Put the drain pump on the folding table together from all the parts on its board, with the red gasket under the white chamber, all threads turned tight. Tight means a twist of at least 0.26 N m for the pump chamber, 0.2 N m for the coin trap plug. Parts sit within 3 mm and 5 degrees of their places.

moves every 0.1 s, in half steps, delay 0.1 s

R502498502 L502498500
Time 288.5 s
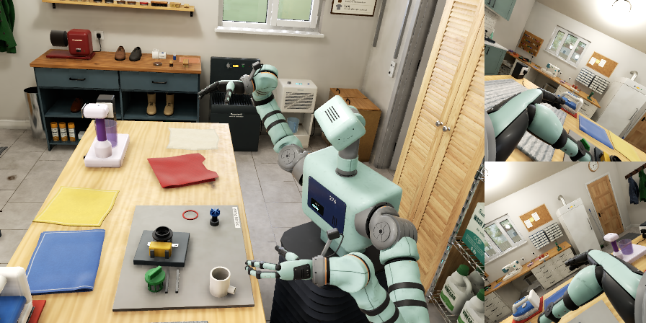C528 R484602548453530417413503550080t513490603i518589604m503590605e530629634 L524654427433523570573505568080t513510603i518411604m503411605e620701404

Lm500501500
L502496502i498500500m500516499
Li496500500m500537488
Li496500500m501547468
Li497500500m502536463
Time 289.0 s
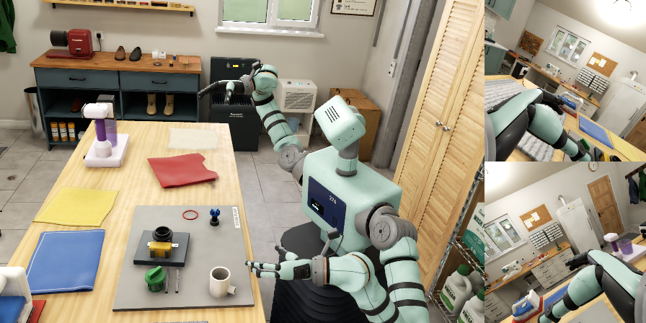C528 R484602548453530417413503550080t513490603i518589604m503590605e530629634 L524654427433523570573505568073t513510603i515411604m503437600e620701404

Lm501517472
hold
Lm500502494
Lm500500496
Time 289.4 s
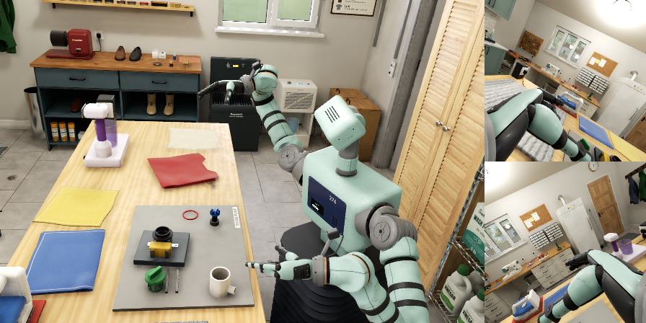C528 R484602548453530417413503550080t513490603i518589604m503590605e530629634 L524654427433523570573505568060t513510603i513411604m505464566e620701404

R506490503 L504490502e517478493
R508476503e518472506 L506474503e541436485
R510458505500500502500e531450509 L508458503500500502500e554404485
R510446505e542436508 L508448503e549392488
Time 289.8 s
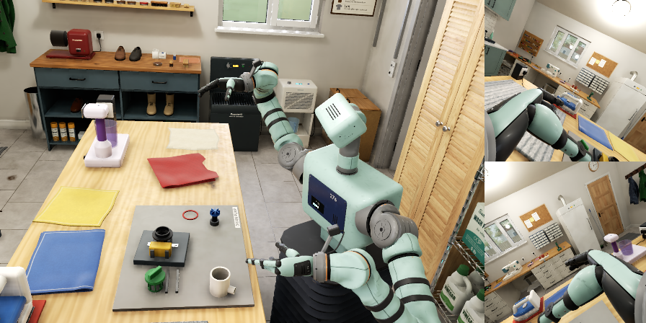C528 R484598548453530417413503550080t513490603i518589604m503590605e532626634 L524650427433523570573505568061t513511603i513411604m505463563e624694403

R506444503e548428504 L504446500e537392491
R500454500e540434501 L500454500e526410496
R496462500e530442503 L498462500e520424500
R494466499e528444502 L498464498e520426502
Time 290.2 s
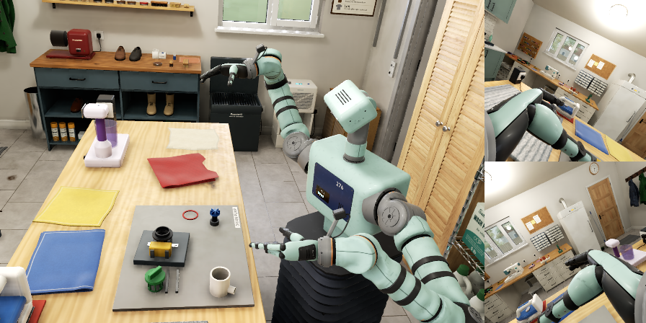C528 R485587548453530417413503550080t513490603i518589604m503590605e541611635 L525640428432523570573506568061t513511603i513411604m505463563e633671401

R496472500e526446504 L498472498e520428502
R500486500e520466502 Le516448501
Re510488499 L502498500500500498500
R502500502500500498500
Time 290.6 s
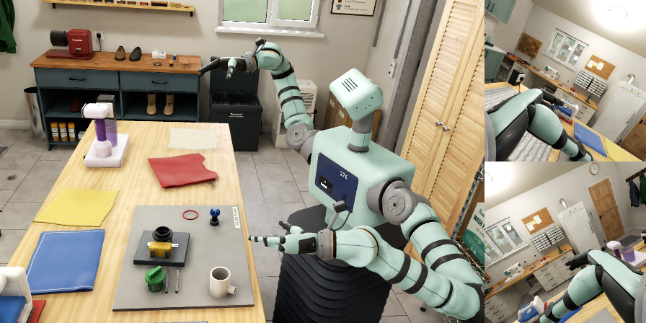C528 R484583548453530417413503550080t513490603i518589604m503590605e547600636 L524636427432523570573505568061t513511603i513411604m505463563e637657401

hold
hold
hold
B500496494
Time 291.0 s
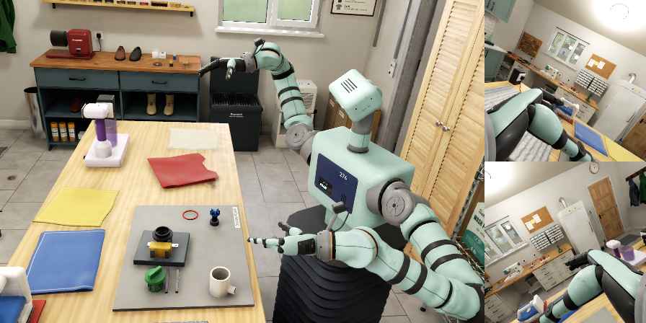C528 R484583548454531417413504550080t513490603i518589604m503590605e547600636 L524636427433523570573505568061t513511603i513411604m505463563e637656401

B499487483
B498477471
B498468459
L495492518 B497460448
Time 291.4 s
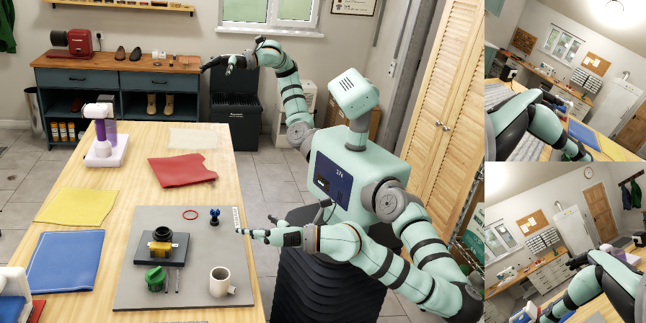C528 R483583560448531420417503555080t513490603i518589604m503590605e550601644 L515636437437523575577504563061t513511603i513411604m505463563e628656404

B496454439
B495449432
B494446428
B494444426
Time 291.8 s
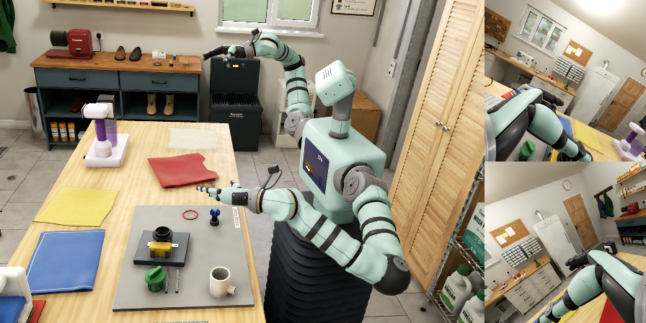C528 R482583605434531432429504570080t513490603i518589604m503590605e564601670 L490636478453523585588505547061t513511603i513411604m505463563e598656420

B494444426
B494446429
B495450434
B496455441
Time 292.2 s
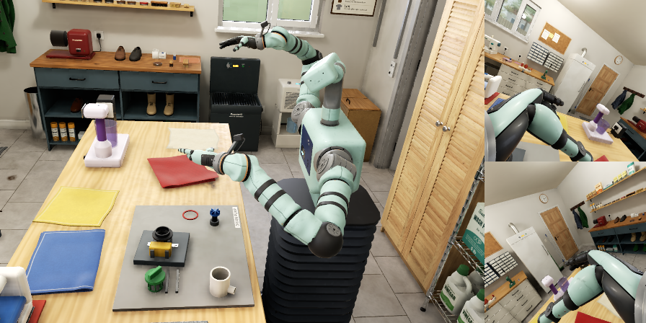C528 R493583654420530448446504584080t513490603i518589604m503590605e587601699 L472636528473523593596505527061t513511603i513411604m505463563e565656448

R505494491 B497462450
B498470460
B499479473
B499489486
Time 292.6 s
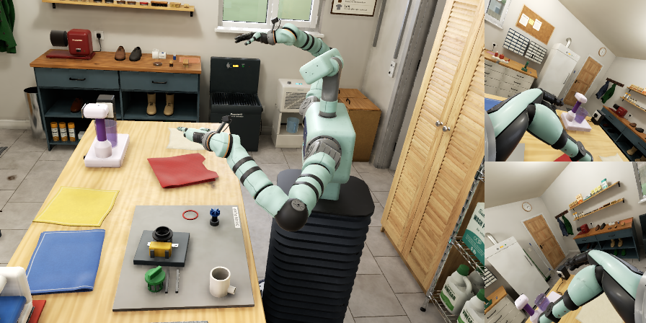C528 R506583683414530460459504591080t513490603i518589604m503590605e607600715 L467635562487523596599505513061t513511603i513411604m505463563e545656471

hold
hold
hold
hold
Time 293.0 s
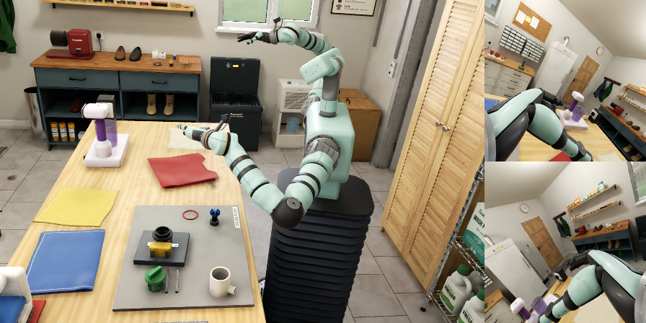C528 R507583684413531461460503592080t513490603i518589604m503590605e611600717 L467636563488523597599505511061t513511603i513411604m505463563e543656475

hold
hold
hold
hold
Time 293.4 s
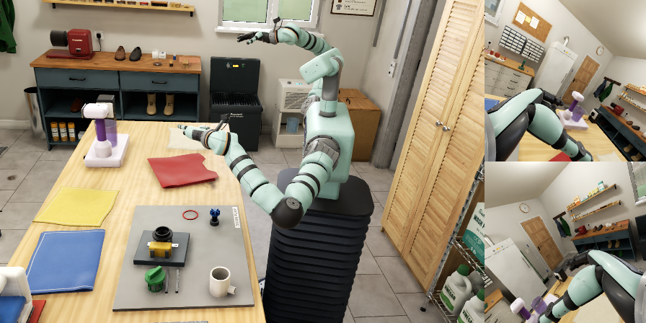C528 R507583685413531461460504592080t513490603i518589604m503590605e610600717 L467636564488523597599505511061t513511603i513411604m505463563e542656475

hold
hold
E507499
E526498
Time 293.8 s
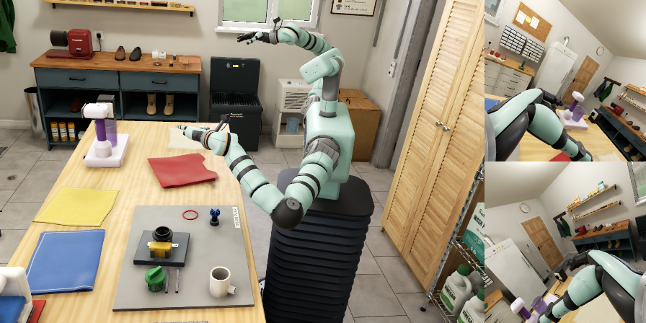C528 R507583684413531461460503592080t513490603i518589604m503590605e610600717 L467636563488523597599505511061t513511603i513411604m505463563e542656475

E555495
E586493
E615490
E636489
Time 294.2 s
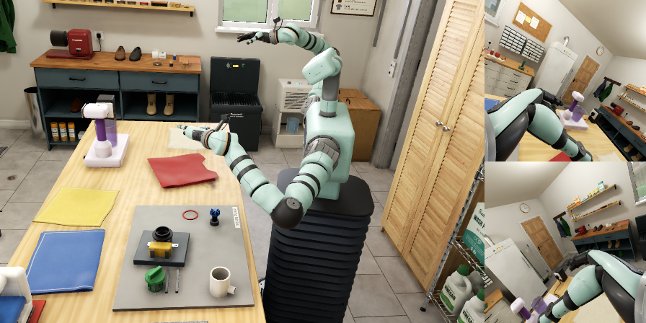C528 R507583685413531461460503592080t513490603i518589604m503590605e610600717 L467636564488523597599505511061t513511603i513411604m505463563e542656475

E649487
E652487
E644488
E627489
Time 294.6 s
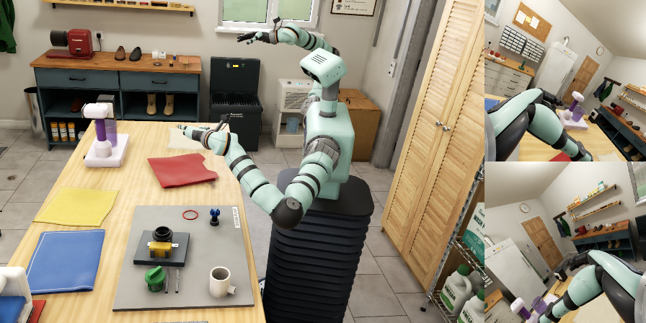C528 R507583684413531461460503592080t513490603i518589604m503590605e610600717 L467636564488523597599505511061t513511603i513411604m505463563e542656475

E602492
E569494
hold
hold
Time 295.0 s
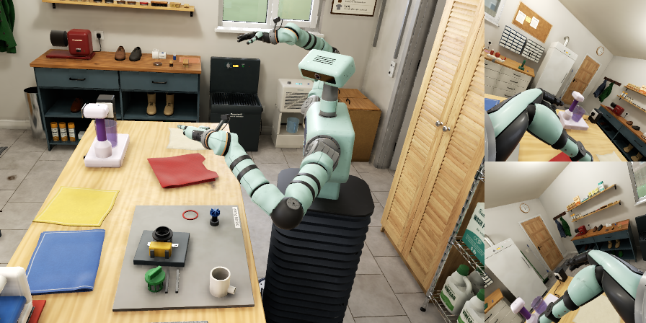C528 R507583684413531461460503592080t513490603i518589604m503590605e610600717 L467636564488523597599505511061t513511603i513411604m505463563e542656475

hold
hold
hold
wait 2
L510520490496500498500t500495501i500504501
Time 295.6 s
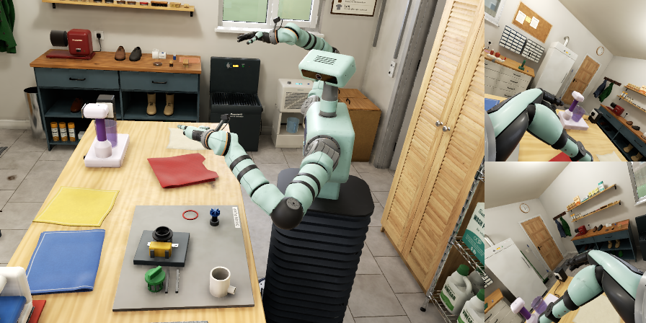C528 R507583684413531461460503592080t513490603i518589604m503590605e610600717 L467636564488523597599505511061t513511603i513411604m505463563e542656475

L520544478493498498500t500490501i500510501
L529562467490498498500t500488501i500512501
L535576461486500497500t500487500i500513500
L536582460485500495500t500497500i500503500e563516482
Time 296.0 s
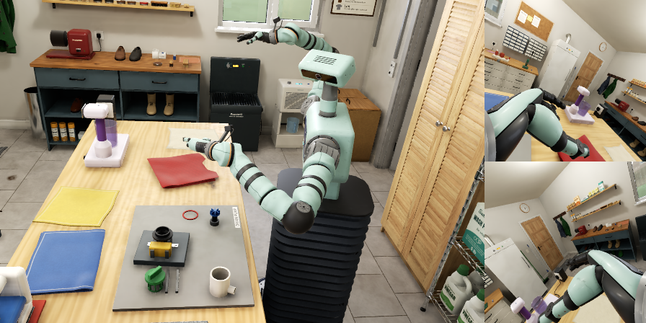C528 R507583685413531461460503592080t513490603i518589604m503590605e610600717 L471647558487529595599504512044t513500605i513422605m505463563e550657472

L536584460485498495500t500488500i500512500m501500498e564526486
L535584461485498495500t500495500i500504500m501500500
L533586460485498495500t500490500i500509500m500500499
L533586460485498495500t500501500i500498500m500500501
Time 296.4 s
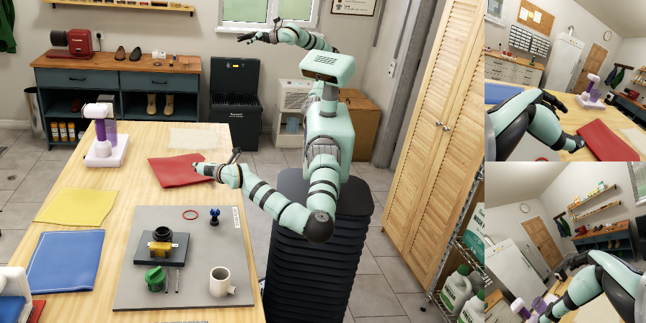C528 R507583684413531461460503592080t513490603i518589604m503590605e610600717 L479669547487541590599502514029t513490605i513432605m505463562e567663468

L536584460483498497500t500502500
L536582460483500497500t500503500
L533584460485500495500
L531576463487498495500
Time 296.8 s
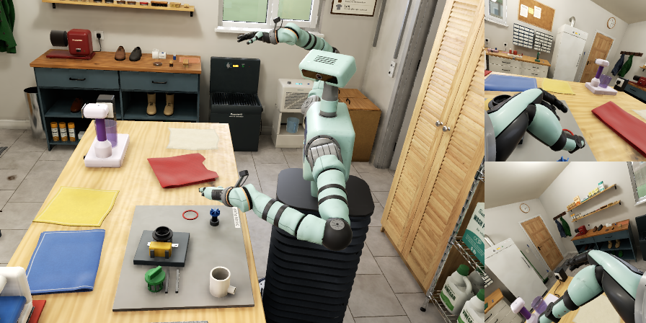C528 R507583684413531461460503592080t513490603i518589604m503590605e610600717 L486686539487551585599502514032t513491605i513430605m505463562e577667468

L528568468487498495500e542522507
L520552475489498497500
L516536482492500497500
L510518490496500498500
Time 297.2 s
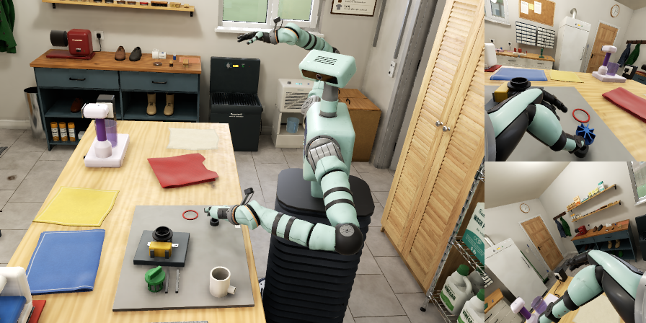C528 R507583684413531461460503592080t513490603i518589604m503590605e610600717 L491701532487558581599500516032t513491605i513430605m505463562e586671470

hold
hold
hold
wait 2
L501494501
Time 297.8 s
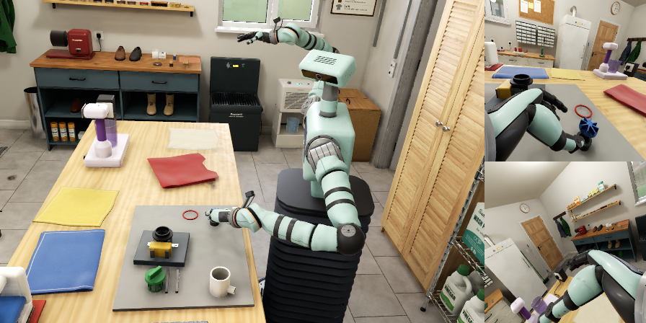C528 R507583684413531461460503592080t513490603i518589604m503590605e610600717 L492702532487559580599500516032t513491605i513430605m505463562e588672470

hold
hold
hold
L497502520
L491510537
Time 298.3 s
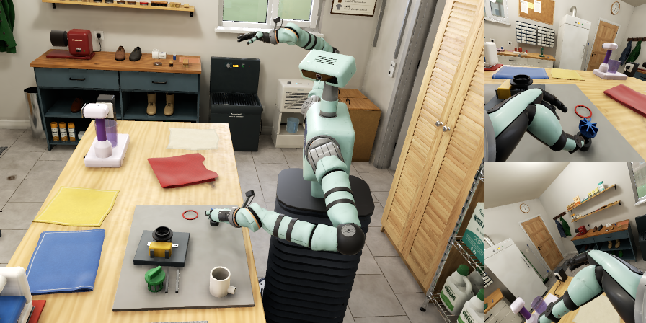C528 R507583684413531461460503592080t513490603i518589604m503590605e610600717 L492702532487559580599500516032t513491605i513430605m505463562e587671470

L489512541
L493514537
L495514530
L497512523
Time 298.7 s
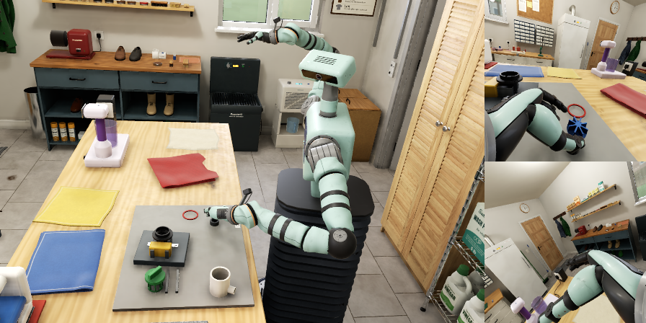C528 R507583684413531461460503592080t513490603i518589604m503590605e610600717 L490705540487559580599500516032t513491605i513430605m505463562e583678472

L501506513
L501500504
hold
hold
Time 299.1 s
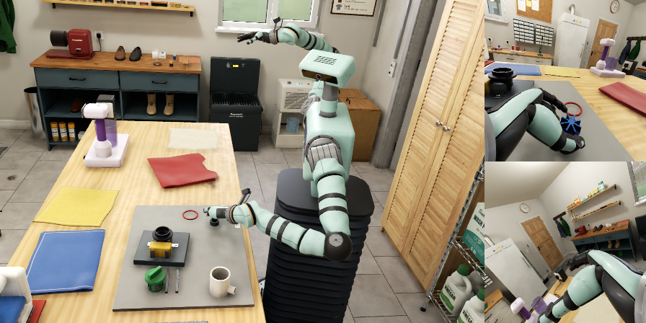C528 R507583684413531461460503592080t513490603i518589604m503590605e610600717 L489708543487559580599500516032t513491605i513430605m505463562e582682474

Lt500497500i500503500
Lt500495500i500505500
hold
Lt500496500i500505500
Lt500496500i500505500
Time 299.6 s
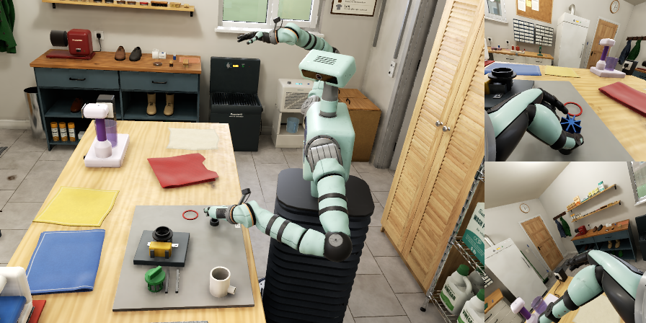C528 R507583684413531461460503592080t513490603i518589604m503590605e610600717 L489708543487559580599500516026t513487605i513434605m505463562e582682474

Lt500496500i500505500
Lt500496500i500505500
Lt500499500i500501500
Lt500495499i500504499m500500499
Lt500491498i500508498m500500497
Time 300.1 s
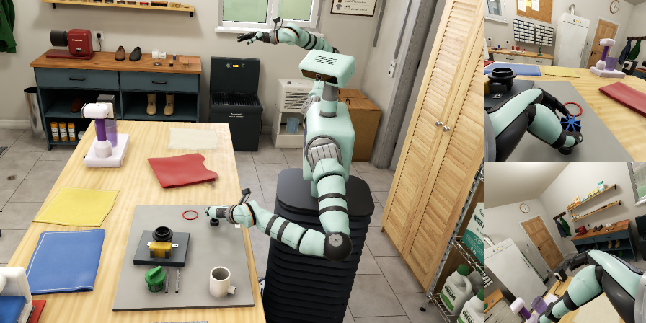C528 R507583684413531461460503592080t513490603i518589604m503590605e610600717 L489707543487559580599500516021t513485605i513439606m505463562e582682474

Lt501489498i501511498
Lm500500497
L503494500t501489498i502511498m500500497
L503484500i501511498
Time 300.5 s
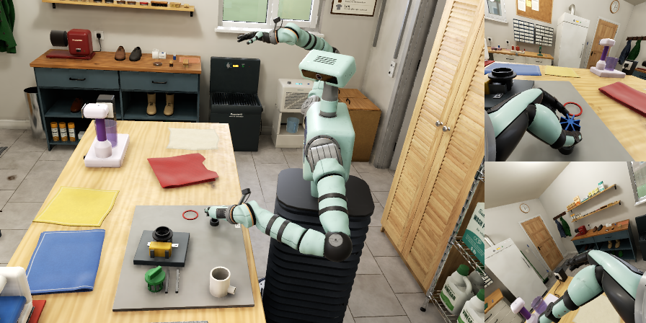C528 R507583684413531461460503592080t513490603i518589604m503590605e610600717 L489708543487559580599500516019t513484604i513440605m505463559e582682474

L500470500m500500497
L500460500
L496458496500498500500
L478458477500490500500m500500498
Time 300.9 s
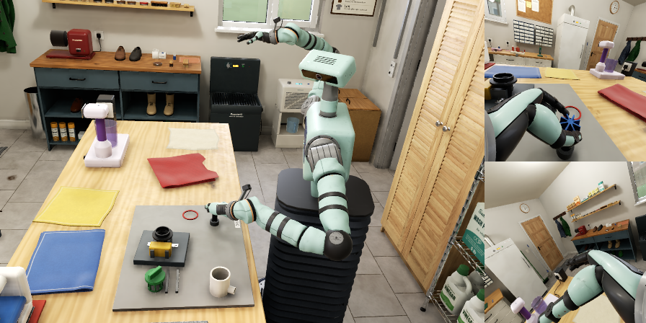C528 R507583684413531461460503592080t513490603i518589604m503590605e610600717 L489702543487559580599500516019t513483604i513440605m505463556e581679473

L460460458500482500500
L448464445500480500500
L442466439500478500500m500499498
L439466439500476500500
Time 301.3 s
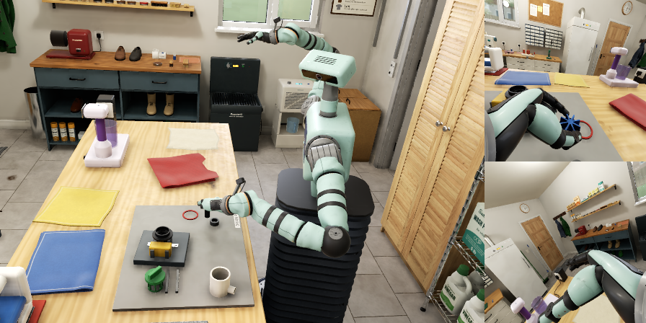C528 R507583684413530461460503592080t513490603i518589604m503590605e610600717 L481694534479559578596500526019t513483604i513440605m506463554e578675471

L439466439500476500500
L442464439499476501500
L442464439499476501500
L442466439500476500500
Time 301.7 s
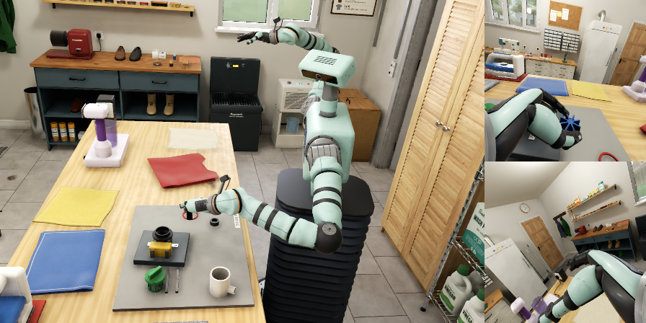C528 R507583684413531461460503592080t513490603i518589604m503590605e610600717 L467687521466559573590500543020t513483604i513440605m505462553e571671470

L443468441500478500500e463496505
L449476446499480501500e464498506
L457486455499482501500e470502506
L471502470499486501500
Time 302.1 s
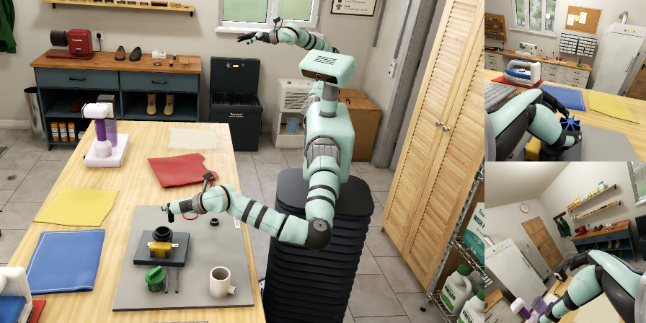C528 R507583684413531461460503592080t513490603i518589604m503590605e610600717 L454681507455559567583499556020t513483604i513440605m505462553e563669471

L485514484499490501500
L494510494500494500500
L501500499
hold
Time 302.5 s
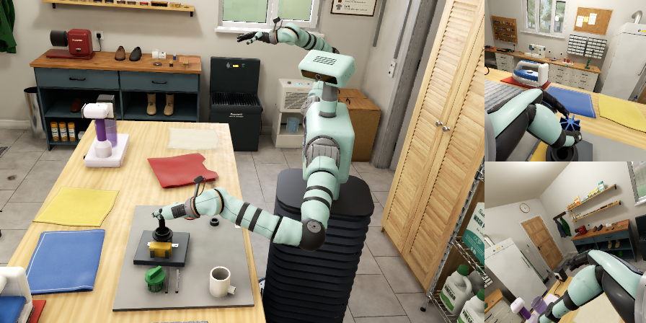C528 R507583684413531461460503592080t513490603i518589604m503590605e610600717 L449683503450559563578499562020t513483604i513440605m505462553e560671472

hold
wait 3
L504496502
hold
L503496500
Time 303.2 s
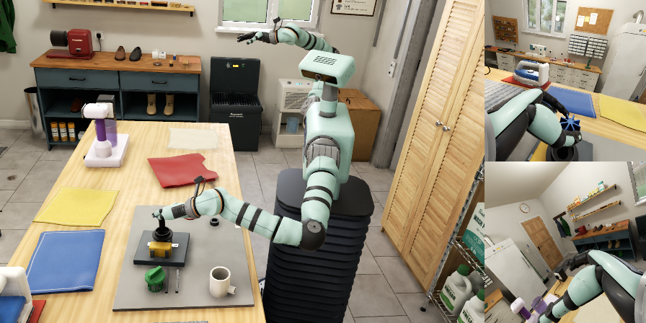C528 R507583684413531461460503592080t513490603i518589604m503590605e610600717 L449683503450559563578499563020t513483604i513440605m505462553e561672472

Lt500489498
hold
L503504500
L503520500
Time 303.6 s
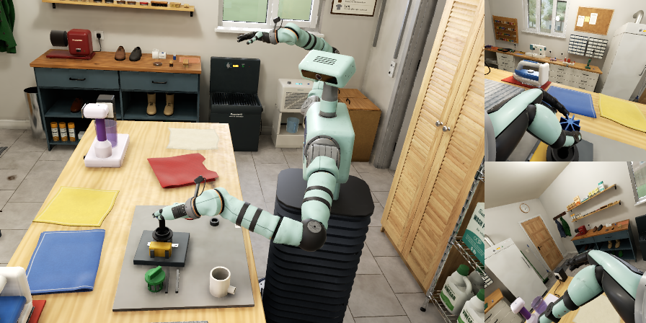C528 R507583684413531461460503592080t513490603i518589604m503590605e610600717 L449683503450559563578499563020t512483604i513440605m505462553e561672472

L503530500
L504528502
L503528503
L501530501
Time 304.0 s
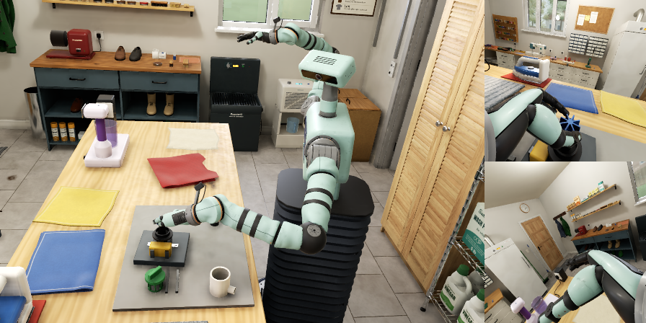C528 R507583684413531461460503592080t513490603i518589604m503590605e610600717 L450690503450559563578499563020t512483604i513440605m505462553e562675473

L503530500
L503532500
L501522501
L501508501
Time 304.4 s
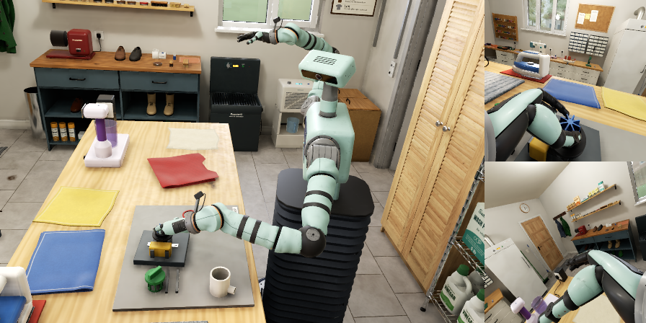C528 R507583684413531461460503592080t513490603i518589604m503590605e610600717 L450698503450559563578499563020t512483604i513440605m505462553e562680475

L503498500
hold
hold
L501496501499502501500t500495499i501506499
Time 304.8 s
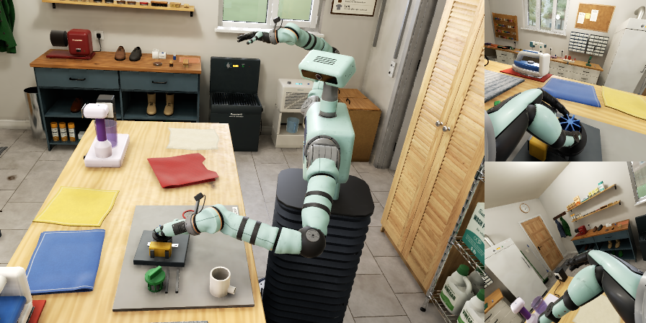C528 R507583684413531461460503592080t513490603i518589604m503590605e610600717 L450699503450559563578499563020t512483604i513440605m505462553e562680475

L501496501499504501500t501500500i500501500
L501496499500504500500t500501500i500499500
L503492497500506500500t500501500i500498500
L509474495499506499500t500502500i500498500
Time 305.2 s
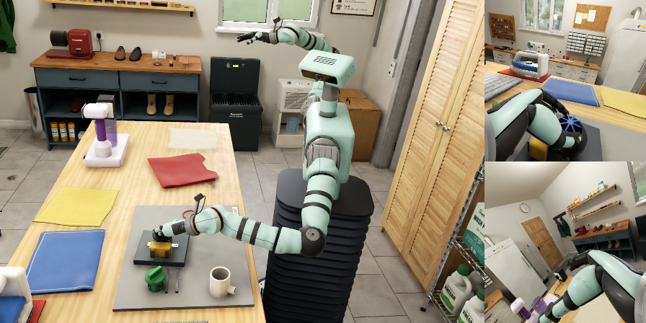C528 R507583684413531461460503592080t513490603i518589604m503590605e610600717 L449698502451559564580500561022t512485604i513438606m505462553e562679475

L513458496497504497500t500503500i500497500
L522466526492508494500t500508500i500491500m500501504
L528484561486512491500t500513500i500487500m500500505
L529502583483514488500t500512500i500487500m500500505
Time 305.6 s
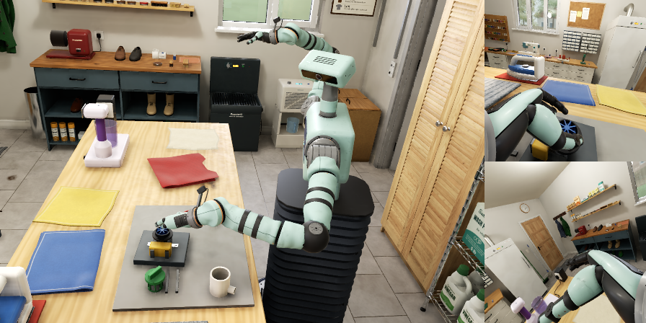C528 R507583684413531461460503592080t513490603i518589604m503590605e610600717 L453693506457564564583500556030t512490604i513432606m506463554e563673472

L530516593483516488500m500500505
L532524594482516490500m500501504
L532526594482516490500m500501504
L532526594483516491500
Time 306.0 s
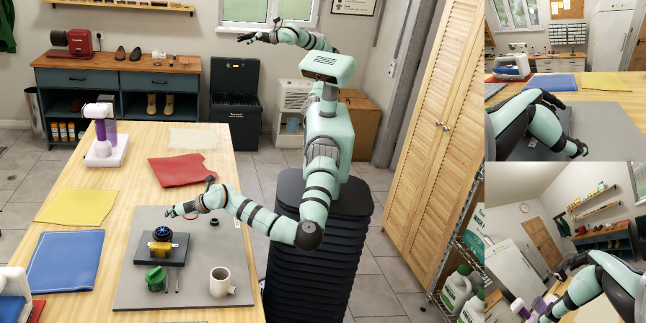C528 R507583684413531461460503592080t513490603i518589604m503590605e610600717 L460698526469575558588500547045t512500604i513422606m505463560e559673473

L532526591482516493500
L528526581483514491500
L522528567486512494500
L516530546489510494500
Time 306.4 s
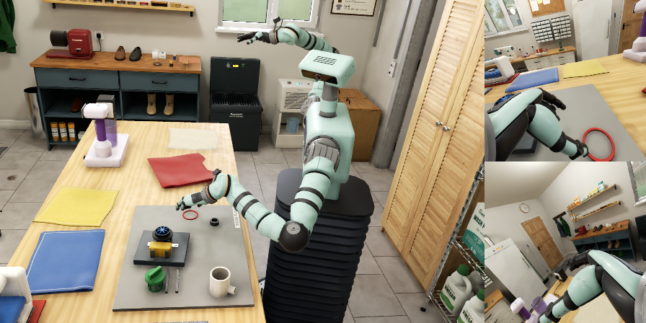C528 R507583684413531461460503592080t513490603i518589604m503590605e610600717 L466705544480584550593500537045t512500604i513422606m505464562e551678478

L509528524493508496500
L505516509
hold
hold
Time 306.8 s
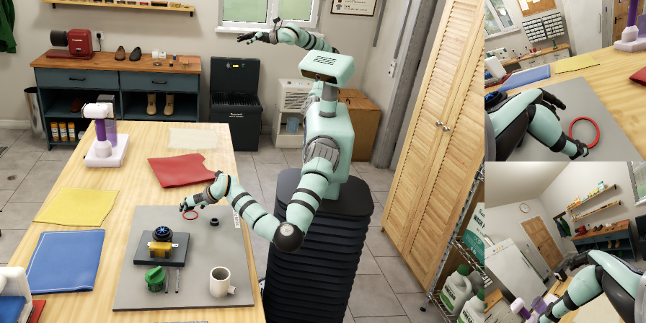C528 R507583685413531461460503592080t513490603i518589604m503590605e610600717 L468710549484586548594500533045t512500604i513422606m505464562e548682481

hold
hold
hold
L498508507
L495522515
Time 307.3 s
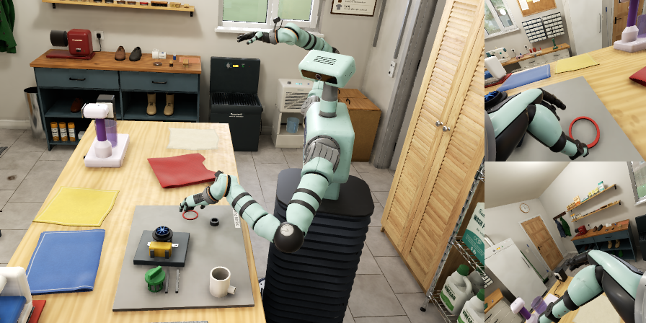C528 R507583685413531461460503592080t513490603i518589604m503590605e610600717 L468711549484586548594500533045t512500604i513422606m505464562e548682481

L495526518
L497526517499500501500
L498524513
L500518508
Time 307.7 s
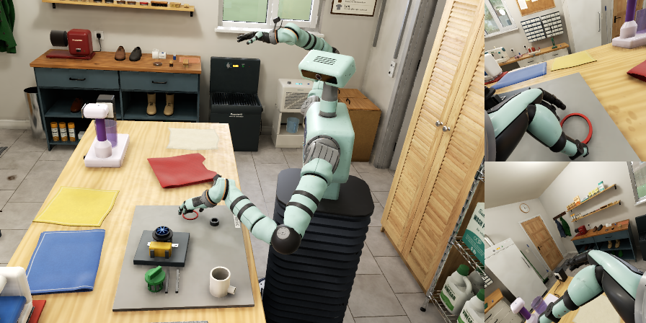C528 R507583685413531461460503592080t513490603i518589604m503590605e610600717 L466717553484587547595500533045t512500604i513422606m505464562e547687485

L503508503500500500500
L503502500
hold
hold
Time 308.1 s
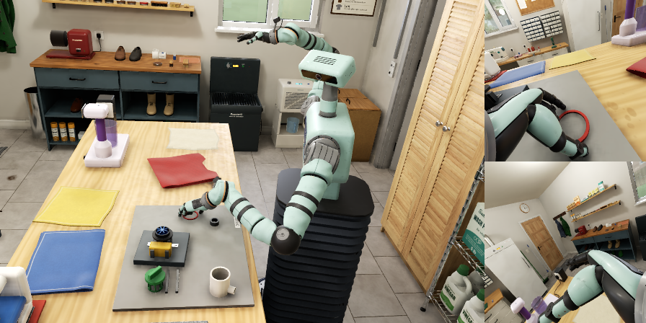C528 R507583685413531461460503592080t513490603i518589604m503590605e610600717 L466719554484587547595500533045t512500604i513422606m505464562e547689486

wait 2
Lt500495500i500504500
hold
Lt500495500
Lt500495500i500504500
Lt500495500
Li500504500
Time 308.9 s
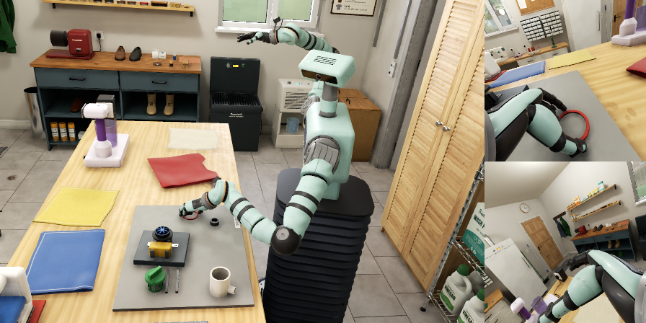C528 R507583685413531461460503592080t513490603i518589604m503590605e610600717 L466719554484587547595500533038t513496604i513426606m505464562e547689486

Lt500496500i500504500
Lt500501500
Lt500498500i500502500
Lt500493500i500506500m500500498
hold
Lt500492500i501507500m500500497
Lm500500497
Lt499493500i500507500
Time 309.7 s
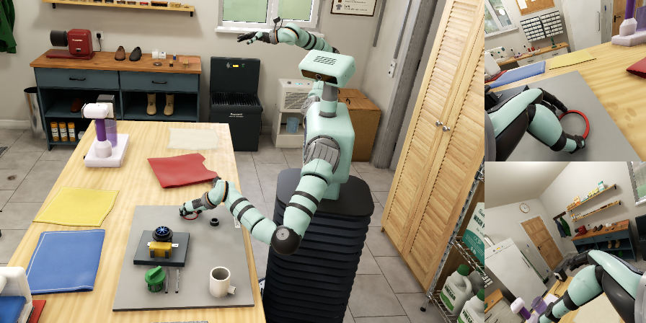C528 R507583685413531461460503592080t513490603i518589604m503590605e610600717 L466719554484587547595500533032t514491604i513429606m505464560e547689486

L501494501t499492499i500508499m500500498
L501484501t499491499i500509499m500500498
L496470487500498500500t500490499i500510499m500500498
L490460463500494500500t500489499i500511499m500500498
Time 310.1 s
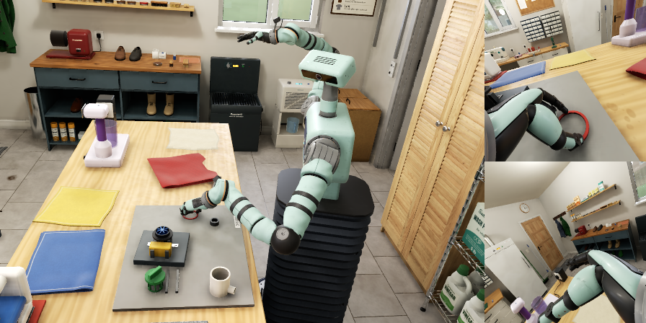C528 R507583685413531461460503592080t513490603i518589604m503590605e610600717 L466718554484587547594500533027t513488604i513433605m506464557e546689486

L486452442500490500500t501488498i501512498m500500498
L480446427500486500500m500500498
L476444417500484500500
L475442416500484500500
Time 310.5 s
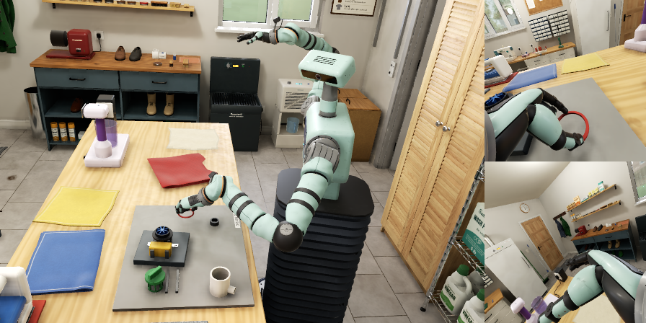C528 R507583685413531461460503592080t513490603i518589604m503590605e610600717 L462708542481587546592500539027t513488605i513433605m506464555e547680481

L475442416500484500500m500499499
L474442417499484501500
L475442419499484501500
L476442417500484500500
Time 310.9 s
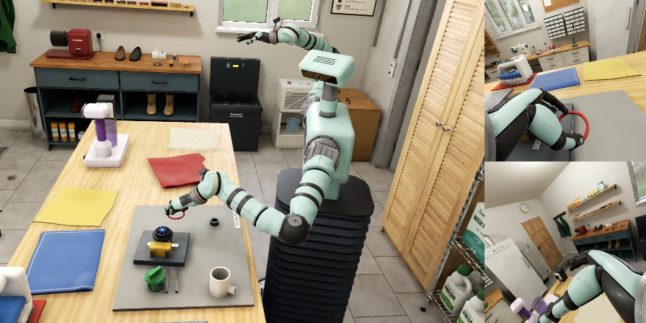C528 R507583684413531461460503592080t513490603i518589604m503590605e610600717 L456696523475587543586500550027t513488604i513434605m506463554e549669475

L478458422500486500500
L480486430499488501500
L487512449499488501500
L495528474499490501500
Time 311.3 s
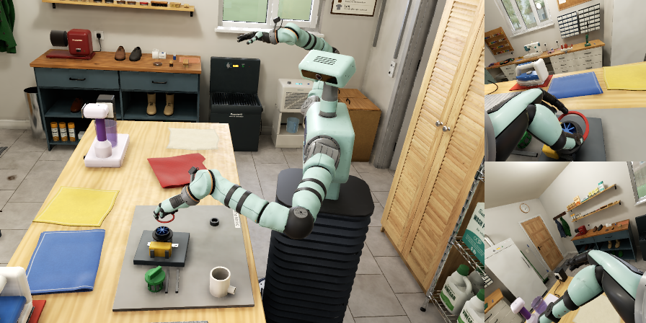C528 R507583684413531461460503592080t513490603i518589604m503590605e610600717 L451689506471587541581499559027t513488604i513433605m506463553e550662473

L500528494
hold
L503500503500498500500
hold
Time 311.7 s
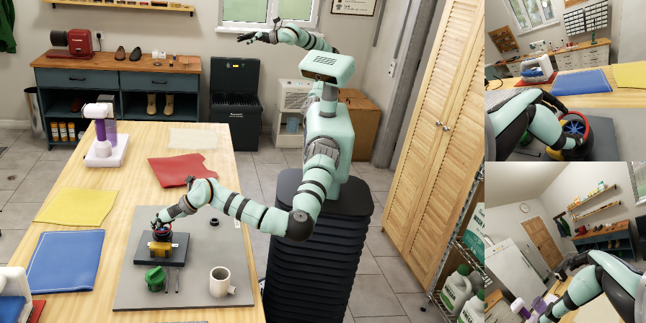C528 R507583684413531461460503592080t513490603i518589604m503590605e610600717 L449694502469587539578500562027t513488604i513433605m506463553e551665473

hold
L503504503
L501512504
L501514504
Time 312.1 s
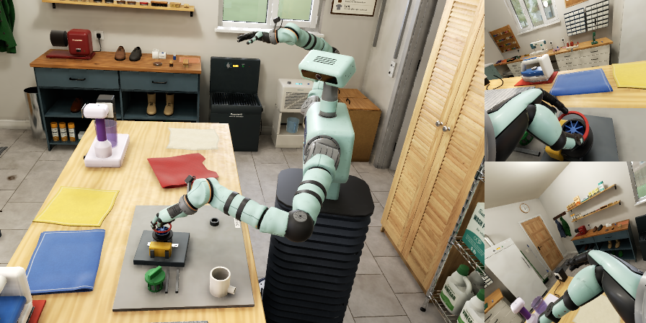C528 R507583684413531461460503592080t513490603i518589604m503590605e610600717 L450695503469586539578500563027t513488604i513433605m506463553e551666473

L501510501
L503510500
L503508500
L503502500
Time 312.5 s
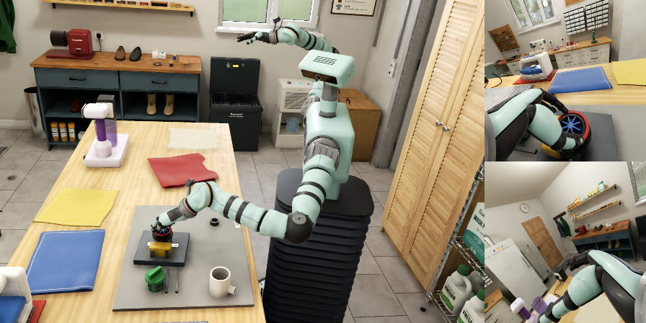C528 R507583684413531461460503592080t513490603i518589604m503590605e610600717 L449699503469587539578500563027t513488604i513433605m506463553e551668474

hold
hold
L501496501500498500500i500511499m500500499
L501496501500496500500t500496501i500503501m500500501
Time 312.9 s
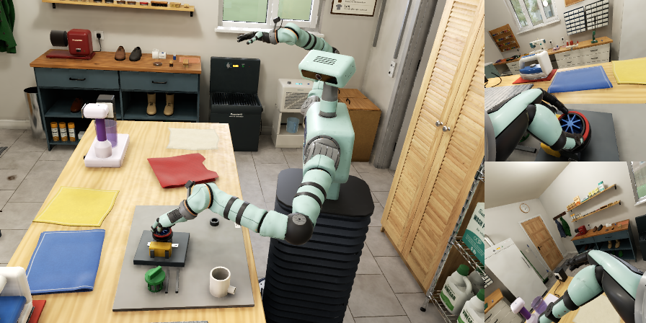C528 R507583684413531461460503592080t513490603i518589604m503590605e610600717 L449699503469587539577500563027t513488604i513433605m506463553e551668474

L504496502500494500500t500511501i500489501m500500505
L504496502500494500500t500518500i500481499m500501509
L501498501499496501500t500522498i500479498
L501494501499496501500i500487497
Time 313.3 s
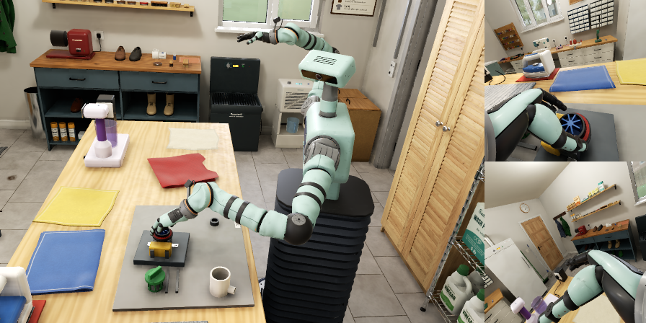C528 R507583684413531461460503592080t513490603i518589604m503590605e610600717 L450699503467587538575500566045t513500606i513420606m506463560e551668474

L506478497500496500500
L513464490499498499500
L533470477493496493500
L553486460489490488500
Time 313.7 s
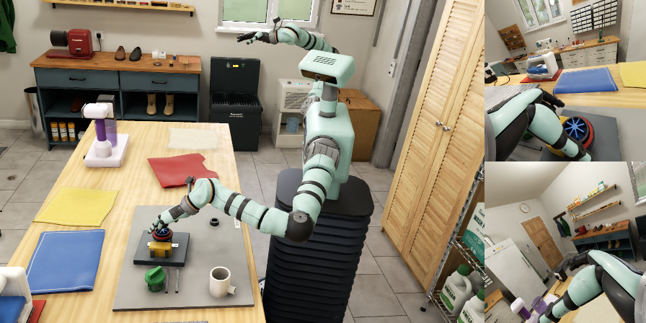C528 R507583684413531461460503592080t513490603i518589604m503590605e610600717 L451695501467587536573500568059t513510603i513415605m506464562e551666473

L566496448486488486500
L572500445483488483500
L573502444485488481500e548444484
L573504444485488481500e547454488
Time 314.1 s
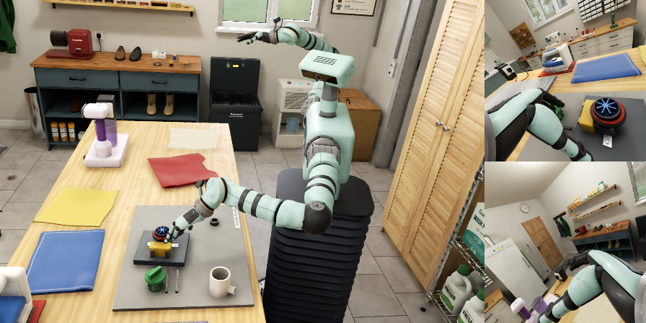C528 R507583684413531461460503592080t513490603i518589604m503590605e610600717 L466694490474594523567500574059t513511603i513415605m506464562e561654468

Re500498500 L573504444485488481500e547466491
Re501498499 L573504444485488481500e547484494
Re501500499 L572504442485486481500e545496495
Re500500500 L571504444486486480500e541502497
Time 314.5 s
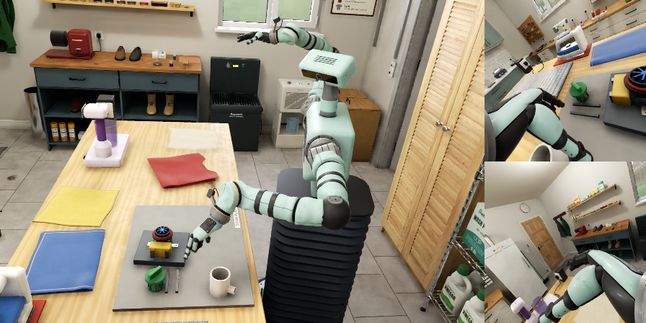C528 R507583684413531461460503592080t513490603i518589604m503590605e610600717 L482696477485598511560500580059t513511603i513415605m506464562e572648466

L563504451488488481500
L553502457489490483500
L543502464490492487500
L532502475493494490500
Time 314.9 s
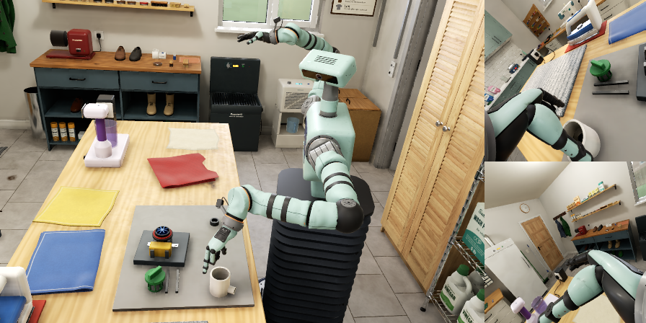C528 R507583684413531461460503592080t513490603i518589604m503590605e610600717 L495697466497600502553500585059t513511603i513415605m506464562e581649466

L519500488
hold
hold
hold
L501496501
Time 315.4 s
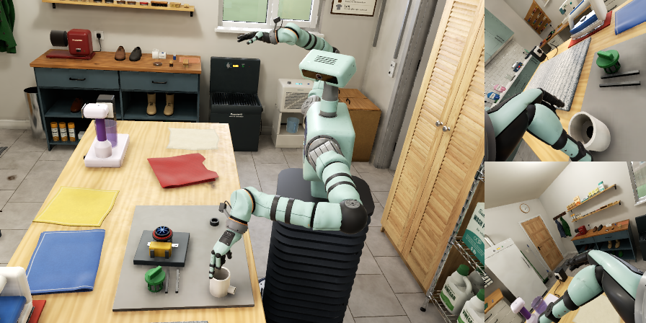C528 R507583684413531461460503592080t513490603i518589604m503590605e610600717 L498698463500600500551500586059t513511603i513415605m506464562e583649466

hold
Li501496499m499500504
Li503496499m499498518
Li506497499m499481535
Lm500454538
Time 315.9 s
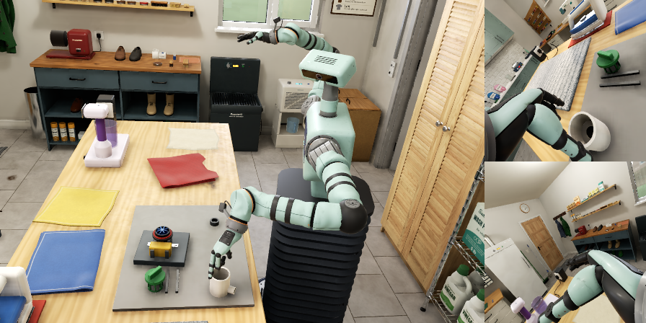C528 R507583684413531461460503592080t513490603i518589604m503590605e610600717 L498698463500600500551500586060t513511603i515412604m505464573e583649466

Li504499500m501454525
Lm501468509
Lm501483500
hold
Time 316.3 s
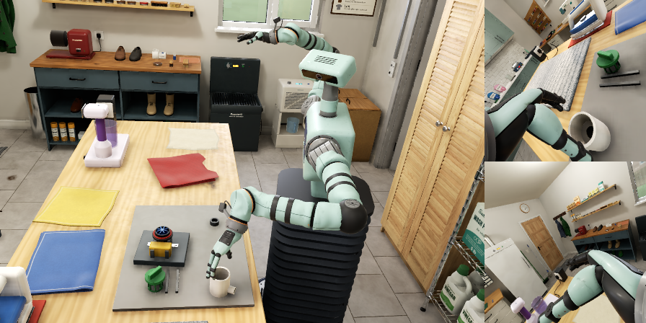C528 R507583684413531461460503592080t513490603i518589604m503590605e610600717 L498698463500600500551500586080t513511603i520410604m505417606e583649466

L501500501t500497501i500503501m500502499
L501512501t500495501i500505501m500504499
L501526501m500504500
L501530501t500495500i500506500m500504500
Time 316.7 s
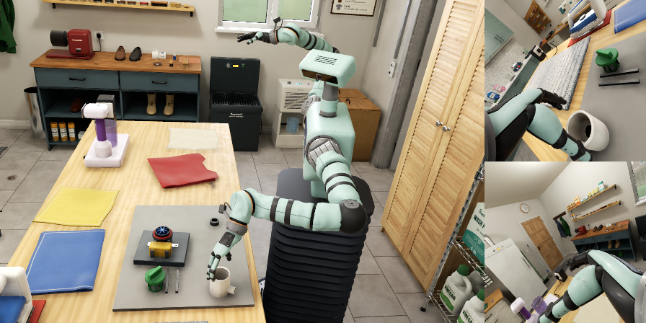C528 R507583684413531461460503592080t513490603i518589604m503590605e610600717 L498700463500600500551500586079t513507604i520415605m505416605e583650466

L501528501t500495501i500502500
L501526501t500486502i500506501m500507500
L501522501t500496500i500502500m500502500
L501512501t500490500i500506500m500504500
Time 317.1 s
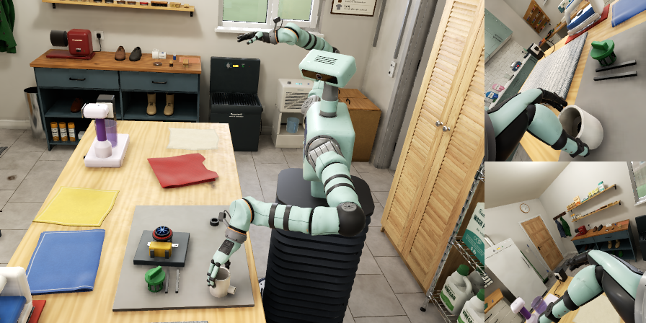C528 R507583684413531461460503592080t513490603i518589604m503590605e610600717 L498707464500600500551500586065t513498606i520420606m505421605e582652466

Lt499505499i500499500m500498500
Lt499506499
hold
Lt500499500i500502500m500503500
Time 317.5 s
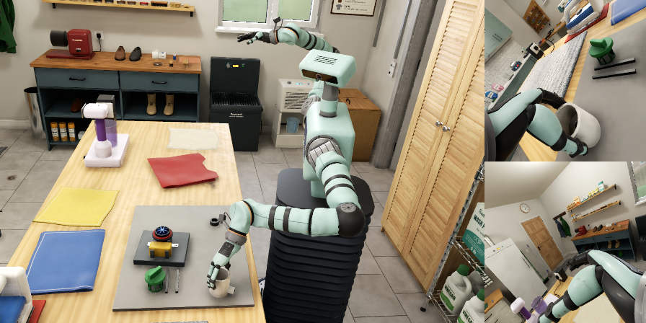C528 R507583684413531461460503592080t513490603i518589604m503590605e610600717 L498708464500600500551500586068t512500605i520420606m505420605e582652466

L501496501t500495500m500505500
Li500503499m500505500
Lt500496500i500503500m500505500
Lt500496500i500504500m500505500
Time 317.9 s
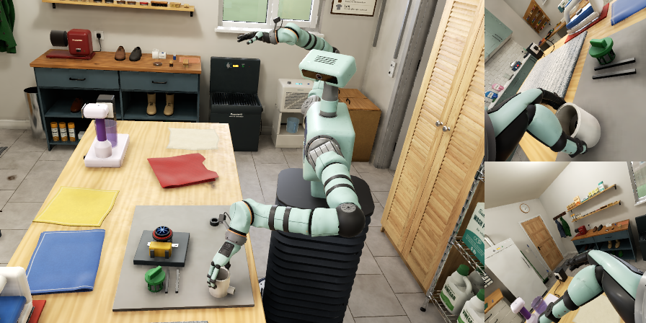C528 R507583684413531461460503592080t513490603i518589604m503590605e610600717 L498708464500600500551500586060t513497605i519423605m505425605e582652466

Lt500496500i500505500m500505500
Lt500496500m501500500
Lt500501500i501504500m500499500
Lt500497500i500501500m500502500
Lt501489500i500504500m500507499
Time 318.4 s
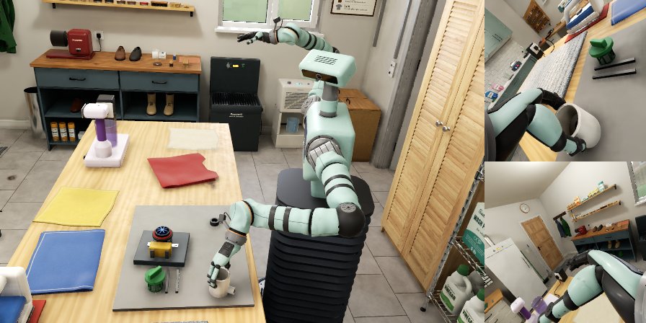C528 R507583684413531461460503592080t513490603i518589604m503590605e610600717 L498708464500600500551500586056t513496605i520428605m505427605e582652466

Lt501480499i499508500m500510499
Lt501480498i499509500
Lt501480497i499510499m500510498
Lm500511498
L501492501
L501472501t501480498
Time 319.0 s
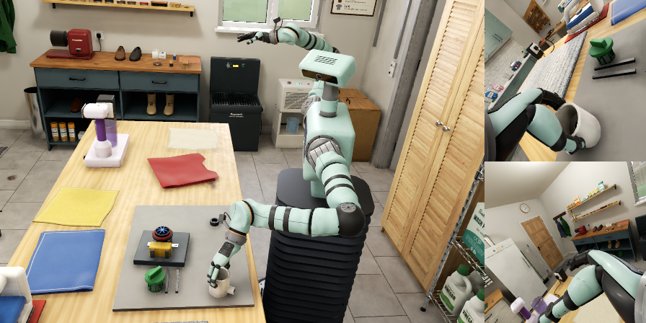C528 R507583684413531461460503592080t513490603i518589604m503590605e610600717 L498708464500600500551500586052t513493604i520428605m505428605e582652466

L494450506500498500500
L471444525500496500500
L448448544500494500500
L442458550500494500500
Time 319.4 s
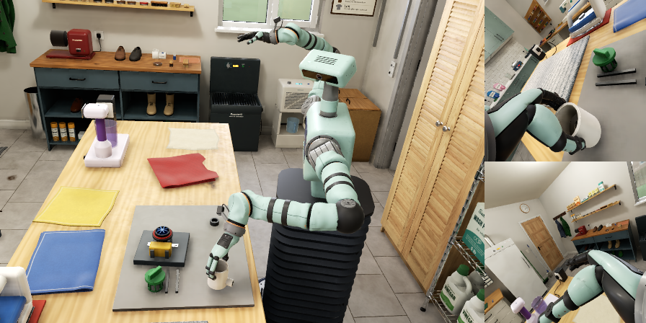C528 R508583684413530461460503592080t513490603i518589604m503590605e610600717 L495700466500600500550500586052t513493604i520428605m505429605e579647466

L445468547500496500500e417388529
L448470541500494500500e407336567
L445464544500492500500e397338601
L432460556500494500500
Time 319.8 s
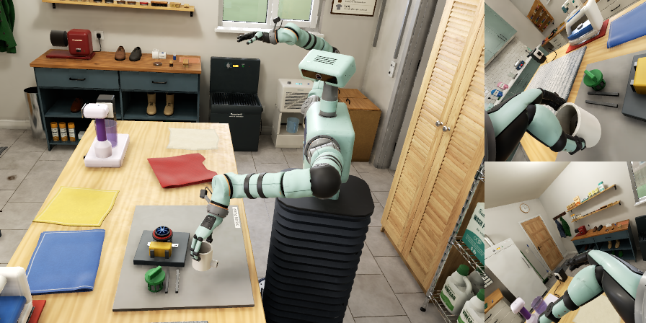C528 R507583684413531461460503592080t513490603i518589604m503590605e610600717 L483693475500600500546500589052t513493605i520428605m505429605e559620474

L424460565501494501500e416452583
L425462563501494501500e432486562
L428464561500494500500e439502552
L431464558500494500500e442508552
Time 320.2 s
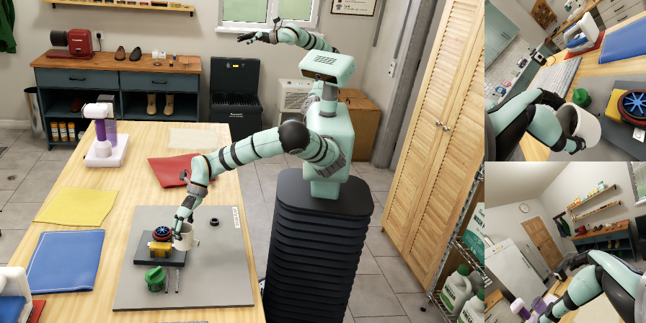C528 R507583685413531461460504592080t513490603i518589604m503590605e610600717 L467686489501600500541500591052t513493605i520428605m505429605e540606494

L435470554500496503500e448514547
L444482548500496503500e456536526
L462500533e467548503
L484512515500498503500e480540494
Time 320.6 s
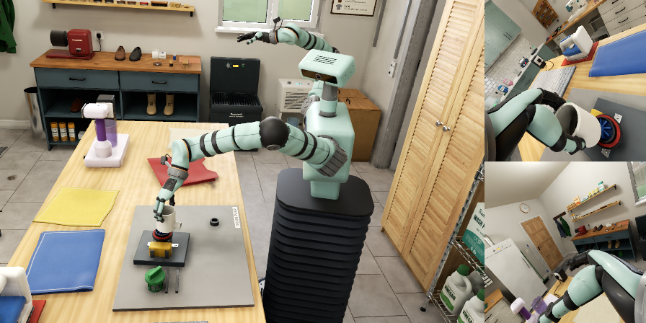C528 R507583685413531461460503592080t513490603i518589604m503590605e611600717 L452681501501600500537500593052t513493605i520428605m505429605e528610503

L497508503e493522493
hold
hold
hold
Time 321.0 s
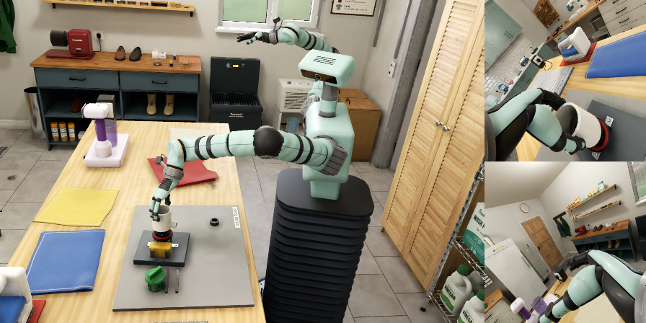C528 R507583684413531461460503592080t513490603i518589604m503590605e610600717 L449683503500600500536500593052t513493605i520428605m505429605e526616502

hold
hold
Lt501477497i498511500m500511498
Lt501476497m500512498
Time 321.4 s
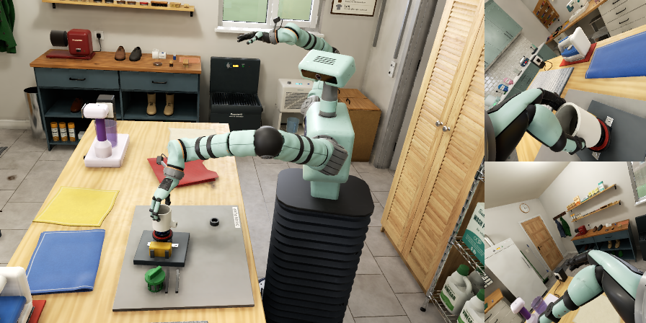C528 R507583685413531461460503592080t513490603i518589604m503590605e610600717 L450683503500600500536500593052t513493605i520428605m505429605e526615502

hold
Li499512499
hold
hold
L501492501500508500500
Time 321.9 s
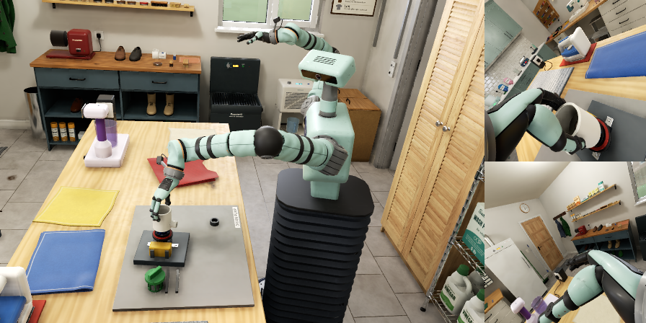C528 R507583684413531461460503592080t513490603i518589604m503590605e610600717 L450683503500600500536500593052t513493605i520429605m505429605e526615502

L503486503500520500500e510488493
L503480500500528500500e520482486
L504476499500534500500e524482482
L504474499500536500500e525486479
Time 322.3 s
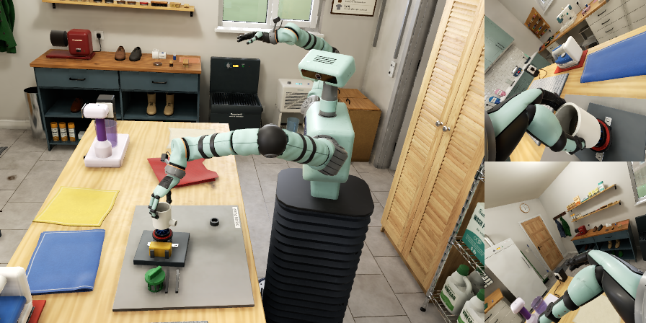C528 R507583684413531461460503592080t513490603i518589604m503590605e610600717 L449680503500600500551500586052t513493605i520429605m505429605e528613500

L503474500501536501500
L501474499501536501500
L501476499501536499500e522494482
L500476500501536499500
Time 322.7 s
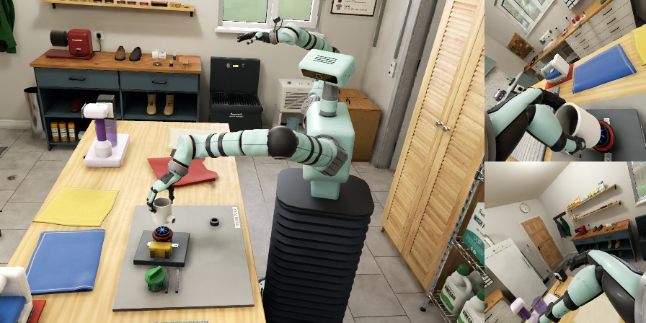C528 R507583684413531461460503592080t513490603i518589604m503590605e610600717 L450675503500600500573500568052t513493605i520429605m505429605e534611494

L501474501500536500500
L503474500500534500500e520494486
L504478499500530500500
L503482500501524501500
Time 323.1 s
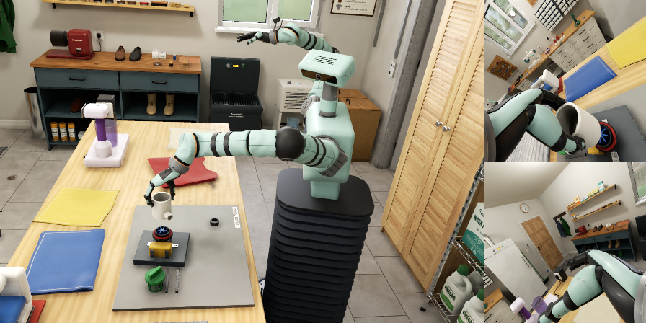C528 R507583684413531461460503592080t513490603i518589604m503590605e610600717 L449670503501600500589499547052t513493605i520429605m505429605e539610491

L501484499501518501500
hold
L501496501500502500500
hold
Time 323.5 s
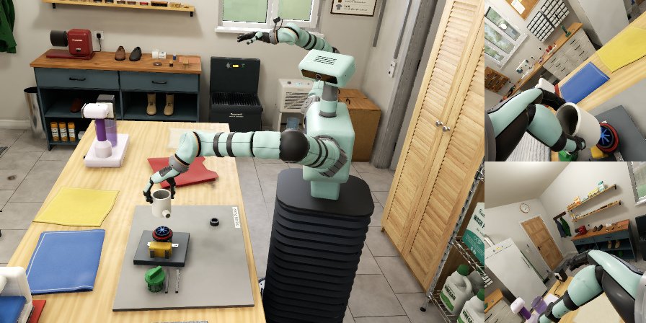C528 R507583684413531461460503592080t513490603i518589604m503590605e610600717 L449668503500600500593500537052t513493605i520429605m505429605e541611489

L503496500
hold
L504490493
L510478476499494501500
L517464454499488501500
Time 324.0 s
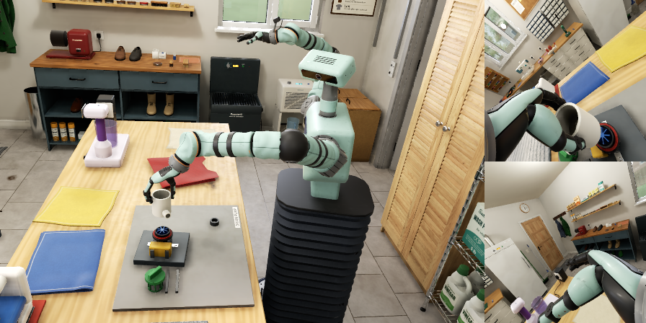C528 R507583684413531461460503592080t513490603i518589604m503590605e610600717 L450668502500600500593500537052t513493605i520429605m505429605e542611488

L526454431500484500500e530494482
L536448413500478500500e537496478
L545450402500474500500e543504473
L553460399499472499500e543512470
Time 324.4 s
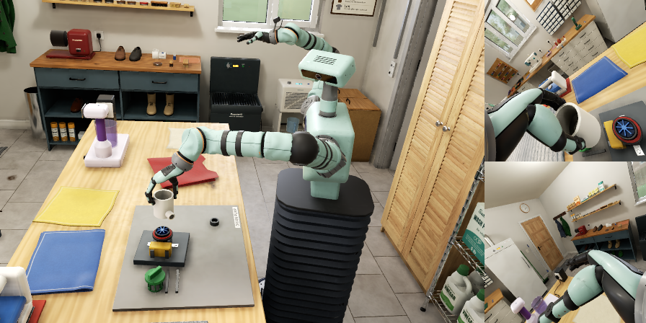C528 R507583684413531461460503592080t513490603i518589604m503590605e610600717 L454659488499600500588500548052t513493605i520429605m505429605e549610484

L556474405499470499500e542520468
L554492418499472499500e537528470
L545510437499476499500e529534472
L532522458499482499500
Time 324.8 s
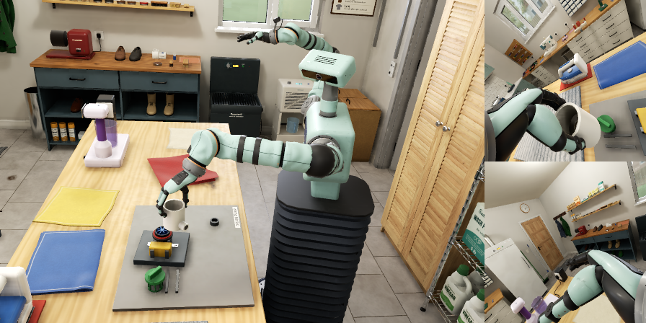C528 R507583684413531461460503592080t513490603i518589604m503590605e610600717 L466654467499600501576500565052t513493605i520429605m505429605e558615477

L519526479499488499500e508542479
L510528496499492499500e495566477
L495534515e479600478
L481544538e455612490
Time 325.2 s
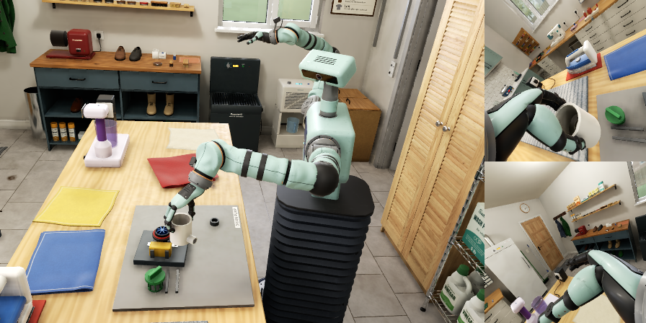C528 R507583684413531461460503592080t513490603i518589604m503590605e610600717 L470660461500600501569500573052t513493605i520429605m505429605e560627471

Re499500499 L465538559500504500500e442594506
L457522571500508500500e439566517
L460508574499510501500e443544521
L467498564499510501500e451530522
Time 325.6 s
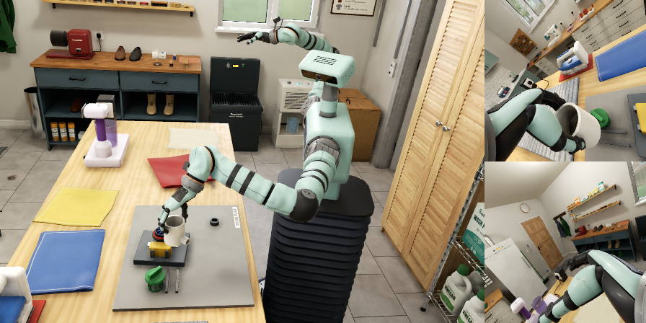C528 R507583684413531461460503592080t513490603i518589604m503590605e610600717 L463669472500600501571499571052t513493605i520429605m505429605e549647472

L478492552500510500500e463518519
L486492535
L494494517
L500496503501502501500
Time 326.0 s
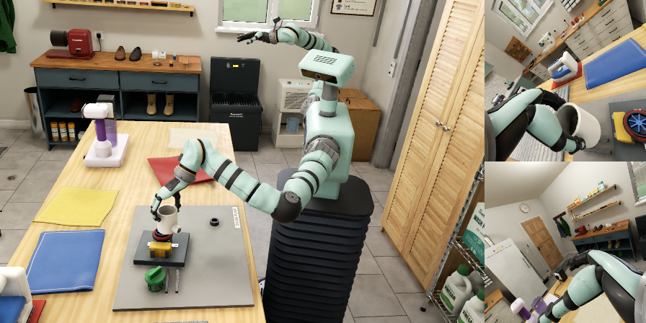C528 R507583684413531461460503592080t513490603i518589604m503590605e610600717 L457668484500600500575500566052t513493605i520429605m505429605e540651476

hold
hold
hold
L495506524499492499500
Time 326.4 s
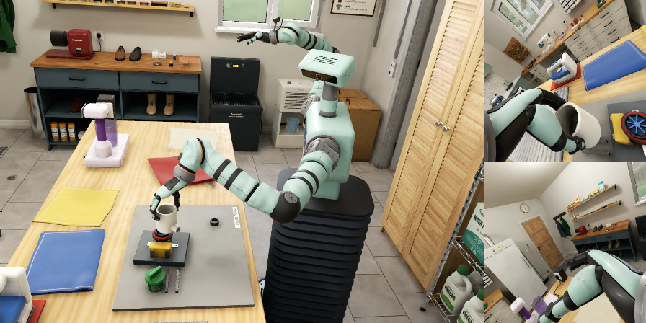C528 R507583684413531461460503592080t513490603i518589604m503590605e610600717 L457668484500600500575500566052t513493605i520429605m505429605e540652476

L488516545499482499500
L482522556500474500500
L480526560500470500500
L483530558499468501500
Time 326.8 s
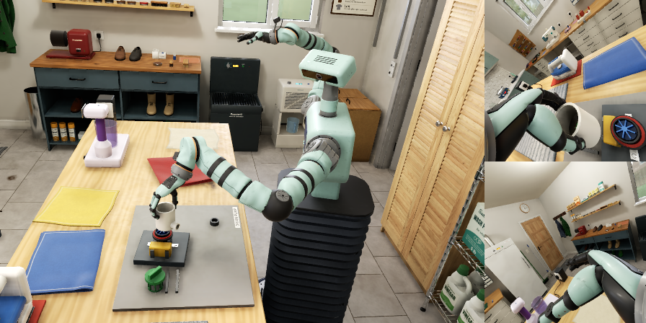C528 R507583684413531461460503592080t513490603i518589604m503590605e610600717 L454672492501600500567499574052t513493605i520429605m505429605e533653480

L488530545499468501500
L494526531500470500500
L498522518500474500500
L498516510501480501500
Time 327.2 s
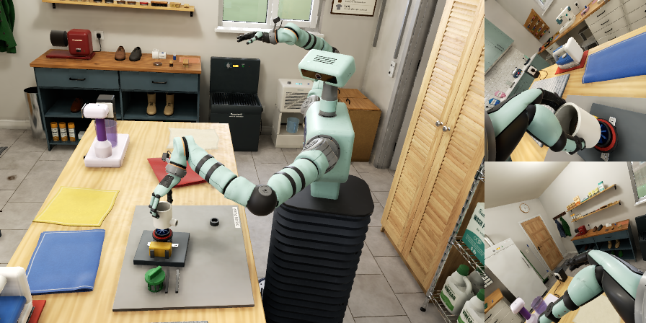C528 R507583685413531461460503592080t513490603i518589604m503590605e610600717 L450679502501600499547500588052t513493605i520429605m505429605e524654487

L501512504501484501500
hold
L503498500500498500500
hold
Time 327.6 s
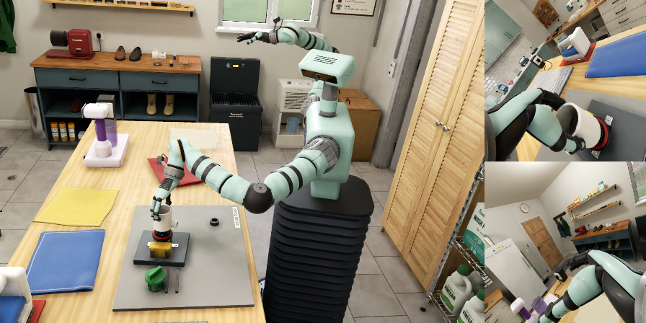C528 R507583684413531461460503592080t513490603i518589604m503590605e610600717 L450683503500600500536500593052t513493605i520429605m505429605e522654489

hold
L501512501
L500524503
L500522500
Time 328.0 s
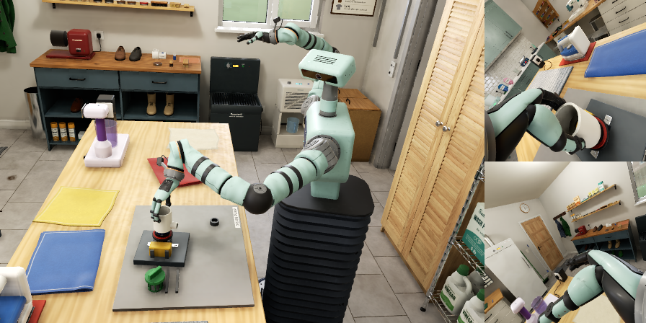C528 R507583684413531461460503592080t513490603i518589604m503590605e610600717 L450685504501600500536500593052t513493605i520429605m505429605e522655489

L501514499500504500500
L503506500500532500500
L504500502500562500500
L503500500500582500500
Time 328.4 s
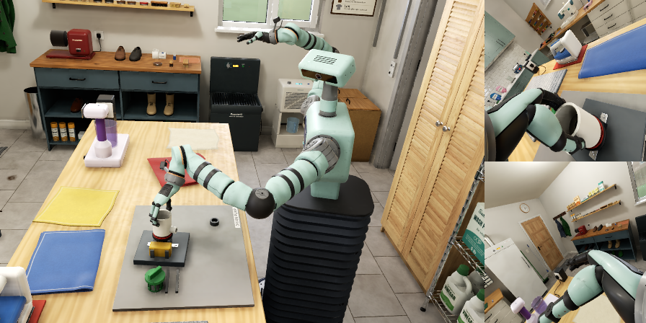C528 R507583685413531461460503592080t513490603i518589604m503590605e610600717 L450688503501600500551500586052t513493605i520428605m505429605e524658488

L503500500501594501500i497512499m501512498
L503500500501598501500
L503500500500598500500
L503500500500598500500
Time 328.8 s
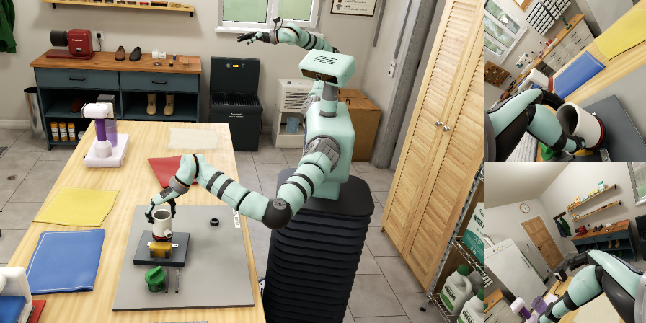C528 R507583684413531461460503592080t513490603i518589604m503590605e610600717 L450688503501600500594499533052t513493605i518428605m505429605e536660480

L501500501501598501500
L503500500501598501500e500524506
L503500500501598501500
L501500501500598500500
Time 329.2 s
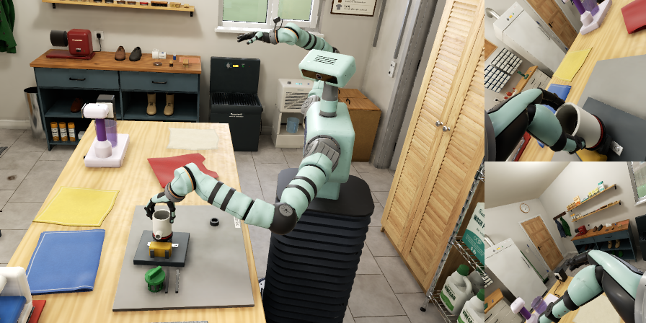C528 R507583684413531461460503592080t513490603i518589604m503590605e610600717 L450688503500600499592500460052t513493605i518428605m505428605e539663478

L503500500500598500500
L503500500500598500500
L500500500500594500500t500477496i500513499m501512498
L501500501500580500500
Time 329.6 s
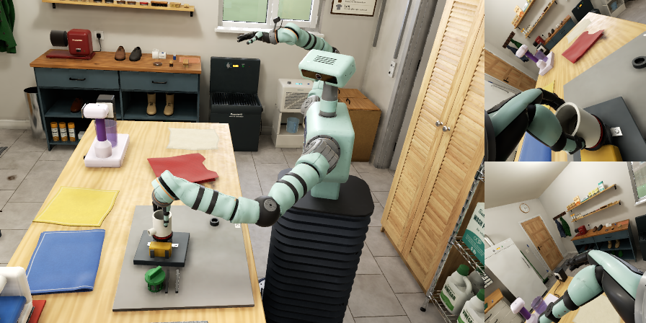C528 R507583685413531461460503592080t513490603i518589604m503590605e610600717 L449688503500600500541500409052t513493605i518428605m505428605e528663486

L501498501500562500500
L503498500500536500500
hold
hold
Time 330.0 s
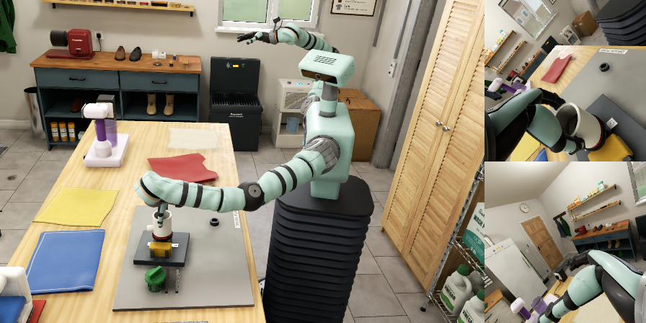C528 R507583685413531461460503592080t513490603i518589604m503590605e610600717 L449688503499600501504501400052t512493604i519428605m506429605e517657495

L503498500499498499500t500482499i499509500m500509499
L503500503500496500500t500494500i500503500m500503500
L503500503500494500500t500501500i500499500m500499500
L501498501500490500500t501501500i500498500
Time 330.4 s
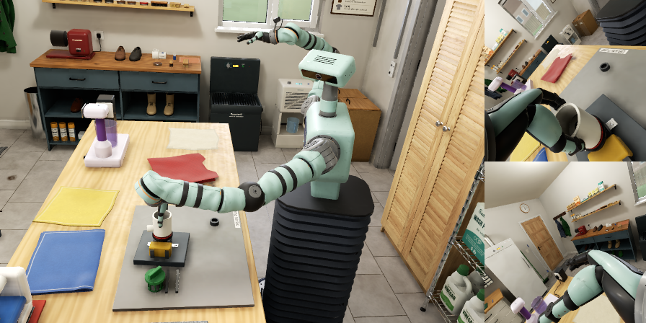C528 R507583684413531461460503592080t513490603i518589604m503590605e610600717 L450688504500600500506500400053t511495604i520429605m506429605e517658495

L501498501500466500500t501501500i500497500m500498500
L501498501500436500500t501501500i500497500m500497500
L503498500500418500500t501504500i500496500m500495500e568536449
L504496499501410501500t502503500i500498500m500497500
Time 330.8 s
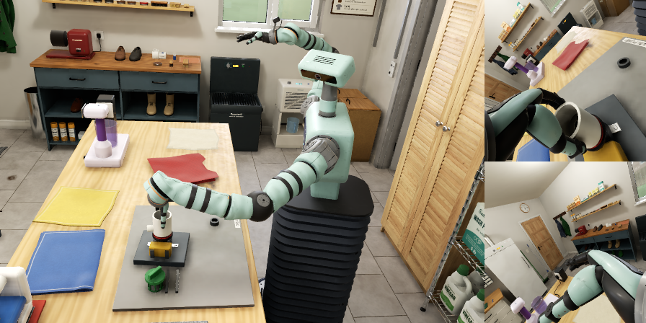C528 R507583684413531461460503592080t513490603i518589604m503590605e610600717 L449689504501600499540499408059t512497604i520425605m506426605e524661489

L503494500500406503500t501501500
L501494501500404503500m499500500
L500496503501404501500t500499500e539488474
L501498501501406501500
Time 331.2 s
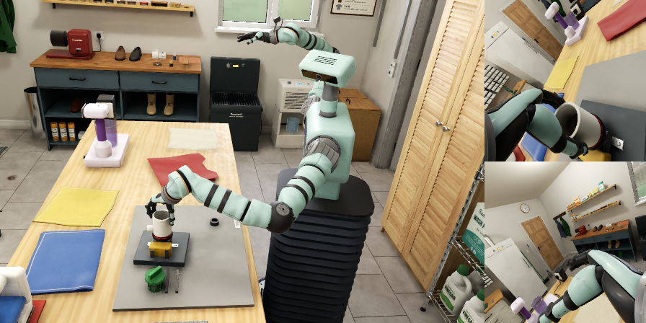C528 R507583684413531461460503592080t513490603i518589604m503590605e610600717 L449689503501600499591499458063t513499604i520424605m506424605e537663479

L501496501500406503500
L501496501500404503500
L503496500501404501500e469494516
L503496500500406500500
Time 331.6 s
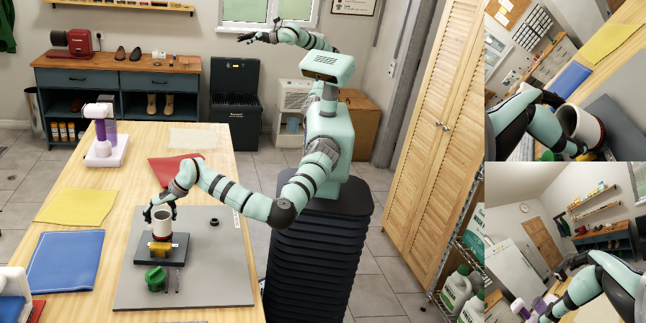C528 R507583684413531461460503592080t513490603i518589604m503590605e610600717 L449689503500600499596500529063t513499604i520424605m505424605e538659478

L503496500500404500500
L503494500500408500500
L503494500499422499500
L503496500499440499500
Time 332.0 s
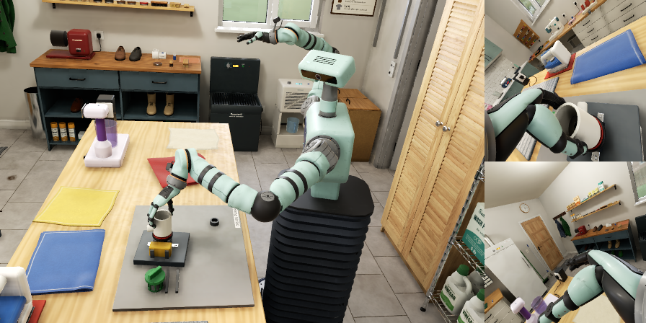C528 R507583684413531461460503592080t513490603i518589604m503590605e610600717 L449689503500600500555500584063t513499604i520424605m505424605e528658484

L503496500499466499500t500499500
hold
hold
hold
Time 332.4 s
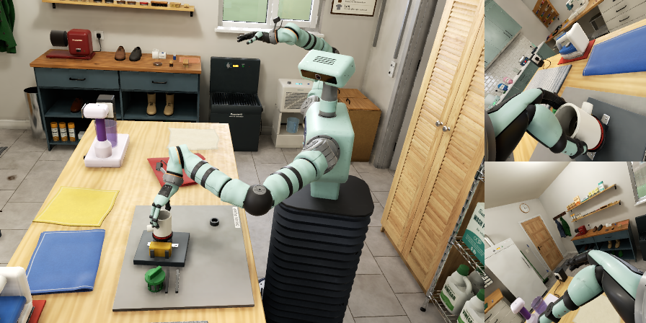C528 R507583685413531461460503592080t513490603i518589604m503590605e610600717 L449689503500600500536500593062t513498604i520424605m505424605e522656489

Lt500496500i500502500m500503500
Lt500493500i500505500m500505500
hold
Lt500499500i500505500m500505500
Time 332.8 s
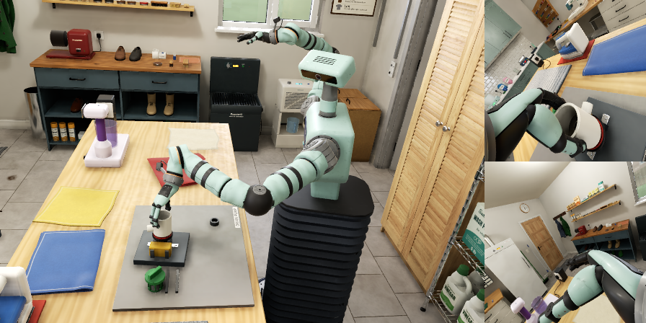C528 R507583684413531461460503592080t513490603i518589604m503590605e610600717 L449689503501600500536500593056t513496604i520427605m505427605e522656489

Li500505500m500502500
Lt500493501i500502500m500502500
Lt501482499i500505500m500506499
Lt501473497i499509499m500510498
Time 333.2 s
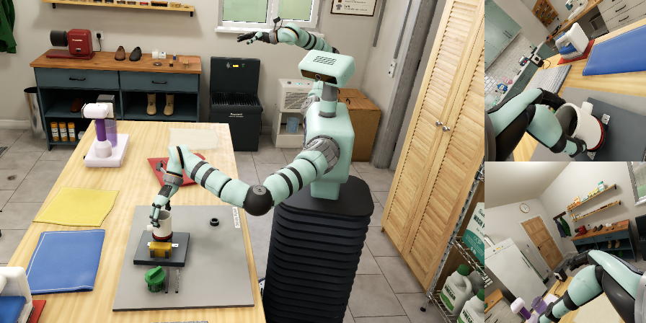C528 R507583684413531461460503592080t513490603i518589604m503590605e610600717 L449689503501600500536500593054t513496604i520429605m505429605e522656489

L503496500499504501500t502473496i499510499m500511498
L503498500500532500500i499512499m500512498
L501498499500562500500
L501498499501582501500
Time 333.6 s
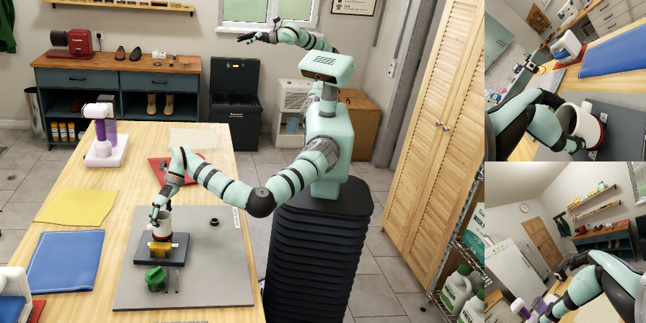C528 R507583685413531461460504592080t513490603i518589604m503590605e610600717 L449689503501600500551500586052t513493604i520429605m505429605e524657487

L501498499501594501500t501475496
L500498500500598500500
L501496501500598500500
L501496501501598501500e534516484
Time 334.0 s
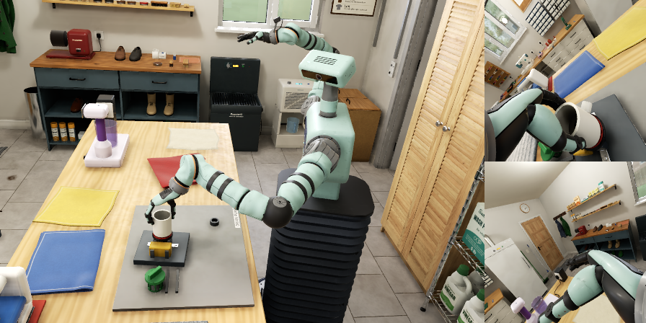C528 R507583684413530461460503592080t513490603i518589604m503590605e610600717 L449689503501600499595499532052t514493604i520429605m505429605e535659479

L501496501501598501500
L501496501501598501500
L500496503501596501500
L500496503500596500500e455518532
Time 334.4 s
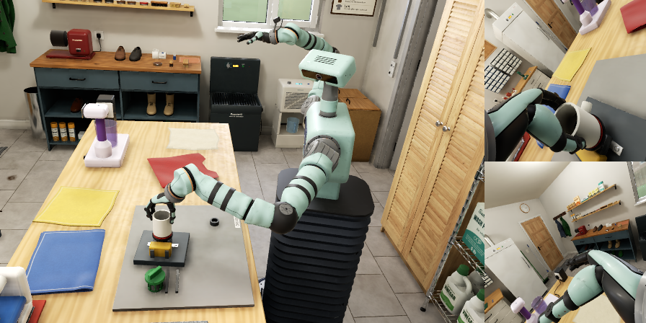C528 R507583684413531461460503592080t513490603i518589604m503590605e610600717 L449689503500600499592500460052t514493604i520429605m505429605e539662478

L501496501501598499500
L503496503501598499500t499475496
L503496503500594500500
L503494503500580500500
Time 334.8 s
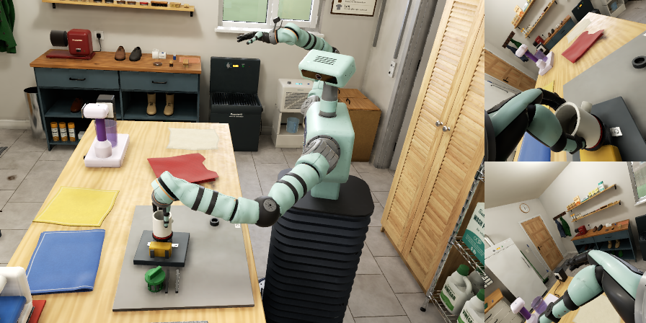C528 R507583684413531461460503592080t513490603i518589604m503590605e610600717 L449689503500600500541500409051t514493604i520429605m505429605e528663486

L503494503500562500500
L503494503500536500500
hold
hold
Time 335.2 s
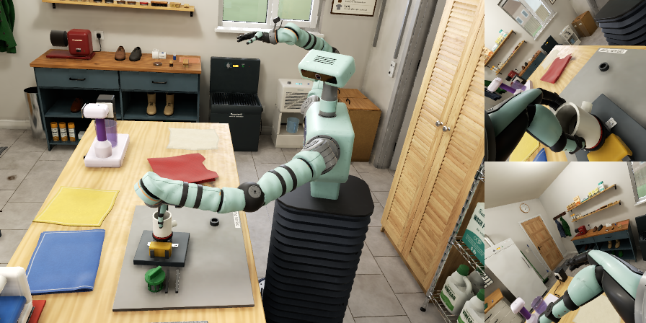C528 R507583684413531461460503592080t513490603i518589604m503590605e610600717 L449689504500600501504501400052t513493604i520429605m505429605e517658495

L503494503500498500500t499481498i499509500m501509499
L503494503500496500500t500494500i500503500m500503500
L503494503500494500500t500501500i500499500m500499500
L503496503500490500500t500501500i500499500
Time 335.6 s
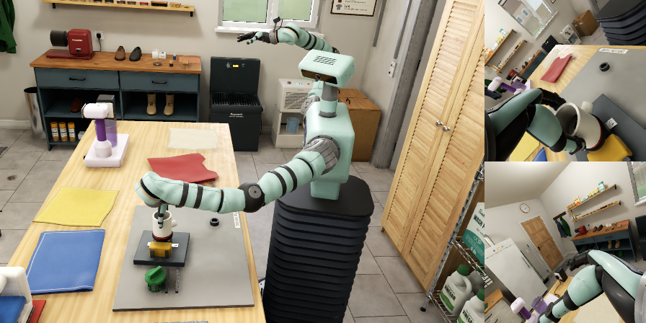C528 R507583684413531461460503592080t513490603i518589604m503590605e610600717 L449689504500600500506500400053t513494605i521429606m505428606e517658495

L501496501500466500500t501501500i500498500m500498500
L501496501500436500500t501501500i500497500m500497500
L503496500500418500500t501504500i500495500m500495500
L504496499500408500500i499497500m500497500
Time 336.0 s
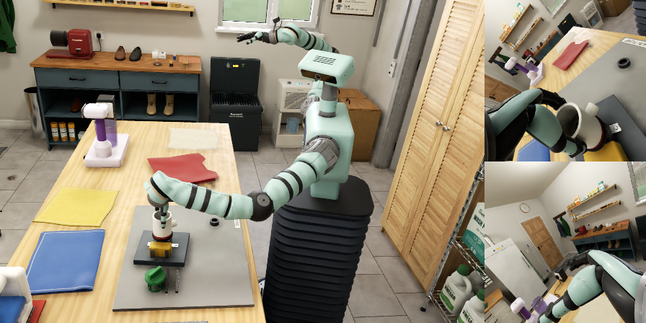C528 R507583684413531461460503592080t513490603i518589604m503590605e610600717 L449689504500600500540500408059t513498604i521426606m505426606e524661489

L503496500500404503500t500501500e563512456
L501498501500404503500
L501498501501406501500
L501498501501406501500t499499500
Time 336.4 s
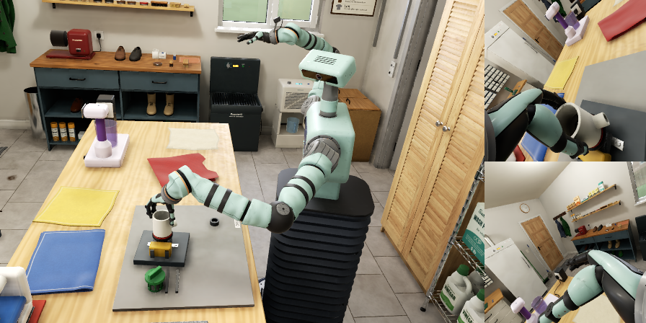C528 R507583684413531461460503592080t513490603i518589604m503590605e610600717 L449689503501600499591499458063t513499604i520423606m505424606e537663479

L501496501501406501500e503480494
L503496500501404501500
L503496500500404500500t500499500
L503496500500404500500
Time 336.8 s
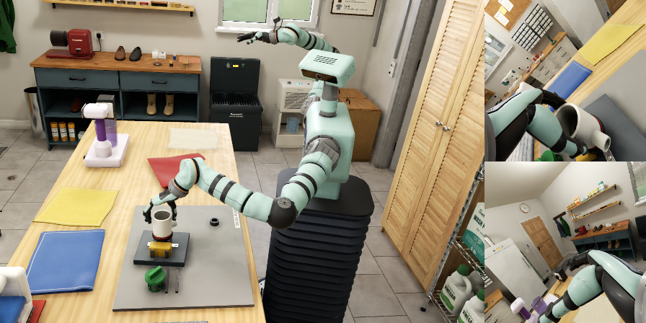C528 R507583684413531461460503592080t513490603i518589604m503590605e610600717 L449689503501600500596499529063t512499604i520423606m505424606e539658477

L503496500499404501500
L503496500497408500500
L501496501499422499500
L501496501499440499500
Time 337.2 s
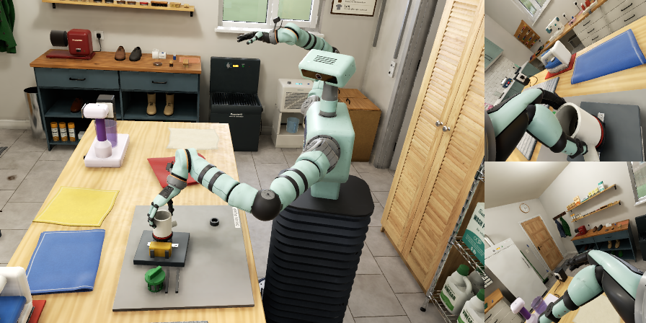C528 R507583684413531461460503592080t513490603i518589604m503590605e610600717 L449689503500600500549500587062t513498604i520423606m505424606e525656486

L503496500499466499500
hold
hold
hold
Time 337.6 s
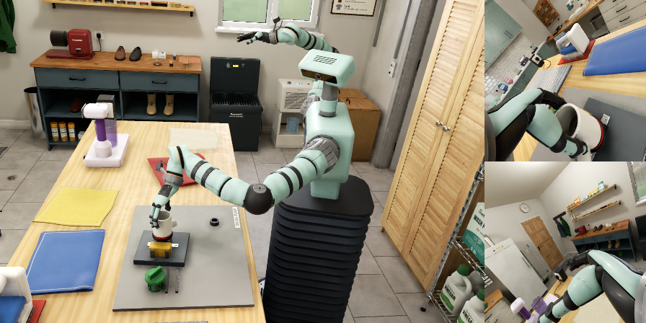C528 R507583684413531461460503592080t513490603i518589604m503590605e610600717 L449689503500600499536500593062t513498604i520423606m505424606e523655489

Lt500497500i500502500m500502500
Lt500494500i500504500m500505500
hold
L503496500t500499500i500504500m500505500
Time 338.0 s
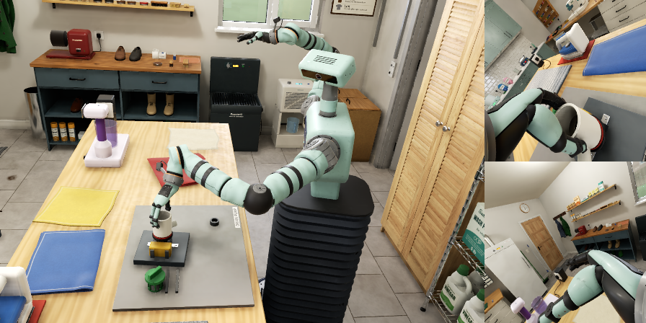C528 R507583684413531461460503592080t513490603i518589604m503590605e610600717 L449689503500600499536500593057t512496604i520426606m505427606e522655489

Li500504500m500505500
Lt500501500m500500499
Lt500495500i500501500m500502499
Lt501485500i500504500m500506499
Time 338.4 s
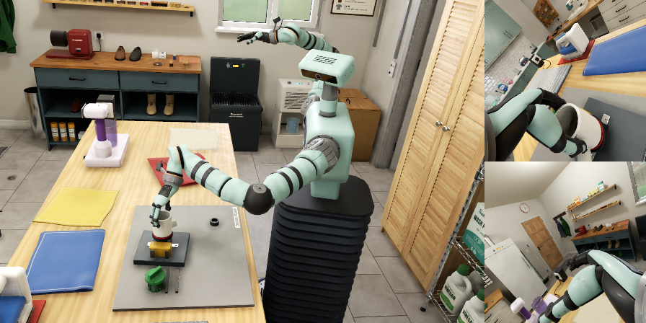C528 R507583684413531461460503592080t513490603i518589604m503590605e610600717 L449689503500600499536500593056t512497604i520429606m505428605e522655489

Lt501476498i499508499m500510498
Lt501474497i499510499m500512498
L503496500500504500500t501474497i499511499m500513498
L503496500500532500500
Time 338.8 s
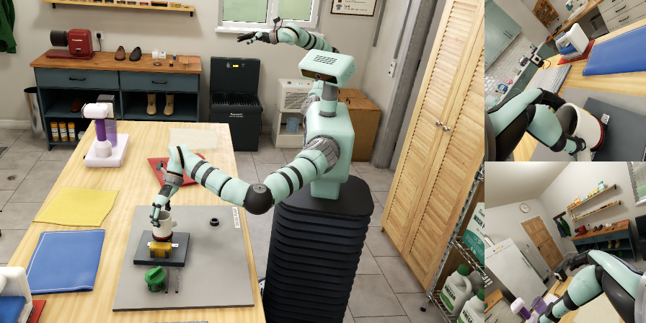C528 R507583685413531461460503592080t513490603i518589604m503590605e610600717 L449689503501600499536500593052t513494604i520429605m505429605e522655489

L503498500500562500500t501475496
L503498500501582501500i499511499
L501498499501594501500
L500498500500598500500e553510466
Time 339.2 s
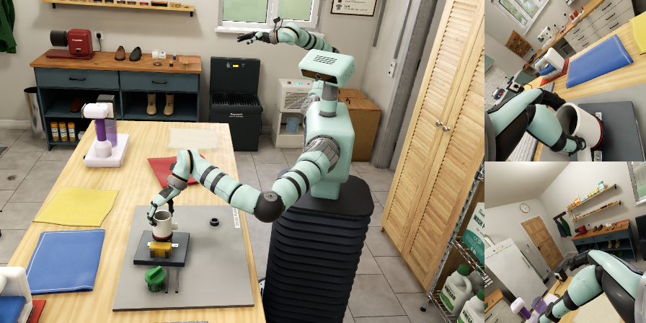C528 R507583684413530461460503592080t513490603i518589604m503590605e610600717 L449689503500600500582500557052t513494605i520429605m505429605e533657481

L501498501500598500500
L501498501501598501500
L501498501501596501500
L501498501501596499500e496524507
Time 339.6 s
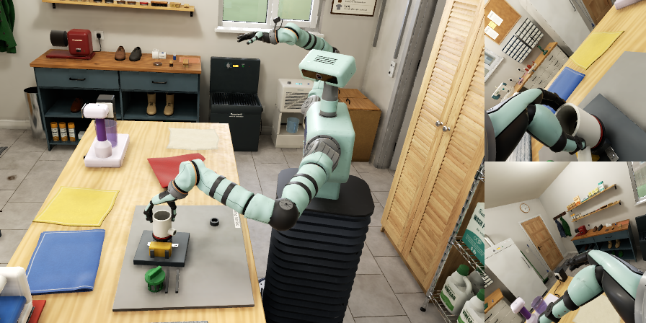C528 R507583684413531461460503592080t513490603i518589604m503590605e610600717 L449689504500600499600500496052t513494604i520429605m505429605e539659477

L501498501501596499500
L501498501503598500500
L501498501501598501500
L501496501500598500500
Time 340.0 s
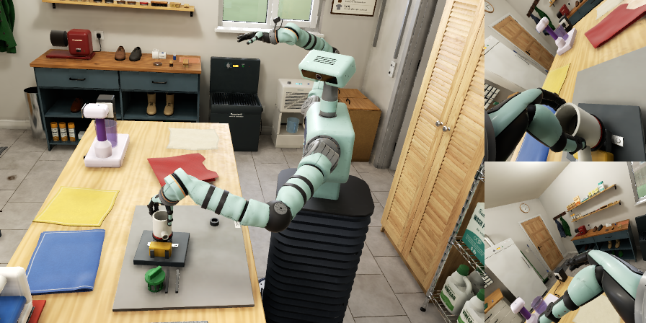C528 R507583684413531461460503592080t513490603i518589604m503590605e610600717 L449689504500600500571500430052t514493604i520429605m505429605e536663480

L501496501500594500500
L503496503500580500500t498476496
L503496503499562499500
L503496503499536499500
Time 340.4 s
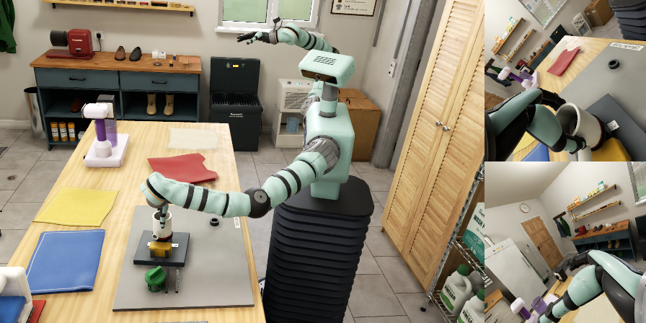C528 R507583684413531461460503592080t513490603i518589604m503590605e610600717 L449689504499600501514501401052t514494604i520429605m505429605e521660491

hold
hold
L501496501500498500500t499481498i500509499m500510498
L501496501500496500500t500494500i500503500m500503500
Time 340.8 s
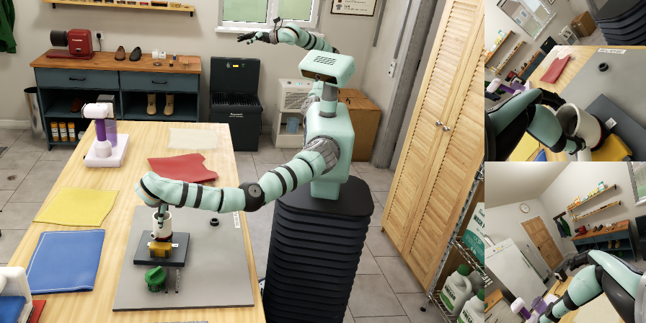C528 R507583684413531461460503592080t513490603i518589604m503590605e610600717 L450689504499600500504500400052t513494604i520429605m505429605e517657495

L501496501500494500500t500501500i500499500m500499500
L501496501500488500500t500501500i499498500m500499500
L501496501499464499500t500501500i499498500m500498500
L501498501500438500500t500501500i499497500m500498500
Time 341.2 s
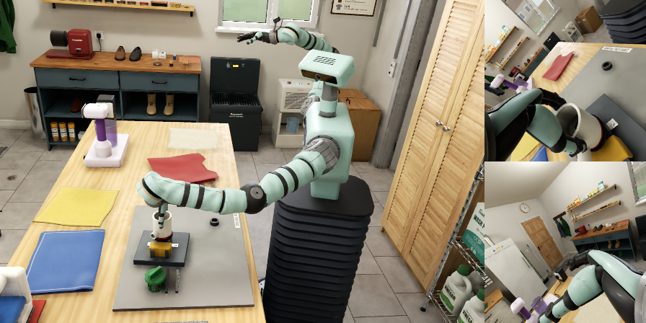C528 R507583684413531461460503592080t513490603i518589604m503590605e610600717 L449689504500600500513500401056t513497604i520428605m505428606e518658494

L503496500500418500500t501504500i500495500m500495500
L504496499500408500500t501503500i500496500m500496500e569520451
L503496500501406501500t500501500
L501496501500404503500t500499500
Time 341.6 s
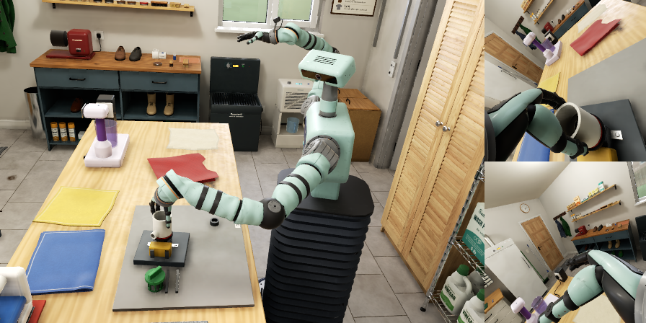C528 R507583684413530461460503592080t513490603i518589604m503590605e611600717 L449689503501600499569499428064t513500604i520423605m505424606e531663483

L501498501500404503500
L501496501501406501500e520478483
L501496501501406501500t500499500
L503496500501404501500
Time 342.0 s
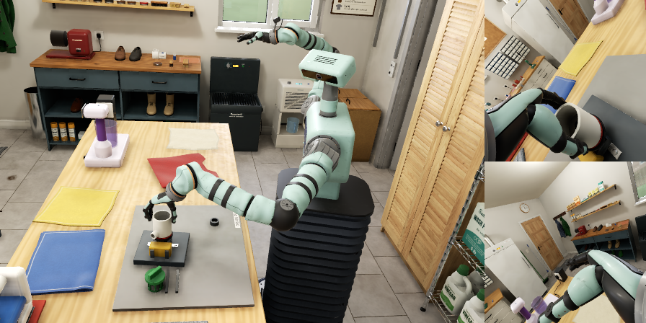C528 R507583684413531461460503592080t513490603i518589604m503590605e610600717 L449689504501600499600499492063t513499604i520423605m505423606e540659477

L503496500501404501500
L503496500499404501500
L503496500499404501500
L501496501500408500500
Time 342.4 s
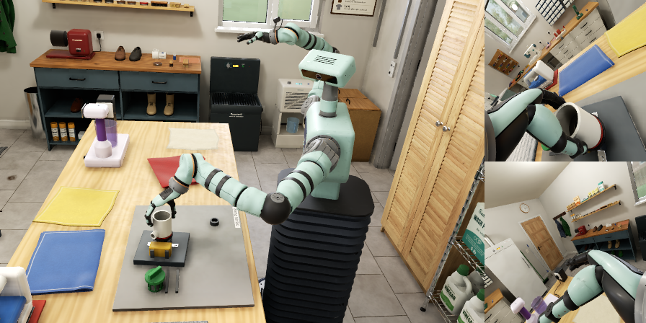C528 R507583684413531461460503592080t513490603i518589604m503590605e610600717 L449689503500600500579500561063t513498604i520423605m505423606e534656480

L501496501499422499500
L503496500499440499500
L503496500499466499500
hold
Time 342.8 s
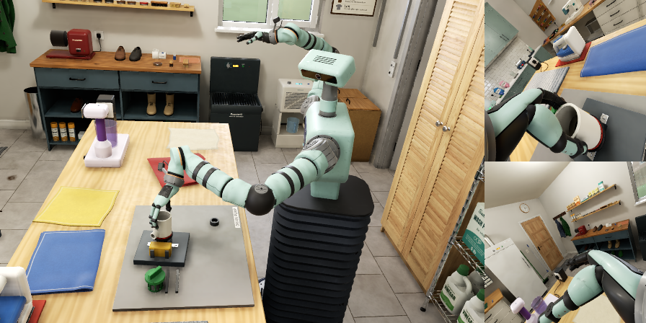C528 R507583685413531461460503592080t513490603i518589604m503590605e610600717 L449689503500600500538500593063t513498604i520423605m505423606e524655488

hold
L503496500500500500500
hold
Lt500496500i500503500m500503500
Lt500494500i500505500m500505500
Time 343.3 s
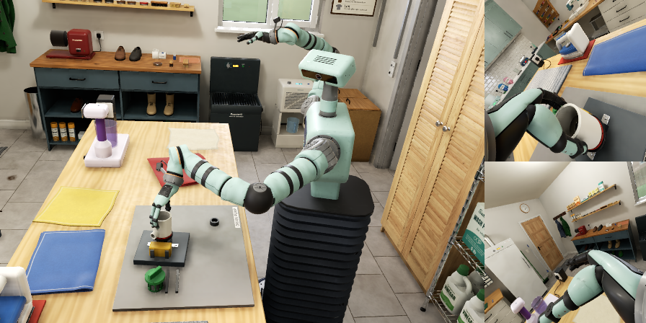C528 R507583684413531461460503592080t513490603i518589604m503590605e610600717 L449689503500600499536500593063t513498604i520423605m505423606e522654489

Lt500494500
Lt500499500i500505500m500505500
Li500505500m500505500
Lt500498500i501500500m500500499
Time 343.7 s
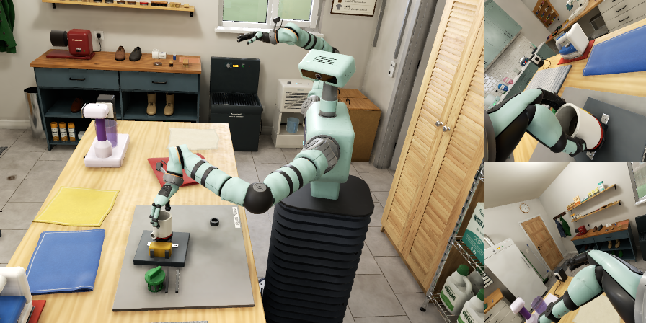C528 R507583685413531461460503592080t513490603i518589604m503590605e610600717 L449689503500600499536500593055t513496604i520428605m505428606e522654489

L503498500t500488500i500503500m500503499
Lt501479499i500507500m500507499
L503496500500506500500t501473497i499511499m500511498
L503498500500532500500
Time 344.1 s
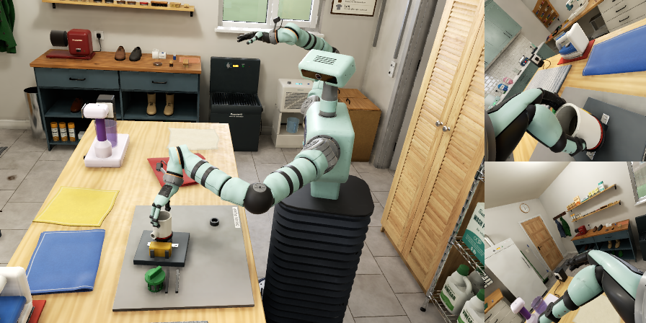C528 R507583685413531461460503592080t513490603i518589604m503590605e610600717 L449689503500600499536500593053t513494604i520429605m505429605e522654489

L501498499500562500500t501475496i499512499m500513498
L501498499500582500500
L501498499501594501500e558512459
L501498499501598501500
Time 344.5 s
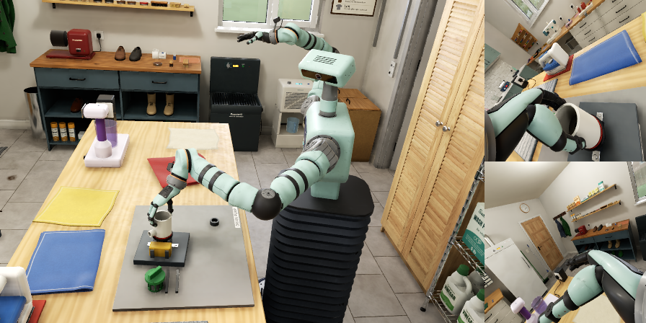C528 R507583685413530461460503592080t513490603i518589604m503590605e610600717 L449689503501600499570500571051t514493605i520429605m505429605e530656483

L500498500500598500500
L501498501500598500500
L500498500501596501500
L500498500501598501500e500526506
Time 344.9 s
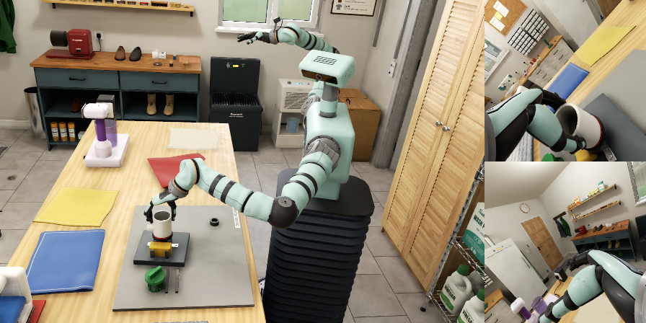C528 R507583684413531461460503592080t513490603i518589604m503590605e610600717 L449689504501600499600499505051t514493605i520430605m505429605e539657477

L501498501501598499500
L501498501501596499500
L501498501501596501500
L501498501501598501500
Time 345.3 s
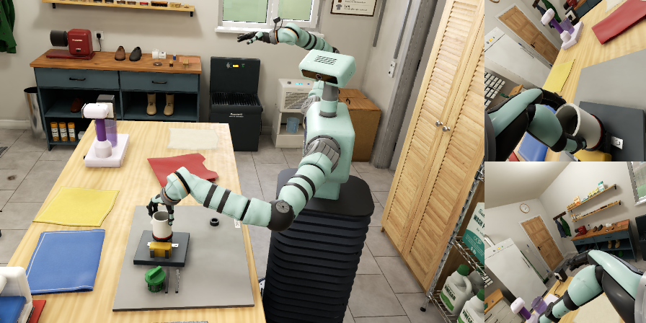C528 R507583684413531461460503592080t513490603i518589604m503590605e610600717 L449689504500600500571500430051t514494605i520430605m505429605e533662482

L501498501500594500500t498475496m500511498
L501498501500582500500
L503498503499564499500
L503496503499536499500
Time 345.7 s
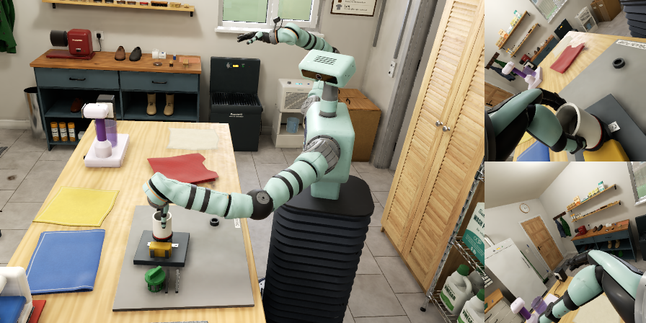C528 R507583684413531461460503592080t513490603i518589604m503590605e610600717 L450689504499600501520501402051t514493604i520430605m505429605e521659491

hold
hold
L501498501500498500500t499481498i499509499m500509498
L500498503500496500500t500494500i500503500m500503500
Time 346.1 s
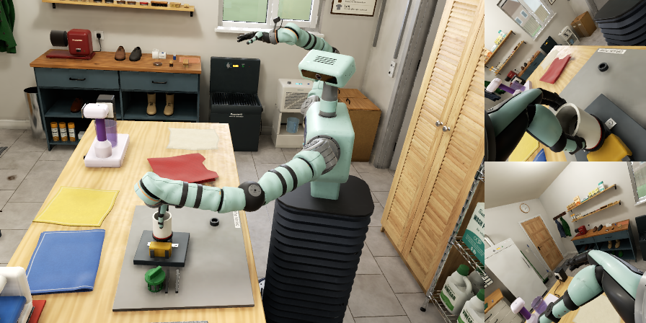C528 R507583684413531461460503592080t513490603i518589604m503590605e610600717 L450689504500600500504500400051t514493604i520430605m505429605e517657495

L500496503500494500500t500501500i500499500m500499500
L501498501500488500500t500501500i500498500
L501498501500460500500t500501500i500498500m500498500
L501496501500430500500t500501500i500497500m500497500
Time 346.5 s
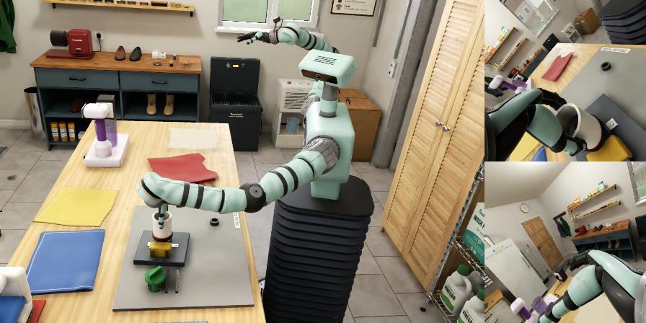C528 R507583684413531461460503592080t513490603i518589604m503590605e610600717 L449689504500600500510500400055t513496604i521429605m506428606e518658494

L504496499500410500500t501503500i500495500m500495500e573528444
L504496499500398500500t501502500
L503496500500394503500t500501500i499498500m500498500
L501496501500394503500t499499500
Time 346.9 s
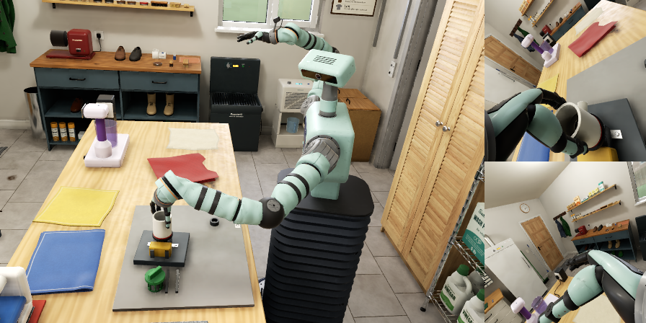C528 R507583684413531461460503592080t513490603i518589604m503590605e611600717 L449689503501600499568499426062t514499604i521424605m506424606e533662482

L501496501501394501500
L501498501501394501500e506476492
L501498501500396503500
L501496501500396503500
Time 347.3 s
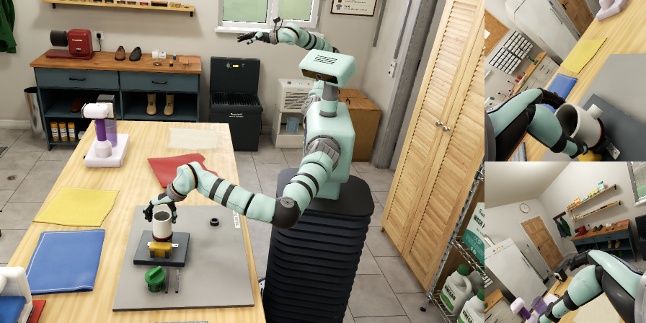C528 R507583684413531461460503592080t513490603i518589604m503590605e610600717 L449690503501600499600499498062t513498604i520424605m506423605e540657476

L503494500500394500500
L503494500500396500500
L503494500497412500500
L503496500497432500500
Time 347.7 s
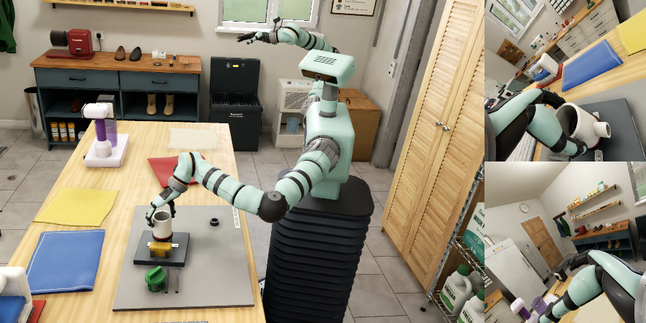C528 R507583684413531461460503592080t513490603i518589604m503590605e610600717 L449690503500600501571499570062t513498604i520424605m506423605e531656482

L503496500497462500500
hold
L503496500499498499500
hold
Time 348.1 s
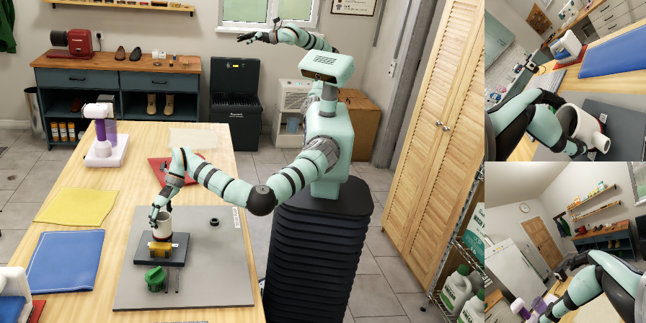C528 R507583685413531461460503592080t513490603i518589604m503590605e610600717 L449689503500600500545501589062t513498604i520424605m506423605e525655487

hold
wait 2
Lt500494500i500505500m500505500
hold
Lt500494500m500505500
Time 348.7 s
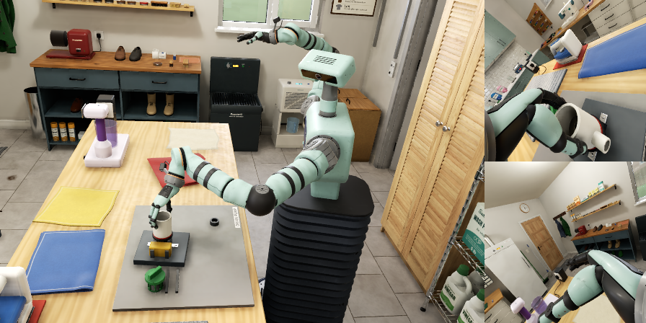C528 R507583684413531461460503592080t513490603i518589604m503590605e610600717 L449689503500600499545501589060t513497604i520425605m506424606e524655487

Lt500500501i500505500m500505500
Lt500498500i500501500m500501500
Lt500489500i500504500m500504499
Lt501478498i499507499m500508498
Lt502473496i499511499m500511497
L501496499500518500500m500510498
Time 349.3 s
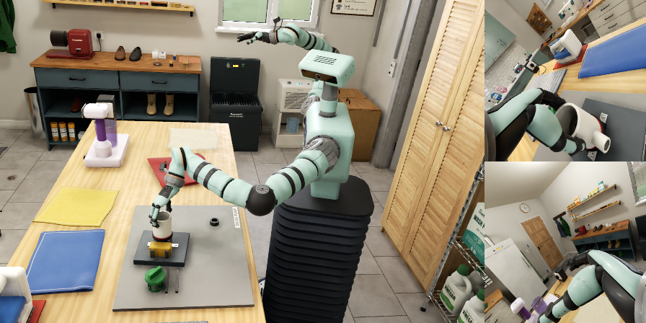C528 R507583684413531461460503592080t513490603i518589604m503590605e610600717 L449689503500600499545501589053t512494605i520429605m506429605e524655487

L501498499501554499500t502474496i499512499m499512498
L501498499503582500500
L501498499501598501500
L501498501501604501500
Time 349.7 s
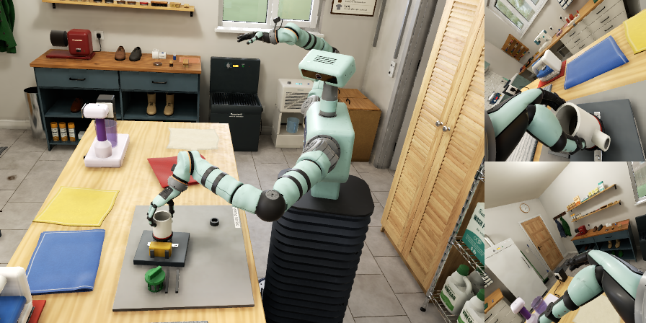C528 R507583685413530461460503592080t513490603i518589604m503590605e610600717 L449689503501600500579499561052t513494605i520429605m505429605e531656482

L501498501500606500500
L501496501501606501500e529516487
L501496501501604501500
L501496501501594501500
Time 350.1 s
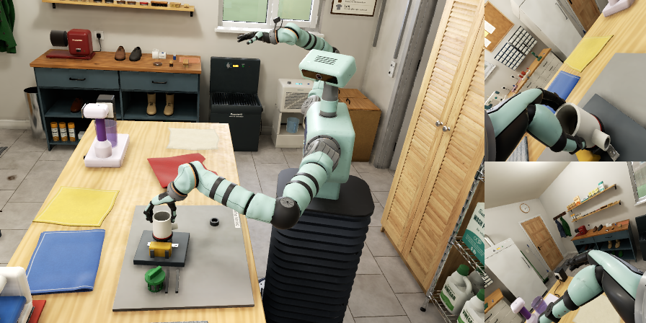C528 R507583684413531461460503592080t513490603i518589604m503590605e610600717 L449690503501600499599499485052t514493605i520429605m504429605e540657476

L500496503501580501500t499475496m501511498
L500496503501566501500
L501496501500554500500
L501496501500546500500
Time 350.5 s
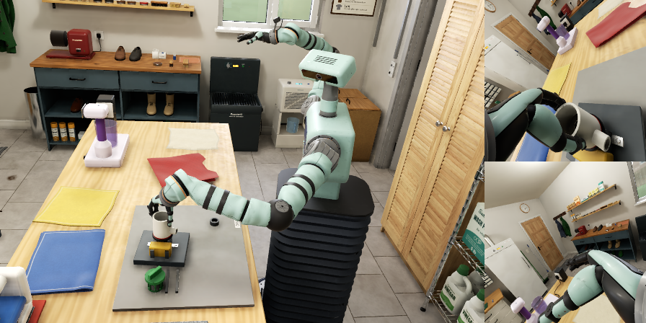C528 R507583684413531461460503592080t513490603i518589604m503590605e610600717 L449690503499600500575501434052t513494604i520429605m505430605e537661479

L503496503500540500500
L503496503500538500500
L503496503499538499500
L503496503499540499500
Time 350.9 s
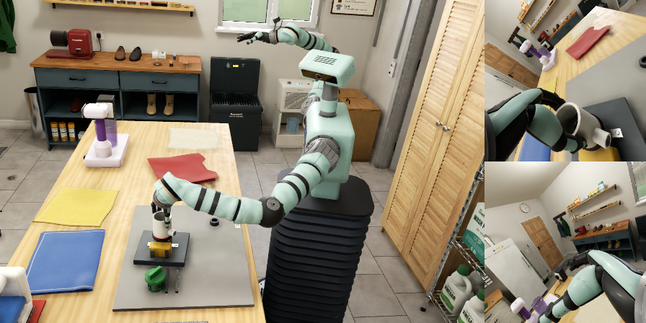C528 R507583684413531461460503592080t513490603i518589604m503590605e610600717 L449690503499600500552501414051t516494605i519429605m505430605e531662483

L503496503500540500500t494475496
L504496504500540500500
L507496504500540500500t488475496i501513499
L507496504499540501500
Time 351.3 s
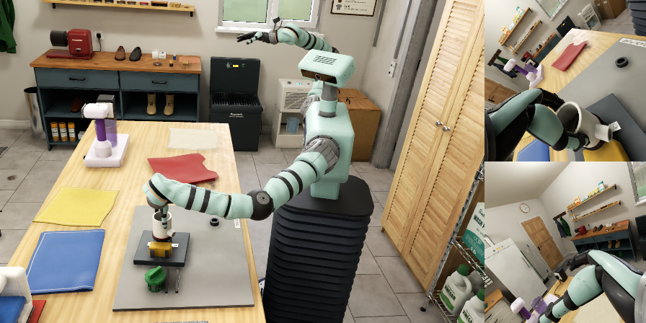C528 R507583684413531461460503592080t513490603i518589604m503590605e610600717 L449690504500600501526501403051t521493604i518429605m503431605e524660489

L506496503499536501500t485475495m503509498
L503496503499526499500
L501496501499514499500t483475495i501512499m503511498
hold
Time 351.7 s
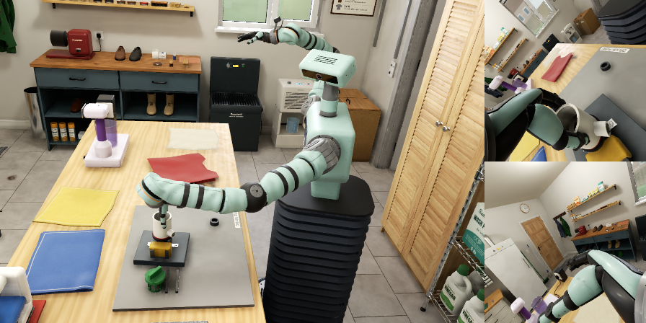C528 R508583684413530461460503592080t513490603i518589604m503590605e610600717 L450690504500600500507500400050t521492604i519430605m504430605e518657494

hold
L501496501
L503496500500500500500
hold
hold
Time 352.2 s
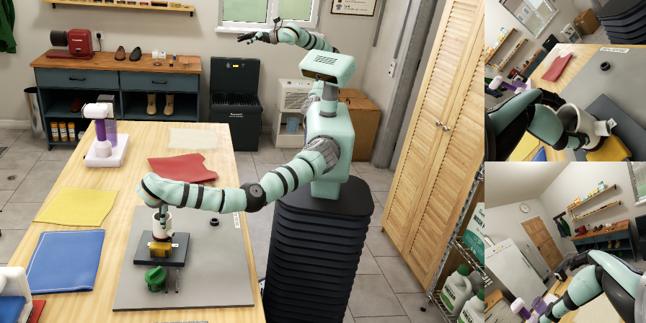C528 R507583684413531461460503592080t513490603i518589604m503590605e610600717 L450690504500600501508501400050t520493604i520430605m505430605e518658494

hold
L501498501t494486499i501507500m501507499
L500496503t498498500i500501500m500501500
Lt500501500i500499500m500499500
L501498501500500500500t498501500i500498500m500498500
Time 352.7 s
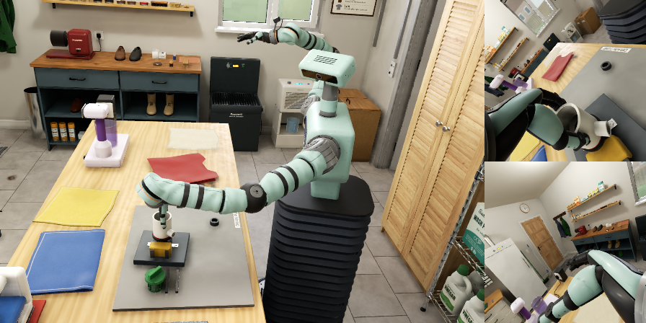C528 R507583684413531461460503592080t513490603i518589604m503590605e610600717 L449690504500600501508501400051t522493604i520429605m505430605e518657494

L501498501500498500500t498501500i500498500m500497500
L504492502500496500500t498502500i500497500m500497500
L504476502t496507500i500493500m500493500
L503458500499496501500t492508500i500493500m501493500
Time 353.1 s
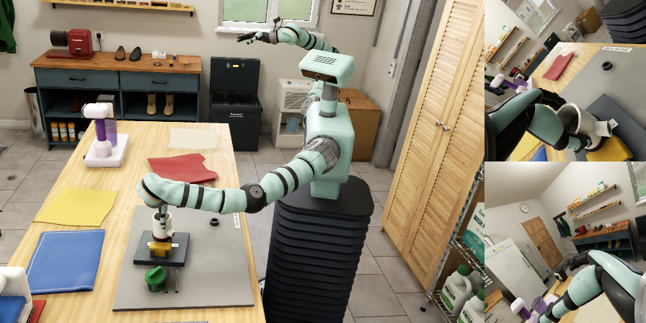C528 R507583684413531461460503592080t513490603i518589604m503590605e610600717 L449689504500600501510501401057t522496604i520427605m505427605e519658493

L501446501499486501500t493505500
L503440503500474500500t495501500
L504438496501468499500
L503442489501464499500
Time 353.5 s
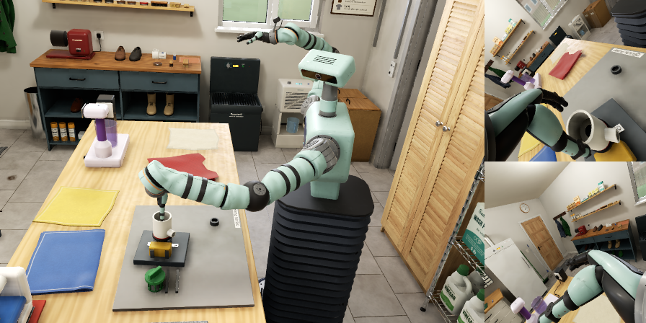C528 R507583684413531461460503592080t513490603i518589604m503590605e610600717 L449679504499600500521500402070t514503604i520420605m505420605e521654490

L503466472500464500500t499499500
L505494453500464500500
L504514446500464500500
L503526448500464500500
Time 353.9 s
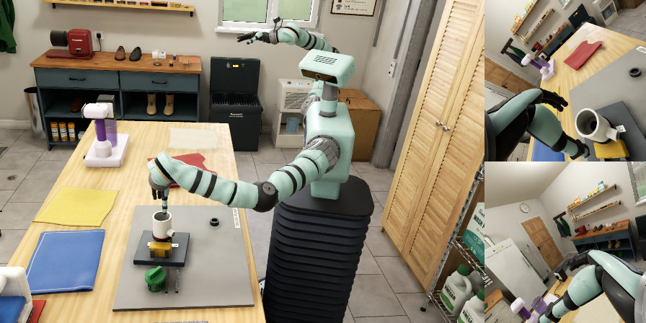C528 R507583684413531461460503592080t513490603i518589604m503590605e610600717 L450672498500600500547500412069t513502604i520420605m506420605e526651485

L503534451499464501500
L504536452499464501500
L505536453501464501500
L505536456500464500500
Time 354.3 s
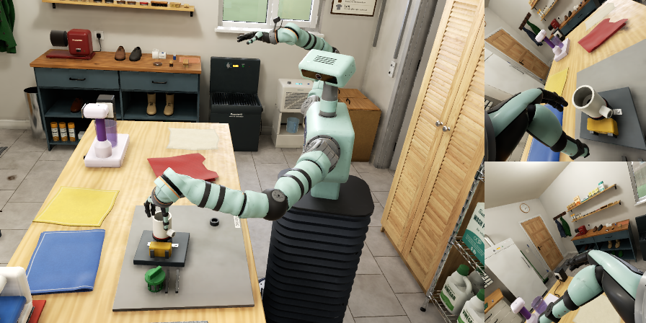C528 R507583684413531461460503592080t513490603i518589604m503590605e610600717 L450680486500600500570500428069t513501604i520420605m506420605e533654480

L504538455499464501500
L504538455499464501500
L504536455499466501500
L502536456499466501500
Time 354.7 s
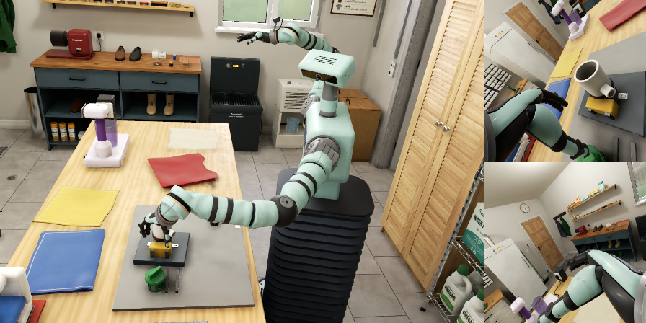C528 R507583684413531461460503592080t513490603i518589604m503590605e610600717 L450689476500600500587500450069t513501604i520420605m506420605e539657477

L504534460500466500500
L505528465500470500500
L503522472499478501500
L502516479499484501500
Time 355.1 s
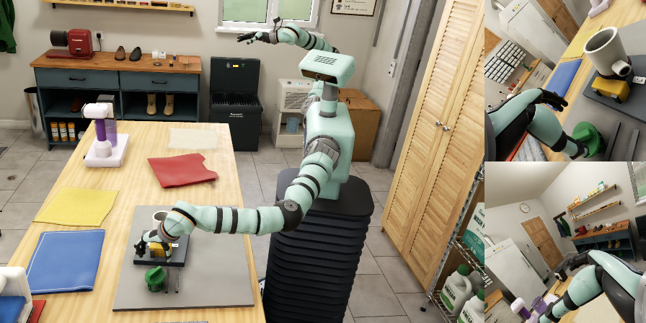C528 R507583684413531461460503592080t513490603i518589604m503590605e610600717 L450697467500600500596500473069t513501604i520420605m506420605e543659475

L503506489499490499500
hold
hold
hold
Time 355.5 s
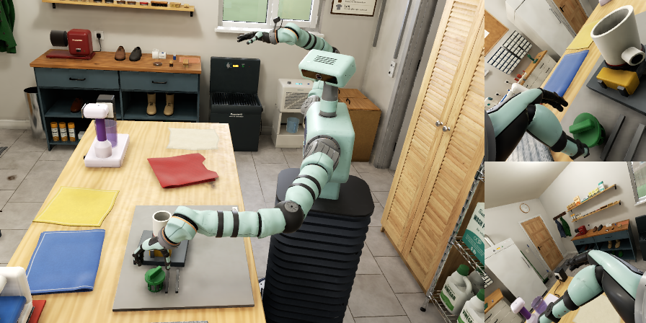C528 R507583684413531461460503592080t513490603i518589604m503590605e610600717 L451699464500600500598500481069t513501604i520420605m506420605e543659475

L501514504
L503530506
L503532503
L503530503
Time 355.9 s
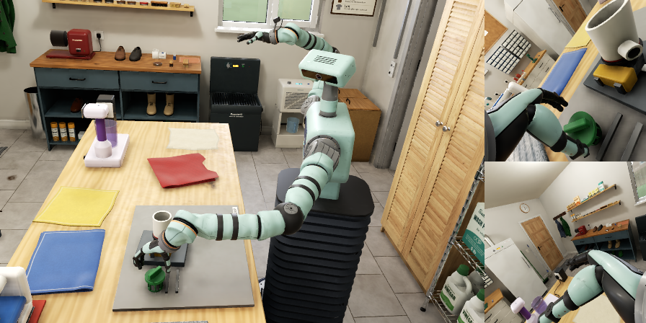C528 R507583684413531461460503592080t513490603i518589604m503590605e610600717 L451704464500600500598500481069t513501604i520420605m506420605e543661475

L503528503
L503522503
L503512503
hold
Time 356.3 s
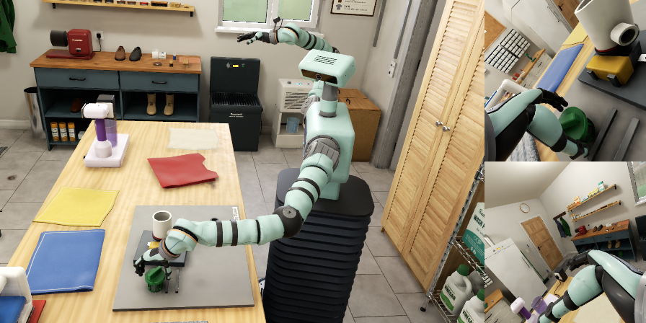C528 R507583684413531461460503592080t513490603i518589604m503590605e610600717 L451710464500600500598500481069t513501604i520420605m506420605e543664476

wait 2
Lt500495500i500505500m500505500
hold
Lt500495500i500505500m500505500
Lt500495500i500505500m500505500
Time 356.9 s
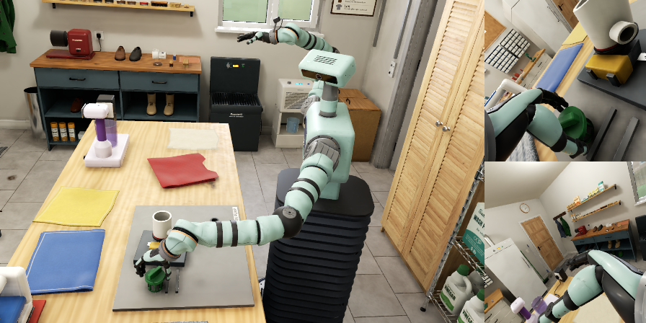C528 R507583684413531461460503592080t513490603i518589604m503590605e610600717 L451711464500600500598500481062t513498605i520424605m506424605e543665476

Lt500495500i500505500m500505500
Lt500495500i500505500m500505500
Lt500501500i500505500m500500499
Lt500493500i500503500m500503499
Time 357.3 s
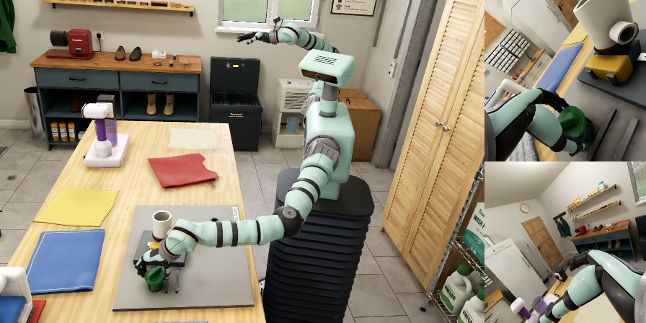C528 R507583684413531461460503592080t513490603i518589604m503590605e610600717 L451711464500600500598500481054t513495604i520428605m506428605e543665476

Lt500485499i499505500m500506499
Lt501477498i499508500m500509499
Lt501479498
Lt501479498i499511499m500511499
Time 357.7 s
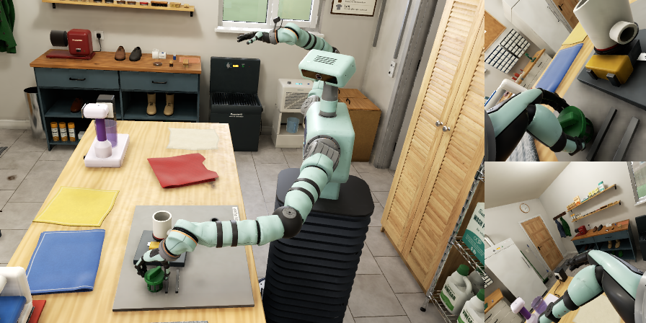C528 R507583684413531461460503592080t513490603i518589604m503590605e610600717 L451711464500600500598500481052t513493604i520429605m506428605e543665476

L501484501500498500500
L501466501500492500500
L501450507500484503500
L502440517500476503500
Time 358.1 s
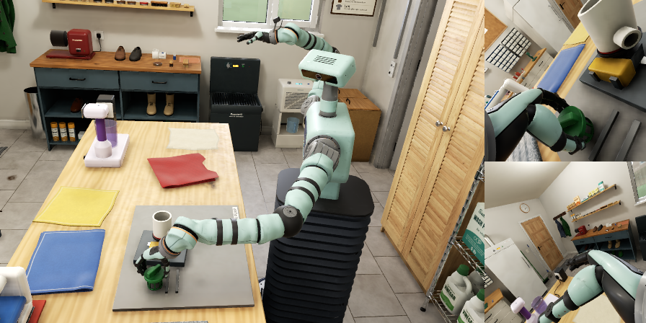C528 R507583684413531461460503592080t513490603i518589604m503590605e610600717 L451708464500600500599500484052t513493605i520430605m506428605e544663476

L502438528500470500500
L502440537500466500500
L500442541500464500500
L499442542501466499500
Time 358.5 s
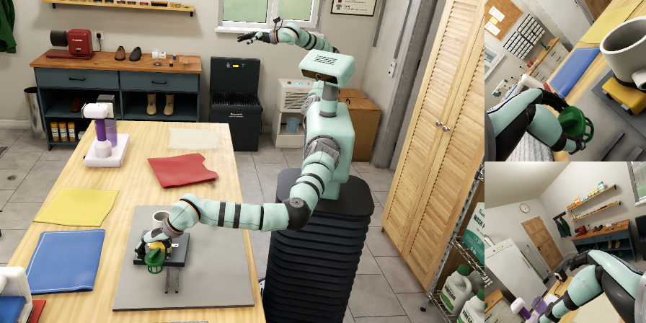C528 R507583684413531461460503592080t513490603i518589604m503590605e610600717 L450695470500600499600501506052t513493605i520430605m506428605e547654473

L499442542501466499500
L502442542501466501500
L502442542501466501500
L502442542500466500500
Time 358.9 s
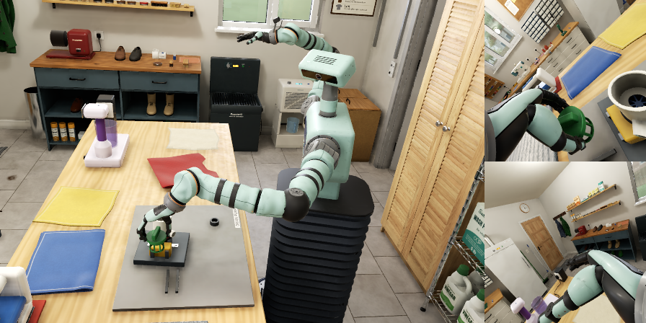C528 R507583684413531461460503592080t513490603i518589604m503590605e610600717 L450683479500600499595500532051t513493605i520430605m506428605e545647473

L500442544500466500500
L500444544500466500500
L499444542500464500500t502479497i499510499
L499444542500464500500
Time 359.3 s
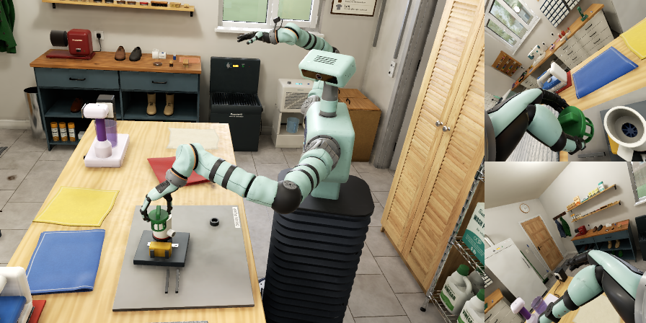C528 R507583684413531461460503592080t513490603i518589604m503590605e610600717 L450671488500600499583501556051t513493605i520430605m506428605e538643476

L500446544501466499500
L502448548501466499500
L500470544500466500500
L501510535497466500500
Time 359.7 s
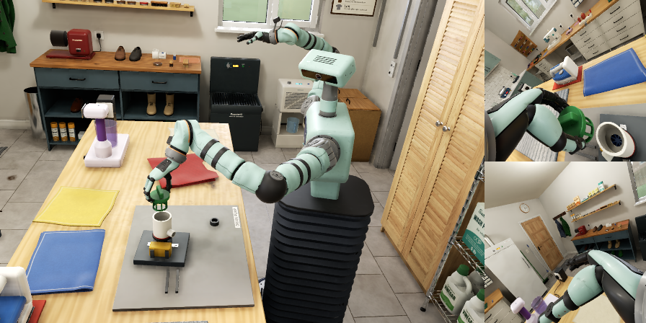C528 R507583684413531461460503592080t513490603i518589604m503590605e610600717 L449660498500600500565500576051t513493604i520430605m506428605e528639483

L502538523499468499500
L503548511500470500500
L503544503501476501500
L503534500500482500500
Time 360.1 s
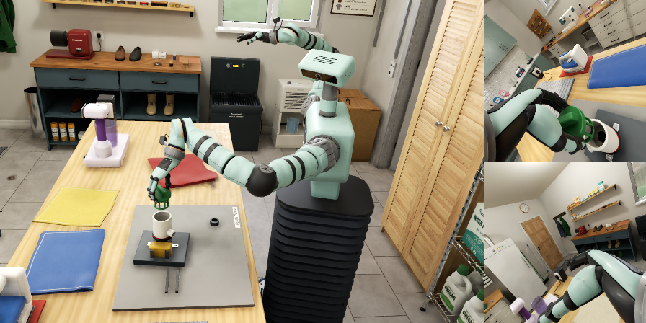C528 R507583685413531461460503592080t513490603i518589604m503590605e610600717 L449667503500600499545500589051t513493604i520430605m506428605e523639488

L503520500500488500500
L503506500
hold
hold
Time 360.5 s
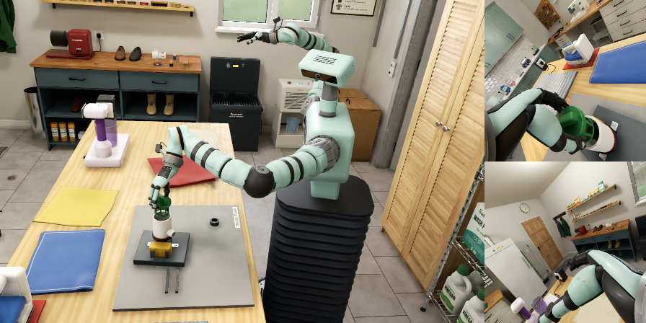C528 R507583684413531461460503592080t513490603i518589604m503590605e610600717 L449672503500600500536500593051t513493604i520430605m506428605e522640489

L503508500
L501522501
L501528501
L503528500
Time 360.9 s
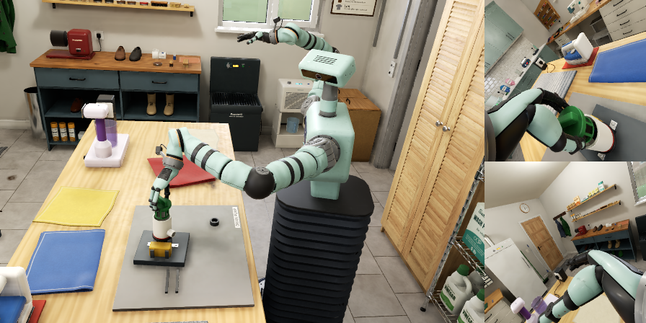C528 R507583684413531461460503592080t513490603i518589604m503590605e610600717 L449675503500600500536500593051t513493604i520430605m506428605e522642488

L504526502
L504524502
L503518500
L501512501500504500500
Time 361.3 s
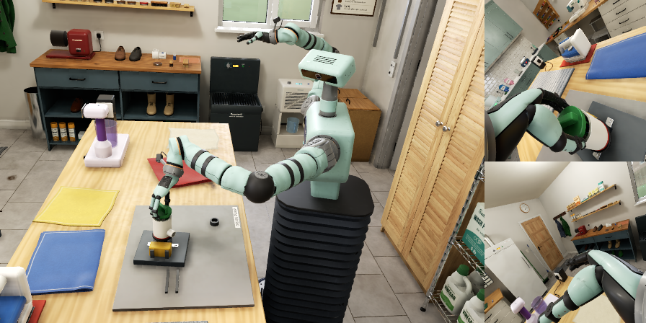C528 R507583684413531461460503592080t513490603i518589604m503590605e610600717 L449682503500600500536500593051t513493604i520430605m506428605e522645488

L501506501500530500500
L503500500500560500500
L504502499501582499500
L503502500501592499500
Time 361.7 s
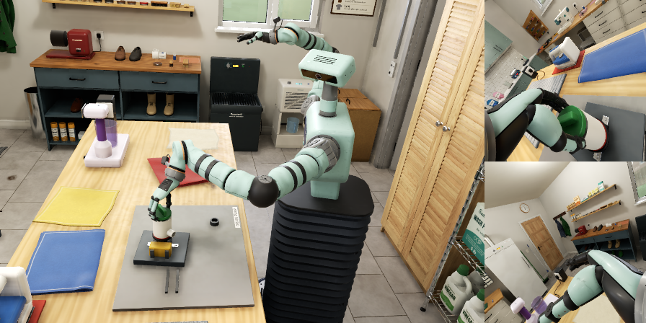C528 R507583685413531461460504592080t513490603i518589604m503590605e610600717 L449683504500600499556500583051t514493604i520429605m505428605e526647484

L503502500501596501500
L503502500501596501500
L503500500500596500500e540510478
L503500500501596499500
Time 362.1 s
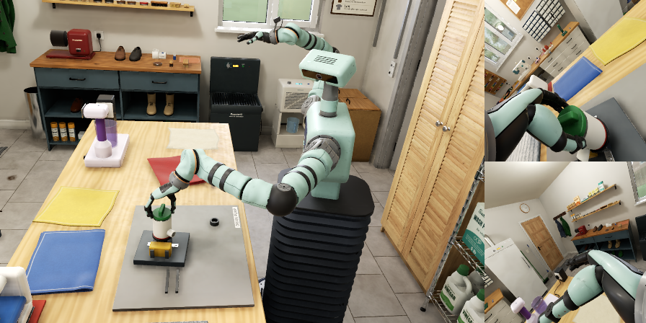C528 R507583684413530461460503592080t513490603i518589604m503590605e610600717 L449683504500600499597500526051t514493604i520429605m505429605e538647477

L501500499503596500500
L501500499501596501500
L501500499500596500500
L500500500500596500500t499479498m500511498
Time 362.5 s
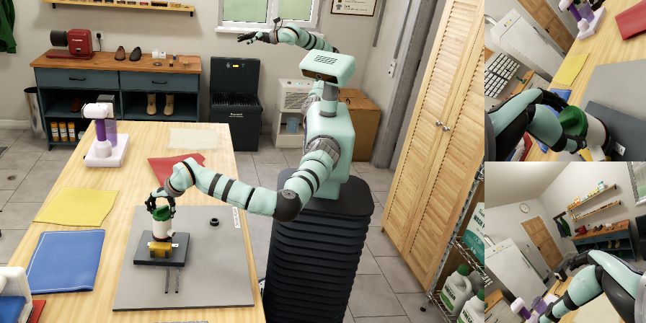C528 R507583684413530461460503592080t513490603i518589604m503590605e610600717 L450683504500600499589500455051t515493604i520429605m505429605e539652476

L501500501500596500500
L501500501500592500500
L500500500500578500500
L501500501500562500500t498478497
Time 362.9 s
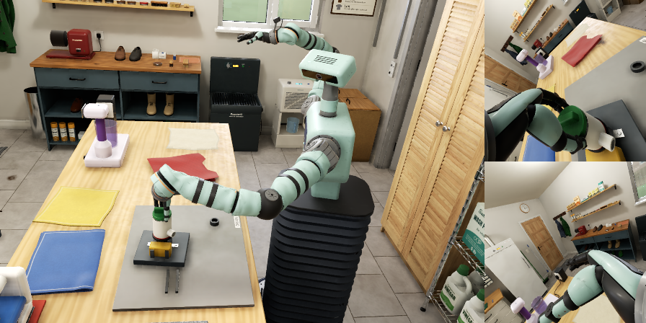C528 R507583684413531461460503592080t513490603i518589604m503590605e610600717 L450684504499600500538500408052t515494605i520430605m505429605e527655485

L501500501499536499500
hold
hold
hold
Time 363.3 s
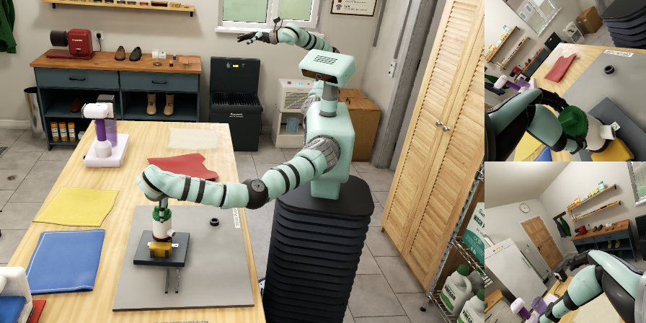C528 R507583685413531461460503592080t513490603i518589604m503590605e610600717 L450684504500600500510500401051t515494605i520430605m505429605e519653492

L499500501500498500500t498483499i499507500m500507499
L499500501500496500500t499494500i500502500m500503500
L499500501500494500500t500501500i500499500m500499500
L499500501500490500500t500501500i500499500m500499500
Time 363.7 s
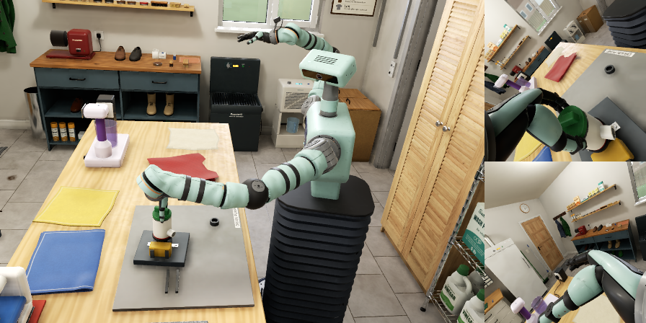C528 R508583684413530461460503592080t513490603i518589604m503590605e610600717 L450684504500600500512500401052t514494605i521430605m506429605e519653492

L499500501500460500500t500501500i500498500m500498500
L500498500500428500500t500501500i500497500m500497500
L504496499501408501500t500503500i500496500m500496500
L506494500500398503500
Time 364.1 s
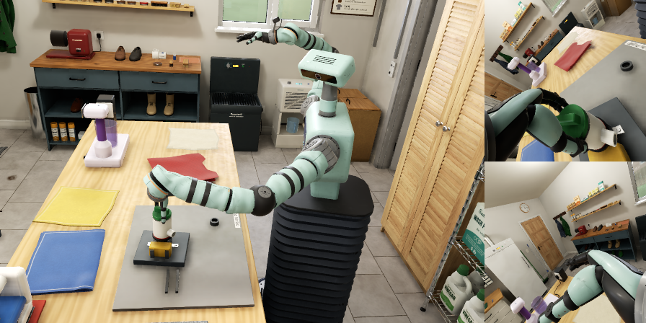C528 R507583684413531461460504592080t513490603i518589604m503590605e610600717 L449684504501600499541499409058t514498604i521428605m506427605e526655485

L504494502500394503500i500497500m500498500
L503496503501392501500t499499500
L501496501501392501500i499499500m500499500
L501496501500394503500e501480499
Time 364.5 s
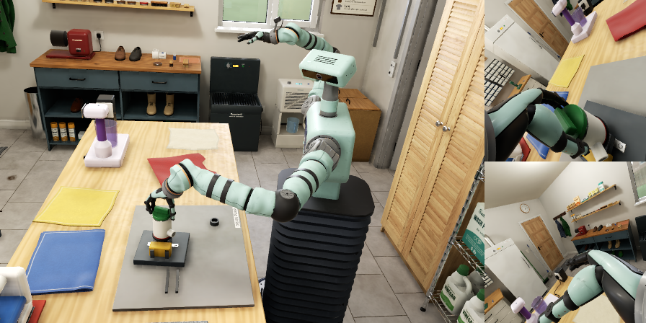C528 R508583684413530461460503592080t513490603i518589604m503590605e610600717 L449684503501600499594499466063t514500604i521424605m506424605e540649476

L501496501500394503500
L501496499500392500500
L501494499499392501500
L503494500497396500500
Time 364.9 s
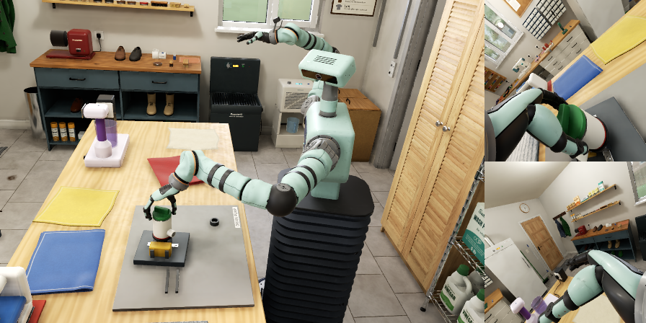C528 R507583684413531461460503592080t513490603i518589604m503590605e610600717 L449685503501600501589499545063t513499604i520424605m506424605e535647478

L503494500497410500500
L501494501497430500500
L501494501497462500500
hold
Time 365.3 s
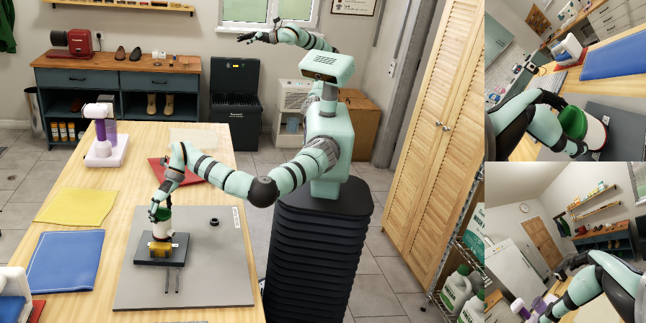C528 R507583685413531461460503592080t513490603i518589604m503590605e610600717 L449684503500600501541499591063t513499604i520424605m506424605e524646487

L504496499499498499500
hold
hold
Lt499497500i500503500m500503500
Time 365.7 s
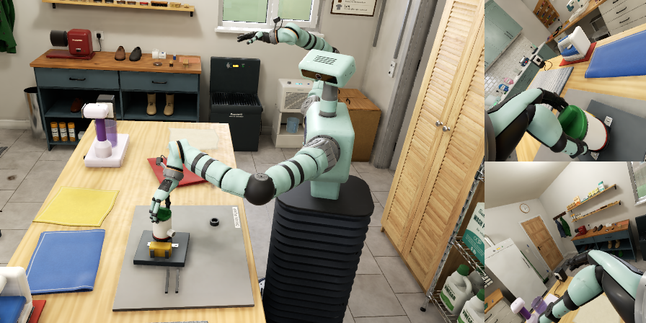C528 R507583684413531461460503592080t513490603i518589604m503590605e611600717 L449684503500600500536500593063t513499604i520424605m506424605e522646488

Lt499494500i500505500m500505500
Li500505500m500505500
Lt500499500i500505500m500505500
Lt500501500i500505500m499500500
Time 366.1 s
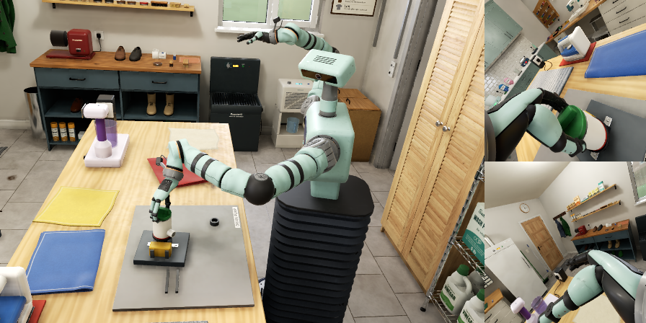C528 R507583685413531461460503592080t513490603i518589604m503590605e610600717 L449684503500600499536500593055t512496604i520428605m506427605e522646488

Lt500494500i500502500m500502500
Lt501485500i500504500m500505499
Lt501477498i499508499m500509498
L503496500500504500500t501478498i499509500m500509499
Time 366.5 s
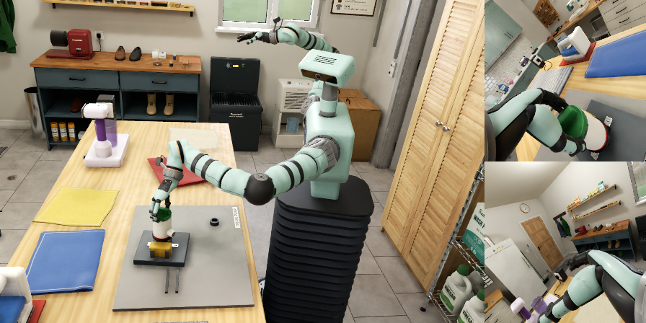C528 R507583684413531461460503592080t513490603i518589604m503590605e610600717 L449684503500600500536500593053t513495605i520429605m505429605e522646488

L503498500500532500500t501478497i499510499m500510498
L501498499500562500500
L501498499500580500500i499511499
L503498500501590501500
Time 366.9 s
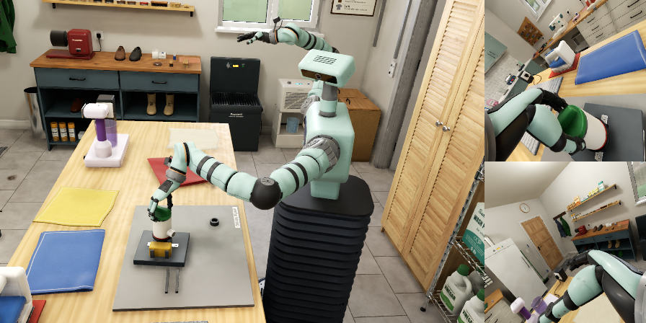C528 R507583685413531461460503592080t513490603i518589604m503590605e610600717 L449684503501600499563500577052t513494604i520429605m505429605e527647484

L501498501503596500500
L501498501500596500500
L501496501501596501500
L501496501503596500500
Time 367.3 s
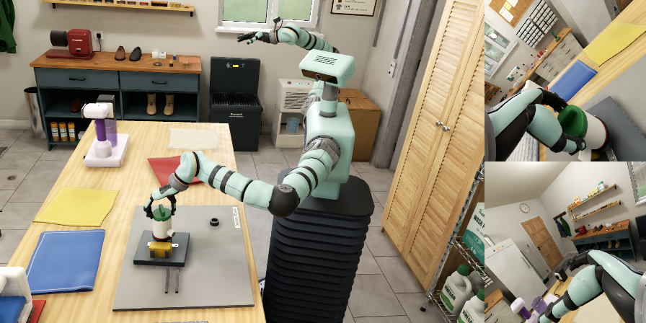C528 R507583684413531461460503592080t513490603i518589604m503590605e610600717 L449684504501600499599500517052t513494604i520429605m505429605e538647477

L501496501501596501500
L501496501501594501500
L501496501501594499500
L501496501501596499500
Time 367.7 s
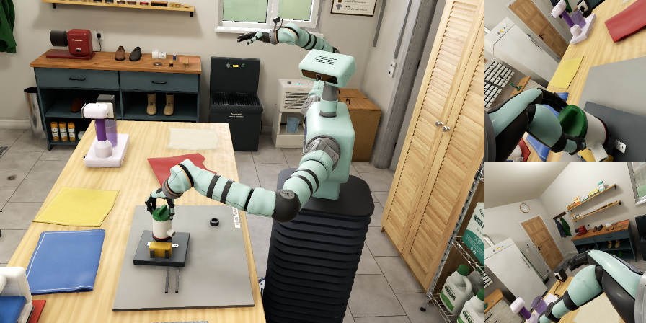C528 R507583684413531461460503592080t513490603i518589604m503590605e610600717 L449684504500600499585500447052t513494604i520429605m505429605e539651476

L501496501501596501500
L503496503501592501500
L503494503500578500500t498479498m500510499
L501494504499562499500
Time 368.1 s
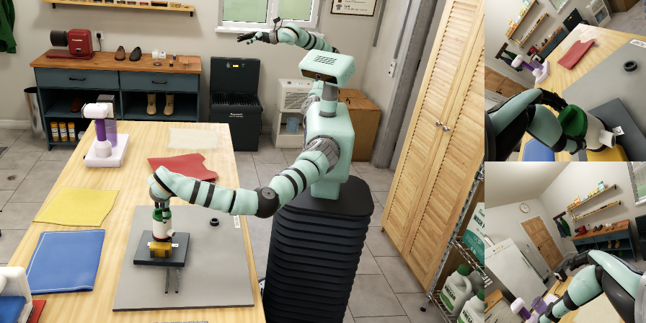C528 R507583684413531461460503592080t513490603i518589604m503590605e610600717 L449684504499600500531501405052t514494604i520429605m505429605e527655485

L501494504499536499500
hold
L503496503500502500500
hold
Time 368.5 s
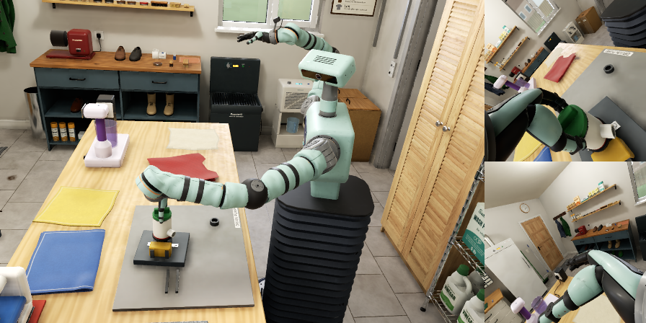C528 R507583684413531461460503592080t513490603i518589604m503590605e610600717 L449684504500600500510500400052t514494605i520429605m505429605e519653492

Lt498484499i500508500m500507499
L501496501500498500500t500494500i500503500m500502500
L501496501500496500500t501500500i500499500m500499500
L501496501500494500500t500501500i499498500m500499500
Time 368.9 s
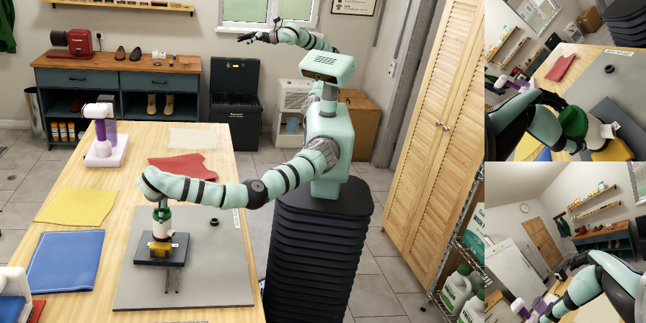C528 R507583684413531461460503592080t513490603i518589604m503590605e610600717 L449684504500600500511500401053t513495605i520429605m506429605e519653492

L501496501500490500500t500501500i499498500m500498500
L501496501500466500500t500502500i500497500m500497500
L503496500500438500500t500503500i500496500m500496500
L506496500500420500500i500497500
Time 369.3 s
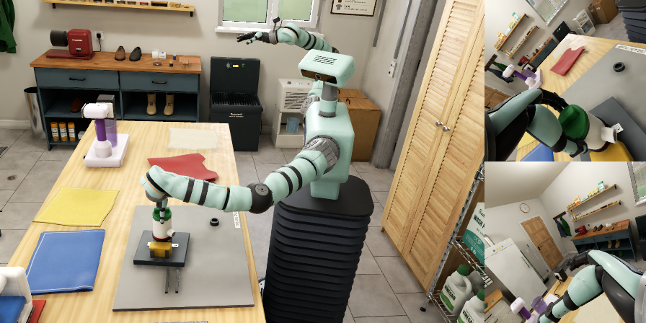C528 R507583684413531461460503592080t513490603i518589604m503590605e610600717 L449684504500600500530500405059t513498604i520426605m506426605e522654489

L504496499500410500500t500501500i500498500m500498500
L503496500501408501500t500499500
L501496501500406503500m500499500
L501498501500406503500
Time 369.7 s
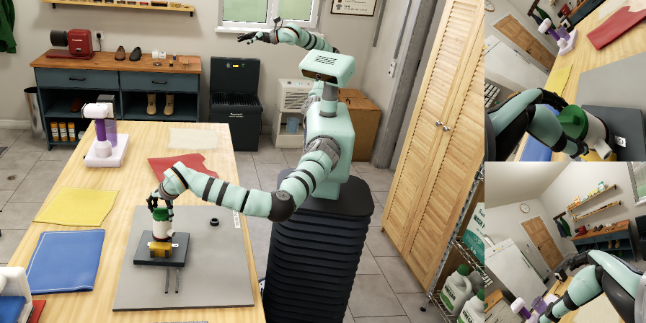C528 R507583684413531461460503592080t513490603i518589604m503590605e610600717 L449684503501600499583499445063t513499604i520424605m506424605e536653478

L501498501501406501500t499499500e516472490
L501496501501408501500
L501496501500408500500
L503496500500406500500
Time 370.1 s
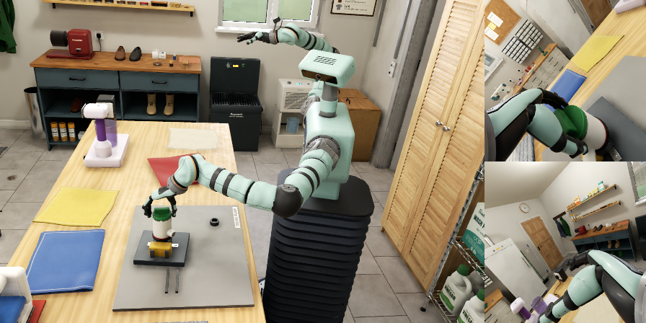C528 R507583684413531461460503592080t513490603i518589604m503590605e610600717 L449684503501600500599499513062t513498604i520424605m506423605e540646475

L503494500499406501500
L503494500499406501500
L503496500497410500500
L503496500497422500500
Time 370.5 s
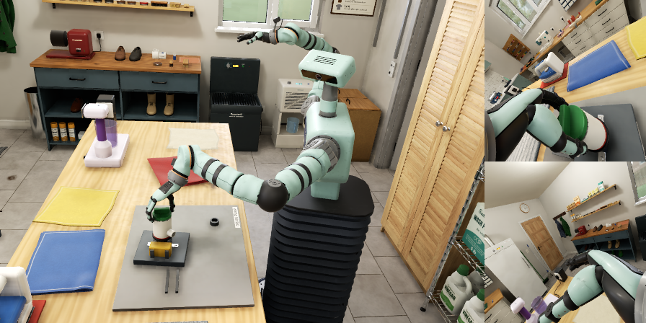C528 R507583684413531461460503592080t513490603i518589604m503590605e610600717 L449684503500600501567500575062t513498604i520424605m506423605e531646481

L503496500499442499500
L503496500499468499500
hold
hold
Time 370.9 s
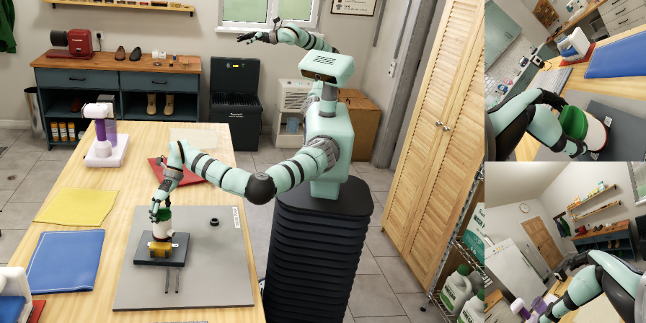C528 R507583685413531461460503592080t513490603i518589604m503590605e610600717 L449684503500600500536500593062t513498604i520424605m506423605e523645487

hold
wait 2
Lt500495500i500505500m500505500
hold
Lt500495500m500505500
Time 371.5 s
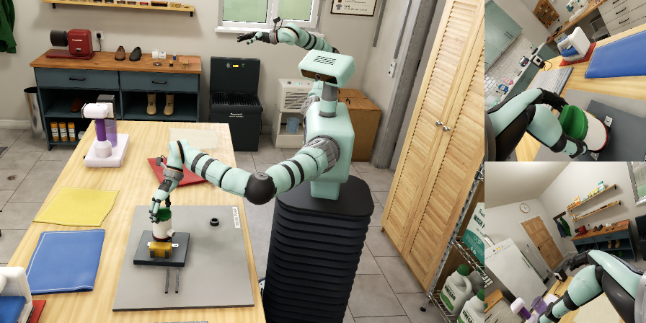C528 R507583684413531461460503592080t513490603i518589604m503590605e610600717 L449684503500600500536500593061t513498604i520424605m506424605e523645488

Lt500501500i500505500m500505500
Lt500499500i500501500m500501500
Lt500491500i500503500m500503499
Lt501482499i499506500m500506499
Lt501477498i499509499m500509498
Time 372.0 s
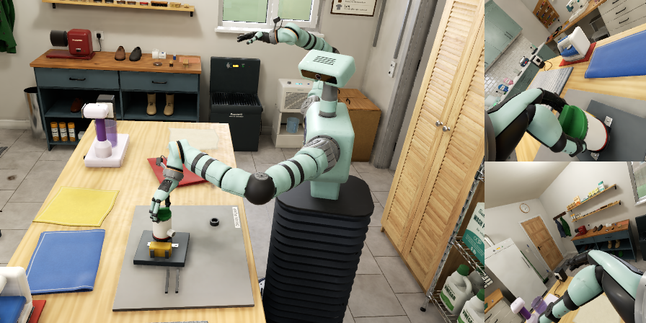C528 R507583684413531461460503592080t513490603i518589604m503590605e610600717 L449684503500600500536500593054t513495604i520429605m506428605e523645488

L503498500500516500500
L503498500500546500500t501478497i499511499m500511498
L503498500500572500500
L501498499500586500500
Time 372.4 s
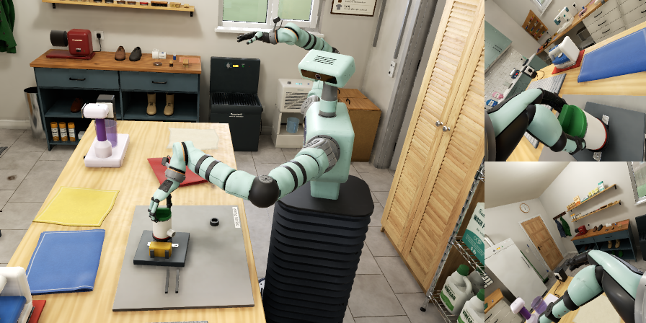C528 R507583685413531461460504592080t513490603i518589604m503590605e610600717 L449684503500600499557500582052t513493604i520429605m506428605e526646485

L500498500500594500500
L501498501501596501500
L501498501503596500500
L501498501503596500500
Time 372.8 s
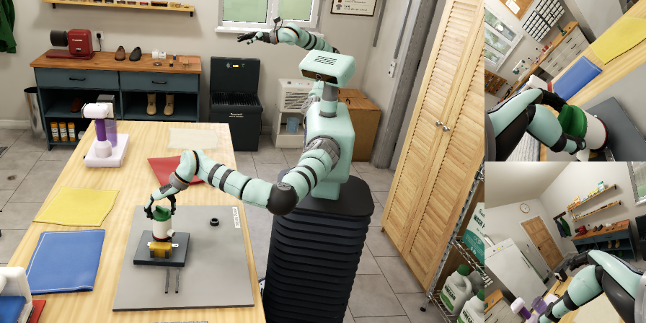C528 R507583684413531461460503592080t513490603i518589604m503590605e610600717 L449684504501600499597500525052t513493604i520429605m506429605e537646477

L501498501501596501500
L500496500501594501500
L500496500500594500500e473542518
L501498501500596500500
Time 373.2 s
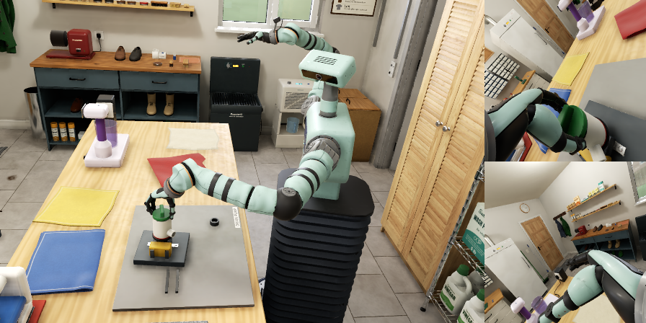C528 R507583684413531461460503592080t513490603i518589604m503590605e610600717 L449684504500600499589500455052t514494604i520429605m506429605e540649476

L501498501501596499500
L501496501501594499500t498478497i499510499
L503496503500586500500
L503496503500572500500
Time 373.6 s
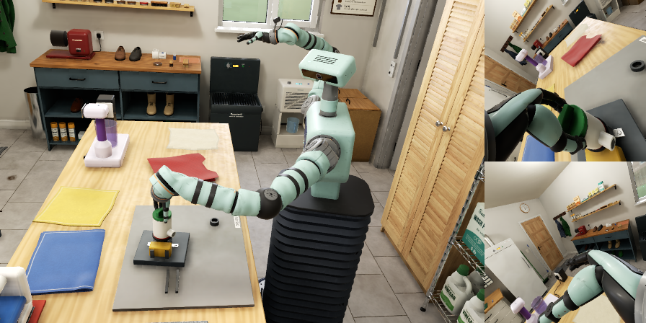C528 R507583684413531461460503592080t513490603i518589604m503590605e610600717 L449684504499600500538500407052t514494604i520429605m506429605e528655484

L501496501500548500500
hold
L503496503499504499500
hold
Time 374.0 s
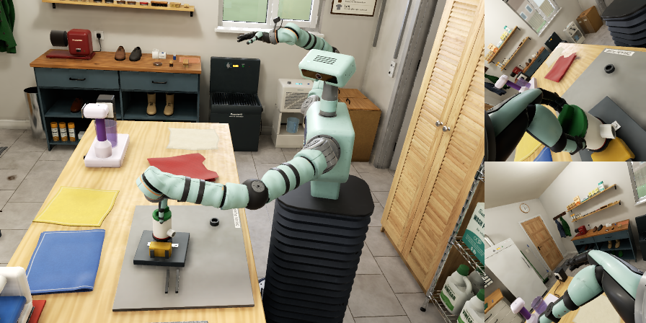C528 R507583684413531461460503592080t513490603i518589604m503590605e610600717 L449684504499600501510501401052t514494604i520429605m506429605e519653492

hold
L501496501500498500500t499489500i500505500m500505500
L501496501500496500500t500501500i500501500m500501500
L501496501500494500500i500499500m500499500
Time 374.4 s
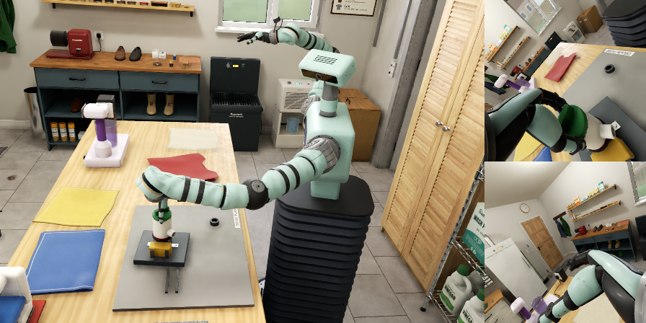C528 R507583684413531461460503592080t513490603i518589604m503590605e610600717 L449684504500600500511500401053t513494604i521429605m506429605e519653492

L501496501500488500500t500501500i500498500m500498500
L501498501500460500500t500501500i500497500m500497500
L503498500500428500500t500501500i500497500m500497500
L504496499500408500500t500502500i499496500m500496500
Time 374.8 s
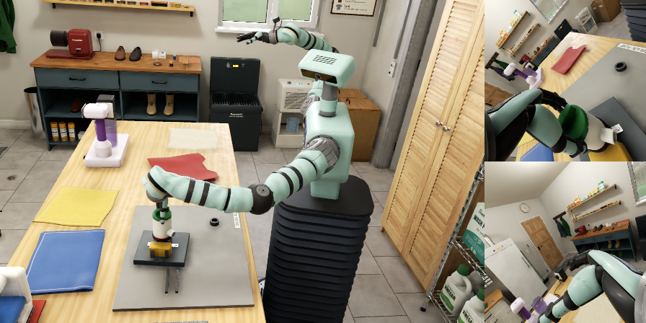C528 R507583684413531461460503592080t513490603i518589604m503590605e610600717 L449685504500600500533500406059t513498604i521427605m506426605e523654488

L504494499500398500500
L503494500500394503500t500501500
L501496501500392503500t500499500
L500498503501392501500
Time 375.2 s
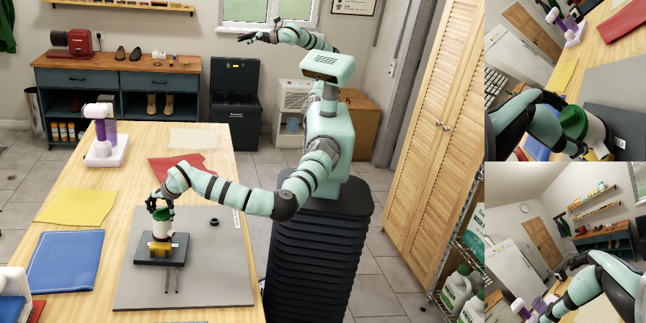C528 R508583684413531461460503592080t513490603i518589604m503590605e610600717 L449684503501600499590499456063t513499604i520424605m506423605e538651477

L500498503501394501500
L501496501500394503500
L503496500499392501500
L501496499499392501500
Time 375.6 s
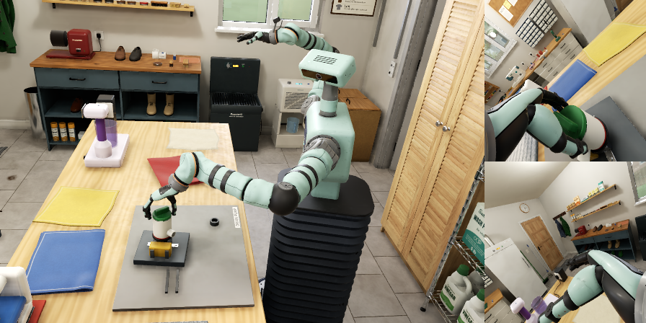C528 R507583684413531461460503592080t513490603i518589604m503590605e610600717 L449685504501600500593499536062t513498604i520424605m506423605e538645476

L501494499497396500500
L503494500497410500500
L503494500497430500500
L503496500497460500500
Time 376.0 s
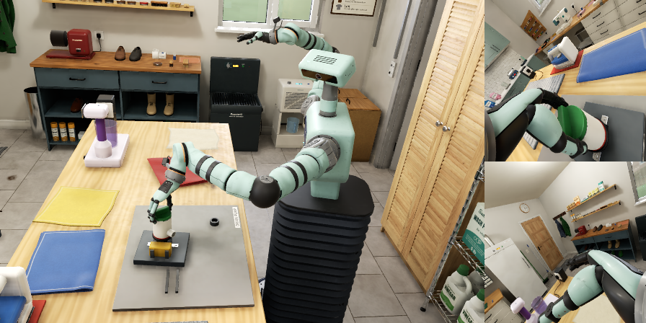C528 R507583684413531461460503592080t513490603i518589604m503590605e610600717 L449684503500600501546500589062t513498604i520424605m506423605e526646485

hold
L504496499499498499500
L504496499
hold
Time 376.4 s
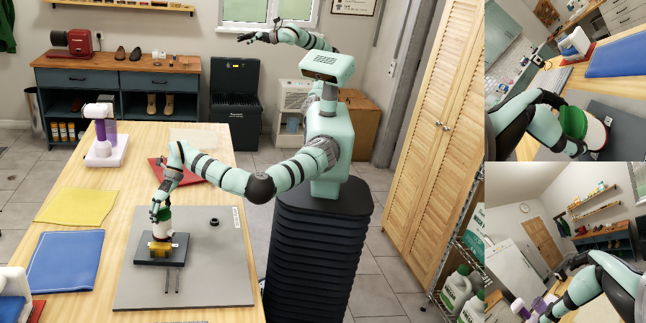C528 R507583684413531461460503592080t513490603i518589604m503590605e611600717 L449684503500600500536500593062t513498604i520424605m506423605e523645488

Lt500496500i500503500m500503500
Lt500494500i500505500m500505500
Lt500494500i500505500
Lt500499500i500505500m500505500
Li500505500m500505500
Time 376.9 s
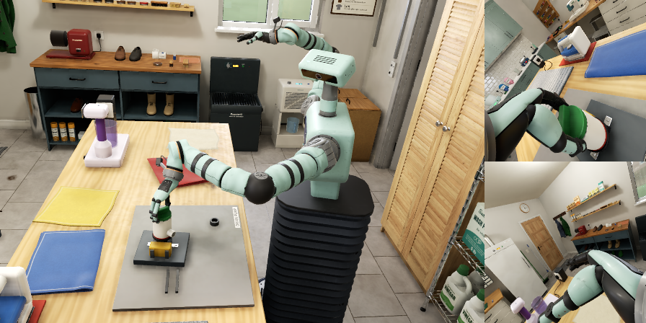C528 R507583685413531461460503592080t513490603i518589604m503590605e610600717 L449684503500600499536500593055t513495604i520428605m506427605e522645488

Lt500495500i500502500m500502500
Lt500485500i500504500m500504499
Lt501477499i499508500m499507499
L503496500500506500500t501476498i499509500m499508499
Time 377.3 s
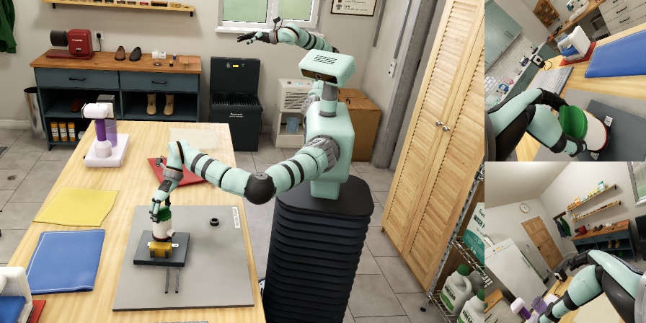C528 R507583684413531461460503592080t513490603i518589604m503590605e610600717 L449684503500600500536500593054t513495604i520429605m506429605e523645488

L503498500500532500500i499510499m500510498
L501498499500560500500
L501498499500580500500t500479497i500511499
L501498499501592501500
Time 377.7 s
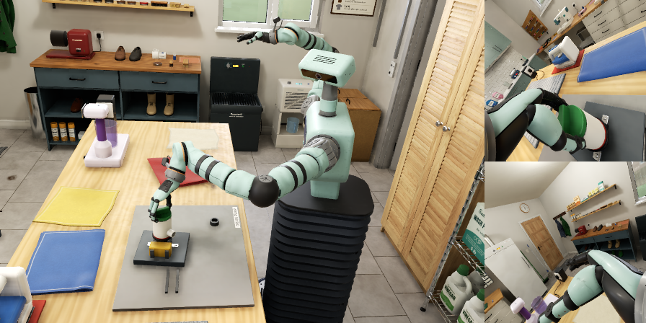C528 R507583685413531461460504592080t513490603i518589604m503590605e610600717 L449684504501600499557500582052t513493605i520429605m505429605e527646484

L501498499501596501500
L500498500500596500500
L501498501500596500500
L501498501501596501500
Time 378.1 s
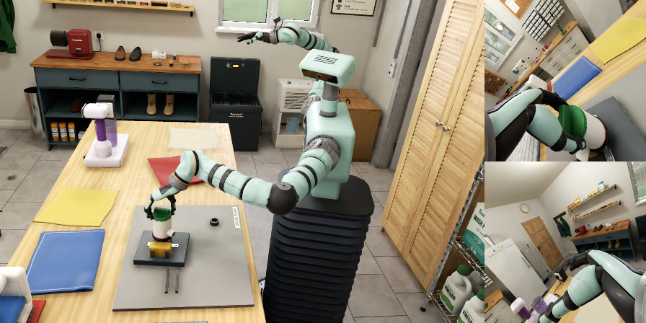C528 R507583684413530461460503592080t513490603i518589604m503590605e610600717 L449684504501600499597499526052t513494605i520430605m506429605e538646477

L500498500501596501500
L500498500503596500500
L501498501503596500500
L501498501501596501500
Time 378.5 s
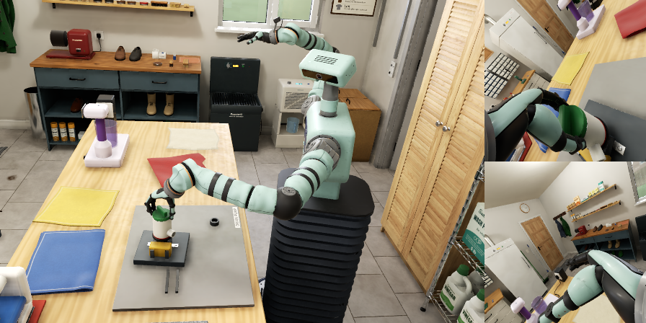C528 R507583684413530461460503592080t513490603i518589604m503590605e610600717 L449685504500600499589499455052t514494605i520430605m506429605e539649476

L501498501500594500500
L501496501500592500500
L500496503500580500500
L501498504500562500500
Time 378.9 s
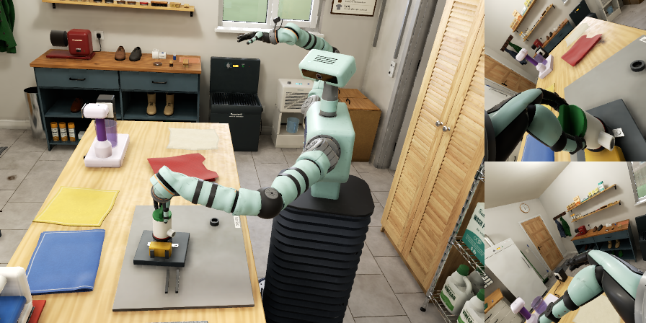C528 R507583684413531461460503592080t513490603i518589604m503590605e610600717 L449685504500600500538500408052t514493605i521429605m506429605e527654485

L503496503500534500500
hold
hold
L501496501500498500500t499483498i499508499m500507499
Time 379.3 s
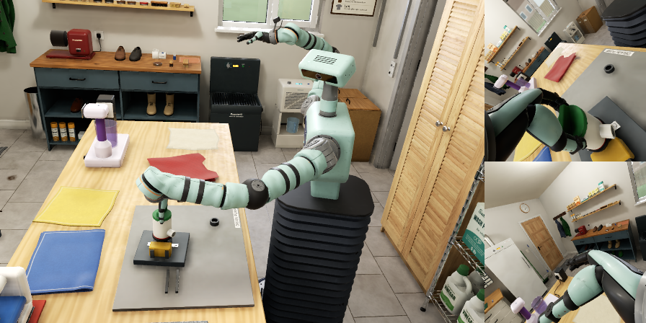C528 R507583684413531461460503592080t513490603i518589604m503590605e610600717 L449685504500600501510501401052t514494605i521430605m506429605e519653492

L501496501500496500500t499494500i500503500m500502500
L501496501500494500500t500501500i500499500m500499500
L501496501500488500500t500501500i500499500m500499500
L501498501500462500500t501501500i500498500m500498500
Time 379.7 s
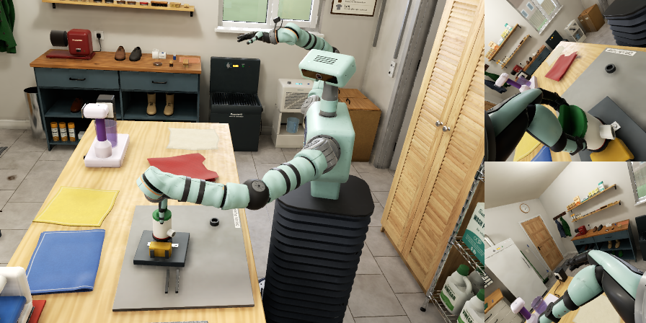C528 R507583684413531461460503592080t513490603i518589604m503590605e610600717 L449685504500600500513500401054t514495605i521429605m506428605e520653491

L501498501500432500500t501502500i500497500m500498500
L503496500500412500500t501503500i500496500m500496500
L504496499501402501500
L503496500500398503500t500501500i500497500
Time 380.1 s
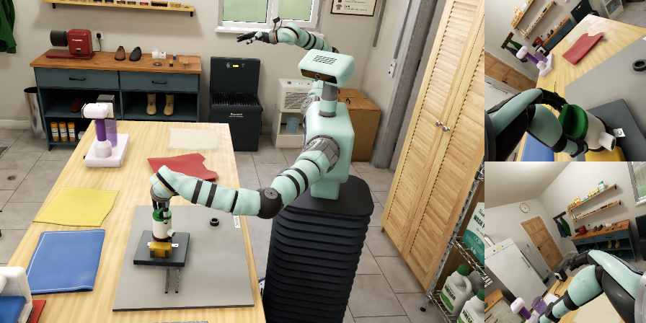C528 R507583684413531461460503592080t513490603i518589604m503590605e610600717 L449685504501600499556499417060t514498604i521426605m506426605e531654482

L503496503500398503500t499499500i499499500
L501496504501398501500
L500496503501398501500
L501498499500398500500t499499500m499500500
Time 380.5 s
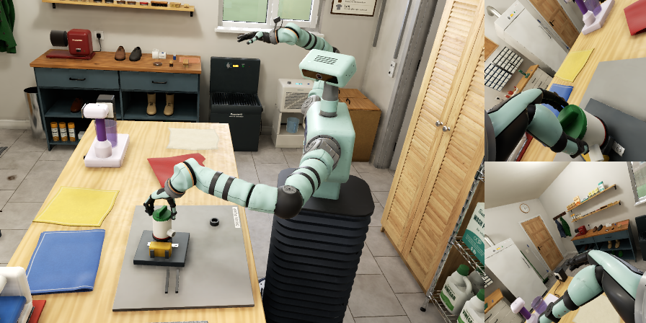C528 R507583684413531461460503592080t513490603i518589604m503590605e610600717 L449685504501600499598499480062t514499604i520423605m506424605e541646475

L503496497499398501500
L503494500499398501500
L503496500499400501500
L503496500497416500500
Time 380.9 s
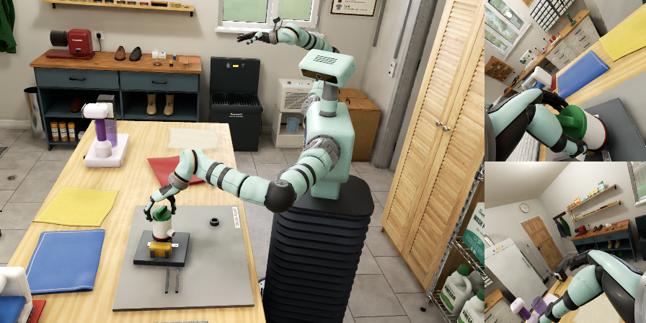C528 R507583684413531461460503592080t513490603i518589604m503590605e610600717 L449685503500600501584499555062t513498604i520424605m505424605e534645479

L501494501497434500500
L503496500497462500500
L503496500
hold
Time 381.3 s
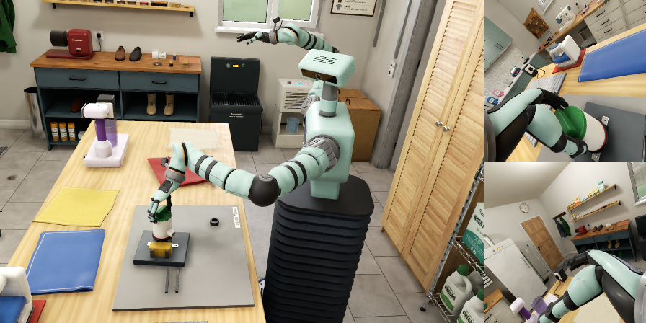C528 R507583685413531461460503592080t513490603i518589604m503590605e610600717 L449685503499600500547500588062t513498604i520424605m505424605e525645485

hold
hold
hold
Lt500494500i500505500m500505500
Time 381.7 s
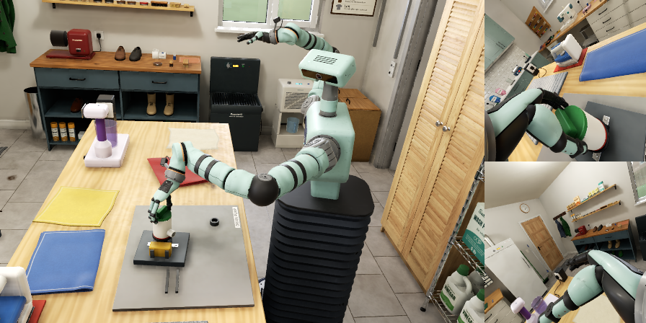C528 R507583684413531461460503592080t513490603i518589604m503590605e610600717 L449685503500600499547501588062t513498604i520424605m505424605e525645486

hold
Li500505500m500505500
Lt500501500i500505500m500505500
Lt500496500i500502500m500502500
Lt500487500i500505500m500505499
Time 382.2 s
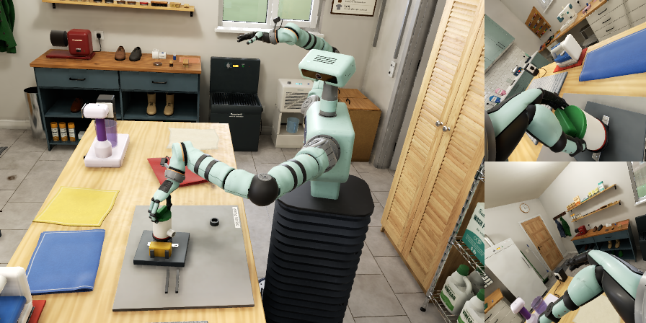C528 R507583685413531461460503592080t513490603i518589604m503590605e610600717 L449685503500600499547501588055t513496604i520428605m505428605e525645486

Lt501479499i499508500m500507499
Lt501477498i499509500m500509499
L503498500500518500500t501477497i499510499m500510498
L501498499501552499500t501478497
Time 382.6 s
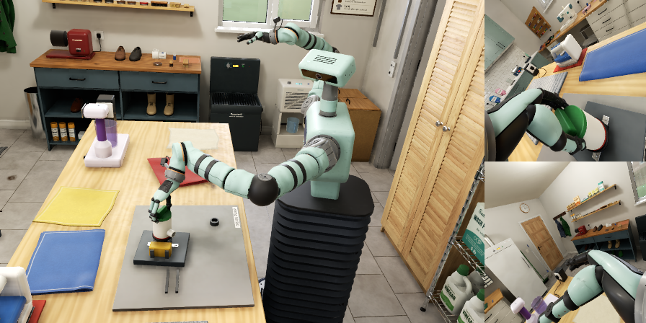C528 R507583685413531461460503592080t513490603i518589604m503590605e610600717 L449685503500600499549501587052t513494605i520429606m505429605e525645486

L501498499501580499500
L501498499500596500500
L503498500500602500500
L501498501501604501500
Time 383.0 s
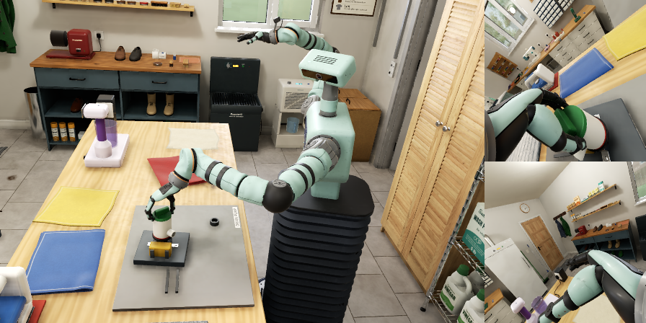C528 R507583684413530461460503592080t513490603i518589604m503590605e610600717 L449685504501600499591499542052t514494605i520429605m505429605e534645479

L501498501501602501500
L500496500501598501500e511524495
L500498500503588500500
L500498500503576500500
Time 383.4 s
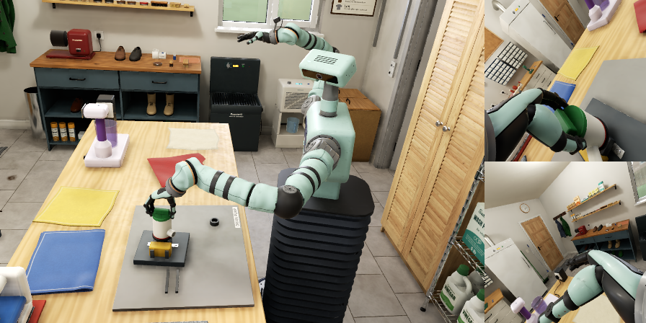C528 R507583684413531461460503592080t513490603i518589604m503590605e610600717 L449685504500600499595500469052t514494605i520429605m505429605e541647475

L501496501501564501500
L501496501500552500500t497478498m501509499
L501496501500544500500
L503496503500540500500
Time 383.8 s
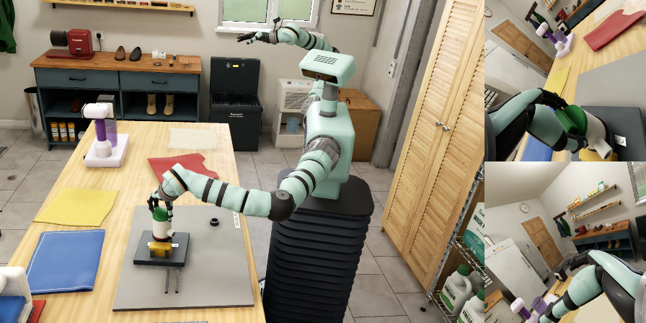C528 R507583684413531461460503592080t513490603i518589604m503590605e610600717 L449685503500600500572500431052t517494605i520429605m505430605e536652478

L503498503500538500500t494478497
L503498503500538500500
L503496503500538500500t492478497
L503498503500538500500
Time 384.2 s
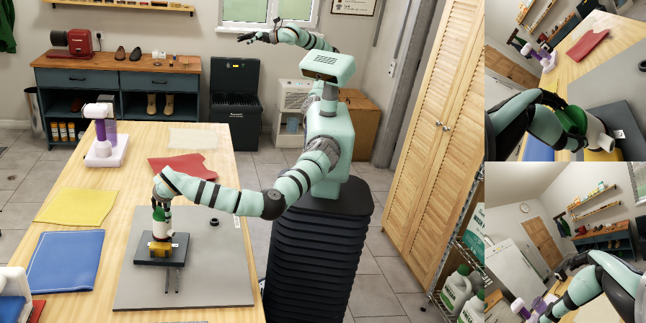C528 R507583684413531461460503592080t513490603i518589604m503590605e610600717 L449685504499600500550500413052t517494605i519429605m505429605e531654482

L501498501500538500500
L501498501500540500500t490479497
L500498503500538500500t487479496
L500498503499534499500
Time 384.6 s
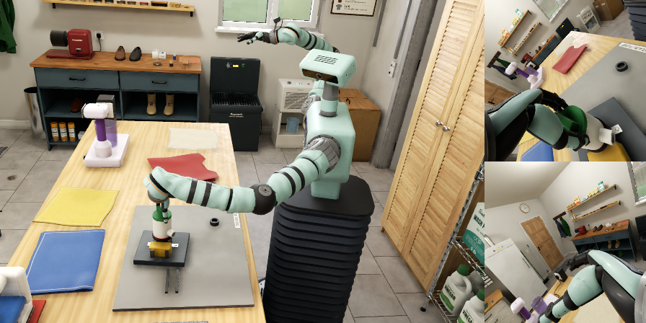C528 R507583685413530461460503592080t513490603i518589604m503590605e610600717 L450685504499600500525501403051t521493605i519429605m504430605e524654487

L501498501499526499500t483479496i501510499
L501498501500514500500
hold
hold
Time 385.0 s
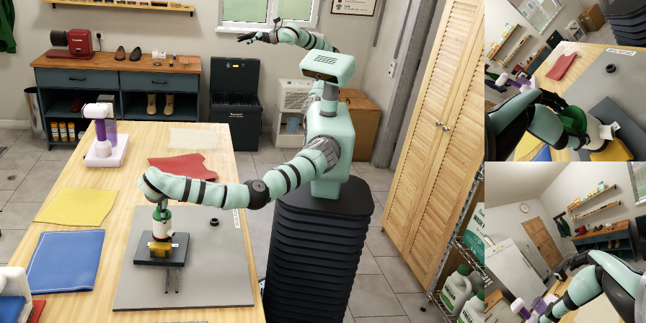C528 R507583684413531461460503592080t513490603i518589604m503590605e610600717 L450685504500600500513501401050t522493605i520430605m503430605e520653492

L501498501500506500500
Li501509500m503509498
hold
L500498500500500500500
hold
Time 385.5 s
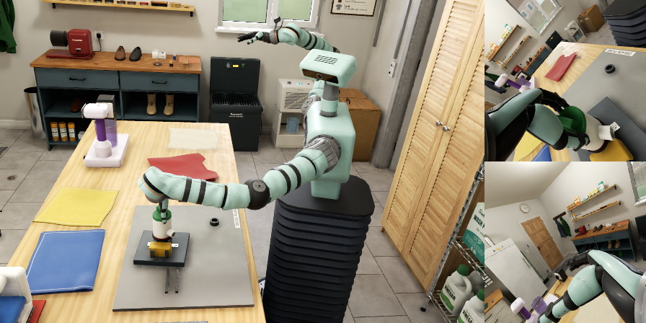C528 R508583684413530461460503592080t513490603i518589604m503590605e610600717 L450685504500600501512501401050t521493605i521430605m505429605e520653492

hold
hold
Lt495489499i500504500m501506499
L497498503t498498500i500501500m500501500
L497498503500500500500t500501500i500499500m500499500
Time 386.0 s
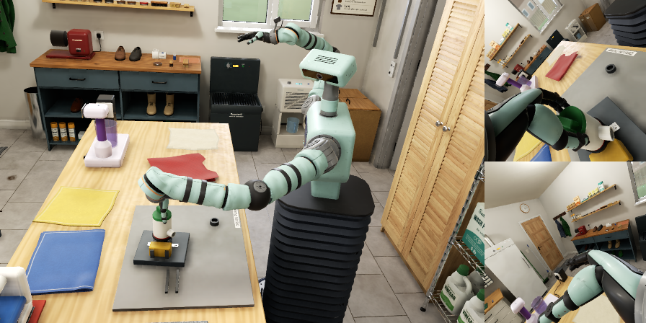C528 R508583684413530461460503592080t513490603i518589604m503590605e610600717 L450685504499600501513501401051t521493604i522430605m506429605e520653491

L499498501500498500500t498501500i500498500m500498500
L500498500499496499500t497501500i500497500m500497500
L501494501499496499500t497502500i500497500m500497500
L503478500500496500500t495506500i499492500m500493500
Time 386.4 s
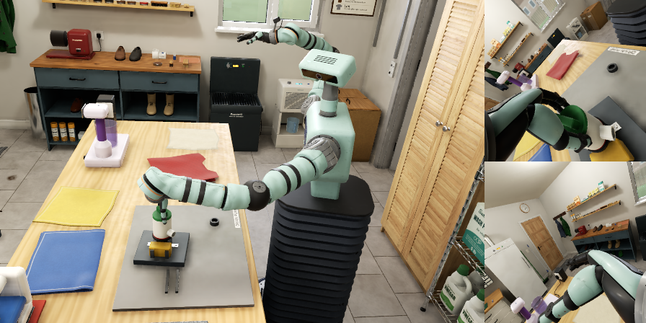C528 R507583684413531461460503592080t513490603i518589604m503590605e610600717 L449685504500600500516500401056t522496604i522428605m506427605e520653491

L504462502t492512500i499488500m500488500
L510456504502494496500t493514499i499488500m500486500
L518456505502488490500
L528462506503480483500t498504499i499495499
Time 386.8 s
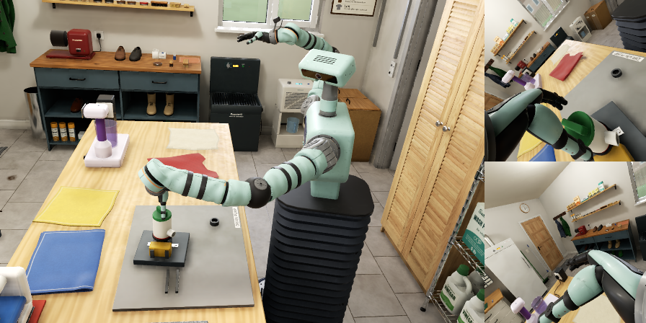C528 R507583684413531461460503592080t513490603i518589604m503590605e611600717 L450678504502600501520500402080t514509604i521414605m506414606e521650490

L537470509506476480500
L542474512508476479500
L544472511508476479500
L544472511510474479500
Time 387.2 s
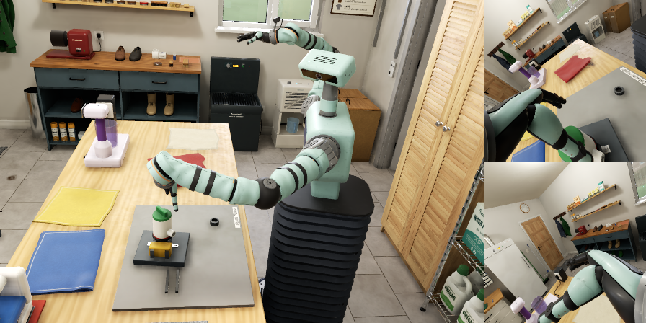C528 R507583684413531461460503592080t513490603i518589604m503590605e610600717 L459671507516598506537500407080t513511603i520411604m506411605e526647485

L542472512512474480500
L542472512512476480500
L544474511512476480500
L539476509512476483500
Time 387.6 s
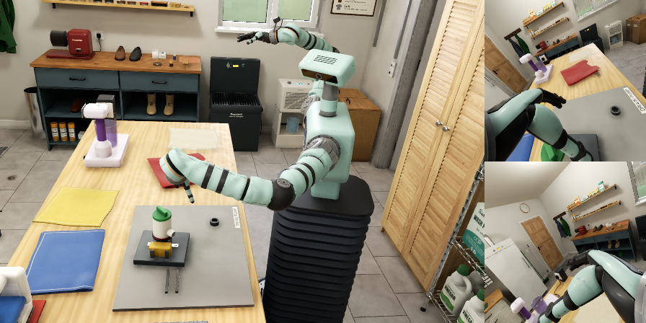C528 R507583684413531461460503592080t513490603i518589604m503590605e610600717 L468666509528594518554500416080t513511603i520411604m506411605e535643478

Re500500500 L535478508512480486500e533498482
L528482506512484489500e524514488
L521486505509488492500e514514492
hold
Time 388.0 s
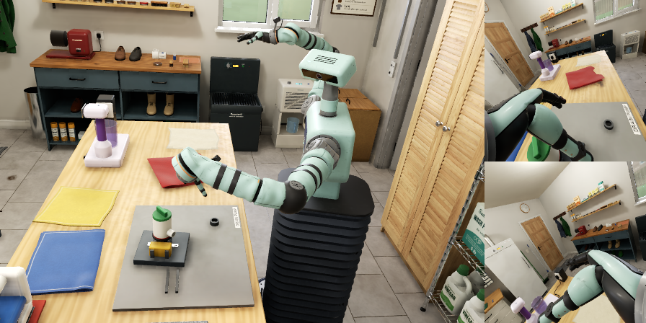C528 R507583684413531461460503592080t513490603i518589604m503590605e610600717 L475662511534589530566500425080t513511603i520411604m506411605e543642474

L504496502501498499500
L504496502
hold
hold
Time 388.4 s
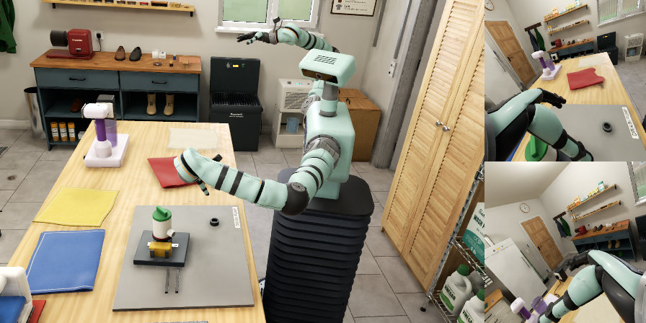C528 R507583684413531461460503592080t513490603i518589604m503590605e610600717 L476661511534589531567500426080t513511603i520411604m506411605e544643474

hold
hold
hold
hold
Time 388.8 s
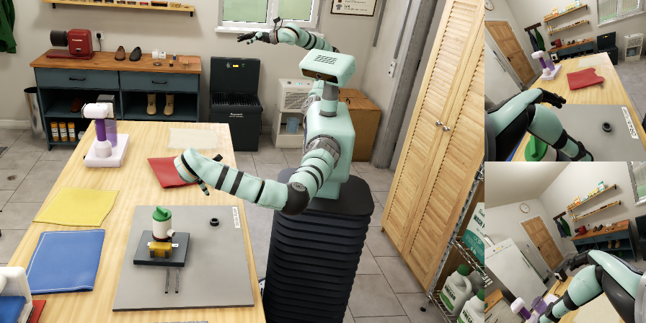C528 R507583684413531461460503592080t513490603i518589604m503590605e610600717 L476661511534589531567500426080t513511603i520411604m506411605e544643474

hold
hold
hold
hold
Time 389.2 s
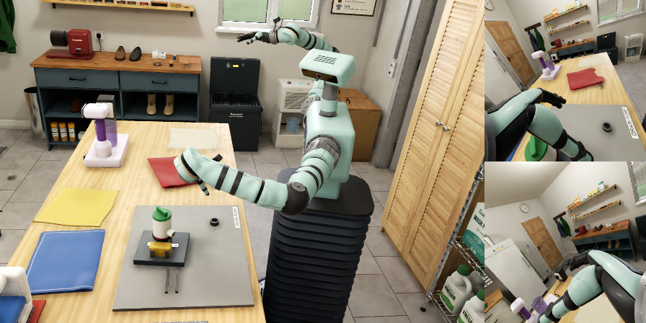C528 R507583684413531461460503592080t513490603i518589604m503590605e610600717 L476661511534589531567500426080t513511603i520411604m506411605e544643474

done
